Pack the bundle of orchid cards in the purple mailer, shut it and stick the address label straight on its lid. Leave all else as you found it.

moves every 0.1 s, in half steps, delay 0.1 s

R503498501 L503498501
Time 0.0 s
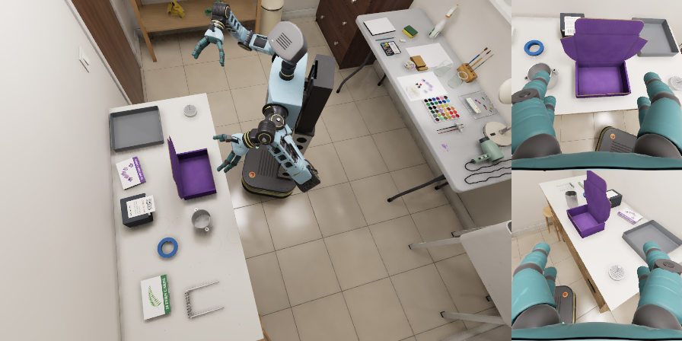C567 R458734488477546414403497524112t519434631i519566631m481566631r481434631e502771566 L481735365426567492481491598112t519566631i519434631m481434631r481566631e571753350

R488500492
R468500476
R447500460
R437498451
R446498458
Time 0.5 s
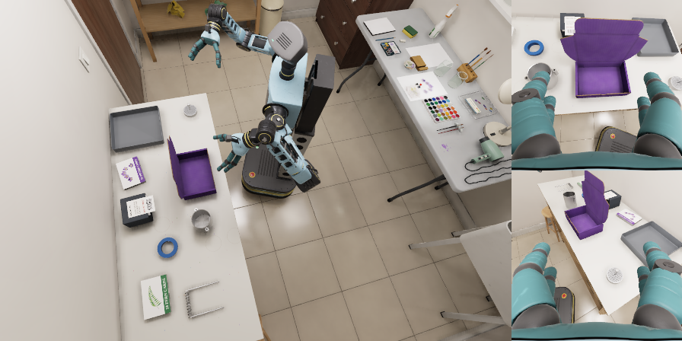C567 R451734483478546414403497524112t519434631i519566631m481566631r481434631e498769561 L481735365426567492481491598112t519566631i519434631m481434631r481566631e571753350

R466498472
hold
hold
hold
hold
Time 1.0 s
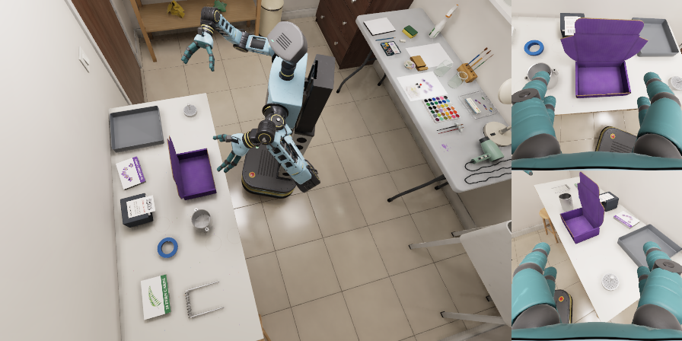C567 R447734479477546414403497524112t519434631i519566631m481566631r481434631e496767558 L481735365426567492481491598112t519566631i519434631m481434631r481566631e571753350

R501500502
hold
B500500501
B500501507
B501504518
B501506531
B501508543
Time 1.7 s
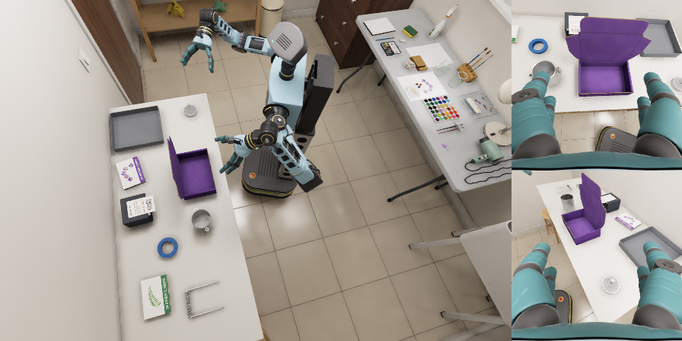C567 R445734473481546413402497519112t519434631i519566631m481566631r481434631e491767554 L486734360426567488476491597112t519566631i519434631m481434631r481566631e576753349

B501510553
B502512562
B502514569
B501515574
B501515578
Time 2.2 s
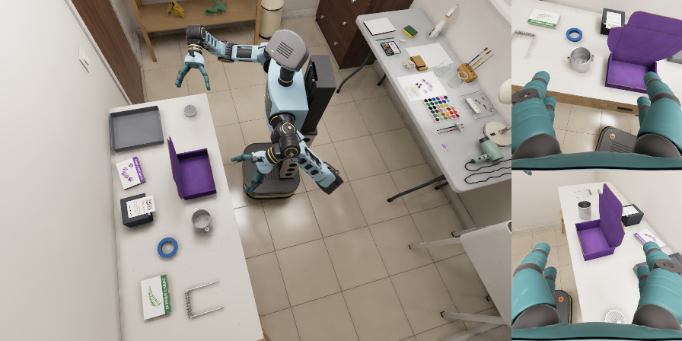C567 R445734440502546411400497496112t519434631i519566631m481566631r481434631e471767529 L510735339431567472455491589112t519566631i519434631m481434631r481566631e600753349

B501515580
B502515579
B502515576
B502514571
B501513565
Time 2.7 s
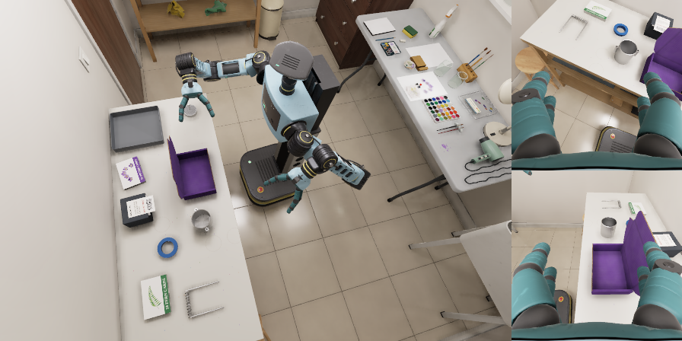C567 R455734400527546416405497468112t519434631i519566631m481566631r481434631e455767493 L546735322442567454432490572112t519566631i519434631m481434631r481566631e630753357

B501511556
B501509547
B501506535
B501504523
B500502511
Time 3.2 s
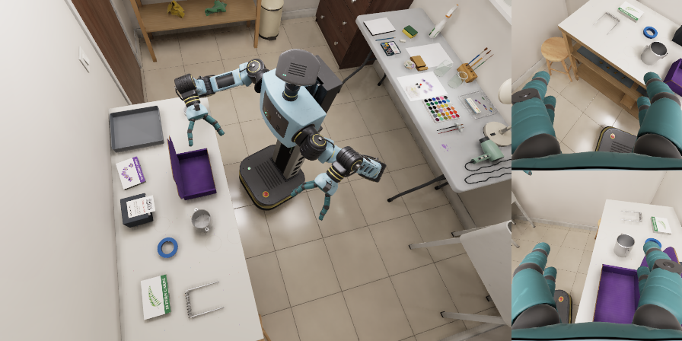C567 R466734380540546421411497454112t519434631i519566631m481566631r481434631e450767472 L567735317450567445421490561112t519566631i519434631m481434631r481566631e644753365

B501501508
B504501514
B507501526
B510501539
B513502550
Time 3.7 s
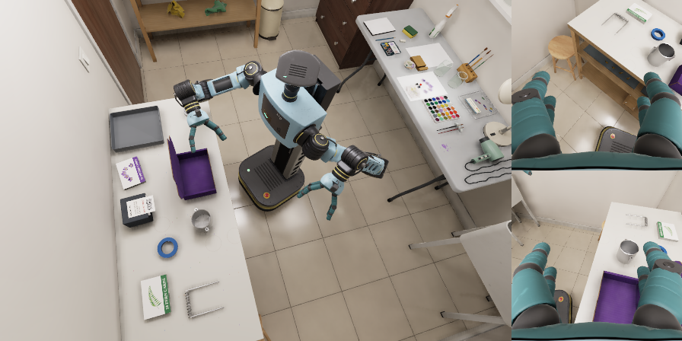C567 R469734371546546424415497447112t519434631i519566631m481566631r481434631e447767462 L575735316454567441417491554112t519566631i519434631m481434631r481566631e648753370

B516502559
B518503567
B519503573
B520504577
B520504579
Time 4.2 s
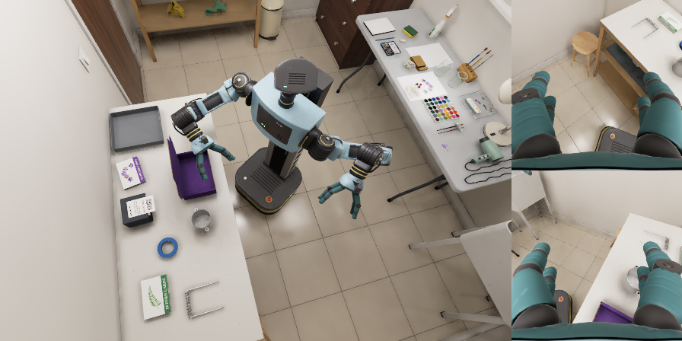C567 R483734344563546438431497428112t519434631i519566631m481566631r481434631e439767426 L599735316470567432406491532112t519566631i519434631m481434631r481566631e657753386

B520504580
B520503578
B519503574
B518503568
B516503561
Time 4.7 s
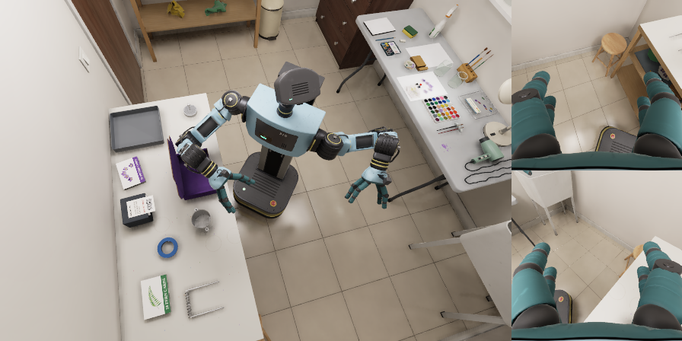C567 R506734318578546457453497412112t519434631i519566631m481566631r481434631e442767385 L626735324490567426401490505112t519566631i519434631m481434631r481566631e662753408

B513502551
B510501541
B508501529
B505501517
hold
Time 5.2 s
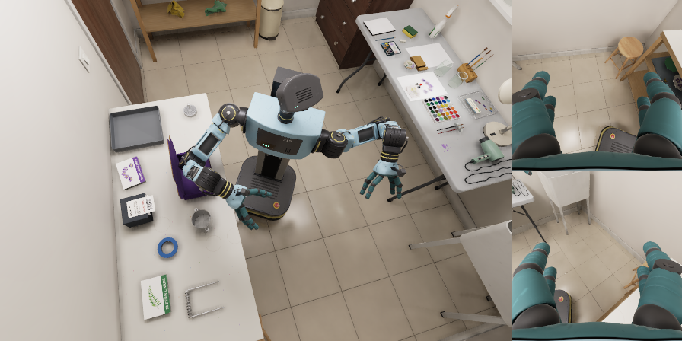C567 R520734308583546468466497406112t519434631i519566631m481566631r481434631e447767366 L638735331500567425401490491112t519566631i519434631m481434631r481566631e663753418

hold
hold
hold
hold
hold
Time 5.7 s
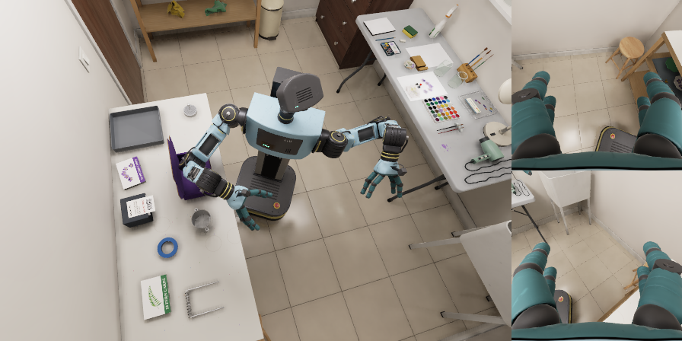C567 R520734308583546468466497406112t519434631i519566631m481566631r481434631e447767366 L638735331500567425401491491112t519566631i519434631m481434631r481566631e663753418

hold
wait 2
R499492503e500494500 L499492503e500492500
R499478503e500480500 L499478503e500478500
R499460503e500462500 L499460503e501460497
R499442503e501446497 L499442503e502446495
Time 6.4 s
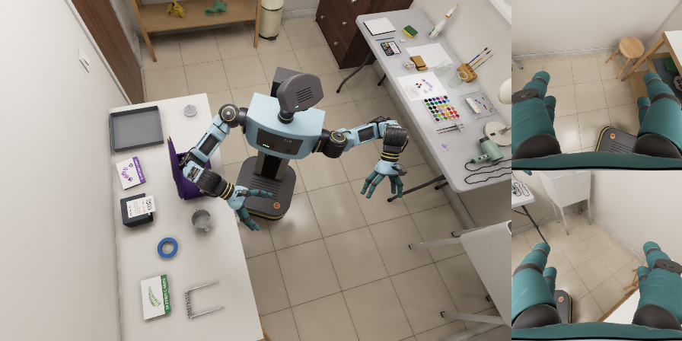C567 R521732308583546468466497406112t519434631i519566631m481566631r481434631e447765366 L638733330500567425401490491112t519566631i519434631m481434631r481566631e663751418

R499432503e502436495 L499430503e504436492
R499434503e501436497 L499432503e502436495
R499434503e499436498 L499434503e501436497
R499440503e500442500 L499440503e500442500
R497442503e500442500 L497442503e500442500
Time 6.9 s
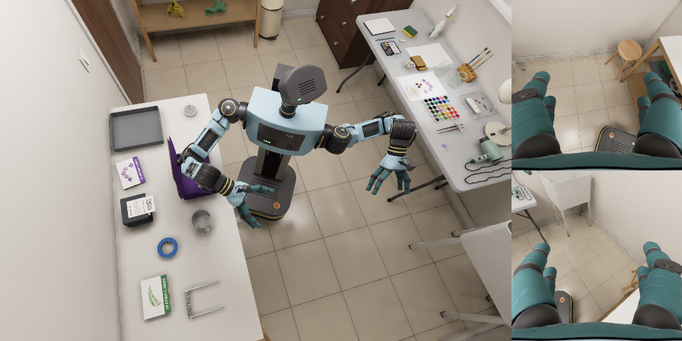C567 R521720308583546468466497406112t519434631i519566631m481566631r481434631e448753365 L638721330500567425401490491112t519566631i519434631m481434631r481566631e663739417

R497446503e499446503 L497448503e499446503
R499458503e498456505 L499458503e496454508
hold
hold
hold
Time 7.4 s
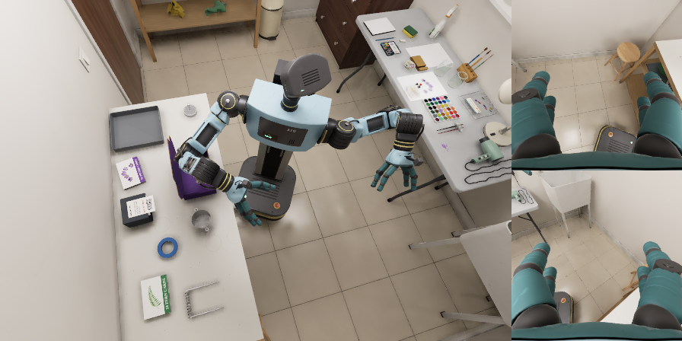C567 R521712308583546468466497406112t519434631i519566631m481566631r481434631e447745366 L638713330500567426401491491112t519566631i519434631m481434631r481566631e663731418

hold
R492468507500504506500 L499488492495504491500
R483440511502510512500 L501476480488510485500
R458414520503516520500 L505464466482516475500
R434406529505520526500 L508454459476520469500
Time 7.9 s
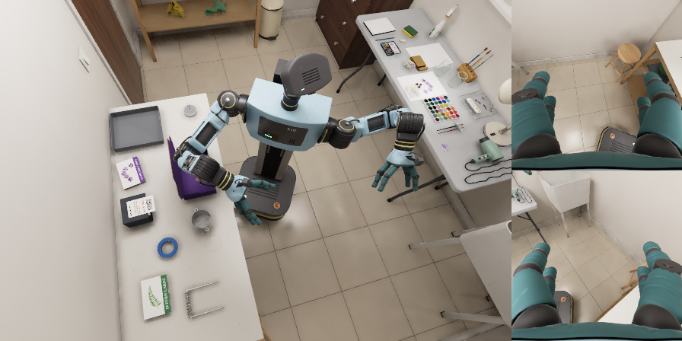C567 R519707309580549466463496407112t519434631i519566631m481566631r481434631e447739364 L638710328501564423400495494112t519566631i519434631m481434631r481566631e664730416

R405418537506522528500 L509450454474522463500
R385440547506524528500 L508446452473522461500
R371468550506524528500e440446552 L505446456472522459500
R364488552505524526500e427456574 L503446456472522459500
R364506552505522526500e421466591 L502446459472520459500
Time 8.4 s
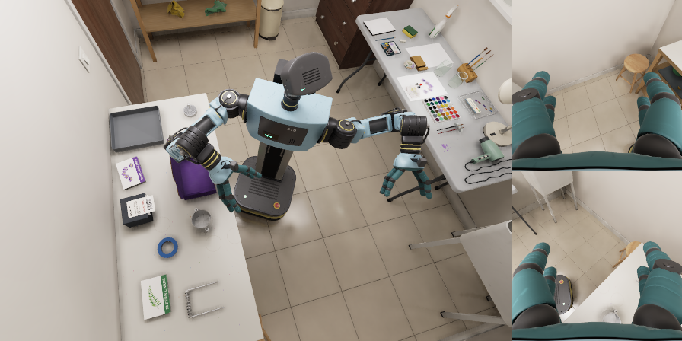C567 R500695315564564458451492413112t519434631i519566631m481566631r481434631e438725370 L640701319503550414402520508112t519566631i519434631m481434631r481566631e666728410

R364516552506522523500e422470606 L503446463472520459500e507500474
R365526550506522521500e429480609 L500446466471518457500e507500474
R365534550506522521500e441494605 L499448468471518457500
R366540547507522519500e452504601 L498448471471516457500e505500479
R368546547507520519500 L498448471473516457500
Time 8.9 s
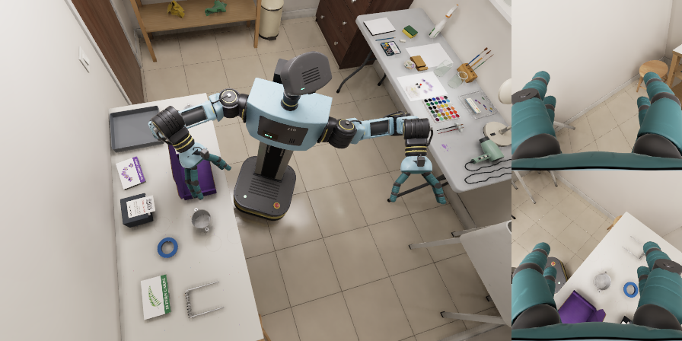C567 R473699324547573451440486421112t519434631i519566631m481566631r481434631e424722390 L641690311503533406413548514112t519566631i519434631m481434631r481566631e667728406

R372552545508520516500 L497450474473514457500
R375558544507520514500 L495450476473514455500
R377562543507520514500 L492450479473512455500
R380568544507520514500 L491452482473512455500
R382572544507518512500 L490452484473512455500
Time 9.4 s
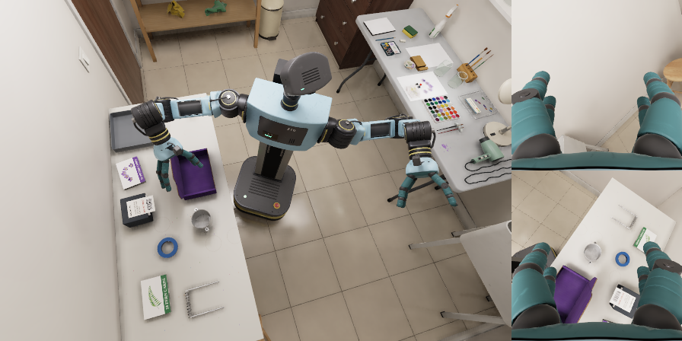C567 R448710332533579449431483429112t519434631i519566631m481566631r481434631e418724411 L640680305501516401433574511112t519566631i519434631m481434631r481566631e668728402

R384576545506518511500 L489454487473510455500
R387578546508518510500 L487454488474510454500
R389580545508518510500 L486456490474508454500
R391582546509518507500 L484458491474508454500
R391584546508516505500 L482460492473508457500
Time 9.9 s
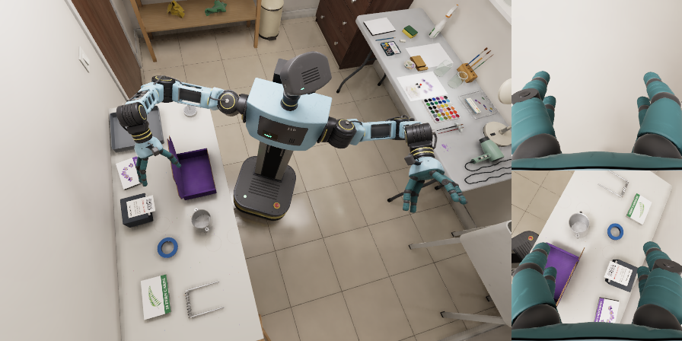C567 R425726340522584450425482437112t519434631i519566631m481566631r481434631e420717435 L637671302496499400460592501112t519566631i519434631m481434631r481566631e669727400

R392586548508516505500 L482462492473508457500
R393588550508516504500 L478462493473506455500e502504489
R395590550510516503500 L477464496473506455500e501502485
R397592551509514501500 L476466498473504455500
R399594550511514500500 L474468499473504455500
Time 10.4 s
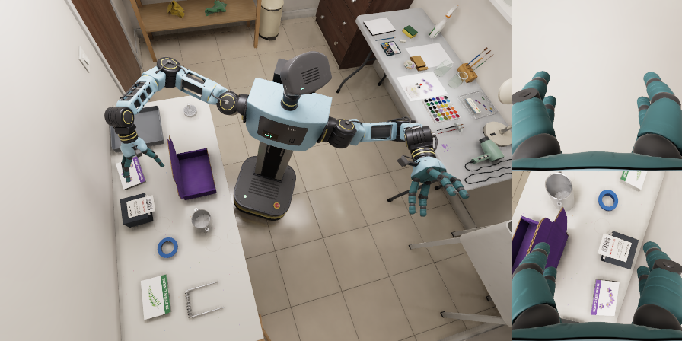C567 R404743348516587453419484444112t519434631i519566631m481566631r481434631e424711444 L633663300489484402489598486112t519566631i519434631m481434631r481566631e669727398

R401596549511514500500 L472468500473504455500
R403598549512512498500 L471470502473504455500
R404600546512512498500 L471474502471502455500
R408602545511510496500 L469476503471502455500
R412608543513510495500 L467478504471502455500
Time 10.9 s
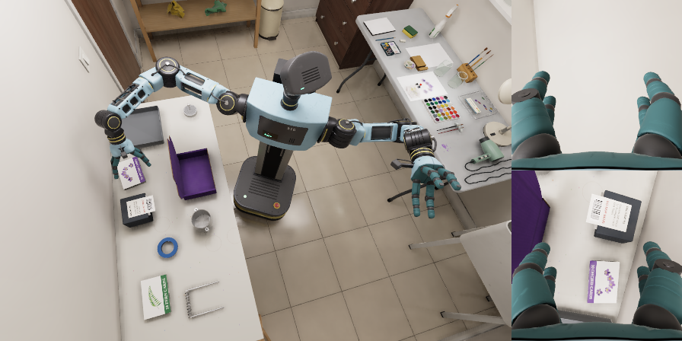C567 R384762357514589457414489450112t519434631i519566631m481566631r481434631e423713441 L627657300480472406518593468112t519566631i519434631m481434631r481566631e669726397

R419612541512510493500 L466480506471502455500
R426618536514510493500 L466482506471500455500
R442612528512508493500 L464484507469500456500
R458600520512506493500 L465486509470500460500
R477568513 L475492507478500470500
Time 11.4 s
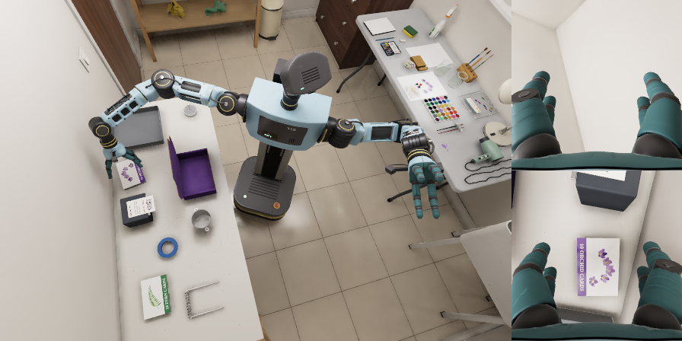C567 R369784365516592464411498454112t519434631i519566631m481566631r481434631e419723431 L620653301469462413544575451112t519566631i519434631m481434631r481566631e669725396

R491538505 L487496505
hold
L501498504
hold
hold
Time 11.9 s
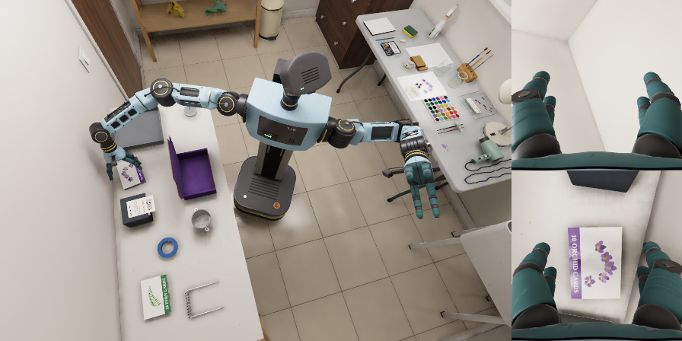C567 R367790366517593466411500455112t519434631i519566631m481566631r481434631e419726428 L617653302465459416552567446112t519566631i519434631m481434631r481566631e669725396

hold
hold
L503500503e500508496
R503496501 L506500504e500508496
Le499502496
hold
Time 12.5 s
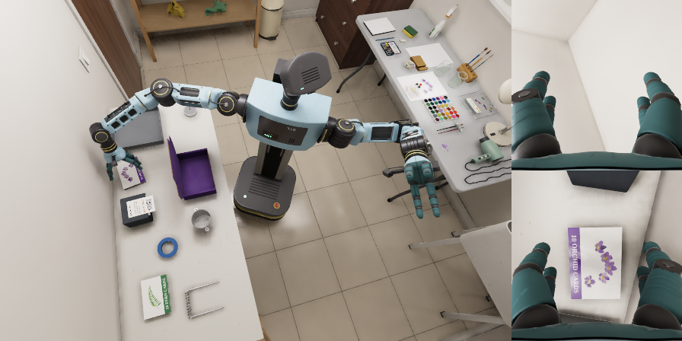C567 R367790366517593467411500455112t519434631i519566631m481566631r481434631e419726428 L617652302465459416552566446112t519566631i519434631m481434631r481566631e669725395

hold
R501498502
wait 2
R503524501
R505548502
R505564502
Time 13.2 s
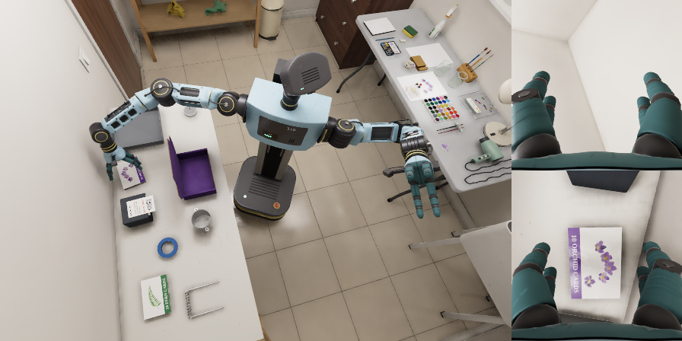C567 R367792366517593467411500455112t519434631i519566631m481566631r481434631e419726428 L617652302465459416552567446112t519566631i519434631m481434631r481566631e669725396

R503564501
R501558502
R503552501
R501536502
R503520501
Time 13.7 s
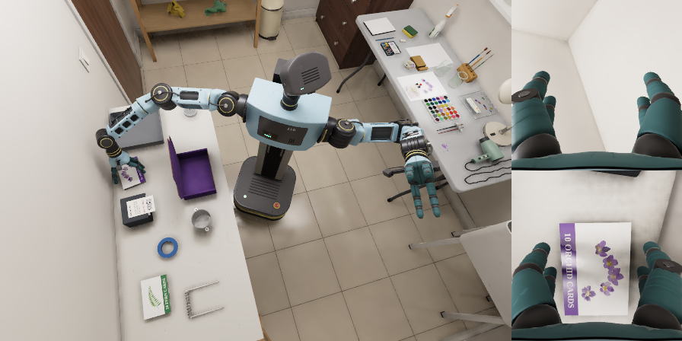C567 R367804366517593466411500455112t519434631i519566631m481566631r481434631e419730425 L617652302465459416552567446112t519566631i519434631m481434631r481566631e669725396

hold
hold
hold
hold
Rt500512500i500488500m500488500r500512500 L497492499493498492500
R501496502 L494484496486498484500
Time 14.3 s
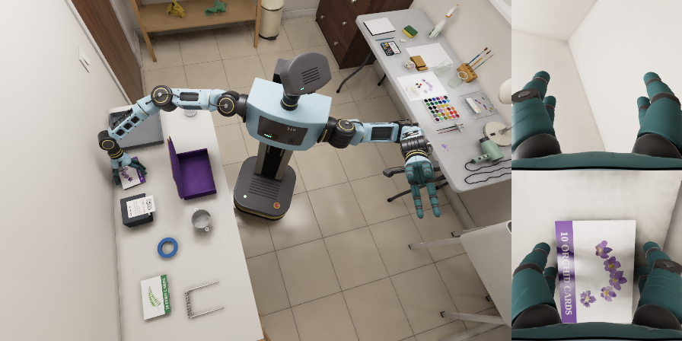C567 R367805366517593466411500455112t519434631i519566631m481566631r481434631e419731425 L617652302465459416552566446112t519566631i519434631m481434631r481566631e669725395

R501482502t500511500i500489500m500489500r500511500 L488478492478496474500
R503464501t500510500i500490500m500503500r500496500 L485474488473496467500
R511430500499498498500t500511500i500490500 L483474489469494462500
R520402497500494496500t500504500i500498500m500497501r500502501 L485474488466494461500
R533382496500490494500t500502500i500495500m500486501r500514501 L483478489464494460500
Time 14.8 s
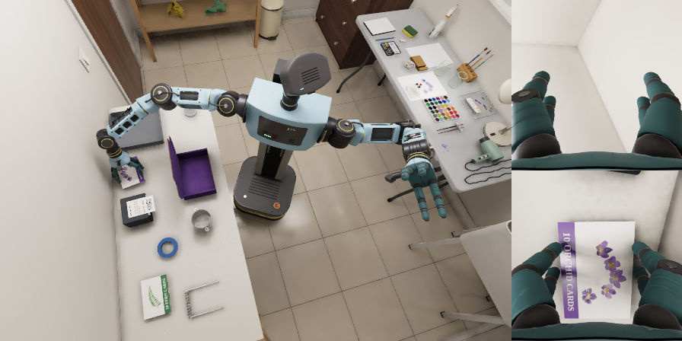C567 R368799365517593466411500455079t519454632i519548632m481561631r481438631e419727427 L614648300459454421564546439112t519566631i519434631m481434631r481566631e670722392

R545374494501486491500t500506500i500487500m500477501r500524501 L483482489465494462500
R556370494500484489500t500504499i500497499m500493499r500507499 L481488490465494462500
R563370492500484489500i500498500m500493499r500508499 L480492492463494463500
R566370493498484490500t500504499i500495499m500497499 L478498493462496461500
R569370491499484492500t500499500i500500499m500497499r500503499 L476502494462496461500
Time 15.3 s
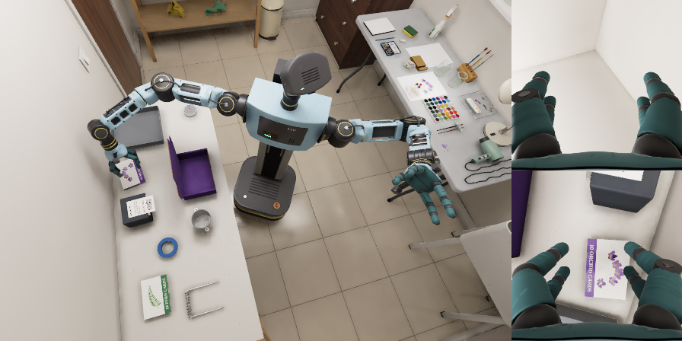C567 R377775364525592469415505447069t519458631i519543631m481546631r481454632e420720433 L610645297449448431575513435112t519566631i519434631m481434631r481566631e669712393

R575372489499484492500i500501500r500502500 L476508492463496463500
R579376490499484492500i500503500r500501500 L476512492463496463500
R588384489499482492500 L476516492463496463500
R595390491497482492500 L476518492463496463500
R605400489497482492500 L475522494461496463500e499494473
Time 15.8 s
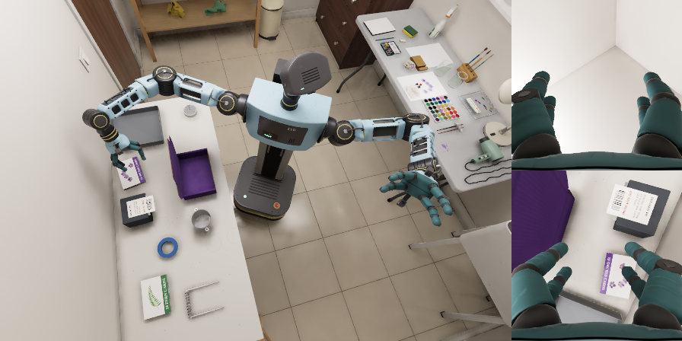C567 R392752362532590471421508439069t519457631i519543631m481543631r481457631e421716437 L604647296437447443575477438112t519566631i519434631m481434631r481566631e668709389

R614408490498482494500e504496511 L475526494462496465500
R622422489498482494500e504498511 L475532494462498465500
R630434488498482494500e503500508 L472534493460498466500
R634446489498482494500e503500508 L470538494460500466500
R639456489497482497500e501500502 L469540492460500466500
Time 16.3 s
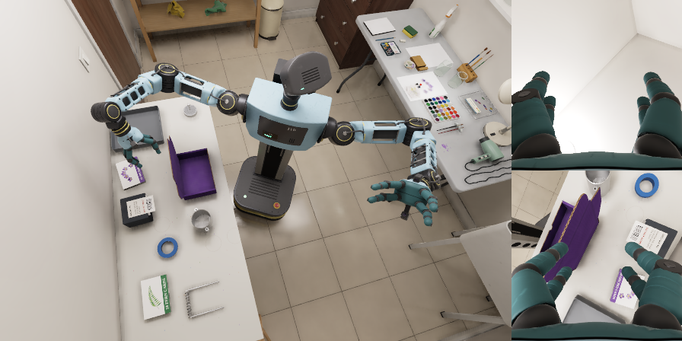C567 R414735360537589474429509430070t519457631i519543631m481543631r481457631e422715439 L599652294426451455567444450112t519566631i519434631m481434631r481566631e668709383

R643468490497482497500 L467544491460500466500
R646478491497482497500 L464546490460500466500
R648488490497480497500 L462550489458500467500
R646494491497480497500 L462552489458502467500
R646502491497480499500 L461554487458502468500
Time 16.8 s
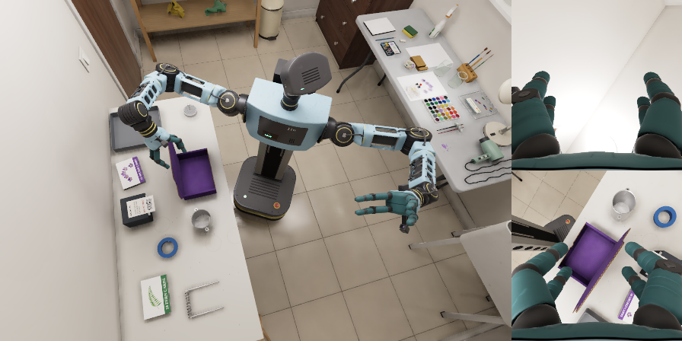C567 R441730357540589477438508422070t519457631i519543631m481543631r481457631e421716438 L591661292415459468551419469112t519566631i519434631m481434631r481566631e667714373

R646510491497480499500 L458558486458504468500
R645520489498480501500 L458560484458504468500
R642532486496480501500 L457562482457504469500
R630552482496480501500 L456564480457504469500
R612574480496480501500 L452564479458506468500
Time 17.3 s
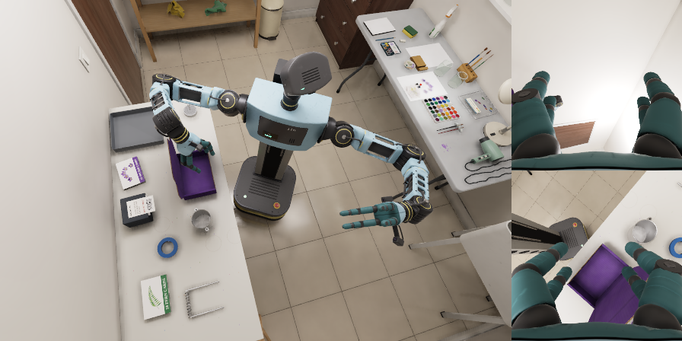C567 R469734355541589481448506415070t519457631i519543631m481543631r481457631e418722425 L583673289407470480531405494112t519566631i519434631m481434631r481566631e663727359

R571598478496478501500 L450566480458508468500
R528616479497478503500 L447566479458508468500
R483622478498478505500 L447568479457510469500
R454624481498478505500 L447568479457510469500
R440626477496480508500 L448568481457512469500
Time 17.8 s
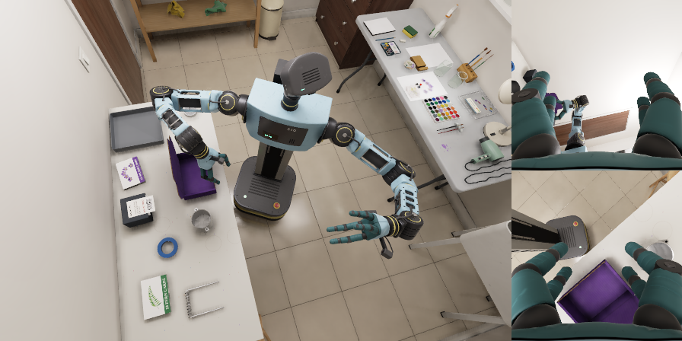C567 R478753350541590486461504408070t519457631i519543631m481543631r481457631e418727422 L574687284401486492512403520112t519566631i519434631m481434631r481566631e655734347

R444624476497480510500 L448568481458512468500
R474608471498480511500 L447568483459514470500
R508586469499480509500e503548450 L450566485460514472500
R521554475498486507500 L464548490471510479500
R518528485 L481528494
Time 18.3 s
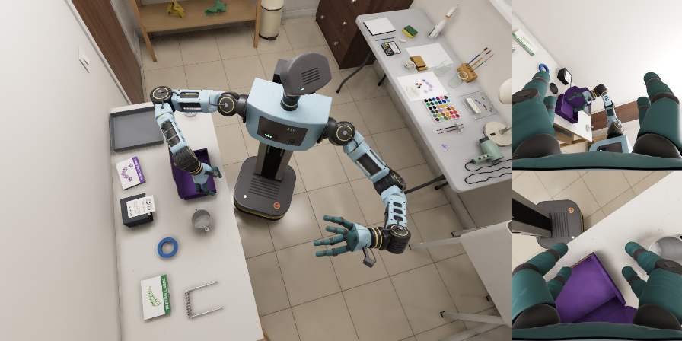C567 R472774345538592491473501404070t519457631i519543631m481543631r481457631e419732418 L563700280400505502496411546112t519566631i519434631m481434631r481566631e647736339

hold
R505502502
hold
hold
hold
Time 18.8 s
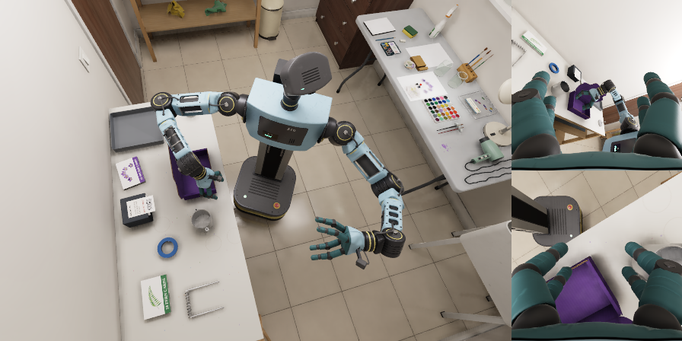C567 R473777344537593491475500403070t519457631i519543631m481543631r481457631e419733417 L562703280400509503493414550112t519566631i519434631m481434631r481566631e646736338

hold
L500498504
R500500504 L500498504
hold
R499500503
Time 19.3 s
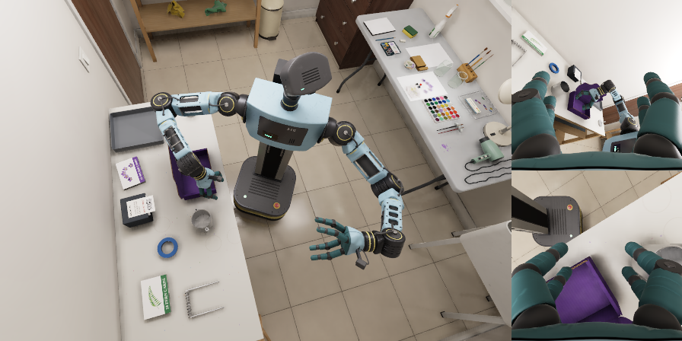C567 R473777344537593491475500403070t519457631i519543631m481543631r481457631e419733417 L562703280400509503493414550112t519566631i519434631m481434631r481566631e646736338

hold
hold
R492470503498502501500t500488500i500512500m500511500r500489500 L492510501494504496500t500488500i500512500m500512500r500488500
R484440504496506501500t500477500i500523500m500523500r500477500 L485520499488508492500
R463406503496508500500 L476534498482512485500t500489500i500511500m500511500r500489500
R446388503494512500500 L470544498477514483500t500489499i500510499m500510499r500490499
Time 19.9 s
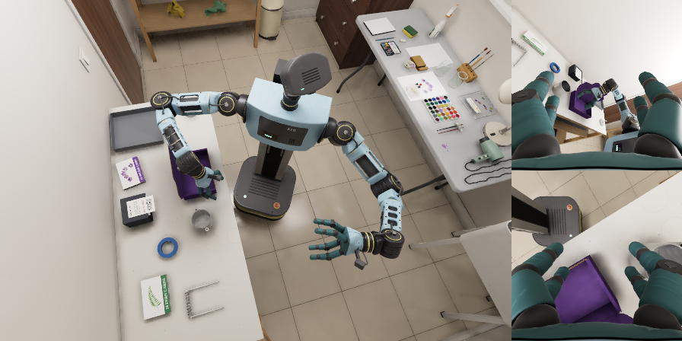C567 R472772344536593489474499404099t519441632i519557632m481557632r481443632e418731418 L560705279401512505492416553096t519555631i519444632m481444632r481556632e644736336

R427380504493512498500 L465550498473516480500t500489500i500511500m500511500r500489500
R414380504493514498500 L465552498473518480500t500489500i500511500m500511500r500489500
R402386506495516498500 L464554496473518478500t500488500i500512500m500512500r500488500
R394392507496516500500 L464554496473518478500t500488500i500511500m500511500r500489500
R386402510496518500500 L464554496473518478500t500488500i500511500m500511500r500489500
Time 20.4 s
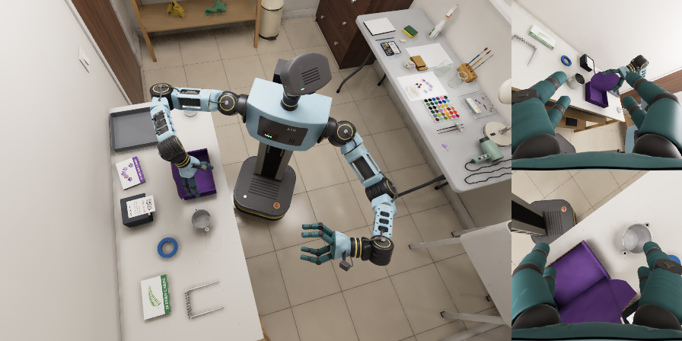C567 R457750344536592482465495406112t519434631i519566631m481566631r481434631e418724424 L554715278404526512489427568065t519539631i519458631m481458631r481542631e637736331

R378412511496518500500 L464552496473518478500t500488500i500512500m500512500r500488500
R371428514497520499500 L465554498473518478500t500495500i500512500m500512500r500488500
R363446516497522499500 L465552498471516479500t500495500i500507500m500507500r500493500
R359474522499522498500 L465554498471516479500t500496500i500506500m500506500r500494500
R357500527499522498500 L464554496471516479500t500496499i500505499m500505499r500495499
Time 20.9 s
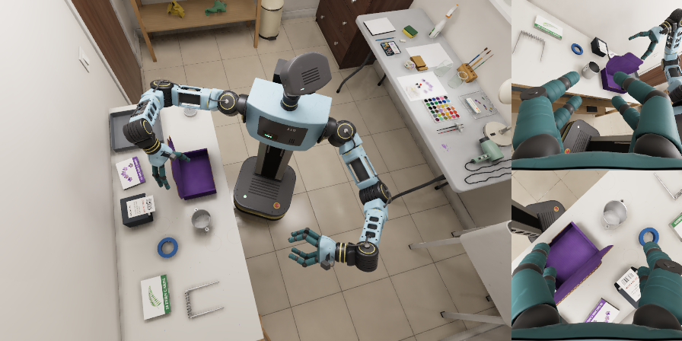C567 R432735345534591475453494412112t519434631i519566631m481566631r481434631e418722426 L547726277411542517489443581038t519527631i519472631m481472631r481528631e630735327

R359528533500524500500 L464554496473518478500t500490497i500514496m500514496r500486496
R365550537501526502500 L465554498473518478500t500499500i500502500m500502500r500498500
R372568541503526501500 L465552498473518478500
R378580545503526501500 L465552498473518478500
R385590547503528501500 L465552498473518478500
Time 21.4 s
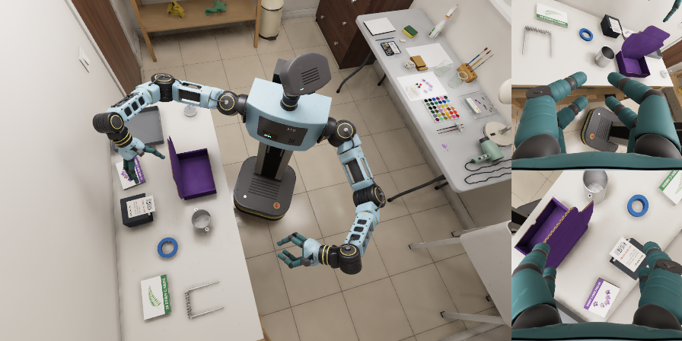C567 R406742350532590470440495420112t519434631i519566631m481566631r481434631e420719432 L540737276421558518492460591028t519523631i519478631m481478631r481522631e623734324

R390596547503528501500 L465554498473518478500t500501500
R393602546504530500500 L465554498471516479500i500499500m500499500r500501500
R398606546505530502500 L467554497472516481500
R403610544507532502500 L467554497472516481500
R409614542507532502500 L467554497473518478500
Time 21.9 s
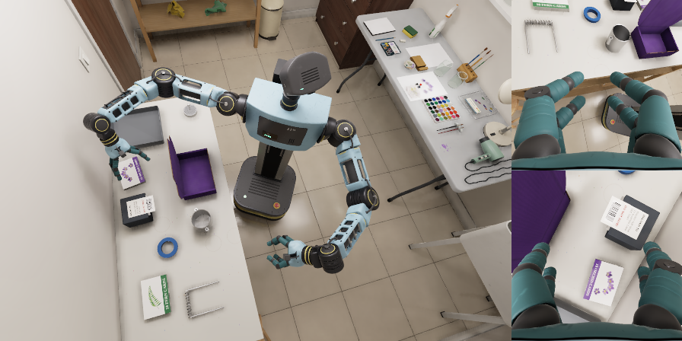C567 R385760358527590467426497432112t519434631i519566631m481566631r481434631e420718434 L533748275432572515499479598032t519524631i519476631m481476631r481524631e617734322

R415622540509534501500 L465554498473518478500
R424626537509534501500 L465552498473518478500
R441620530508532504500 L470548498474516482500
R460606523508526504500 L476540498479514484500
R478572517506518504500 L485526499486508490500
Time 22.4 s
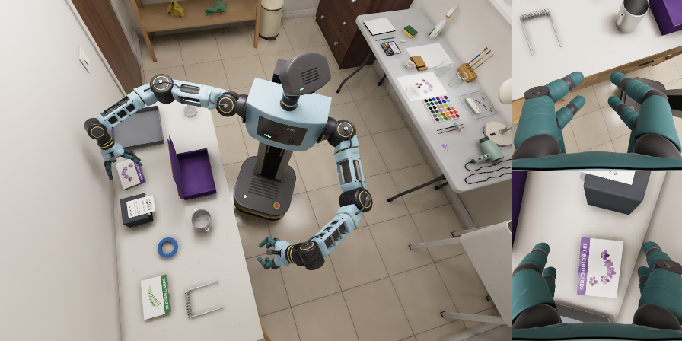C567 R369783364520592466414500450112t519434631i519566631m481566631r481434631e419724429 L526759274444583509509495600032t519524631i519476631m481476631r481524631e610733321

R491542510 L494514500492504495500
hold
hold
hold
hold
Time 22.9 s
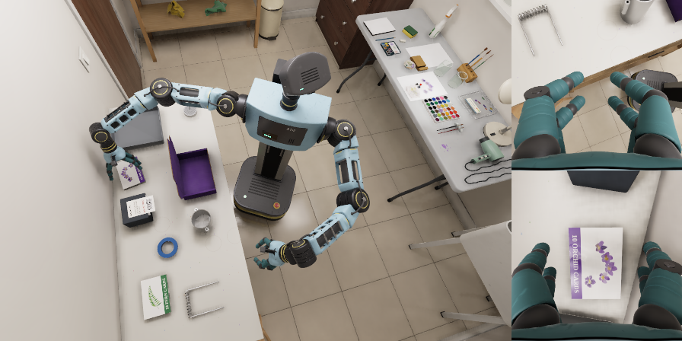C567 R367790366517593467411500455112t519434631i519566631m481566631r481434631e419725428 L524761274447585506511500599032t519524631i519476631m481476631r481524631e609733321

hold
hold
R505496502
L505498502
R505496502
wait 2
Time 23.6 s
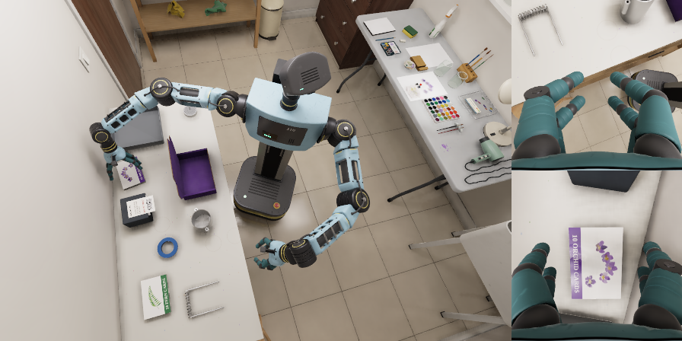C567 R367790366517593467411500455112t519434631i519566631m481566631r481434631e419725429 L525761274447585506511500599032t519524631i519476631m481476631r481524631e609733321

hold
R504522500
R504546500
R505562502
R503564503500502500500
R503558503
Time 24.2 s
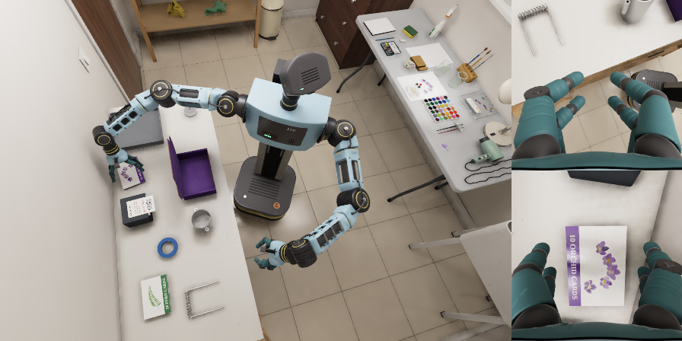C567 R367798366517593467411500455112t519434631i519566631m481566631r481434631e419727427 L525761274447585506511500599032t519524631i519476631m481476631r481524631e609733321

R503552503
R503534501
R503518501
hold
hold
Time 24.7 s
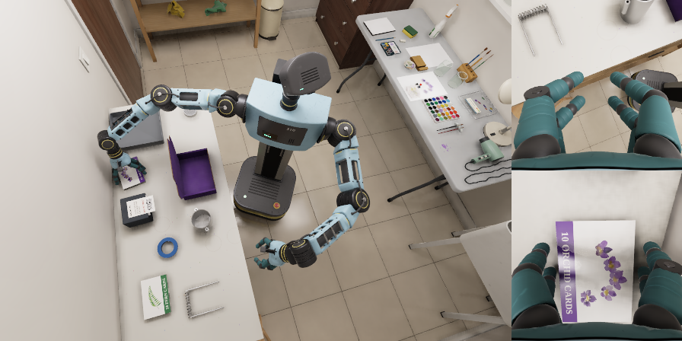C567 R367805366517593467410500455112t519434631i519566631m481566631r481434631e419731425 L525761274447585506511500599032t519524631i519476631m481476631r481524631e609733321

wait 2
Rt500512500i500488500m500487500r500512500
hold
Rt500512500i500489500m500488500r500511500
Rt500511500i500490500m500501500r500497500
Rt500511500i500489500
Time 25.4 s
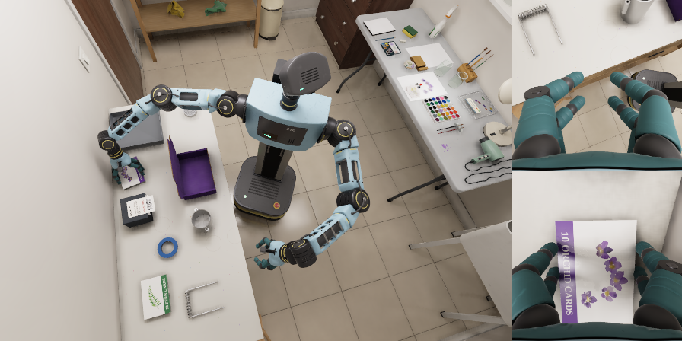C567 R367805366517593467410500455091t519447631i519554631m481559630r481440631e419731425 L525761274447585506511500599032t519524631i519476631m481476631r481524631e609733321

Rt500501500i500499500m500494501r500505501
Rt500503501i500493501m500484502r500516502
Rt500507500i500487500m500476501r500524501
Rt500512500i500481500m500473501r500527501
hold
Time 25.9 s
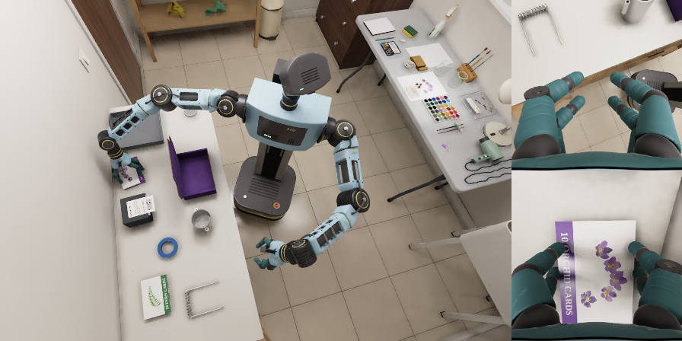C567 R367805366517593467410500455068t519457632i519542632m481557631r481441631e419731425 L525761274447585506511500599032t519524631i519476631m481476631r481524631e609733321

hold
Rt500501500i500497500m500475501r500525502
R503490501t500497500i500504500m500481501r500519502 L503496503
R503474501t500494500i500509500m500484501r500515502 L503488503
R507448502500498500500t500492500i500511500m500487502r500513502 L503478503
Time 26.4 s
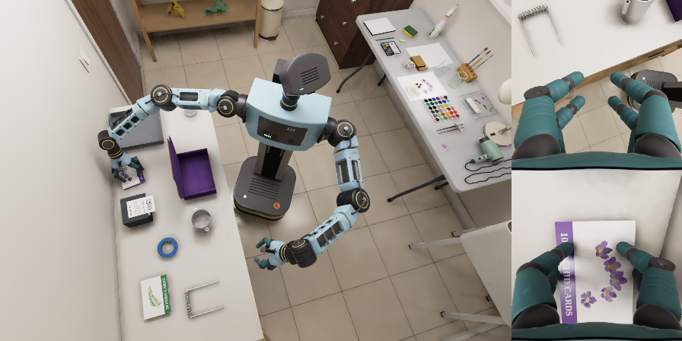C567 R367805366517593466410500456055t519462632i519533632m481557630r481441630e419730426 L525761274447585506511500599032t519524631i519476631m481476631r481524631e609733321

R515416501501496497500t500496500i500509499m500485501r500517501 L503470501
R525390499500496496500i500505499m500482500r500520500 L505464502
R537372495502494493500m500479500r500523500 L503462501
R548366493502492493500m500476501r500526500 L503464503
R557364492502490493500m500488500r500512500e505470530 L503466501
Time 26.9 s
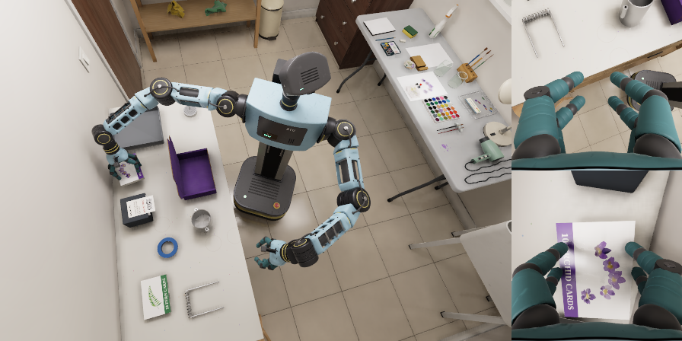C567 R371788365519593467412502453070t519456632i519543631m481544630r481456631e419722431 L525755274447585506511500599032t519524631i519476631m481476631r481524631e608730321

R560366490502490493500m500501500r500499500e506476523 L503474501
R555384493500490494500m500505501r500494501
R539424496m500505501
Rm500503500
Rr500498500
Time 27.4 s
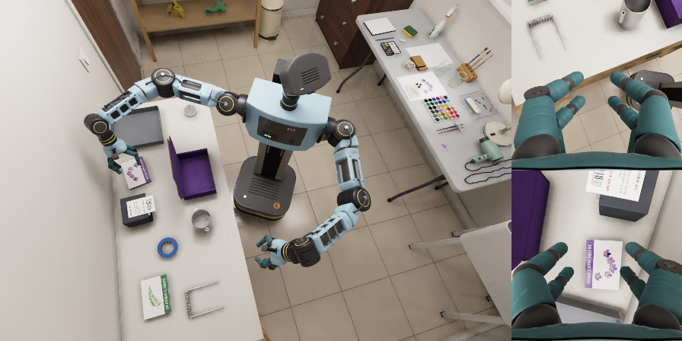C567 R380766363524592469414505448070t519457632i519543631m481542631r481458631e420718435 L525752274447585506511500599032t519524631i519476631m481476631r481524631e607729320

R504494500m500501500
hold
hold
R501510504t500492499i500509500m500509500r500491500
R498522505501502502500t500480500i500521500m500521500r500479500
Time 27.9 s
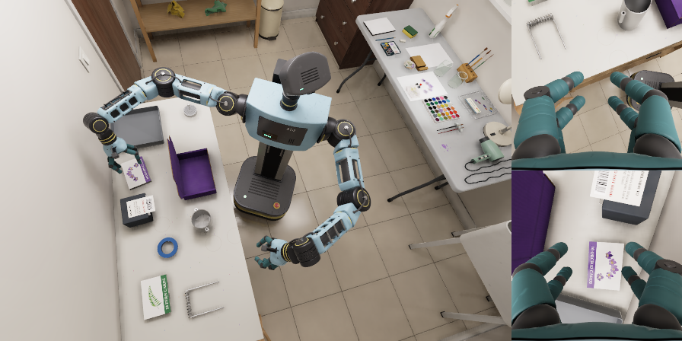C567 R381765363525592469415506448071t519456632i519543631m481543631r481457631e420718435 L525752274447585506511500599032t519524631i519476631m481476631r481524631e607729320

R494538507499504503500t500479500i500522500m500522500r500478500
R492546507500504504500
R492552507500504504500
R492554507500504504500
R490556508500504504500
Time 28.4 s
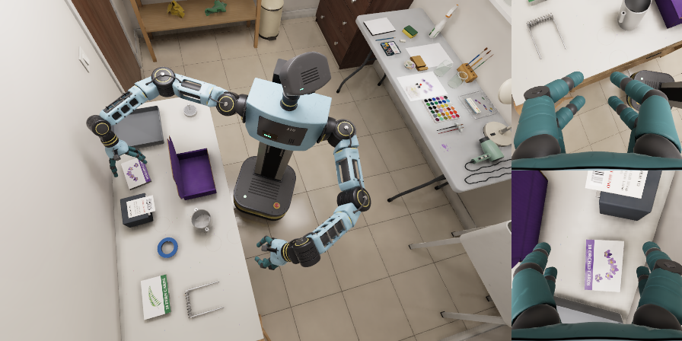C567 R379773364523592469414504450112t519434631i519566631m481566631r481434631e421718436 L525752274447585506511500599032t519524631i519476631m481476631r481524631e607729320

R490558508500504504500
R490556508500504504500
R490556508500504504500
R490556508500504504500
R490556508499504503500
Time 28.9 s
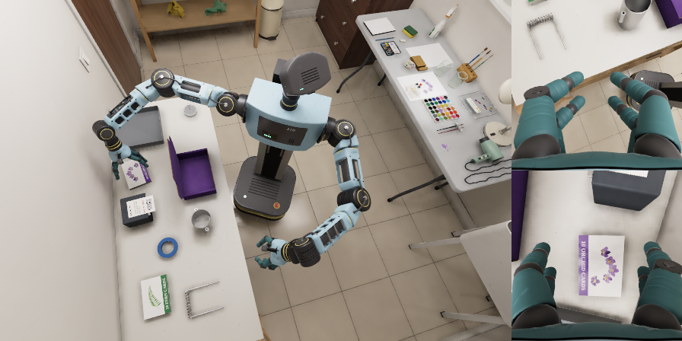C567 R376785365520593468412502452112t519434631i519566631m481566631r481434631e420719435 L525752274447585506511500599032t519524631i519476631m481476631r481524631e607729320

R492556507499504503500
R494554507499504503500
R496552506
R499550503499502503500
R499550503
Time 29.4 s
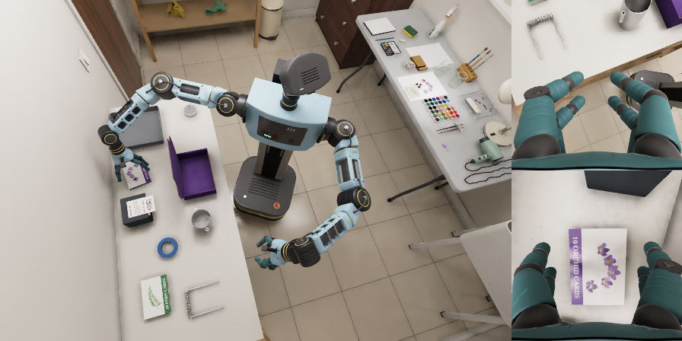C567 R374796366518593467411501454112t519434631i519566631m481566631r481434631e420722433 L525752274447585506511500599032t519524631i519476631m481476631r481524631e607729320

R501548502
R503544503
R503536503
R503524503
R503512501
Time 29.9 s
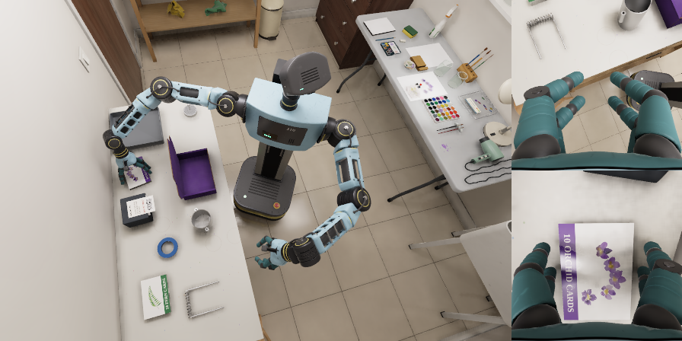C567 R374805366518593466411500454112t519434631i519566631m481566631r481434631e419725431 L525752274447585506511500599032t519524631i519476631m481476631r481524631e607729320

hold
hold
hold
Rt500506500i500494500m500494500r500506500
Rt500512500i500488500m500488500r500512500
Ri500488500r500512500
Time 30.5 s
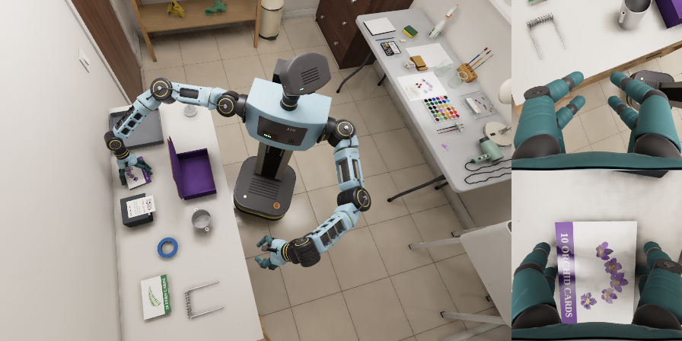C567 R374806366517593466411500454110t519438632i519564631m481563632r481436631e419725430 L525752274447585506511500599032t519524631i519476631m481476631r481524631e607729320

Rt500510500i500489500m500489500
Rt500510499i500489499m500502500r500498500
Rt500511500i500489500r500497501
Rt500502500i500493501m500489502r500513502
Rt500506502i500487502m500477503r500524503
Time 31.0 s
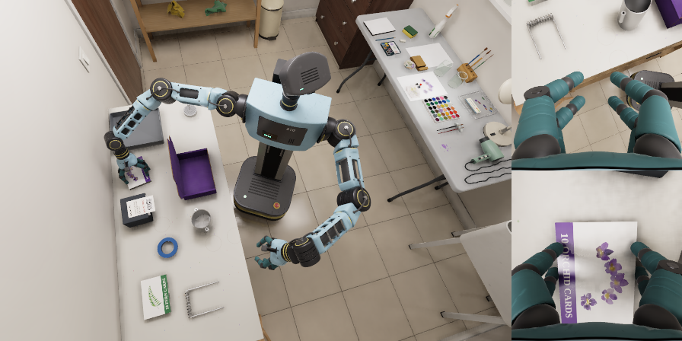C567 R374806366517593466411500454080t519453631i519548631m481561631r481439631e419725430 L525752274447585506511500599032t519524631i519476631m481476631r481524631e607729320

Rt500511501i500478501m500469502r500532501
R503494501i500479500
R503490501
R503482501r500529502
R503472503
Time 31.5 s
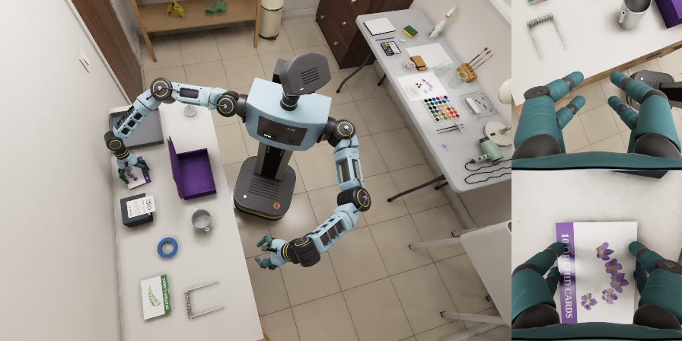C567 R374805366517593466411500454079t519452632i519548632m481558631r481442631e419725430 L525752274447585506511500599032t519524631i519476631m481476631r481524631e607729320

R503460503
R503454503
R503462501
hold
hold
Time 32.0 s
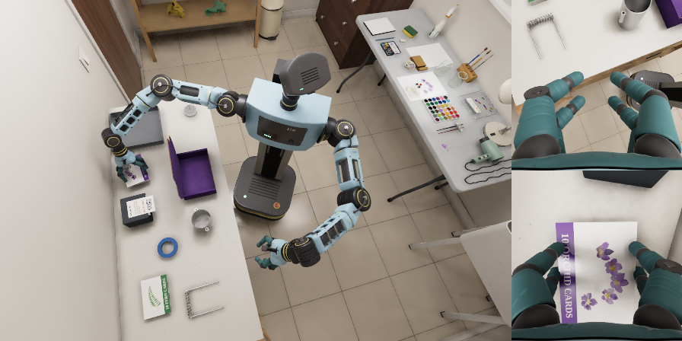C567 R374799366517593466411500454079t519452632i519548632m481558631r481442631e420722432 L525752274447585506511500599032t519524631i519476631m481476631r481524631e607729320

hold
hold
hold
R511472500499500498500
R518444496500498496500
R531414491499498492500
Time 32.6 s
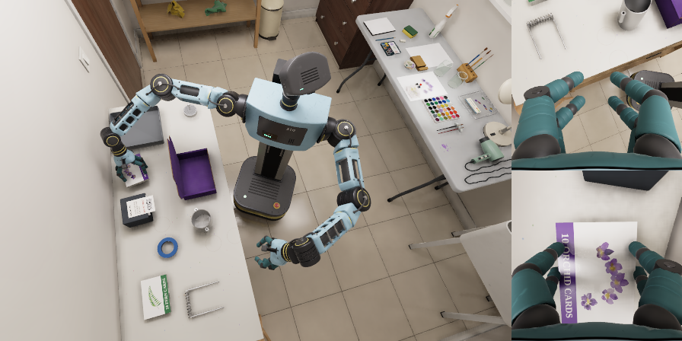C567 R375797366518592466411500454079t519452632i519548632m481558631r481442631e420721433 L525752274447585506511500599032t519524631i519476631m481476631r481524631e607729320

R543394484498496490500
R553384481498496490500
R557380477498496490500
R562382477498496490500
R564382476498494490500
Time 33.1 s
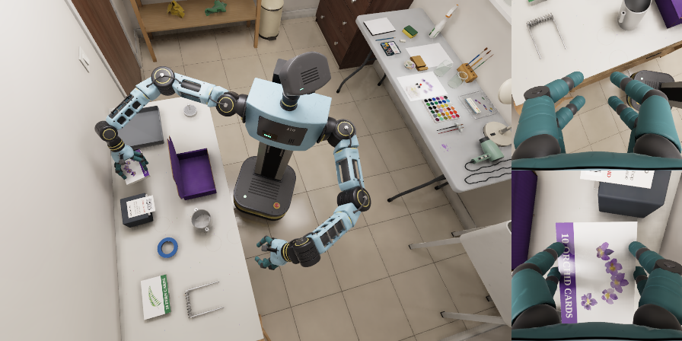C567 R383777362524591466412505453079t519452632i519548632m481558631r481442631e421716438 L525752274447585506511500599032t519524631i519476631m481476631r481524631e607729320

R568382475497494491500
R569382474497494491500
R574386475497494492500
R578388475497492492500
R583392478498492494500
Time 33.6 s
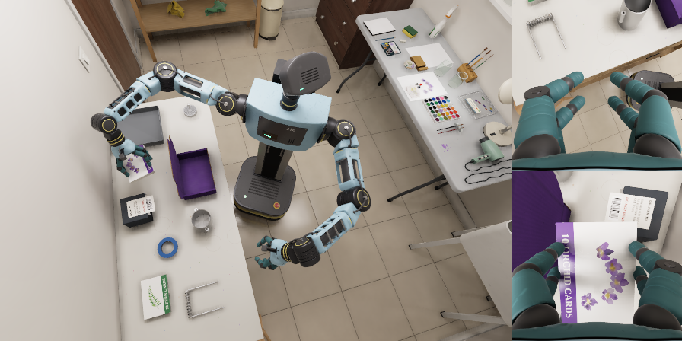C567 R396755357530589466414509450079t519452632i519548632m481558631r481442631e422713439 L525752274447585506511500599032t519524631i519476631m481476631r481524631e607729320

R589398480498492494500
R596404484499492496500
R604412487497490497500e494514489
R614424490497490497500e497508492
R622436495497490499500e498504494
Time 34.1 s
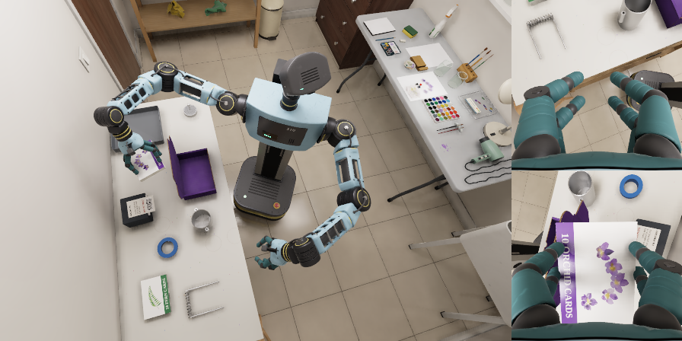C567 R413736353534588466417511445079t519452632i519548632m481558631r481442631e422714439 L525752274447585506511500599032t519524631i519476631m481476631r481524631e607729320

R629452502497490499500e501500504
R632466507497490499500
R635482512498488501500
R636500516498488501500
R635518514499488503500
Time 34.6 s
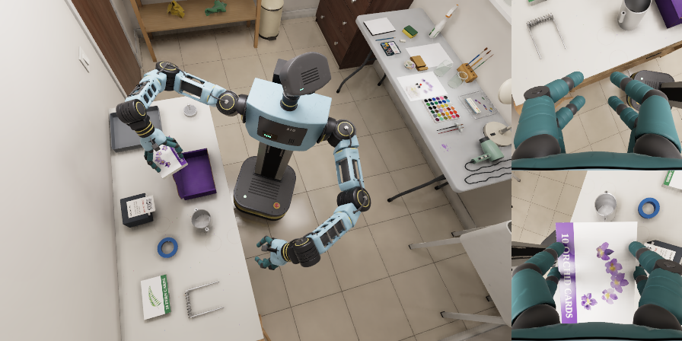C567 R437729354535588468421509440079t519452632i519548632m481558631r481442631e423713441 L525752274447585506511500599032t519524631i519476631m481476631r481524631e607729320

R630536512499488503500
R617560506501486502500
R602580499501486504500
R577600489500486504500m500470501r500530501
R555614482500486506500
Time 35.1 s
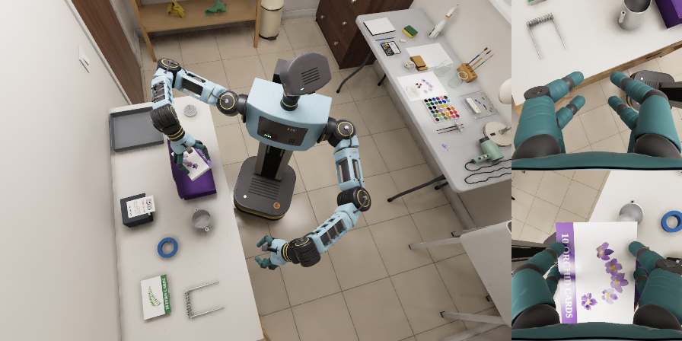C567 R460738355535589470426507433079t519452632i519548632m481558631r481442631e423713442 L525752274447585506511500599032t519524631i519476631m481476631r481524631e607729320

R533622475500486506500
R526626471501484508500
R532622465500484511500
R546612462500484513500
R563582464500486511500
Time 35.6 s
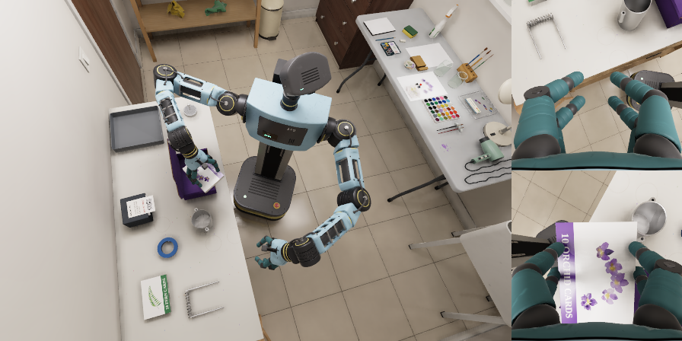C567 R466762349533591474432504426079t519452632i519548632m481558631r481442631e420719433 L525752274447585506511500599032t519524631i519476631m481476631r481524631e607729320

R572552469500488511500
R558526479
hold
R516502498499498503500
R507498502
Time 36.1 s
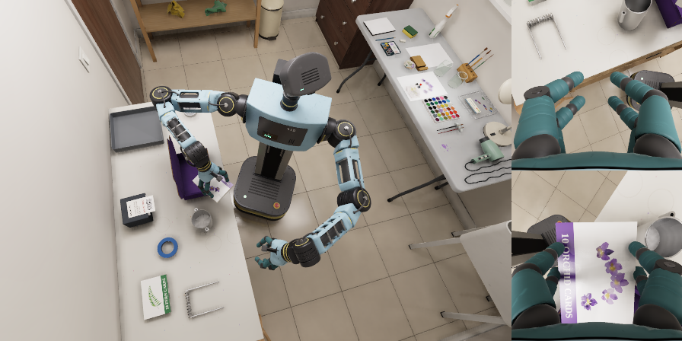C567 R476771344529593477437500422079t519452632i519548632m481558631r481442631e418730420 L525752274447585506511500599032t519524631i519476631m481476631r481524631e607729320

hold
hold
hold
B500502495
B501505487
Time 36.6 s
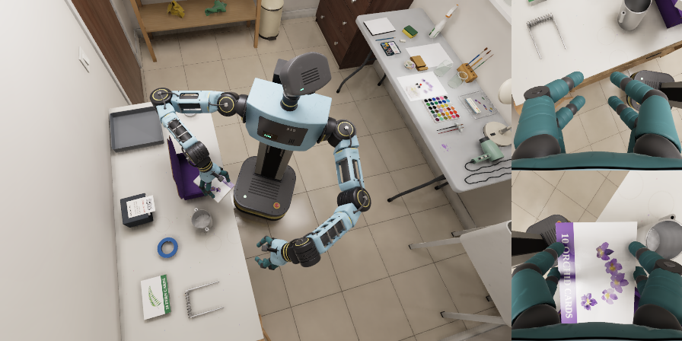C567 R477771344529593476437500422079t519452632i519548632m481558631r481442631e419730420 L524752274447585506511500599032t519524631i519476631m481476631r481524631e607729320

B502508477
B503512468
B503515459
B504518450
B505521443
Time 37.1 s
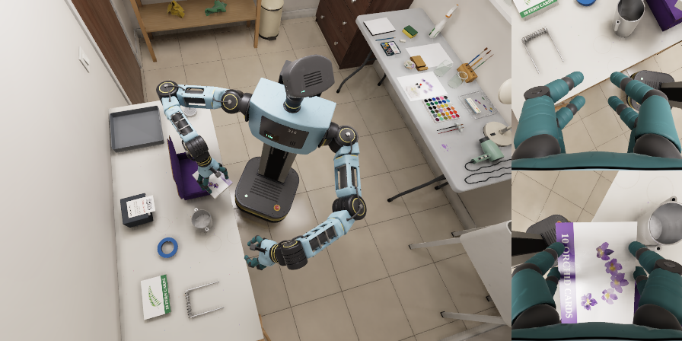C567 R473771351526593473428500431079t519452632i519548632m481558631r481442631e426730434 L512752275449585513524500597032t519524631i519476631m481476631r481524631e600729310

B505524436
B506525430
B507527425
B507528421
B507530418
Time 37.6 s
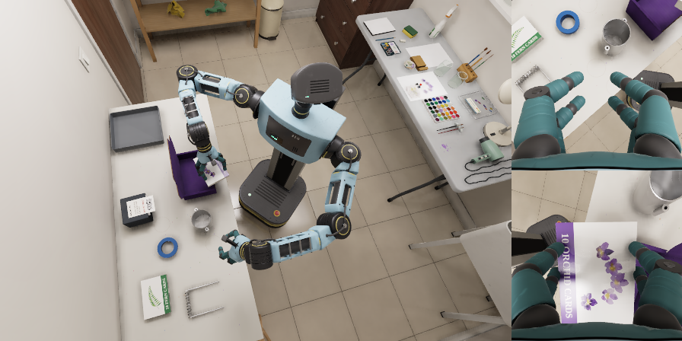C567 R470771365518593467412500452079t519452632i519548632m481558631r481442631e445730458 L487752282454585526548500588032t519524631i519476631m481476631r481524631e581729293

B508530417
B508530417
Rm500470502r500531502 B508530417
B507530418
B507529421
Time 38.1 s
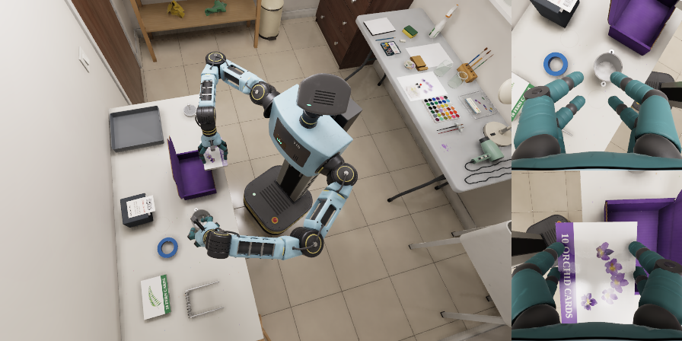C567 R471771382507593463402500481079t519452632i519548632m481558631r481442631e475730478 L462752298464585538573500569032t519524631i519476631m481476631r481524631e555729280

B507527425
B506525431
B505523437
B505520443
B504518450
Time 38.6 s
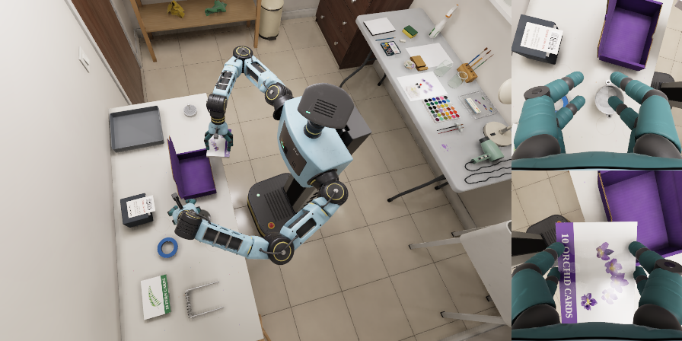C567 R475771396498593463400500505079t519452632i519548632m481558631r481442631e503730487 L446752316474585546587500549032t519524631i519476631m481476631r481524631e532729276

B503515459
B502512468
B502508477
B501505487
hold
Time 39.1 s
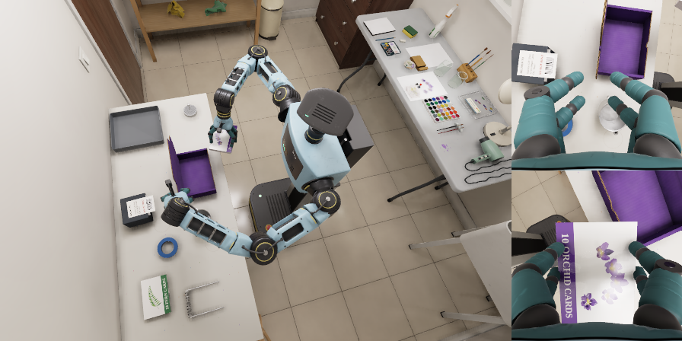C567 R478771401494593463401500516079t519452632i519548632m481558631r481442631e516730489 L440752325479585549592500539032t519524631i519476631m481476631r481524631e521729276

hold
hold
hold
hold
R485504478500492500500
R464510456500486500500
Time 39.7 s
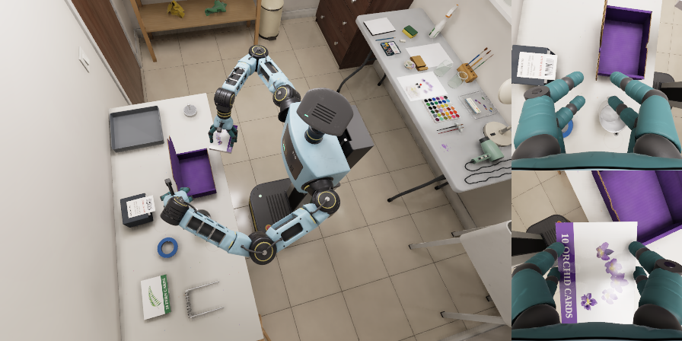C567 R478771401494593463401500516079t519452632i519548632m481558631r481442631e515731489 L440752325479585549592500539032t519524631i519476631m481476631r481524631e521729276

R441514426500476500500
R423516407500470500500
R416516393500466500500
R412514388501464502500
R413514385501464502500
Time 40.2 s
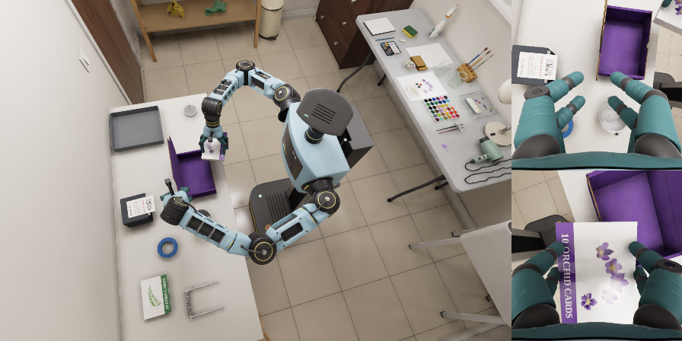C567 R465774386501593462400501499079t519452632i519548632m481558631r481442631e497745470 L440752325479585549592500539032t519524631i519476631m481476631r481524631e521729276

R415520391501464502500i500480499m500469502r500532501
R427544407501466502500
R444572429501468502500
R463590456
R476594477500488504500
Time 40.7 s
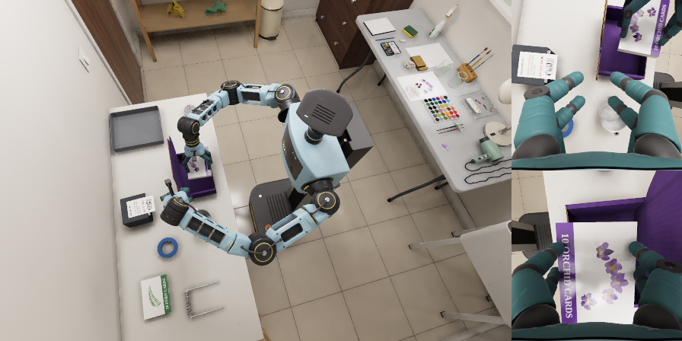C567 R451782368511593464403502476079t519452632i519548632m481558631r481442631e487750448 L440752324479585549592500539032t519524631i519476631m481476631r481524631e522729275

R486588492
R493584498e508522493
R496576500
R498568501
R498552501
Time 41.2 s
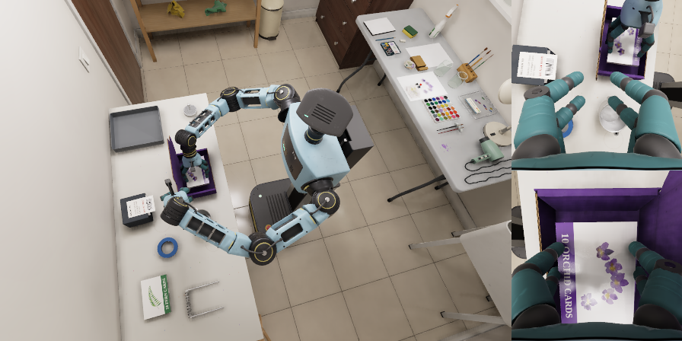C567 R448799366511593464404500472079t519452632i519548632m481558631r481442631e488754446 L440752325479585549592500539032t519524631i519476631m481476631r481524631e522729275

R501538502
R503522501500500500500
hold
hold
hold
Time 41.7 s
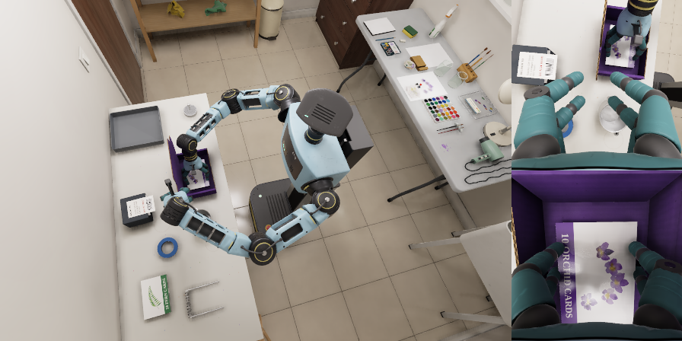C567 R448805366510593464404500472079t519452632i519548632m481558631r481442631e489756446 L440752325479585549592500539032t519524631i519476631m481476631r481524631e522729275

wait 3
L503498501
hold
hold
Rt500506500i500490500m500484502r500517502
Rt500501500i500501500m500501500r500501500
Rt500498500i500502500m500502500r500498500
Rt500495500i500505500m500504500r500496500
Rt500485500i500515500m500506500r500492500
Rt500482499i500518499m500506500
Rt500488499i500514499m500504500r500496500 L503500501
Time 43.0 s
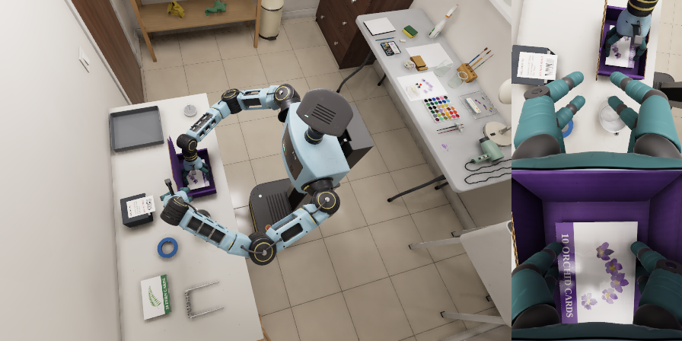C567 R448805366510593464404500472097t519443632i519556632m481564631r481436631e489756446 L440751325479585549592500539032t519524631i519476631m481476631r481524631e521729276

Rt500495499i500506499
hold
R502490499
R502474499
R503452501
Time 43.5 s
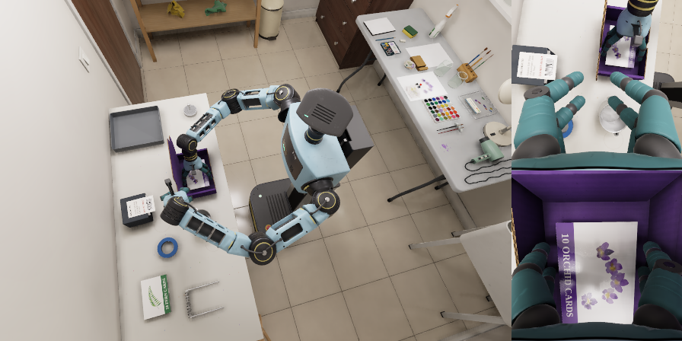C567 R448804366510593464404500472112t519434631i519566631m481566631r481433631e489756446 L440752325479585549592500539032t519524631i519476631m481476631r481524631e521729276

R505432502
R507418502
R509410501
R507422502
R507448502
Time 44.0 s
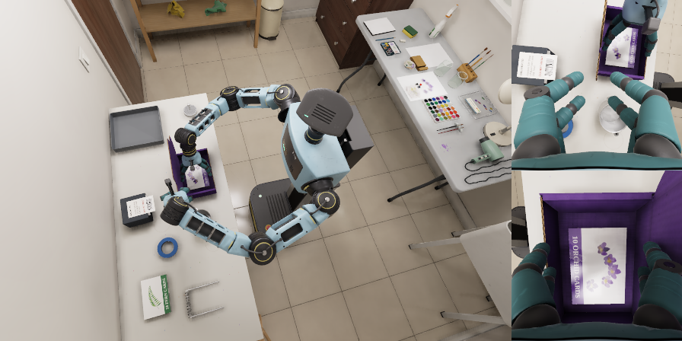C567 R448790366510593464404500473112t519434631i519566631m481566631r481434631e487751447 L440752325479585549592500539032t519524631i519476631m481476631r481524631e521729276

hold
hold
R502496499
hold
hold
R503474508498502501500t500512500i500488500m500487500r500513500 L506506498
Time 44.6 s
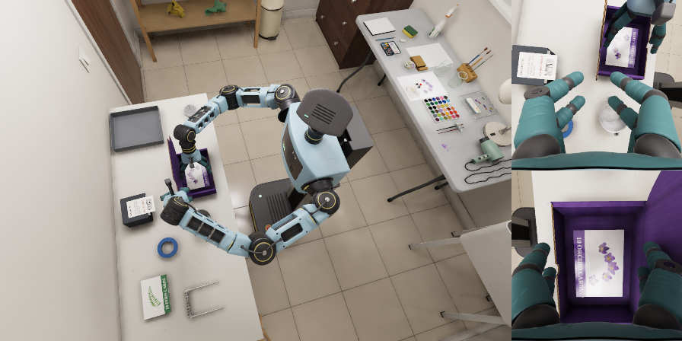C567 R449786366510593464404500472112t519434631i519566631m481566631r481434631e487750447 L440752325479585549592500539032t519524631i519476631m481476631r481524631e521729276

R502448518496504500500 L506514493
R502422540494508500500t500511500i500489500m500488500r500512500 L510524488
R502410563493508498500t500511500i500490500m500489500r500511500 L511530483500498500500
R499408584491508499500t500512500i500489500m500488500r500512500e513464564 L508534488
R494412598491508499500t500511500i500489500m500488500r500512500 L505536496
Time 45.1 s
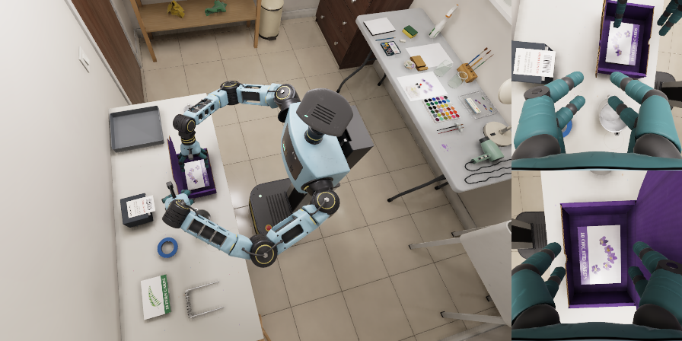C567 R448773374509591460403499477081t519453631i519550632m481549631r481451631e488746454 L441756323479585549592500540032t519524631i519476631m481476631r481524631e523731273

R486418605491508499500t500504500i500490500m500490500r500510500 L502534506
R476424609491508499500t500504500i500496500m500496500r500505500 L500530511
R463432607492508496500i500496500m500497500r500503500 L499520509
R449440604492508496500t500505500i500494500m500493500r500507500
R431454596492506496500t500501500i500498500m500499500r500501500
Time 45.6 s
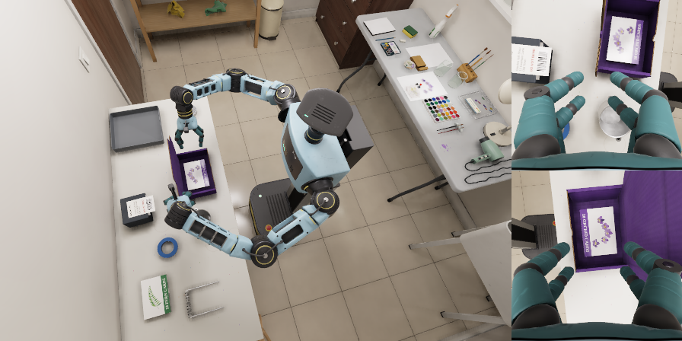C567 R442759394507589454402499482064t519460631i519540632m481539631r481461631e492740466 L441761324479585549592500540032t519524631i519476631m481476631r481524631e524734274

R415468587491506499500t500506499i500492499m500491499r500509499
R400490571491504499500t500499500i500501500m500502500r500498500
R392508555493504498500
R403530532494504500500
R423542511496504500500t500499500i500502500
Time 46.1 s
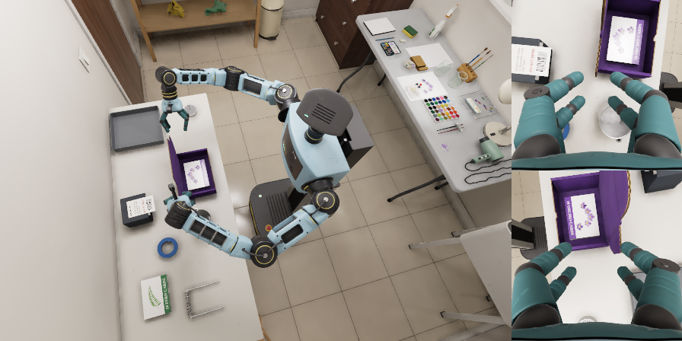C567 R423757407508585448401500485061t519461631i519538631m481538631r481462631e487736460 L441762324479585548592500540032t519524631i519476631m481476631r481524631e524734274

R453538500
hold
R493510498
hold
hold
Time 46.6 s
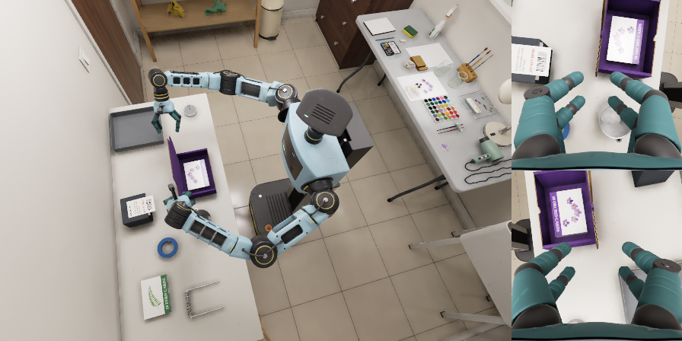C567 R417761408507585447401500486062t519461631i519539631m481539631r481461631e485735455 L441762324479585549592500540032t519524631i519476631m481476631r481524631e524734274

hold
R503502497t500505500i500495500m500495500r500505500 L500510504t500495500i500505500m500505500r500495500
R502504495 L498520511
R504508492t500505500 L495530517t500495500i500505500m500505500r500495500
R504510492t500505500i500495500m500495500r500505500 L494534519501498502500t500495500i500505500m500505500r500495500
R505510492t500505500i500495500m500495500r500505500 L494534519t500495500i500505500m500505500r500495500
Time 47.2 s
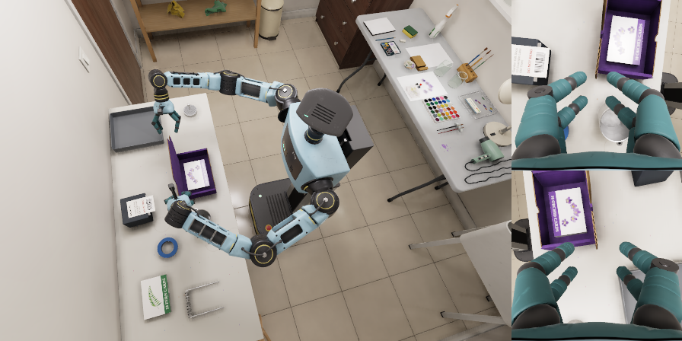C567 R417762407507585448401500486053t519466631i519535631m481535631r481465631e485736455 L440765326479585549592500540022t519519631i519481631m481481631r481519631e523735275

R505510492t500505500i500495500m500495500r500505500 L494532519t500495500i500505500m500505500r500495500
R505510492t500505500i500495500m500495500r500505500 L497524514t500495500i500505500m500505500r500495500
R505512490t500505500i500494500m500495500r500505500 Lt500495500i500505500m500505500r500495500
R505512490t500505500i500494500m500494500r500506500 Lt500495500i500505500m500505500r500495500
R505512490t500506500i500494500m500494500r500506500 Lt500495500i500505500m500505500r500495500
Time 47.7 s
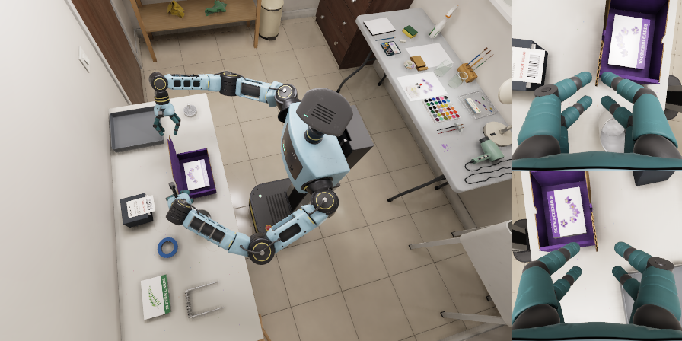C567 R417765405507585448401500486038t519473631i519528632m481528631r481472631e485737455 L439770329478585549591500541007t519511631i519488631m481488631r481512631e522737276

R505512492t500506500i500494500m500494500r500506500 Lt500495500i500505500m500505500r500495500
R505512492t500506500i500494500m500494500r500506500 Lt500495500i500505500m500505500r500495500
R504512492t500506500i500494500m500494500r500506500 Lt500499499i500502499m500502499r500498499
R503510490t500506500i500494500m500494500r500506500 Lt500495497i500509495m500507496r500493496
R503510490t500506500i500494500m500494500r500506500 Lt500491494i500516491m500514492r500486492
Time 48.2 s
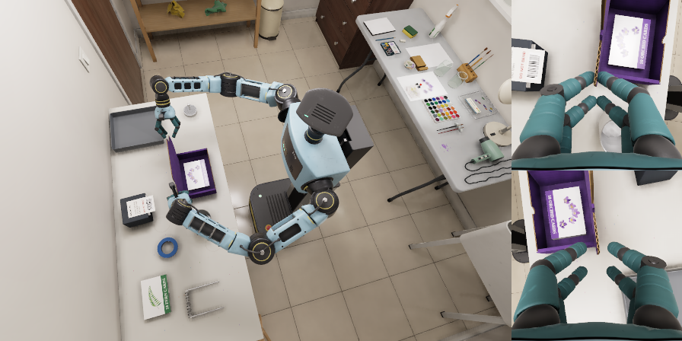C567 R418768404507585448401500486021t519482631i519520632m481520631r481481631e485739454 L439770329478585549591500541000t519508631i519491632m481493631r481507631e522737276

R505510492t500506500i500494500m500494500r500506500 Lt500488493i500519489m500518490r500482490
R505510492t500506500i500494500m500494500r500506500 Lt500488494i500518490m500516491r500484491
R506508493t500506500i500494500m500494500r500506500 Li500518491
R504506494t500506500i500494500m500494500r500506500 Lt500489495
Rt500506500i500494500m500494500r500506500
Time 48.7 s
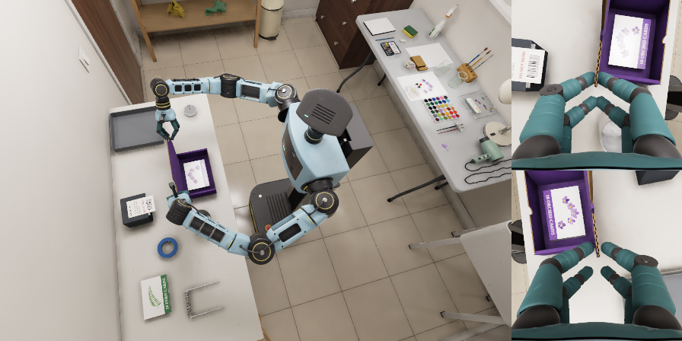C567 R418770402507585448401500486004t519491631i519511632m481511631r481489631e485740454 L439770329478585549591500541000t518507630i519493630m481495630r481505630e522737276

Ri500494500m500494500r500506500
Rt500503498i500494497m500495498r500504498
Rt500507495i500487493m500490494r500510494
Rt500512493i500480489m500483490r500517490
R504498500501502502500i500480489m500483490r500517490 L504498500500498500500
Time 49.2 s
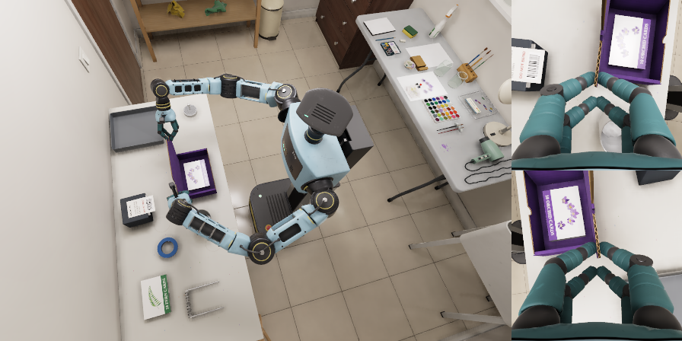C567 R418770402507585447401500486000t519494631i519508631m481506630r481494630e485740454 L439770329478585549591500541000t518507630i519493630m481495630r481505630e522737276

R509498501501510502500t500512494 L508498504500490500500
R513498500501522502500 L513498506497480499500
R519498499502534499500e523510540 L518498508497466499500
R523498500502542499500 L521496511497458499500
R527496499504548499500 L522496513497452499500
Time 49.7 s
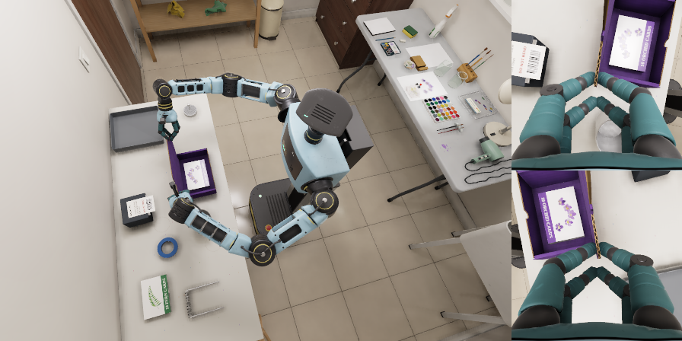C567 R419770402501585448400499498000t518494630i519508631m481505630r481495630e489741460 L440770329473585545586500551000t518506630i519493631m481495630r481505630e525738274

R529496498504550499500 L522496513497450499500
R528498496504552499500 L523498515499448496500
R528498494502552499500 L521498516499448496500
R526498490504552499500 L520498518499448496500
R527498488504552499500 L518498521497448497500
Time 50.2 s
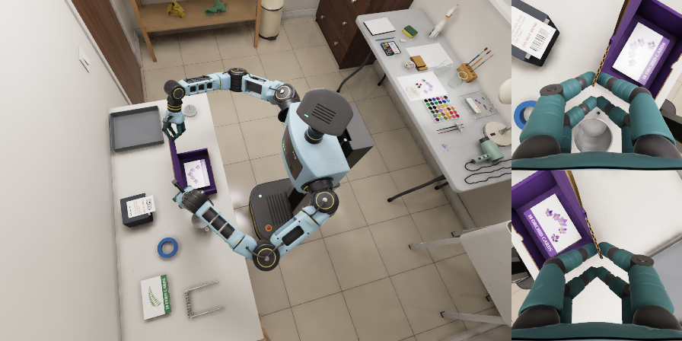C567 R423770402484587453405500532000t518495630i519509631m481505630r481495630e495743469 L443770331462587532564500577000t518506630i519492631m481495630r481505630e527737271

R527498486505552496500 L517496523496448495500
R526498484503552497500t501510496 L516496526498448494500
R525496482503550497500 L516496526498448494500t501492497i499521489
R525496482503550497500 L514496527500448494500
R524498478504550492500 L510498528500448494500
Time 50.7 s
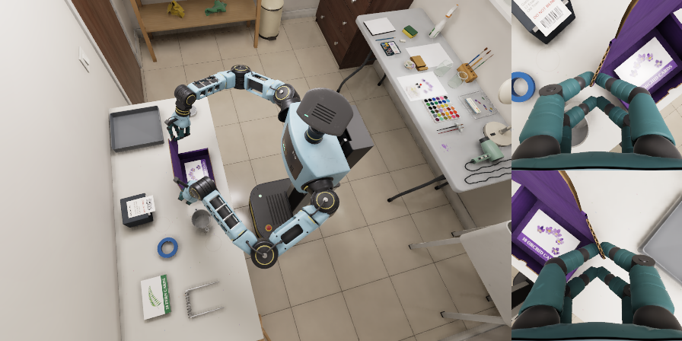C567 R427770401471588464422500563000t518496630i519510632m481505630r481495630e497742471 L446770335456589516533500594000t518505630i519491631m481495630r481505630e524736274

R523498476501550491500 L509498529504448492500
R521498475500550489500t501508496i499478488 L507498530504448492500
R518498474500552489500 L505498530505450492500
R518498474500552489500e476498470 L503498531505450492500t501492496i499521489
R517498472498550488500e475500467 L503498531507450491500
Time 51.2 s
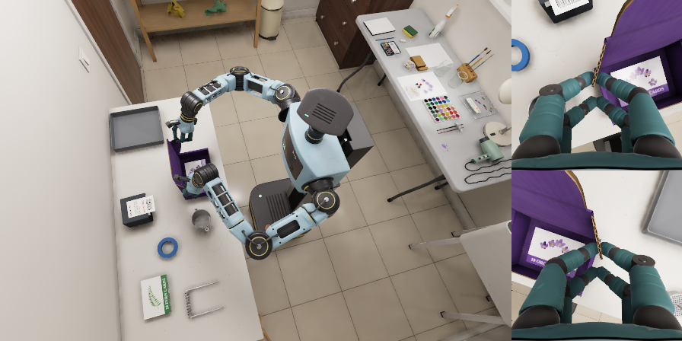C567 R431769397465591475448503585000t518496630i519510631m481505630r481495630e494743468 L447769340458591503499497600000t518505630i519491631m481495630r481505630e519735282

R514498469497550486500 L499498532510450492500i499521489
R511498466494548485500 L495496534514450491500i499521489
R508496465494548483500 L491496533516450490500i499520489
R507496461492548484500 L488496532516452490500i499520489
R503496461491548482500 L482496532518452491500
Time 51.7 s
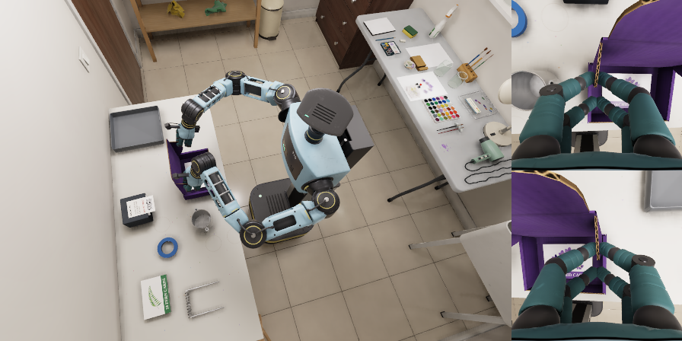C567 R433769392467593484479510597000t519495630i519509631m481505630r481495630e490744460 L446769346463593496466490593000t519506630i519492631m481495630r481505630e514734291

R499496458490548484500 L479498531518454491500
R494498460491540486500 L476498528517460494500
R492498462491530488500 L476498522513468495500
R494498472493518494500 L482498515
hold
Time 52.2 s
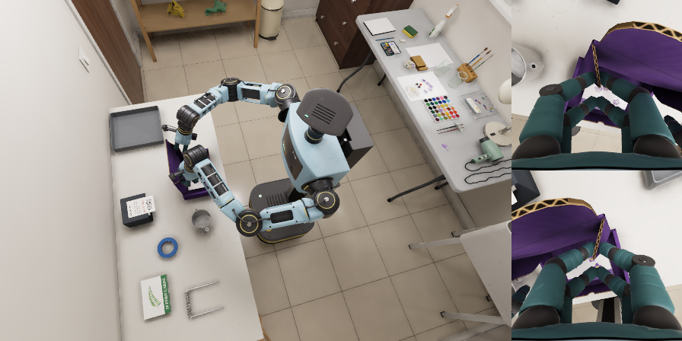C567 R432769385472595487508516598000t520495631i519509631m481505630r481495630e486745452 L442769351469595496441484579000t519506630i519492630m481495630r481505630e511733300

hold
R502500493499500498500 L501500502503500501500
R502500493
hold
hold
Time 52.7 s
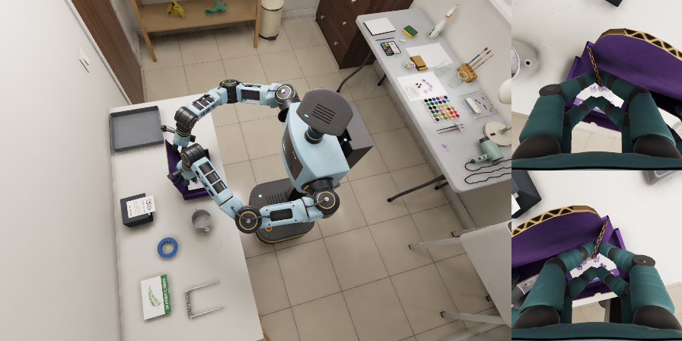C567 R432769384472595487512517598000t520495631i519509631m481505630r481495630e486745451 L441769351469595497438483577000t520507631i519492630m481495630r481505630e511733300

hold
R504500500501490502500t499508496i500484493m500488494r500512494 L508500497498510501500t499492496i500515493m500512494r500488494
R507500508504484505500t500503499i500494498m500496498r500504498 L514500493494516502500t500497499i500505498m500504498r500496498
R511502517507474508500t500499500i500501500m500501500r500499500 L522500485490526502500t500501500i500499500m500499500r500501500
R513502525508468510500t500497500i500503500m500503500r500497500 L527502481488532502500t500503500i500497500m500497500r500503500
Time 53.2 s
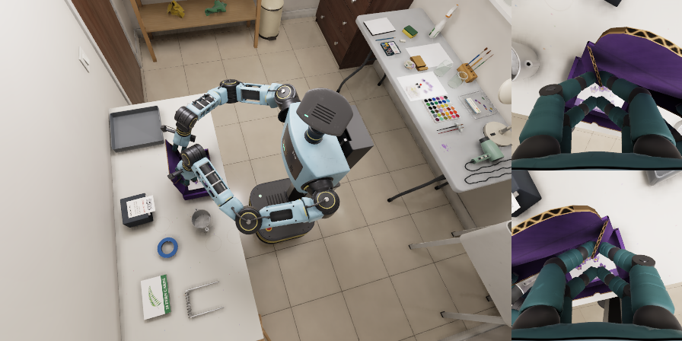C567 R432769385472595486508517598000t520494631i519510631m481506630r481494630e486745453 L442769351468595496442483579000t520507631i519492631m481494630r481506630e512733298

R513502529510464511500t500495500i500505500m500505500r500495500 L528502477486536503500t500505500i500495500m500495500r500505500
R510502533511462513500t499481500i500517500m500516501r500484501 L527502475485538506500t499516500i500484500m500485501r500515501
R505502530512460515500t499473500i500532499m500527501r500472501 L522502473483540506500i500482499m500485501r500515501
R505500530510460516500t499472500i500539497m500529501r500471501 L520498473482542509500i500483499
R521496528509466514500i500521499 L524480478486534507500i500494500
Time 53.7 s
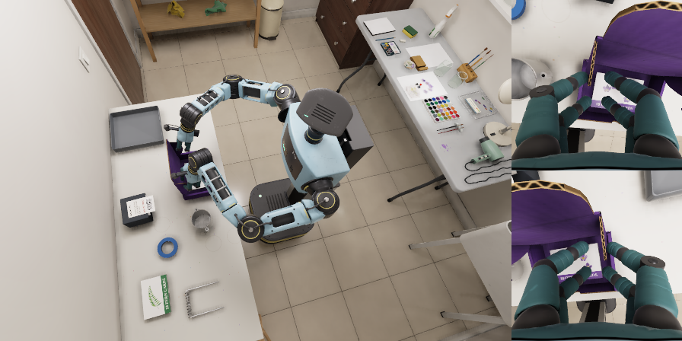C567 R433769391467593485483510598042t519472631i519531632m481524632r481475632e490745460 L446769346464593495463490592030t519522631i519476631m481480631r481519631e514734290

R540490528506476511500i500505499m500512499e526488546 L527460486491522505500i500502500m500497500r500503500e509490478
R557490522502484506500i500495501 L530442493498508501500i500505501
R564496517496486501500 L529432498503498497500
R564514506488480496500m500501500 L522436501512486491500
R559530497481470494500 L511446500521474488500i500501500
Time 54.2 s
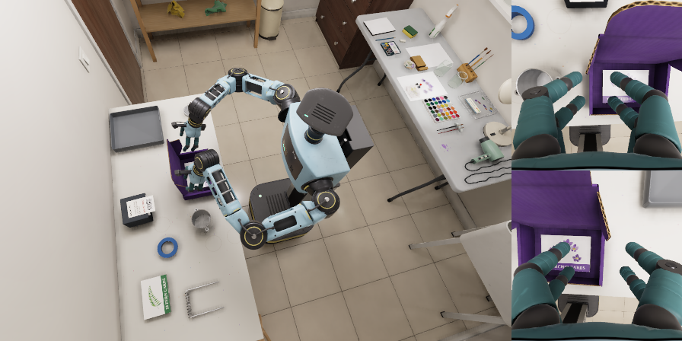C567 R441768396464591481467506594066t519460631i519542631m481541631r481460631e496743470 L451760344461592496474493596032t519524631i519475631m481476631r481524631e515730287

R558544489476464492500 L502456499526466484500
R556550486473460491500 L496460500530464483500
R552556485471460491500 L493460498530462483500
R544558486471460491500 L491460499530462483500
R531558491474464493500 L489462500530462483500
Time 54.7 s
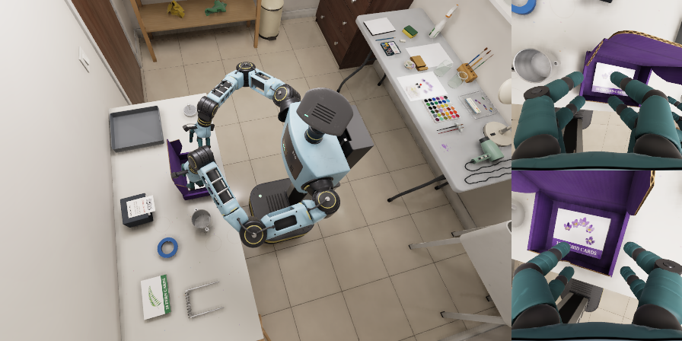C567 R452777393476588459446523581065t519460631i519541631m481541631r481460631e506744480 L451752345471596505452481586032t519524631i519476631m481476631r481524631e514728290

R518552496477470496500 L487462500530462483500
R508536497484480497500 L486464503531462484500
L486464503531462484500
L486466503531462484500
R504502499 L484466504531462484500
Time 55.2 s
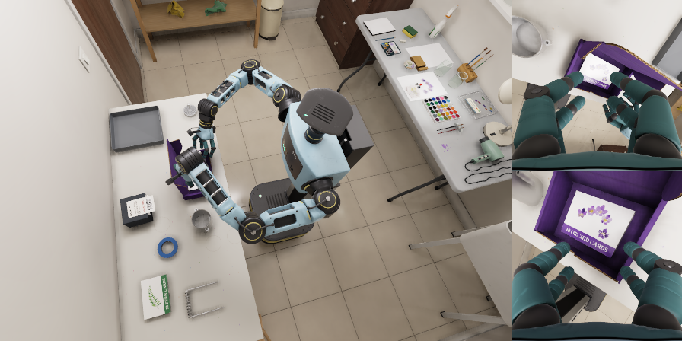C567 R455785392486583446435534568065t519460631i519541631m481541631r481460631e510745482 L448745346479596519430472565032t519524631i519476631m481476631r481524631e513726293

L481468505529462485500
L477470508529462485500
L476472511529462485500
L474476512531460484500
L473480512531460484500
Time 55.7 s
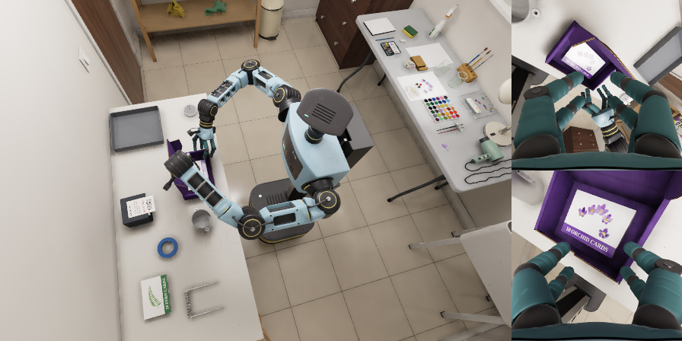C567 R455785392487583446435534568065t519460631i519541631m481541631r481460631e510745482 L443739348483593532413470539032t519524631i519476631m481476631r481524631e512723296

L473486514531460484500
L472490517529462487500
L471496519529462487500
L471502519529460487500
L471506519531460486500
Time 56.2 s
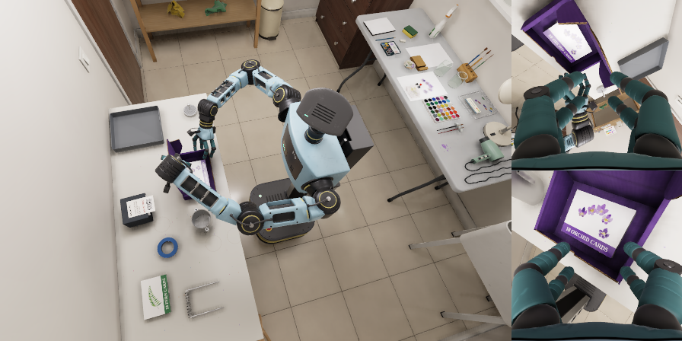C567 R455785392487583446435534568065t519460631i519541631m481541631r481460631e510745482 L437737351481587546404475509032t519524631i519476631m481476631r481524631e511723300

L473512520531460486500
L478514521529462487500
L482518520527466488500
L489516517522470490500
L493512511517480494500
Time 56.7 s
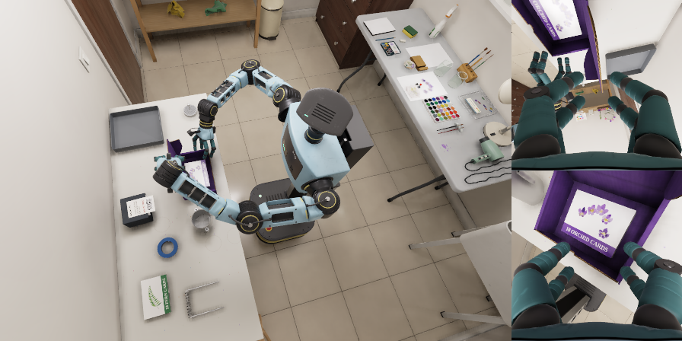C567 R455785392487583446435534568065t519460631i519541631m481541631r481460631e510745482 L431739356476579557403485480032t519524631i519476631m481476631r481524631e511728300

Le501516502
hold
hold
hold
hold
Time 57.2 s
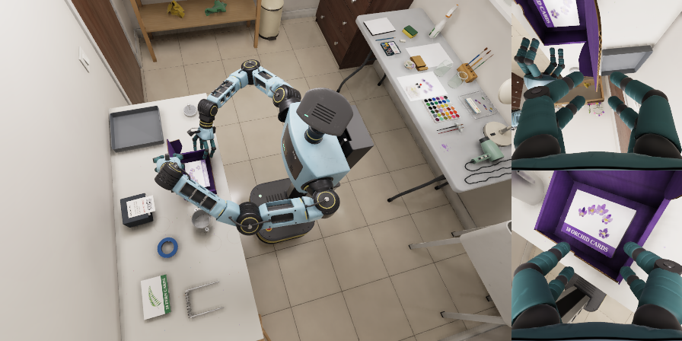C567 R455785392487583446435534568065t519460631i519541631m481541631r481460631e510745482 L430740357474576559404488473032t519524631i519476631m481476631r481524631e511730300

hold
hold
hold
L505498496
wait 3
L504500499
hold
hold
R508506497 L500508506t500496500i500505500m500505500r500495500
R513512495500502500500 L499518513
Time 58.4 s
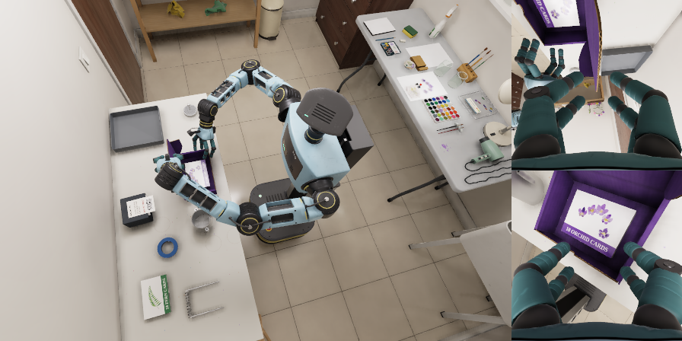C567 R455785392487583446435534568065t519460631i519541631m481541631r481460631e510745482 L431740357474576559404488473032t519524631i519476631m481476631r481524631e511730300

R513516495 L494526519499502498500t500496500i500505500m500505500r500495500
R509516497 L493530522t500496500i500505500m500505500r500495500
R504514499 L494532524t500496500i500505500m500505500r500495500
R502510499 L493530522t500496500i500505500m500505500r500495500
R502506499 L495522515t500496500i500505500m500505500r500495500
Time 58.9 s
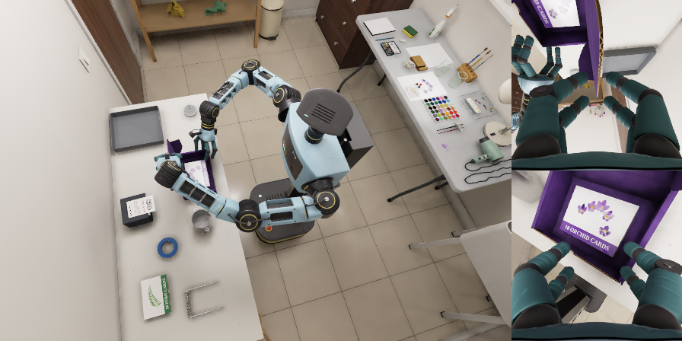C567 R456788392486583446436534568065t519460631i519541631m481541631r481460631e510745482 L429746361475576559404489474018t519517631i519483631m481484631r481516631e510731304

Lt500496500i500505500m500505500r500495500
Lt500496500i500505500m500505500r500495500
R503504497m500502500 Lt500496500i500505500m500505500r500495500
Lt500496500i500505500m500505500r500495500
Lt500496500i500505500m500505500r500495500
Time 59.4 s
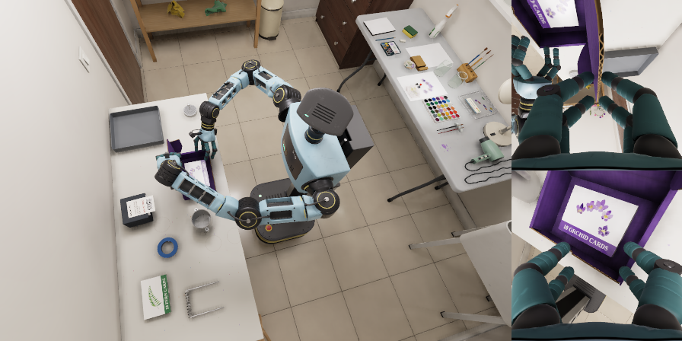C567 R456789392486583446435533569065t519460631i519541631m481539631r481460631e510746482 L428748363475576559404489474005t519511631i519490631m481490631r481510631e510731305

Rm500503501 Lt500496500i500505500m500505500r500495500
L506500498499502509500i500501500
Rm500504501 L508500499495502521500t500494497i500511495m500510495r500490495
L511502500493502533500t500488493i500521488m500520488r500480488
L511502502490500542500t500483490i500528482m500527482r500473482
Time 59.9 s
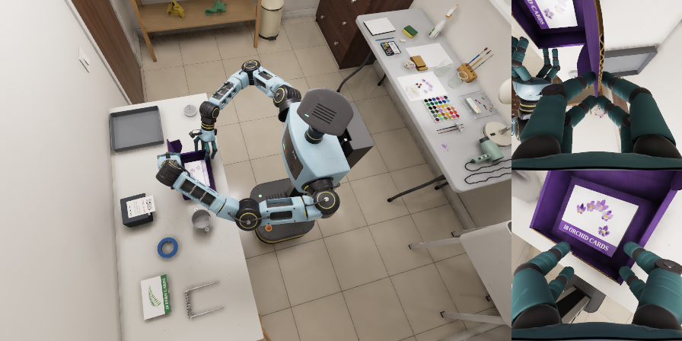C567 R456788392486583446435533569065t519460631i519541631m481540631r481460631e510746482 L428748363471576558405483475000t519508631i519493631m481494631r481506631e511734302

L513502501489500547500e522556456
Rm500505501 L513502501488502549500t499483491
L515502501486502550500
L513504500484504549500
Rm500505500 L513504501484504549500
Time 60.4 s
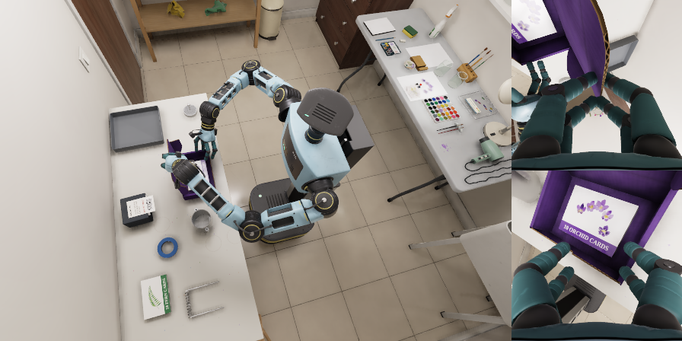C567 R456788392486583446435533569065t519460631i519541631m481540631r481460631e510746482 L430749363449568553415453478000t519508630i519494630m481495631r481505631e516744294

Rm500506500 L513504501481504547500
L513506501481504547500
L513506501479506548500
Rm500506500 L515508501479506548500
L515510501478508549500
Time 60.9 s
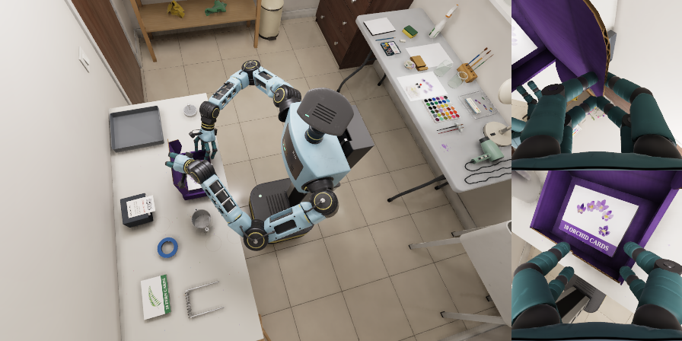C567 R456788392486583446435533569065t519460631i519541631m481540631r481460631e510746482 L432750364431555546433427488000t520509631i519494631m481495631r481505631e520750288

L515512501477510547500
L517516500474514544500
L519522499473516536500
L519528499474518527500
Rm500506500 L517536500473516514500t498481489i501526484
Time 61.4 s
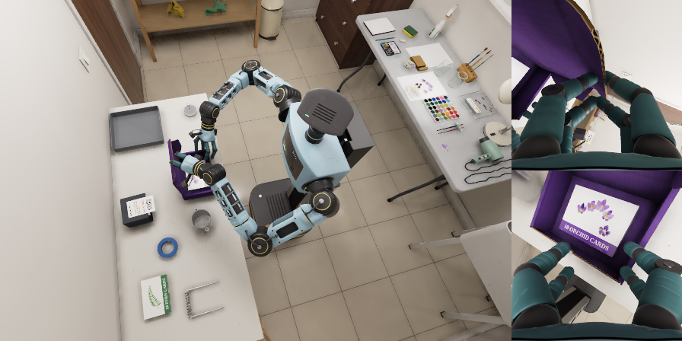C567 R456788392486583446435533568065t519460631i519541631m481541631r481460631e510746482 L434752364421542545456410505000t520509631i519494630m481495631r481505631e525754283

L515542499474516505500i501525485
R502506499 L510548498474516499500i501523486
L504552499473516497500i501521487
L499554496471514498500
L494552496472514500500t500481491i501523485
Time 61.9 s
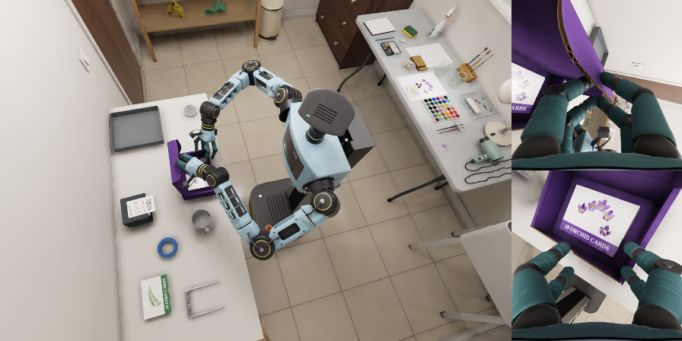C567 R456788391486583446435533568065t519460631i519541631m481542631r481460631e510746482 L437759365424545546462411525000t519509629i519496631m481495631r481505631e525752281

L492546495475512503500
Rm500504500 L489540493482510504500i501525483
Rm500504500 L492536495487506500500
L492530496492502496500i500527482
hold
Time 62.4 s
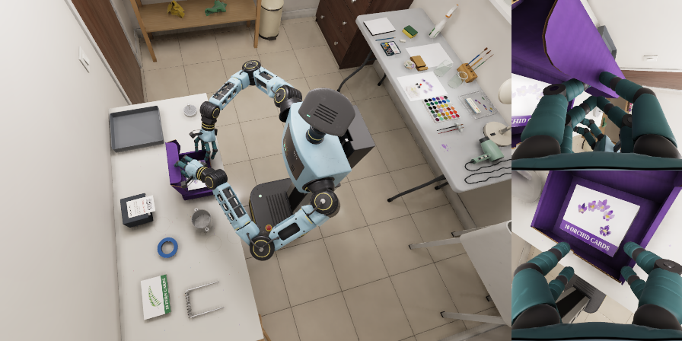C567 R456788391486583446435533568065t519460631i519541631m481542631r481460631e510746482 L436764364424547546470413539000t520511630i519495631m481495631r481505631e525752280

hold
Rm500503500
hold
Lt499484494i500520488m500520488r500480488
L501516502501496487500t500495499i500507497m500507497r500493497
L501508502505494485500t500501500i500499500m500499500r500501500
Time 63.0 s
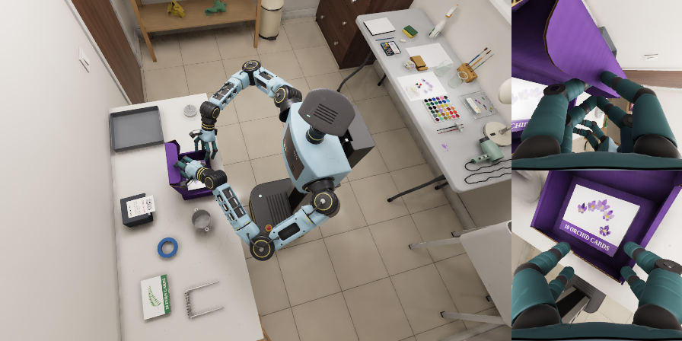C567 R456788391486583446435533568065t519460631i519541631m481542631r481460631e510746482 L436764363424546546471413540000t520512630i519495631m481495631r481505631e525752281

L503498503508492482500t500502500i500497500m500497500r500503500
L504486505511492483500t500503500i500495500m500495500r500505500
Rm500503501 L507478506513492483500t499516500i500477499m500481500r500519500
R503504501 L507474506513490484500t499533499i500468499m500470500r500530500
R502494499 L506474504515488484500t498537497i500471499m500471500r500529500
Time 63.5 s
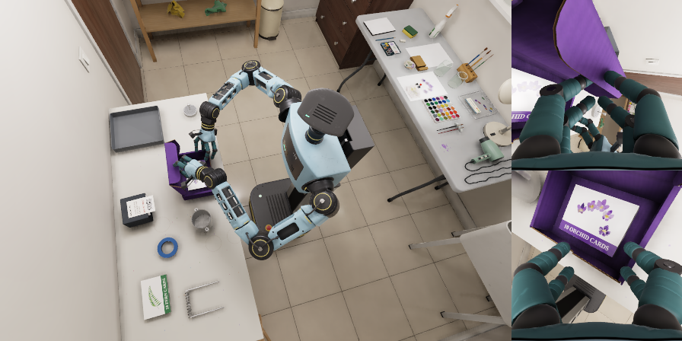C567 R456788392486583446435533569065t519460631i519541631m481541631r481460631e510746482 L437763364426550545461414533024t520523631i519483632m481484631r481516631e524751282

R500482500499502496500 L504470500516488486500r500522499
R487464505493504492500 L516466492515490488500t499502500r500512499
R470448511486506486500m500501500 L532460482512492491500t500490502r500508499
R454442526479506478500m500498500 L545458471507496495500r500503500
R445442537474508471500 L549460460503502497500r500500501
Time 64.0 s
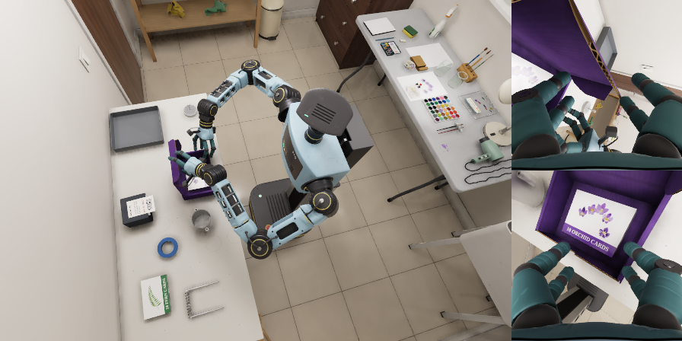C567 R453783393489582443439539569065t519460631i519541631m481544632r481460631e509745482 L439757363427552545452415522070t518545630i519460631m481460631r481542631e525750280

R441444549471510468500 L542466442501516497500m500499500r500499500e535476438
R442446556469510467500 L532472426501530497500t500499500
R442448558468510465500 L529472410502542499500r500499500
R440448556468510465500 L528470402503546501500
R434448548468510465500 L523474395505548502500
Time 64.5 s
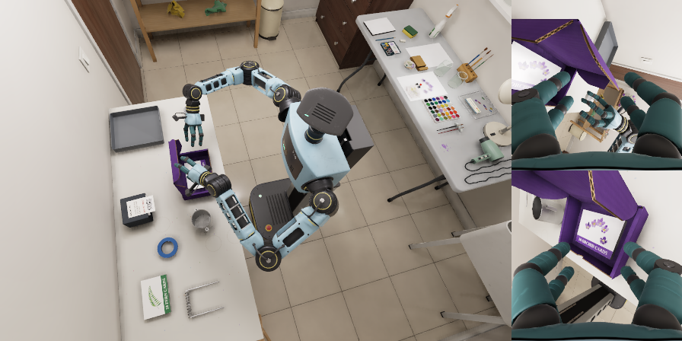C567 R442773402502570429455564562065t519460631i519541631m481542632r481460631e506745479 L446751351436553555454416528066t518542631i519459631m481459631r481541631e533746267

R428450537470510466500 L513484391508548505500
R423456516470508466500 L493506389512548508500
R421462495470508466500 L474528395515548512500
R423470471470508464500 L450550422516546515500
R431476451470508464500 L435564458517544517500
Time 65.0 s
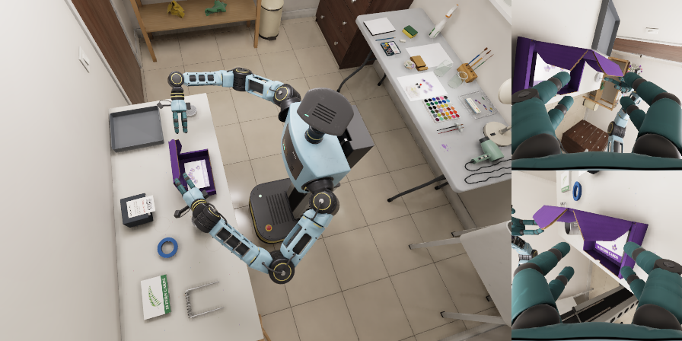C567 R427763407512552415476584548065t519460631i519541631m481542632r481460631e494746465 L447751332455548575468412536066t518542631i519459631m481459631r481541631e539748263

R453484441475508467500 L439560501518538519500
R473490439480506473500 L450546533515530518500
R492494454487504483500 L471528538510518516500
hold
R504496488497502497500 L498504511
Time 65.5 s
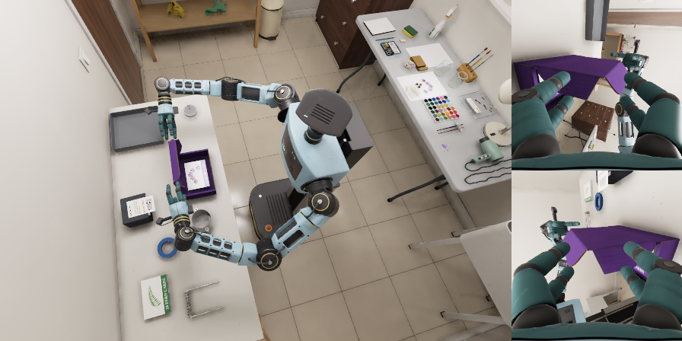C567 R419761397517535408494594535065t519460631i519541631m481542632r481460631e487745453 L436760332468535588485406532066t518541631i519459631m481459631r481541631e530752275

hold
hold
R502500499
hold
hold
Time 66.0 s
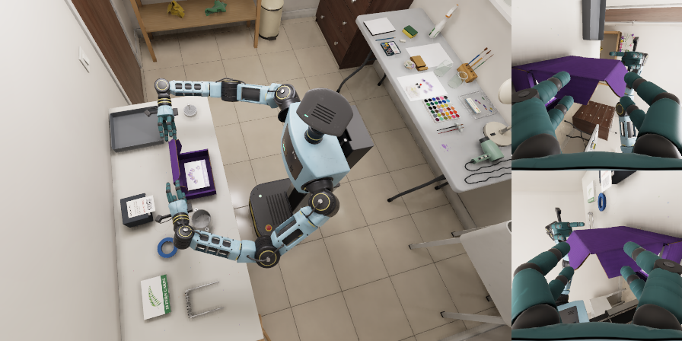C567 R419760396517534408496594534065t519460631i519541631m481542632r481460631e487745452 L436760333468534588487406532066t518541631i519459631m481459631r481541631e529752275

hold
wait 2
R508502493 L502502506
R512506487 L500506513
R516510481501502502500 L499510522500502500500
R520514478499502503500 L501514527499504503500
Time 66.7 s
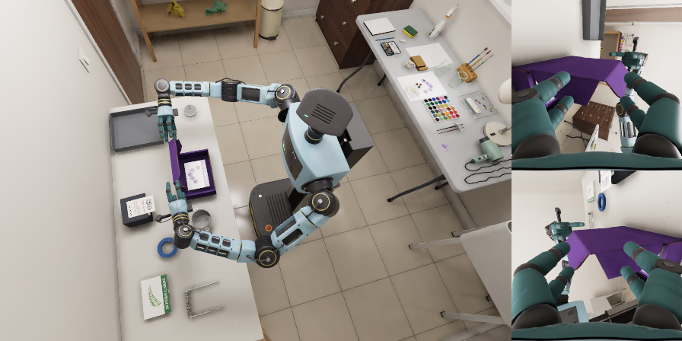C567 R420761395517535408496594534065t519460631i519541631m481542632r481460631e487747453 L436761334468535588487406532066t518541631i519459631m481459631r481541631e529753276

R524516478498498507500 L507516531498506507500
R528518479497496510500e514518516 L513518529497506510500
R534518481497492514500 L519518529499506513500
R536518482497490516500 L523518528497508514500
R538516488496486523500m500499499r500500499 L528518524493514522500
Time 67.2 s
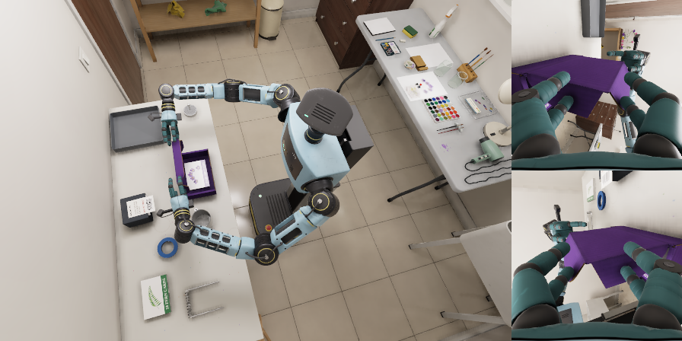C567 R424764392517534408490594533065t519460631i519541631m481542632r481459631e491751457 L437764340470534589493406533066t518541631i519459631m481459631r481541631e529755278

R542516493495480527500 L534516522491520527500
R544514499495476534500 L539516518488524530500
R545514500496474536500 L540514517486526533500
R546514502499474537500 L542516516485526533500
R546518502499474537500 L542516516485526533500r500498500
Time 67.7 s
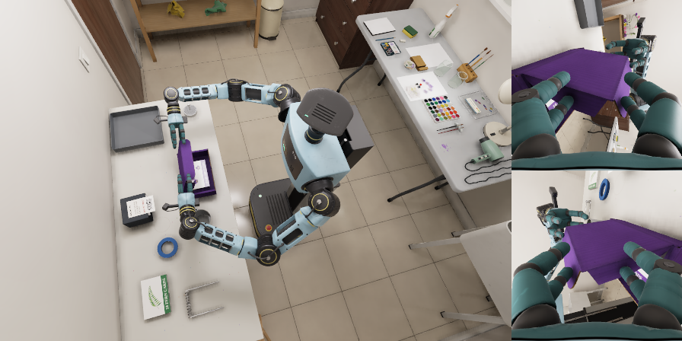C567 R432767391522536409467590528065t519460631i519541631m481541630r481458630e494753460 L444767344476536590514409540066t518541631i519459631m481459631r481542631e532758277

R544520503501476538500r500501501 L542518516483526534500
R543522501501476538500 L540522515481524535500
R543524501502478540500m500501501 L540524515479522535500
R542526504501480542500 L540526515479520535500
R542528504501482542500m500500501r500502500 L539530513480518537500r500497500
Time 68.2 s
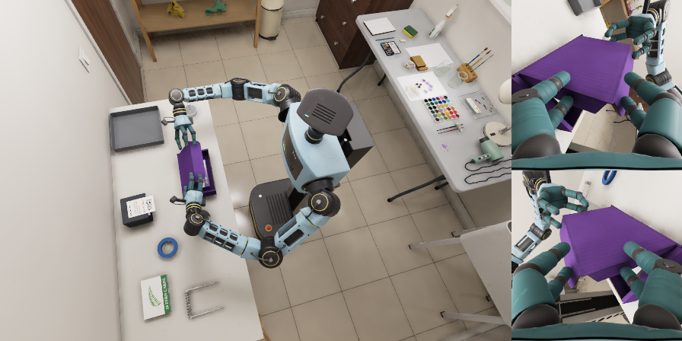C567 R440772392526543413442578522065t519460631i519541631m481541631r481458631e499755465 L451771347481543588540421547066t518541631i519459631m481459631r481542631e535759275

R540530504499484543500 L538532511480516537500
R538532505500488545500 L538534510480512539500
R537536508498490546500r500502500 L538536510481510541500
R537538508496492546500m500498500 L537540508482508543500r500497500
R535540508496494546500 L536542506482506543500
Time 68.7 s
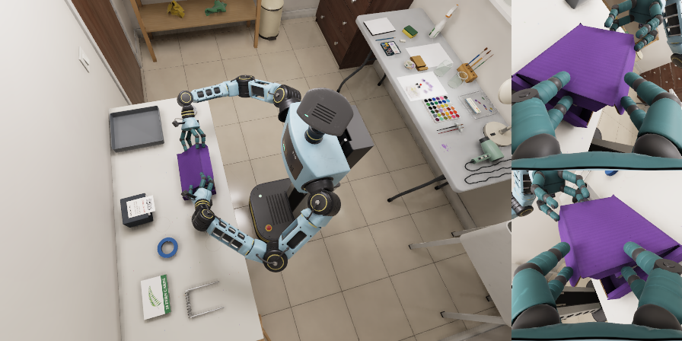C567 R447778394519550415420558515065t519460631i519541631m481543631r481458631e507757473 L458778349476550584563442552066t518541631i519459631m481458631r481542631e541762271

R531538508497498544500m500497500r500502500 L533540503483502540500
R525532510499502539500e547490540 L530534500483498536500m500502500
R519522510501508527500m500496500r500501500 L522522496486492525500r500496500
R510510509504510518500 L515510494490490514500m500501500
R507504506503510508500m500498500 L508502493494492507500
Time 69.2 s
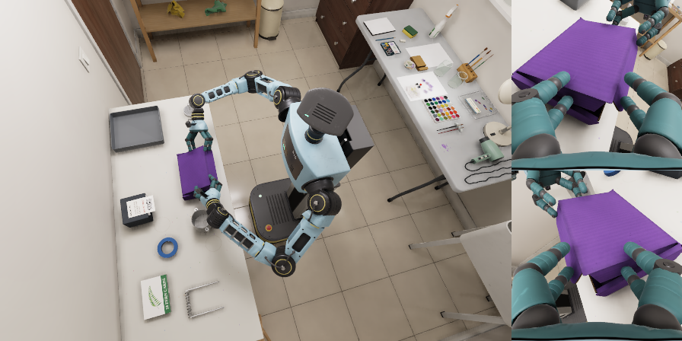C567 R451785396506552415408535515065t519460631i519541631m481541631r481459631e516756480 L463785349464552577573464558066t518541631i519459631m481459631r481541631e549764267

R501500504m500501500r500499500
hold
L502500499
hold
hold
Rr500501500 L509490497496492495500t500494500i500506500m500506500r500498500
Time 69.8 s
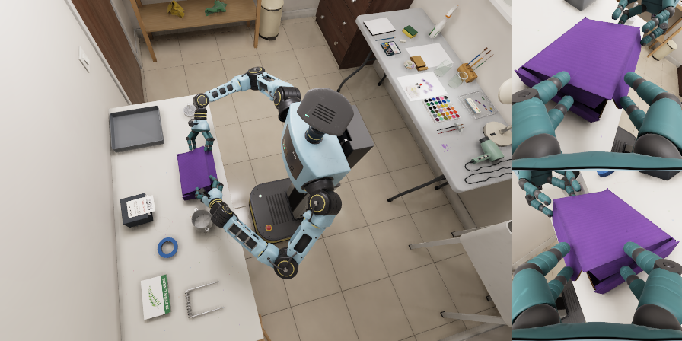C567 R451785397501553415408533519065t519460631i519541631m481541631r481458631e517755482 L463785349461553575572467561066t518541631i519459631m481459631r481541631e549764267

L519480495490484491500t500488500i500513500m500512500r500499500
L528466496486474486500t500488500m500512500r500501500
L536458499483468483500t500496500i500504500m500504500r500498500
L537452508480464482500t500493499i500511498m500512498r500483498
L536452517478462480500t500496500i500504500m500505500r500495500
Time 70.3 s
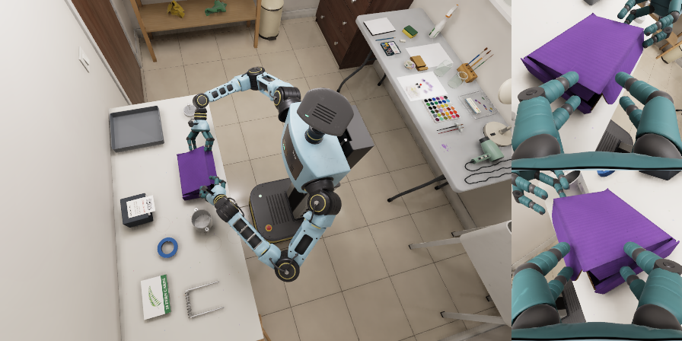C567 R451785397502553415408533519065t519460631i519541631m481541631r481458631e517755482 L468780348455563564559467574044t518530631i519470631m481470631r481537631e549760264

L531454527478462480500t500498500i500502500m500502500r500491500
L528456535478460480500t500488498i500517496m500517496r500484497
L522460541479460482500t500499500i500500501m500499500r500496500
L515466546479458482500t500498500i500503500m500503500r500496500
L508476550479460484500t500505502i500492502m500492502r500503502
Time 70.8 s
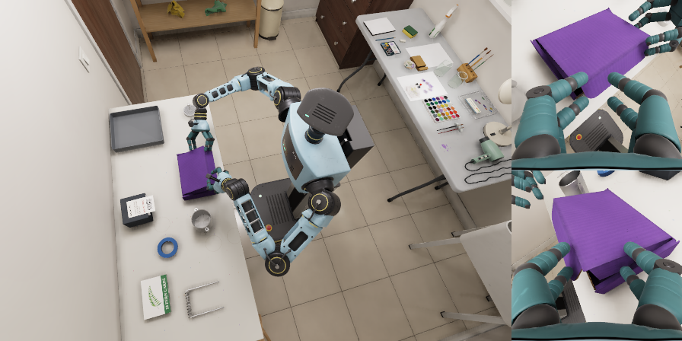C567 R451785397502553415408533519065t519460631i519541631m481541631r481458631e517755482 L473772355451577541533473590028t518523630i519479630m481479630r481524630e537757271

Rr500502500 L500486553479458484500t500503501i500495501m500495501r500502501
L495494555479460484500
L488502555479460484500
L486508554479460484500
L483512551477460485500e440456599
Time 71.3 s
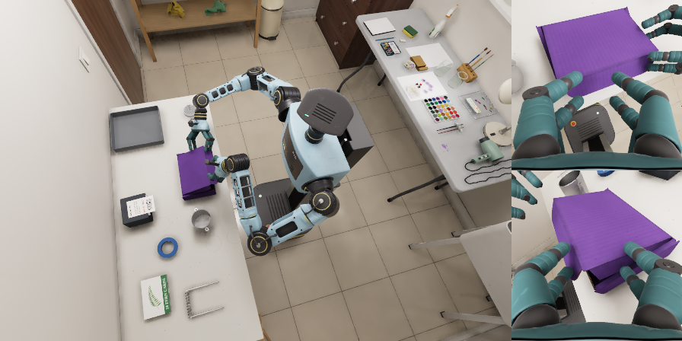C567 R451785397502553415408533519065t519460631i519541631m481541631r481458631e517755482 L471771365452586516504484599035t518526631i519475631m481474631r481526631e521753289

L481516547477458485500e447446592
L478520540478460487500e455440585
Rr500503500 L479528529483466489500e466446570
R502496499503500501500 L478534517486472492500e478458551
R501478504506506498500 L481536507e489476528
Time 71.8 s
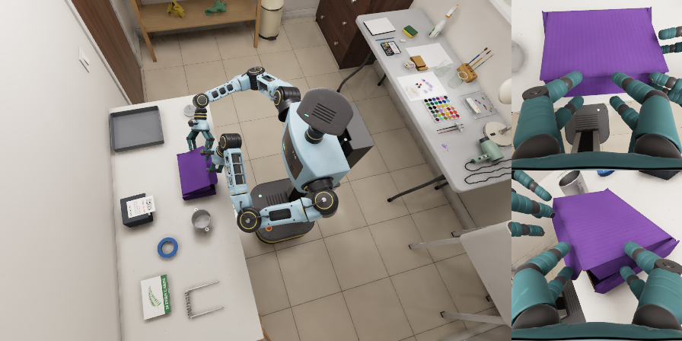C567 R451785397502553415408533519065t519460631i519541631m481541631r481458631e517755482 L467776372460591493479498598036t518526631i519474631m481474631r481526631e513743305

R496456508511514496500 L485534499
R479432506516524492500
R459420494521532488500r500501500 L499512496
R438426476522536485500r500499500
R423438458524538485500
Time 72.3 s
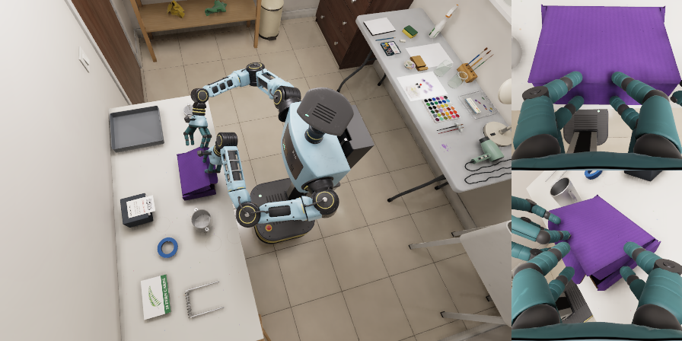C567 R446774397493562422414536536065t519460631i519541631m481541631r481460631e513749482 L465781372461591490475500597036t518526631i519474631m481474631r481526631e512742306

R414460440524538485500 L499502498
R414478427525538487500r500499500
R418500417527538486500
R423518413527540486500
R429536411527540486500
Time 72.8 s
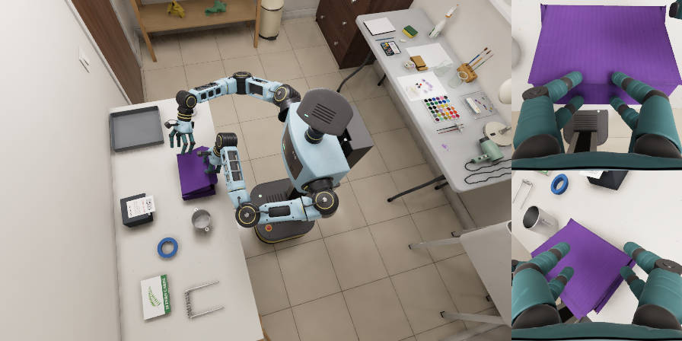C567 R429771384483575437430536562065t519460631i519541631m481541631r481460631e496751465 L464781372461591490475500597035t518526631i519474631m481474631r481526631e512742306

R436550413527538488500
R445566416527538488500
R456580420527538488500
R470592430527538486500
R482600440527536486500
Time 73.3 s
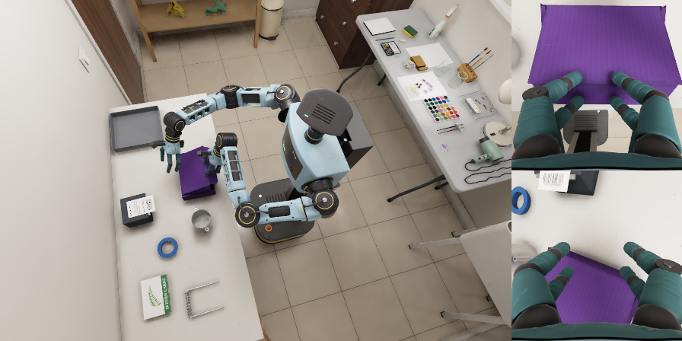C567 R418784369477587456452529583065t519460631i519541631m481541631r481459631e486750444 L464781372461591490475500597036t518526631i519474631m481474631r481526631e512742306

R497598456525534487500 Lt500500499
R509588471522528490500
R512562485515520494500
R510534492509510497500 Lt500500501
Lt500500501
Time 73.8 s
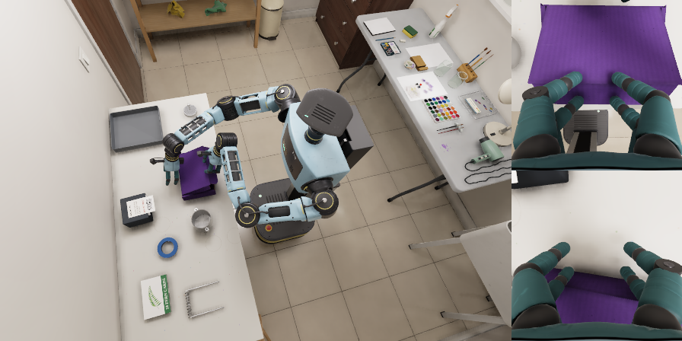C567 R417799364477593472469520593065t519460631i519541631m481541631r481459631e485752432 L464781372461591490475500597036t518526630i519474631m481474631r481526631e512742306

R504504499
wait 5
L500500500
Lm500499501
hold
hold
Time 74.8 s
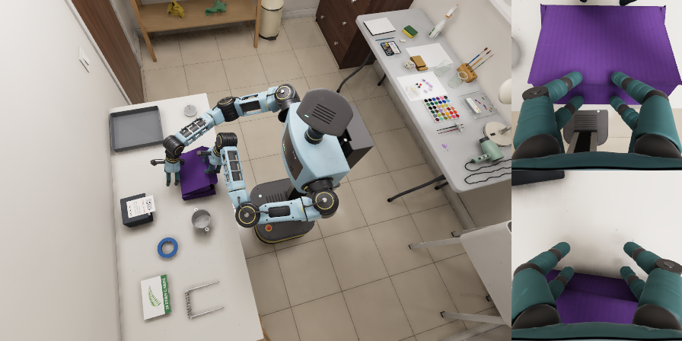C567 R418800364478594473470520593065t519460631i519541631m481541631r481459631e485753432 L464781372461591490475500597035t518526631i519474631m481474631r481526631e512742307

hold
hold
R509498501
R513498501
R516500503e500498513 L501504497498500507500m500500499
L499506498498500511500
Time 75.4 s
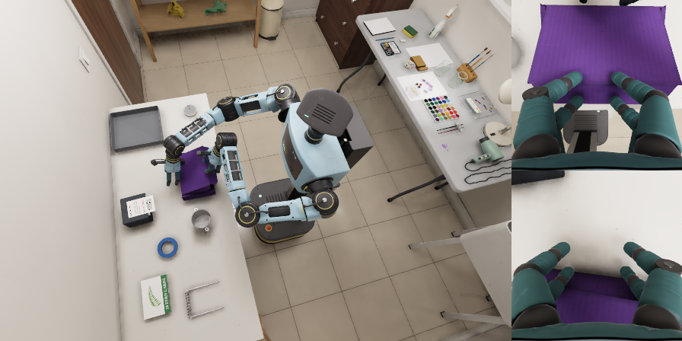C567 R419800364478594473469520593065t519460631i519541631m481541631r481459631e485753433 L464781372461591490475500597035t518526631i519474631m481474632r481526631e512742307

R509500501 L499508498494500519500
R506498500 L497510499494500525500e499492492
L497510497493500528500e495478493
R506498500 L497512497494500530500e495478493
L497512497492500531500e495476498
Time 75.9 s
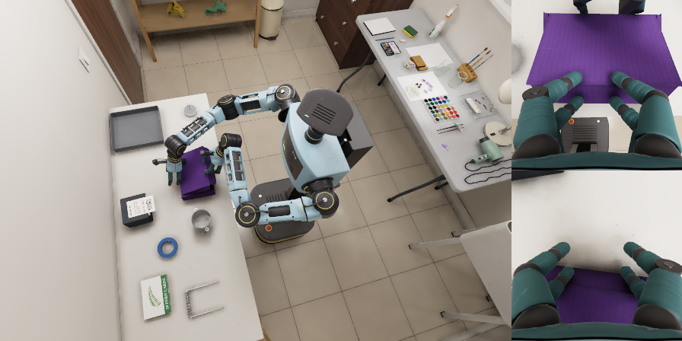C567 R420800364478594473469520593065t519460631i519541631m481541631r481459631e485752434 L463782372448585487475500597035t518526631i519474631m481473631r481525631e512740305

L497510497492500531500m500501501e494476502
Rr500499500 L496510495492500531500e494476507
R506498500 L496508495493500528500e494474507
L494508496493500526500r500501501e495474508
L495508498496500523500e495478510
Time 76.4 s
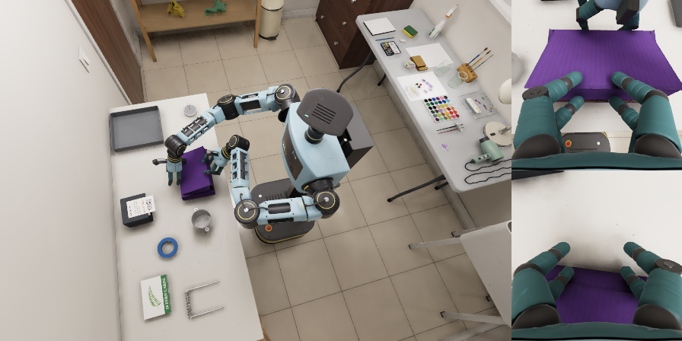C567 R420800364478594473469520593065t519460631i519541631m481541631r481459631e485752434 L463784371433572483475500597035t518526631i519474631m481474631r481526631e511735306

R506500500 L495506498497500516500
hold
hold
L499500496
Lr500502500
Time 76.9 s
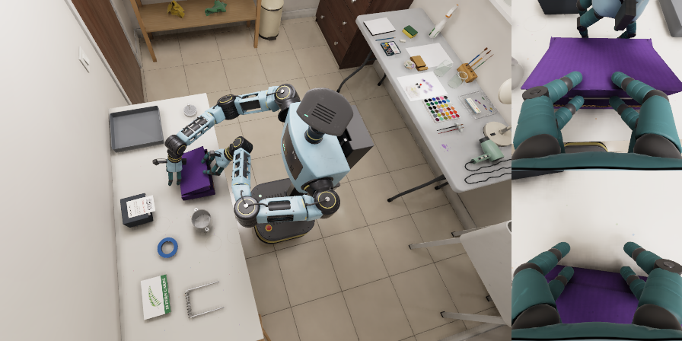C567 R420800364478594473469520593065t519460631i519541631m481541631r481459631e485752435 L462785372427566482475499597035t518526631i519474631m481474631r481526631e510733307

Rm500500499
Rt500506500i500494500m500494500r500505500
Rt500512500i500488500m500488500r500512500 L501508497499500503500e499494503
Rt500512500i500488500m500488500 L504518499i500499500m500499500e498494507
Rt500505500i500489500m500488500r500512500 L506528500e498492511
R504500499t500505500i500495500m500495500r500505500 L508532499500498496500e499498509
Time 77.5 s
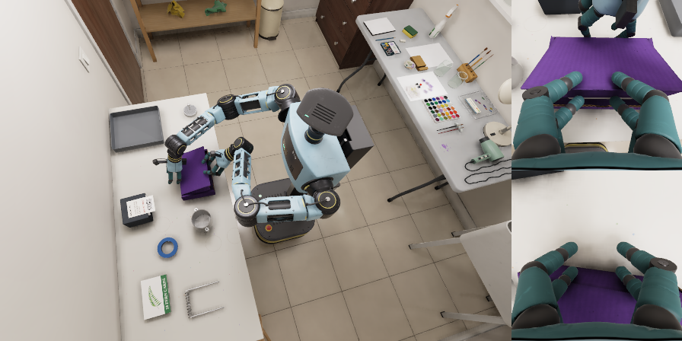C567 R420800364478594473469520593043t519471631i519530631m481532631r481467632e485752435 L463786372427565481475500597035t519526631i519474631m481475631r481526631e510733308

R502500499i500496500m500495500r500505500 L509528501505498483500
R499500498t500501499m500498499r500502499 L511522500507500467500
R494500496t500505499i500490498m500490498r500510498 L510518498512500457500
R490496495t500510497i500483495m500483496r500518496 L508520499512500453500
R487480494t500512497i500481494m500481495r500520495 L508524499513500455500r500500501
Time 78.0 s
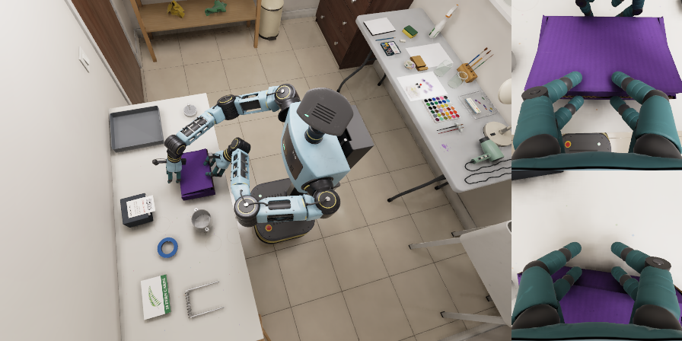C567 R419800364478594473469520593027t519477630i519520630m481523630r481476630e485752433 L464791372440579485475500597036t519526631i519474631m481474631r481527631e510733307

R488460496t500497501i500506501m500503501r500498501 L509530501511500460500t500500499i500499500r500499500
R490444497 L509530501508500469500
R492440496 L507526502506500476500
R495454498 L506518500
Lt500500501
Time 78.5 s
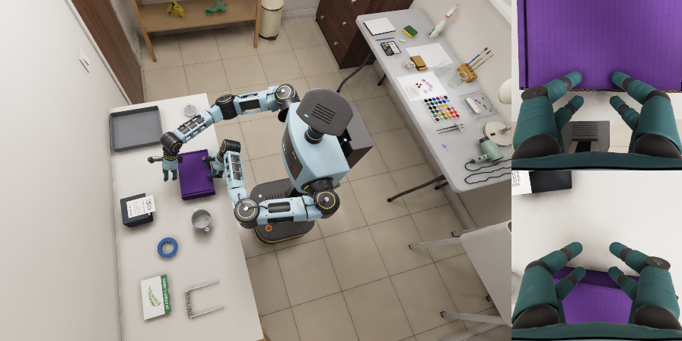C567 R416791363478594473469520593034t519474631i519525631m481525631r481475631e483748432 L466797372458590489475500597037t519526630i519474631m481474631r481526631e511736306

hold
L502504499i500500501
L502504499
hold
Lt499500500
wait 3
R500500500
Li500501501
hold
R502498499
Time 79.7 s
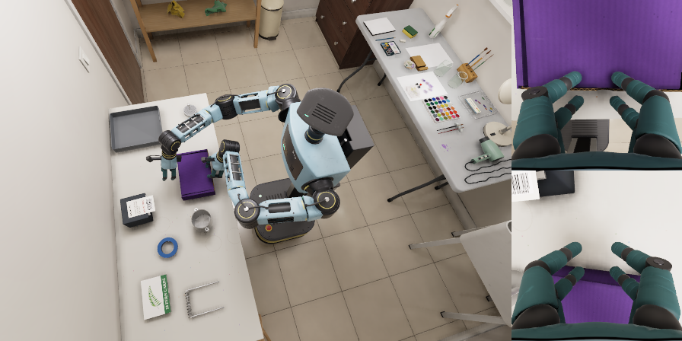C567 R416790363478594473469520593035t519474631i519526631m481526631r481475631e483748431 L466797372459590489475500597036t518526631i519474631m481474631r481526631e511736306

Li500501500
hold
R503492501 L502496499
R503480503 L502480499
R506468511497502499500 L499458496505494502500t500501500
R511458519 L495434491511484507500
R516458532497502499500 L490424484517472511500t501500500
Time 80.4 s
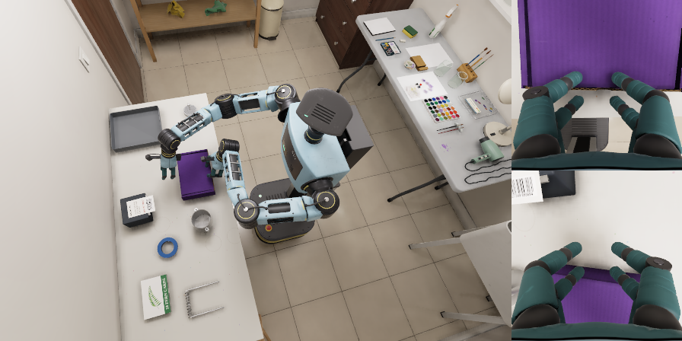C567 R416786365478594472470521593035t519474631i519526631m481526631r481475631e483747433 L465792372458590490473498596036t518526631i519475631m481474631r481526631e511734305

R520462542497502499500 L482426475520466514500i500499500
R522472549 L473432467523462517500
R524480553497502499500 L463442458523460517500
R525486557497502497500 L457450454523460517500
R525488557 L453458449524460519500
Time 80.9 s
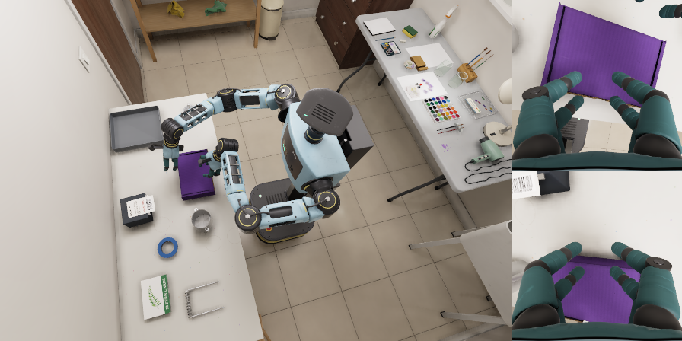C567 R420781374478593471471522593035t519474631i519526631m481526631r481475631e485747443 L460779366452587492451480585036t519526631i519474631m481474631r481526631e512731298

R527492556497502497500 L450468446524460519500
R529494555 L448476445524460519500
R531498555497502499500e524502559 L446486445524462519500
R535500553497502499500 L443494444524462519500
R536502553497502499500 L443502444524462519500
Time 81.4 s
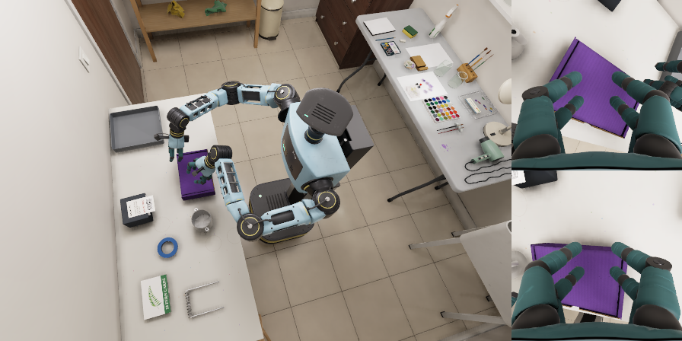C567 R425780385478593469473525593035t519474631i519526631m481526631r481475631e489749455 L449775356443582492435461565036t519526631i519474631m481474631r481526631e514732291

R538504552497504497500 L442508447524462519500
R538504552 L442512447524460519500
R538504552497502499500 L443516449524460519500
R538500552497502499500 L443518449524460519500
R538498552496502500500 L443520451524462519500
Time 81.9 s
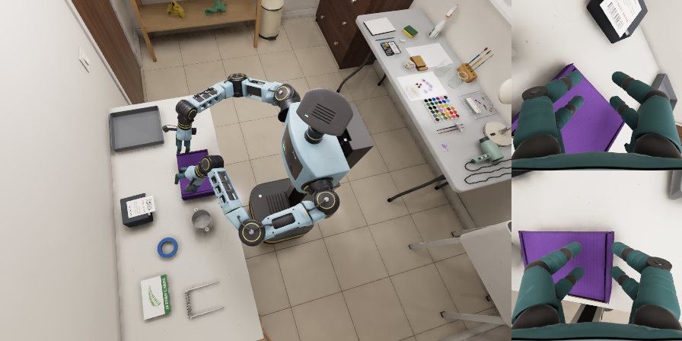C567 R432781395478592468475527593035t519474631i519526631m481526631r481475631e496749467 L437777346436576489426444539036t519526631i519474631m481474631r481526631e516736288

R535496549 L442524453524462519500
R529494543497502499500 L440528454524462519500
R523494532497502499500 L442532458524460519500
R513494519 L441534460524460519500
L442538464524462519500e495522532
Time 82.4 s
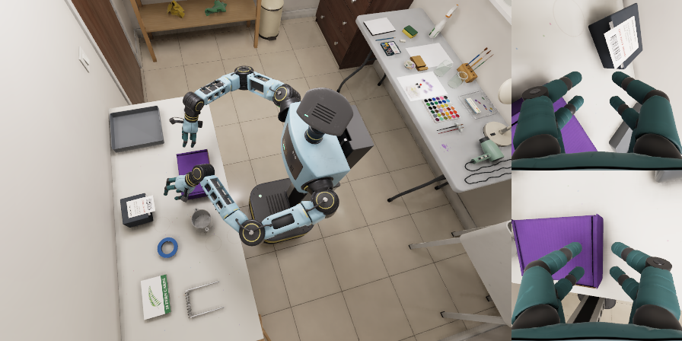C567 R437780403478591466476529593035t519474631i519526631m481526631r481475631e502746475 L425783337431571483428432509036t519526631i519474631m481474631r481526631e516741291

R505498502 L443540466524462519500e490508536
L447542471522464520500e487496539
L453536477520468518500e486490542
L466528483516476513500e488492536
L481516490510486509500
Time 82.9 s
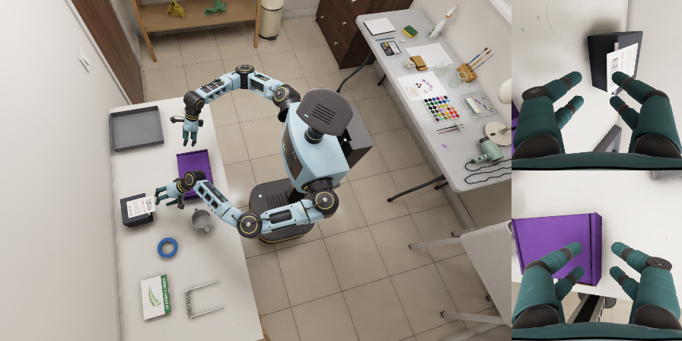C567 R437780404478591466477529593035t519474631i519526631m481526631r481475631e502746475 L414790331428565476437424483036t519526631i519474631m481474631r481526631e514742297

hold
L499500498
hold
hold
hold
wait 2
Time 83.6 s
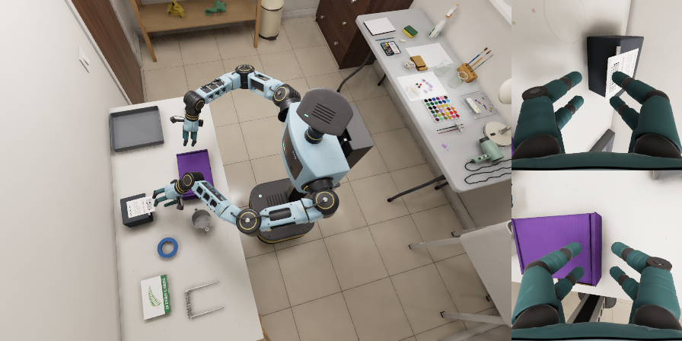C567 R437780404478591466477529593035t519474631i519526631m481526631r481475631e502746475 L413791331427564476439423480036t519526631i519474631m481474631r481526631e513741299

L504496499
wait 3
L496500495t499495500i500505500m500505500r500495500
L489500493e493492515
L479500491t500495500i500505500m500505500r500495500e490488525
L472500487t500495500i500505500m500505500r500495500e490486531
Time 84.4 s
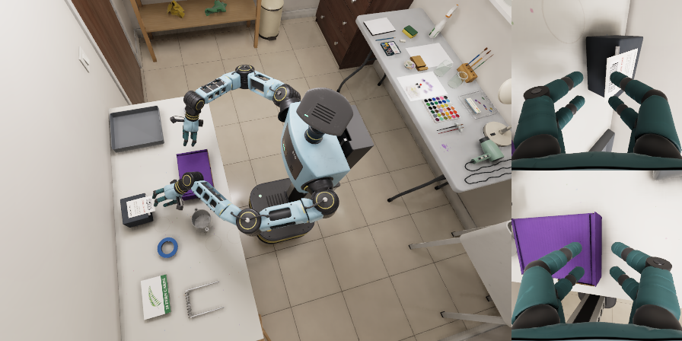C567 R437780404478591466477529593035t519474631i519526631m481526631r481475631e502746475 L412791330427564476439423480029t518522631i519477631m481477631r481523631e513740300

L467500486t500495500i500505500m500505500r500495500
L467500486t500495500i500505500m500505500r500495500
L472500489t500495500i500505500m500505500r500495500
L477498489t500495500i500505500m500505500r500495500
L486498492t500495500i500505500m500505500r500495500
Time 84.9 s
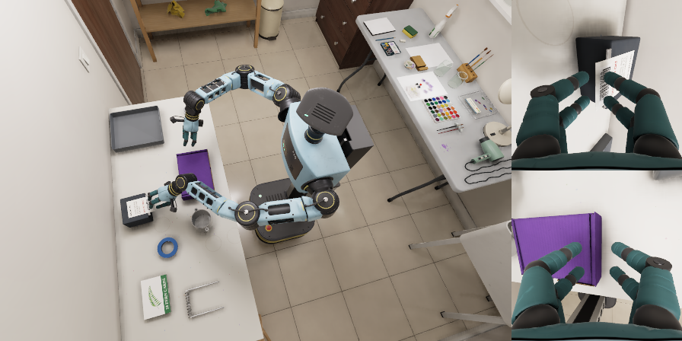C567 R437780404478591466477529593035t519474631i519526631m481526631r481475631e502746475 L405792328428564476439424480015t519515631i519484631m481484631r481516631e511739307

Lt500495500i500505500m500505500r500495500
L500498496t500495500i500505500m500505500r500495500
Lt500495500i500505500m500505500r500495500
Lt500497500i500505500m500505500r500495500
Lt500500499i500501500m500501500r500497500
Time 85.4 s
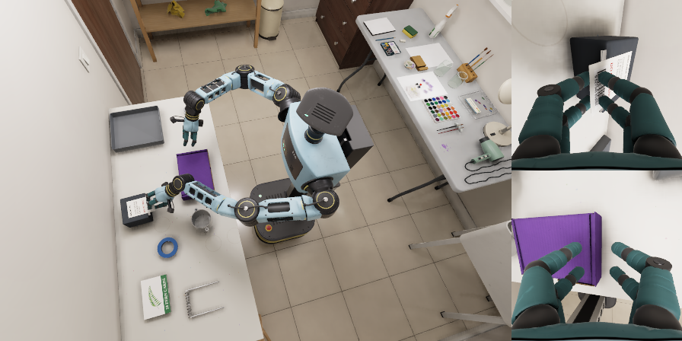C567 R437780404478591466477529593035t519474631i519526631m481526631r481475631e502746475 L404791328427564476439423480003t519509632i519490632m481490632r481510631e511739308

Lt500496498i500505498m500505498r500495498
Lt500492496i500510495m500510495r500491495
Lt500490496i500513493m500514493r500487493
L504494499i500512494m500512494
L504486499i500510495
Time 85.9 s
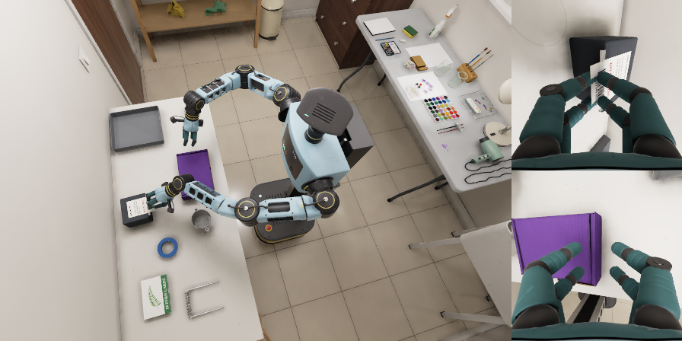C567 R437780404478591466477529593035t519474631i519526631m481526631r481475631e502746475 L403791327427564476439423480000t519508631i519493630m481493630r481508631e511739308

L506476500t500492497
L511464500r500489495
L516450503
L523436504
L524426506
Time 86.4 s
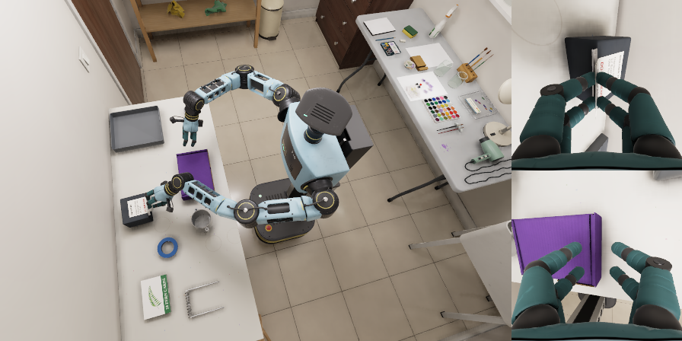C567 R437780404478591466476529593035t519474631i519526631m481526631r481475631e502746475 L404786328427564476439423480000t519506630i519494630m481494630r481506630e511736304

L526422507
L529416509
L535416515
L551432534501502497500
L566454557500502496500
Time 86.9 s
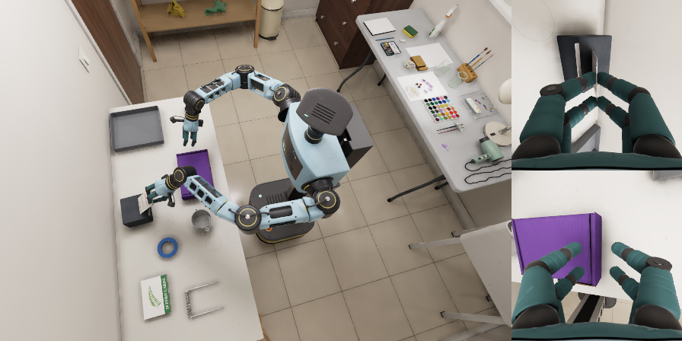C567 R437780404478591466477529593035t519474631i519526631m481526631r481475631e502746475 L409771330427564476439423480000t519506630i519494630m481494630r481506630e512729297

L579480575502504495500
L587496585502504495500
L590506588502504495500
L591510590502504493500m500508496
L591510590502504493500
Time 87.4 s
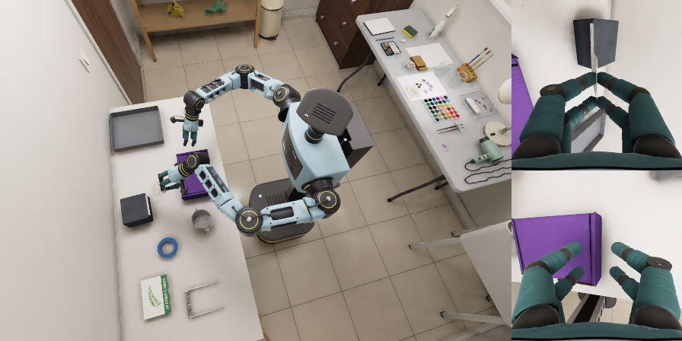C567 R437780404478591466477529593035t519474631i519526631m481526631r481475631e502746475 L424767345429567478436425480000t519506630i519494630m481494630r481506630e512728297

L591510590502506493500
L591510590e492500537
L590510588502504495500
L584508582500504496500
L572506569500504496500
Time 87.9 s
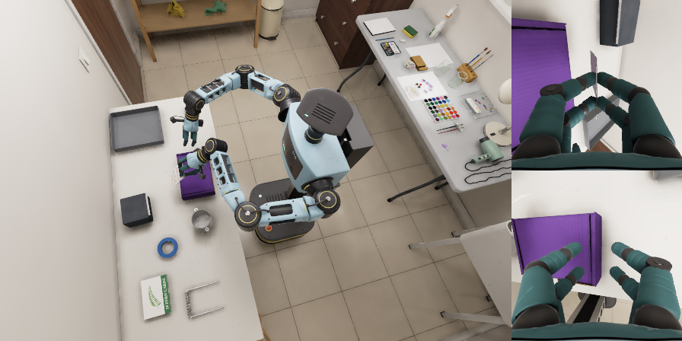C567 R437780404478591466477529593035t519474631i519526631m481526631r481475631e502746475 L441769363430569481433428482000t519506630i519494630m481494630r481506630e510729304

L549504546
L528502524
hold
hold
hold
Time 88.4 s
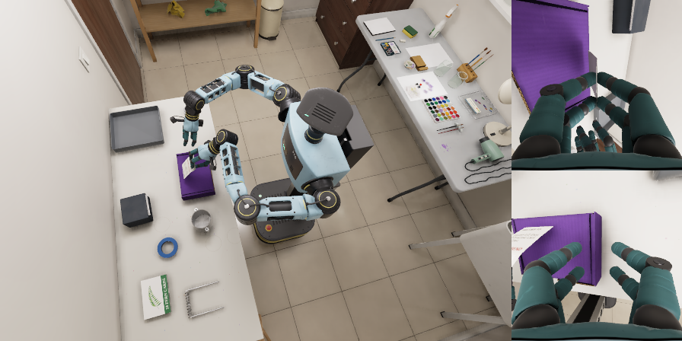C567 R437780404478591466477529593035t519474631i519526631m481526631r481475631e502746475 L448770370431570482432429483000t519506630i519494630m481494630r481506630e510729307

hold
R498504488507500495500 L501508497
R494510477514500493500 L499518498t500493496i500508497m500508497
R486516462523498487500 L499530496
R479522454529496485500 L500536496501500497500
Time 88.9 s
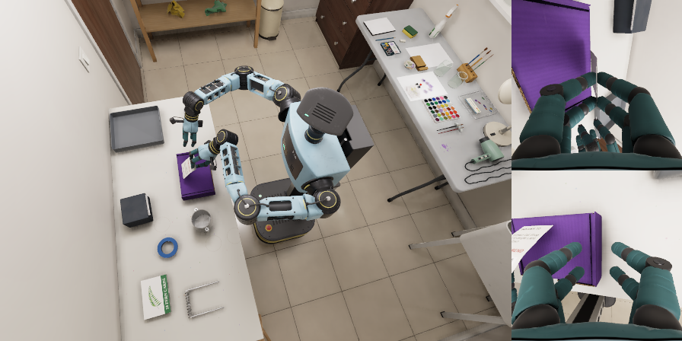C567 R436781402481593469477526594035t519474631i519526631m481526631r481475631e498748471 L448772370431570482432429483000t519506630i519494630m481494630r481506630e510730307

R477524449532496484500 L508538497
R481524447534496483500 L515538499
R490518444536496482500 L522536502
R499510439534496483500 L527536503
R507504433526498488500 L527536503
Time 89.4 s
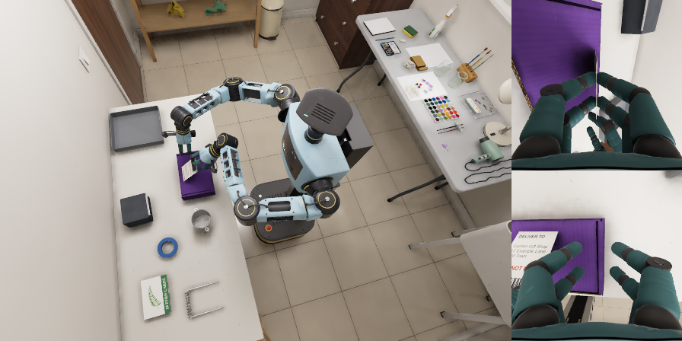C567 R433786393493599490477509597035t519474631i519526631m481526631r481475631e487748451 L450779370432571482431430482000t519506630i519494630m481494630r481506630e510734307

R515504426517498494500 L525536504
R520504422 L520538503
R520504422 L518538504
R521504428e490496448 L516534503
R518504438 L513530501
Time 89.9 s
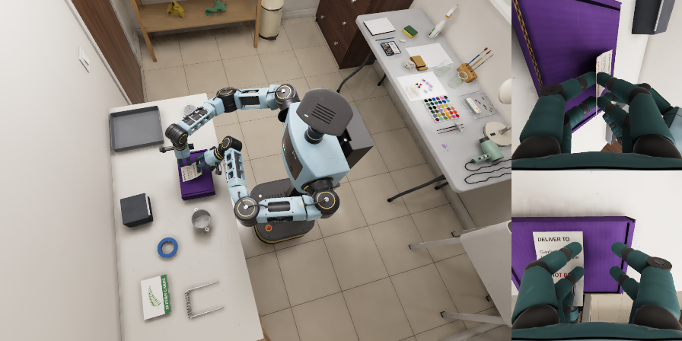C567 R435787379497600499476500597035t519474631i519526631m481526631r481475631e483747437 L454787371432571482431430482000t519506630i519494630m481494630r481506630e511737308

R513504459 L509520501
hold
hold
R503498497
hold
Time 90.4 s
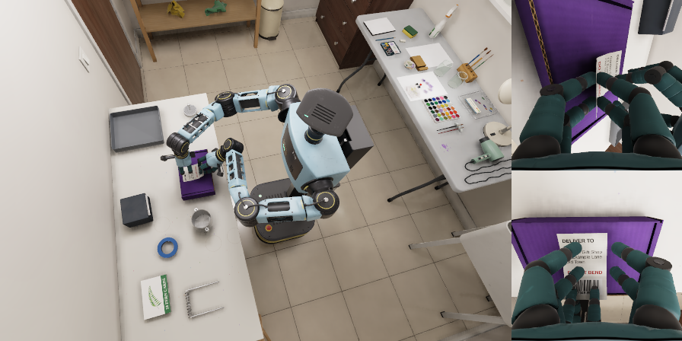C567 R437788373497600499476500597035t519474631i519526631m481526631r481475631e483747434 L455790372432571482431430482000t519506630i519494630m481494630r481506630e511739308

hold
R506508483 Lt500495498i500507497m500506497r500492496
R510518469 Lt500498499i500502499m500502499r500497499
R510526464 Lt500501500i500499500m500499500r500501500
R509528473 Lt500503500i500497500m500497500r500503500
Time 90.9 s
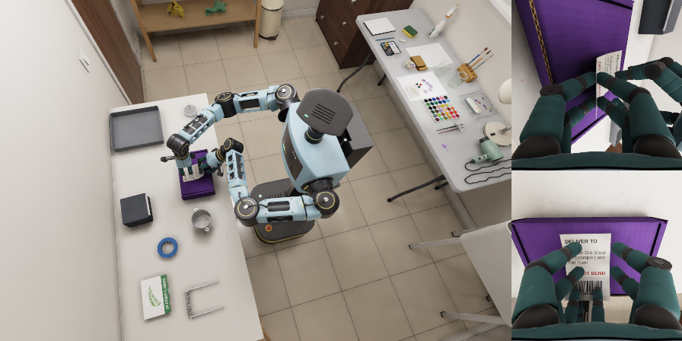C567 R437790370497600499476500597035t519474631i519526631m481526631r481475631e483747431 L455790372432571482431430482000t519506630i519493630m481494630r481507630e511739308

R507528485 Lt500505500i500495500m500495500r500505500
R504528494 Lt500510500i500489500m500489500r500510500
R503526497 Lt500509501i500488501m500491501
R502522499 Li500489501r500506501
R502518499 Li500493500
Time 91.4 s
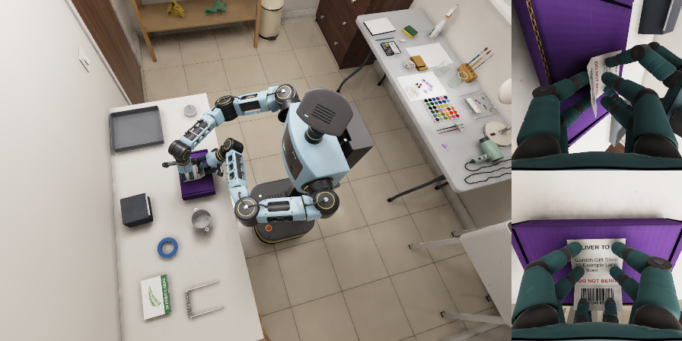C567 R438794367497600499476500597035t519474631i519526631m481526630r481475631e483749430 L454790372432571482431430482019t519516630i519481631m481484631r481516630e511739308

Rm500500501r500499501 Li500498500
Rr500498501 Lt500501500i500503500r500501500
Rt499500500
Lm500501499
Rt499499500i500500501 Li500502500
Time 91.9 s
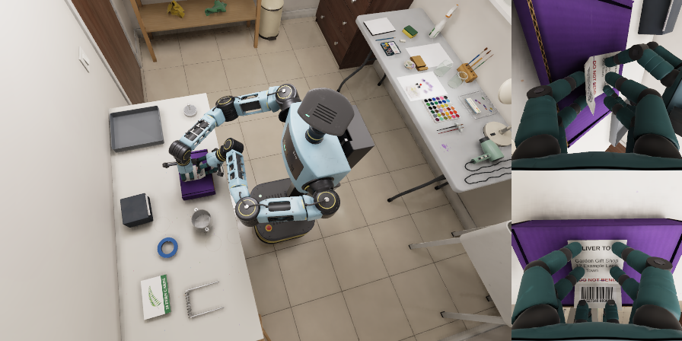C567 R438794367497600499476500597035t519474631i519526631m481526631r481475631e483749430 L455790372432571482431430482021t519518631i519480631m481481632r481518631e511739308

Rr500497501 Lt500503500i500498500m500499499r500503500
L502498499t500506500i500495500m500494499r500506500
Rt500499501 L504496499m500494499
Rm500500502 L506494500m500494499
L509492501
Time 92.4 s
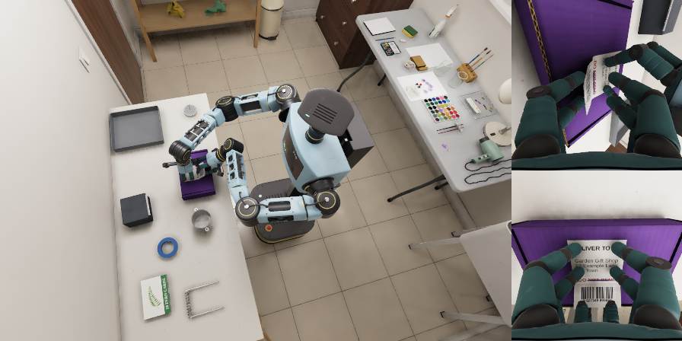C567 R438794367497600499476500597035t518474631i519526631m481526631r481475631e483749430 L455790372432571482431430482030t519523631i519477631m481476631r481523631e511739308

Ri500501501 L516490503
Rm500501501r500497501 L521490505
L525490506m500501500
Rt501500500 L525494506500500500500m500502500
R502518499 L530494506e497488503
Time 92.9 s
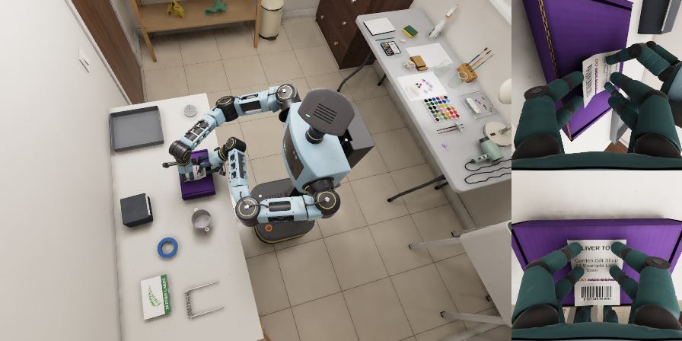C567 R438794368497600499476500597035t518474631i519525631m481526631r481474631e483749430 L458788372432571482431430482032t519524631i519476631m481474631r481524631e511738308

Ri500502500m500501501 L535492508e495476504
L529492504e495474504
L518496504e497482503
hold
hold
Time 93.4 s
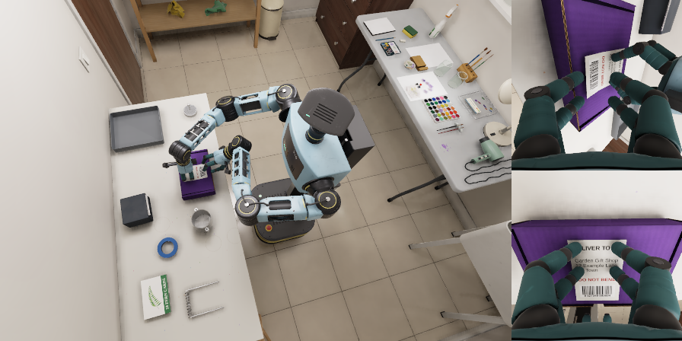C567 R438794367497600499476500597035t519474631i519526631m481526631r481474631e483749429 L463787374432571482431429482032t519524631i519476631m481475631r481524631e510735309

Rt500499500m500501501
Rr500496501
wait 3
Rm500502500 L497502499
hold
Ri500502500
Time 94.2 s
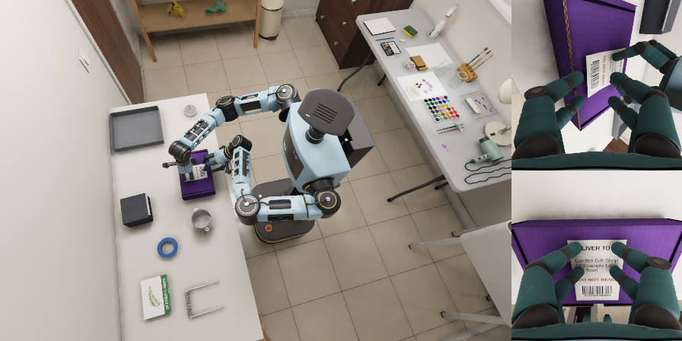C567 R438794367497600499476500597035t519474631i519526631m481526631r481474631e483749429 L463787374432571482431430482032t519524631i519476631m481475631r481524631e510735309

Rm500502501
hold
Rt499499501
Ri500502501r500495501
R502514499 L503496497t500509500i500491500m500492500r500509500
R502504499 L514480486500504500500t500521500i500479500m500480500r500521500
R504494500t500498500 L522464468500508500500t500523500i500477500m500478500r500523500
R509488501m500501501r500496501 L524452432500516500500t500516500m500483500
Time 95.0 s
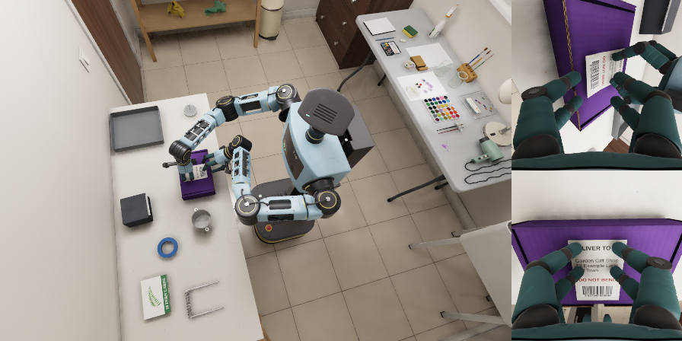C567 R438794367497600499476500597036t518474631i519526631m481526631r481473631e483749430 L464786373432571483431430483055t519537631i519465632m481465631r481535631e510734306

R520484501 L519446395500524500500
R541486506t500501500i500499500r500501500 L516444370500530500500
R553496510m500499500r500503500 L514442358500532500500
R544510509m500499499r500504499 L513442357500532500500e595454329
R526520507e507514512 L513444361500530500500e613456343
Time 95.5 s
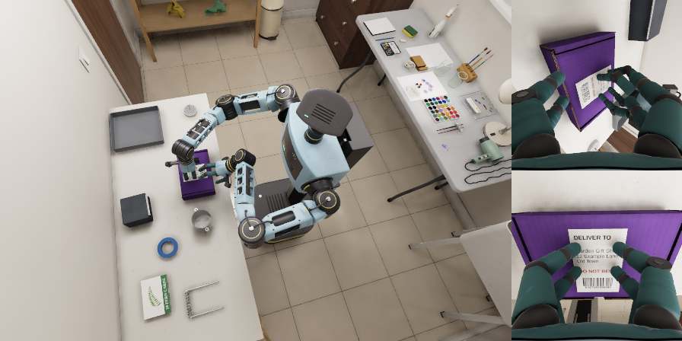C567 R443793368496600499476500597037t518474631i519527632m481527632r481472632e485751434 L467776352430571495429430495079t519548631i519453631m481453631r481548631e520726277

R511518502e501504504 L509450375500528500500e617464367
R507510502 L509458397500524500500e608474398
R509494501 L505472434
R517486505
R536486510i500499500 L502494489
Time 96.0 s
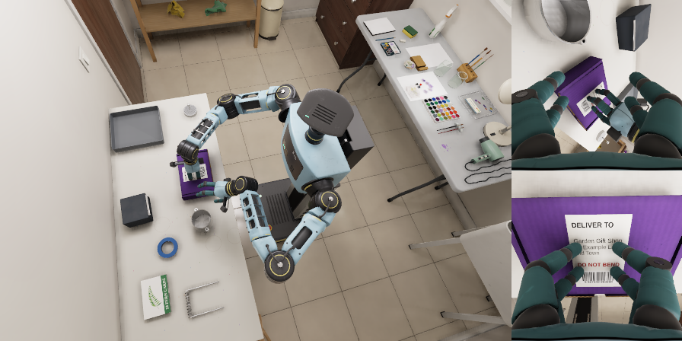C567 R446794369497600499476500597036t518474631i519527631m481526631r481474631e485751436 L469768332430571507429430506079t519548631i519452631m481452631r481548631e538721259

R548494514
R543508512
R527518509
R512518504
R504514500
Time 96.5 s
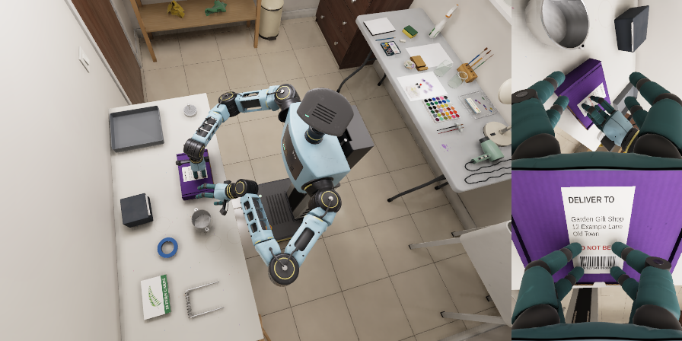C567 R452794371497600499476500597036t518474631i519526631m481526631r481474631e486753439 L469767331430571507429430507079t519548631i519452631m481452631r481548631e539721258

hold
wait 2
Rm500499501
R503504501t501490500i500508500m500508501r500490501
R503490501t501475499i500523499m500523500r500475500
R501472504t501470498i500529498m500529499r500470499
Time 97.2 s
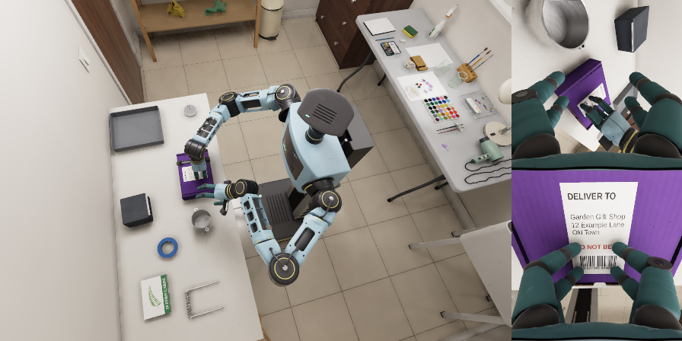C567 R453795371497600499476500597051t519465631i519532631m481531631r481468631e486753439 L469768331430571507429430507079t519548631i519452631m481452631r481548631e539721258

R499446513498500501500t500480498i500521499m500528497r500472497
R497426531493500505500t500496500i500507500m500509499r500492499
R495422562488502507500t499504501i500499501m500498500r500502500
R490426589480502509500r500507501
R485434610477502513500t500503501i500497501m500495501
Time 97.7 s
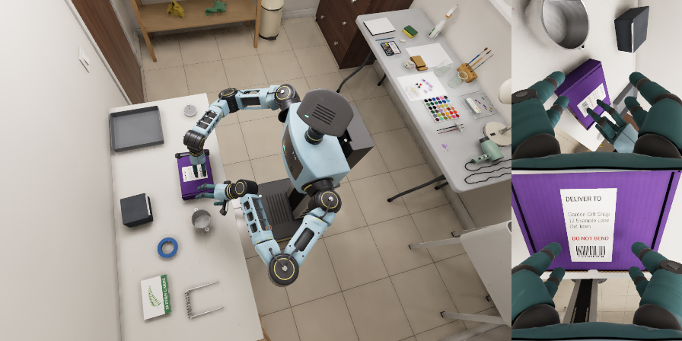C567 R451782378494600494476505597083t519450631i519550631m481551631r481449631e487750447 L469767331430571507429430507079t519548631i519452631m481452631r481548631e539721258

R484438619475502513500i500498500
R483438621475502513500t500501500i500499500e556470622
R483438621475504513500e563460618
R483438621475504513500
R483440617475504513500
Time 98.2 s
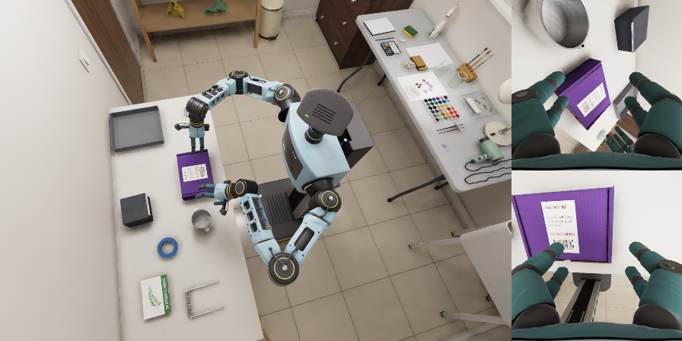C567 R447771400485596476477520595080t519452631i519548631m481548631r481452631e498745471 L469767331430571507429430507079t519548631i519452631m481452631r481548631e539721258

R488446605479502512500
R489454585483502511500
R494470553
R497482527
R499494509498500501500
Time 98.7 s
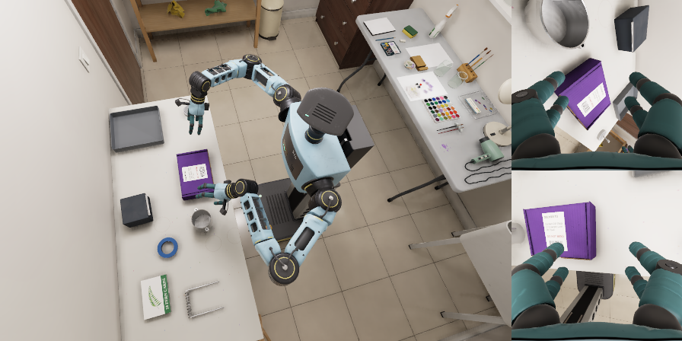C567 R445763416479592466477529593080t518452631i519548631m481548631r481452631e509737484 L469767331430571507429430507079t519548631i519452631m481452631r481548631e539721258

R501498502
hold
hold
hold
hold
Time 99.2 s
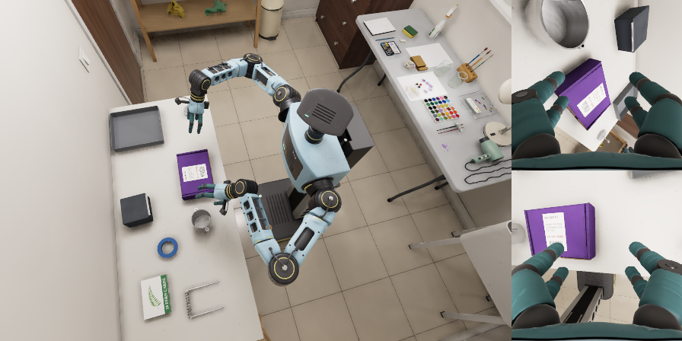C567 R444762416479591466476529593080t518452631i519548631m481548631r481452631e509737484 L469767331430571507429430507079t519548631i519452631m481452631r481548631e539721258

hold
hold
hold
hold
hold
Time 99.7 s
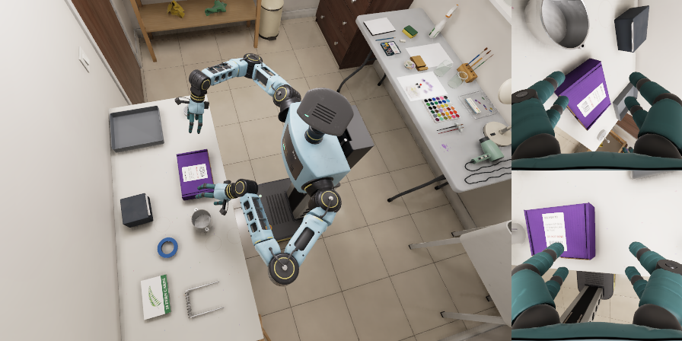C567 R444763416479592466477529593080t518452631i519548631m481548631r481452631e509737484 L468767331430571507429430507079t519548631i519452631m481452631r481548631e539721258

done
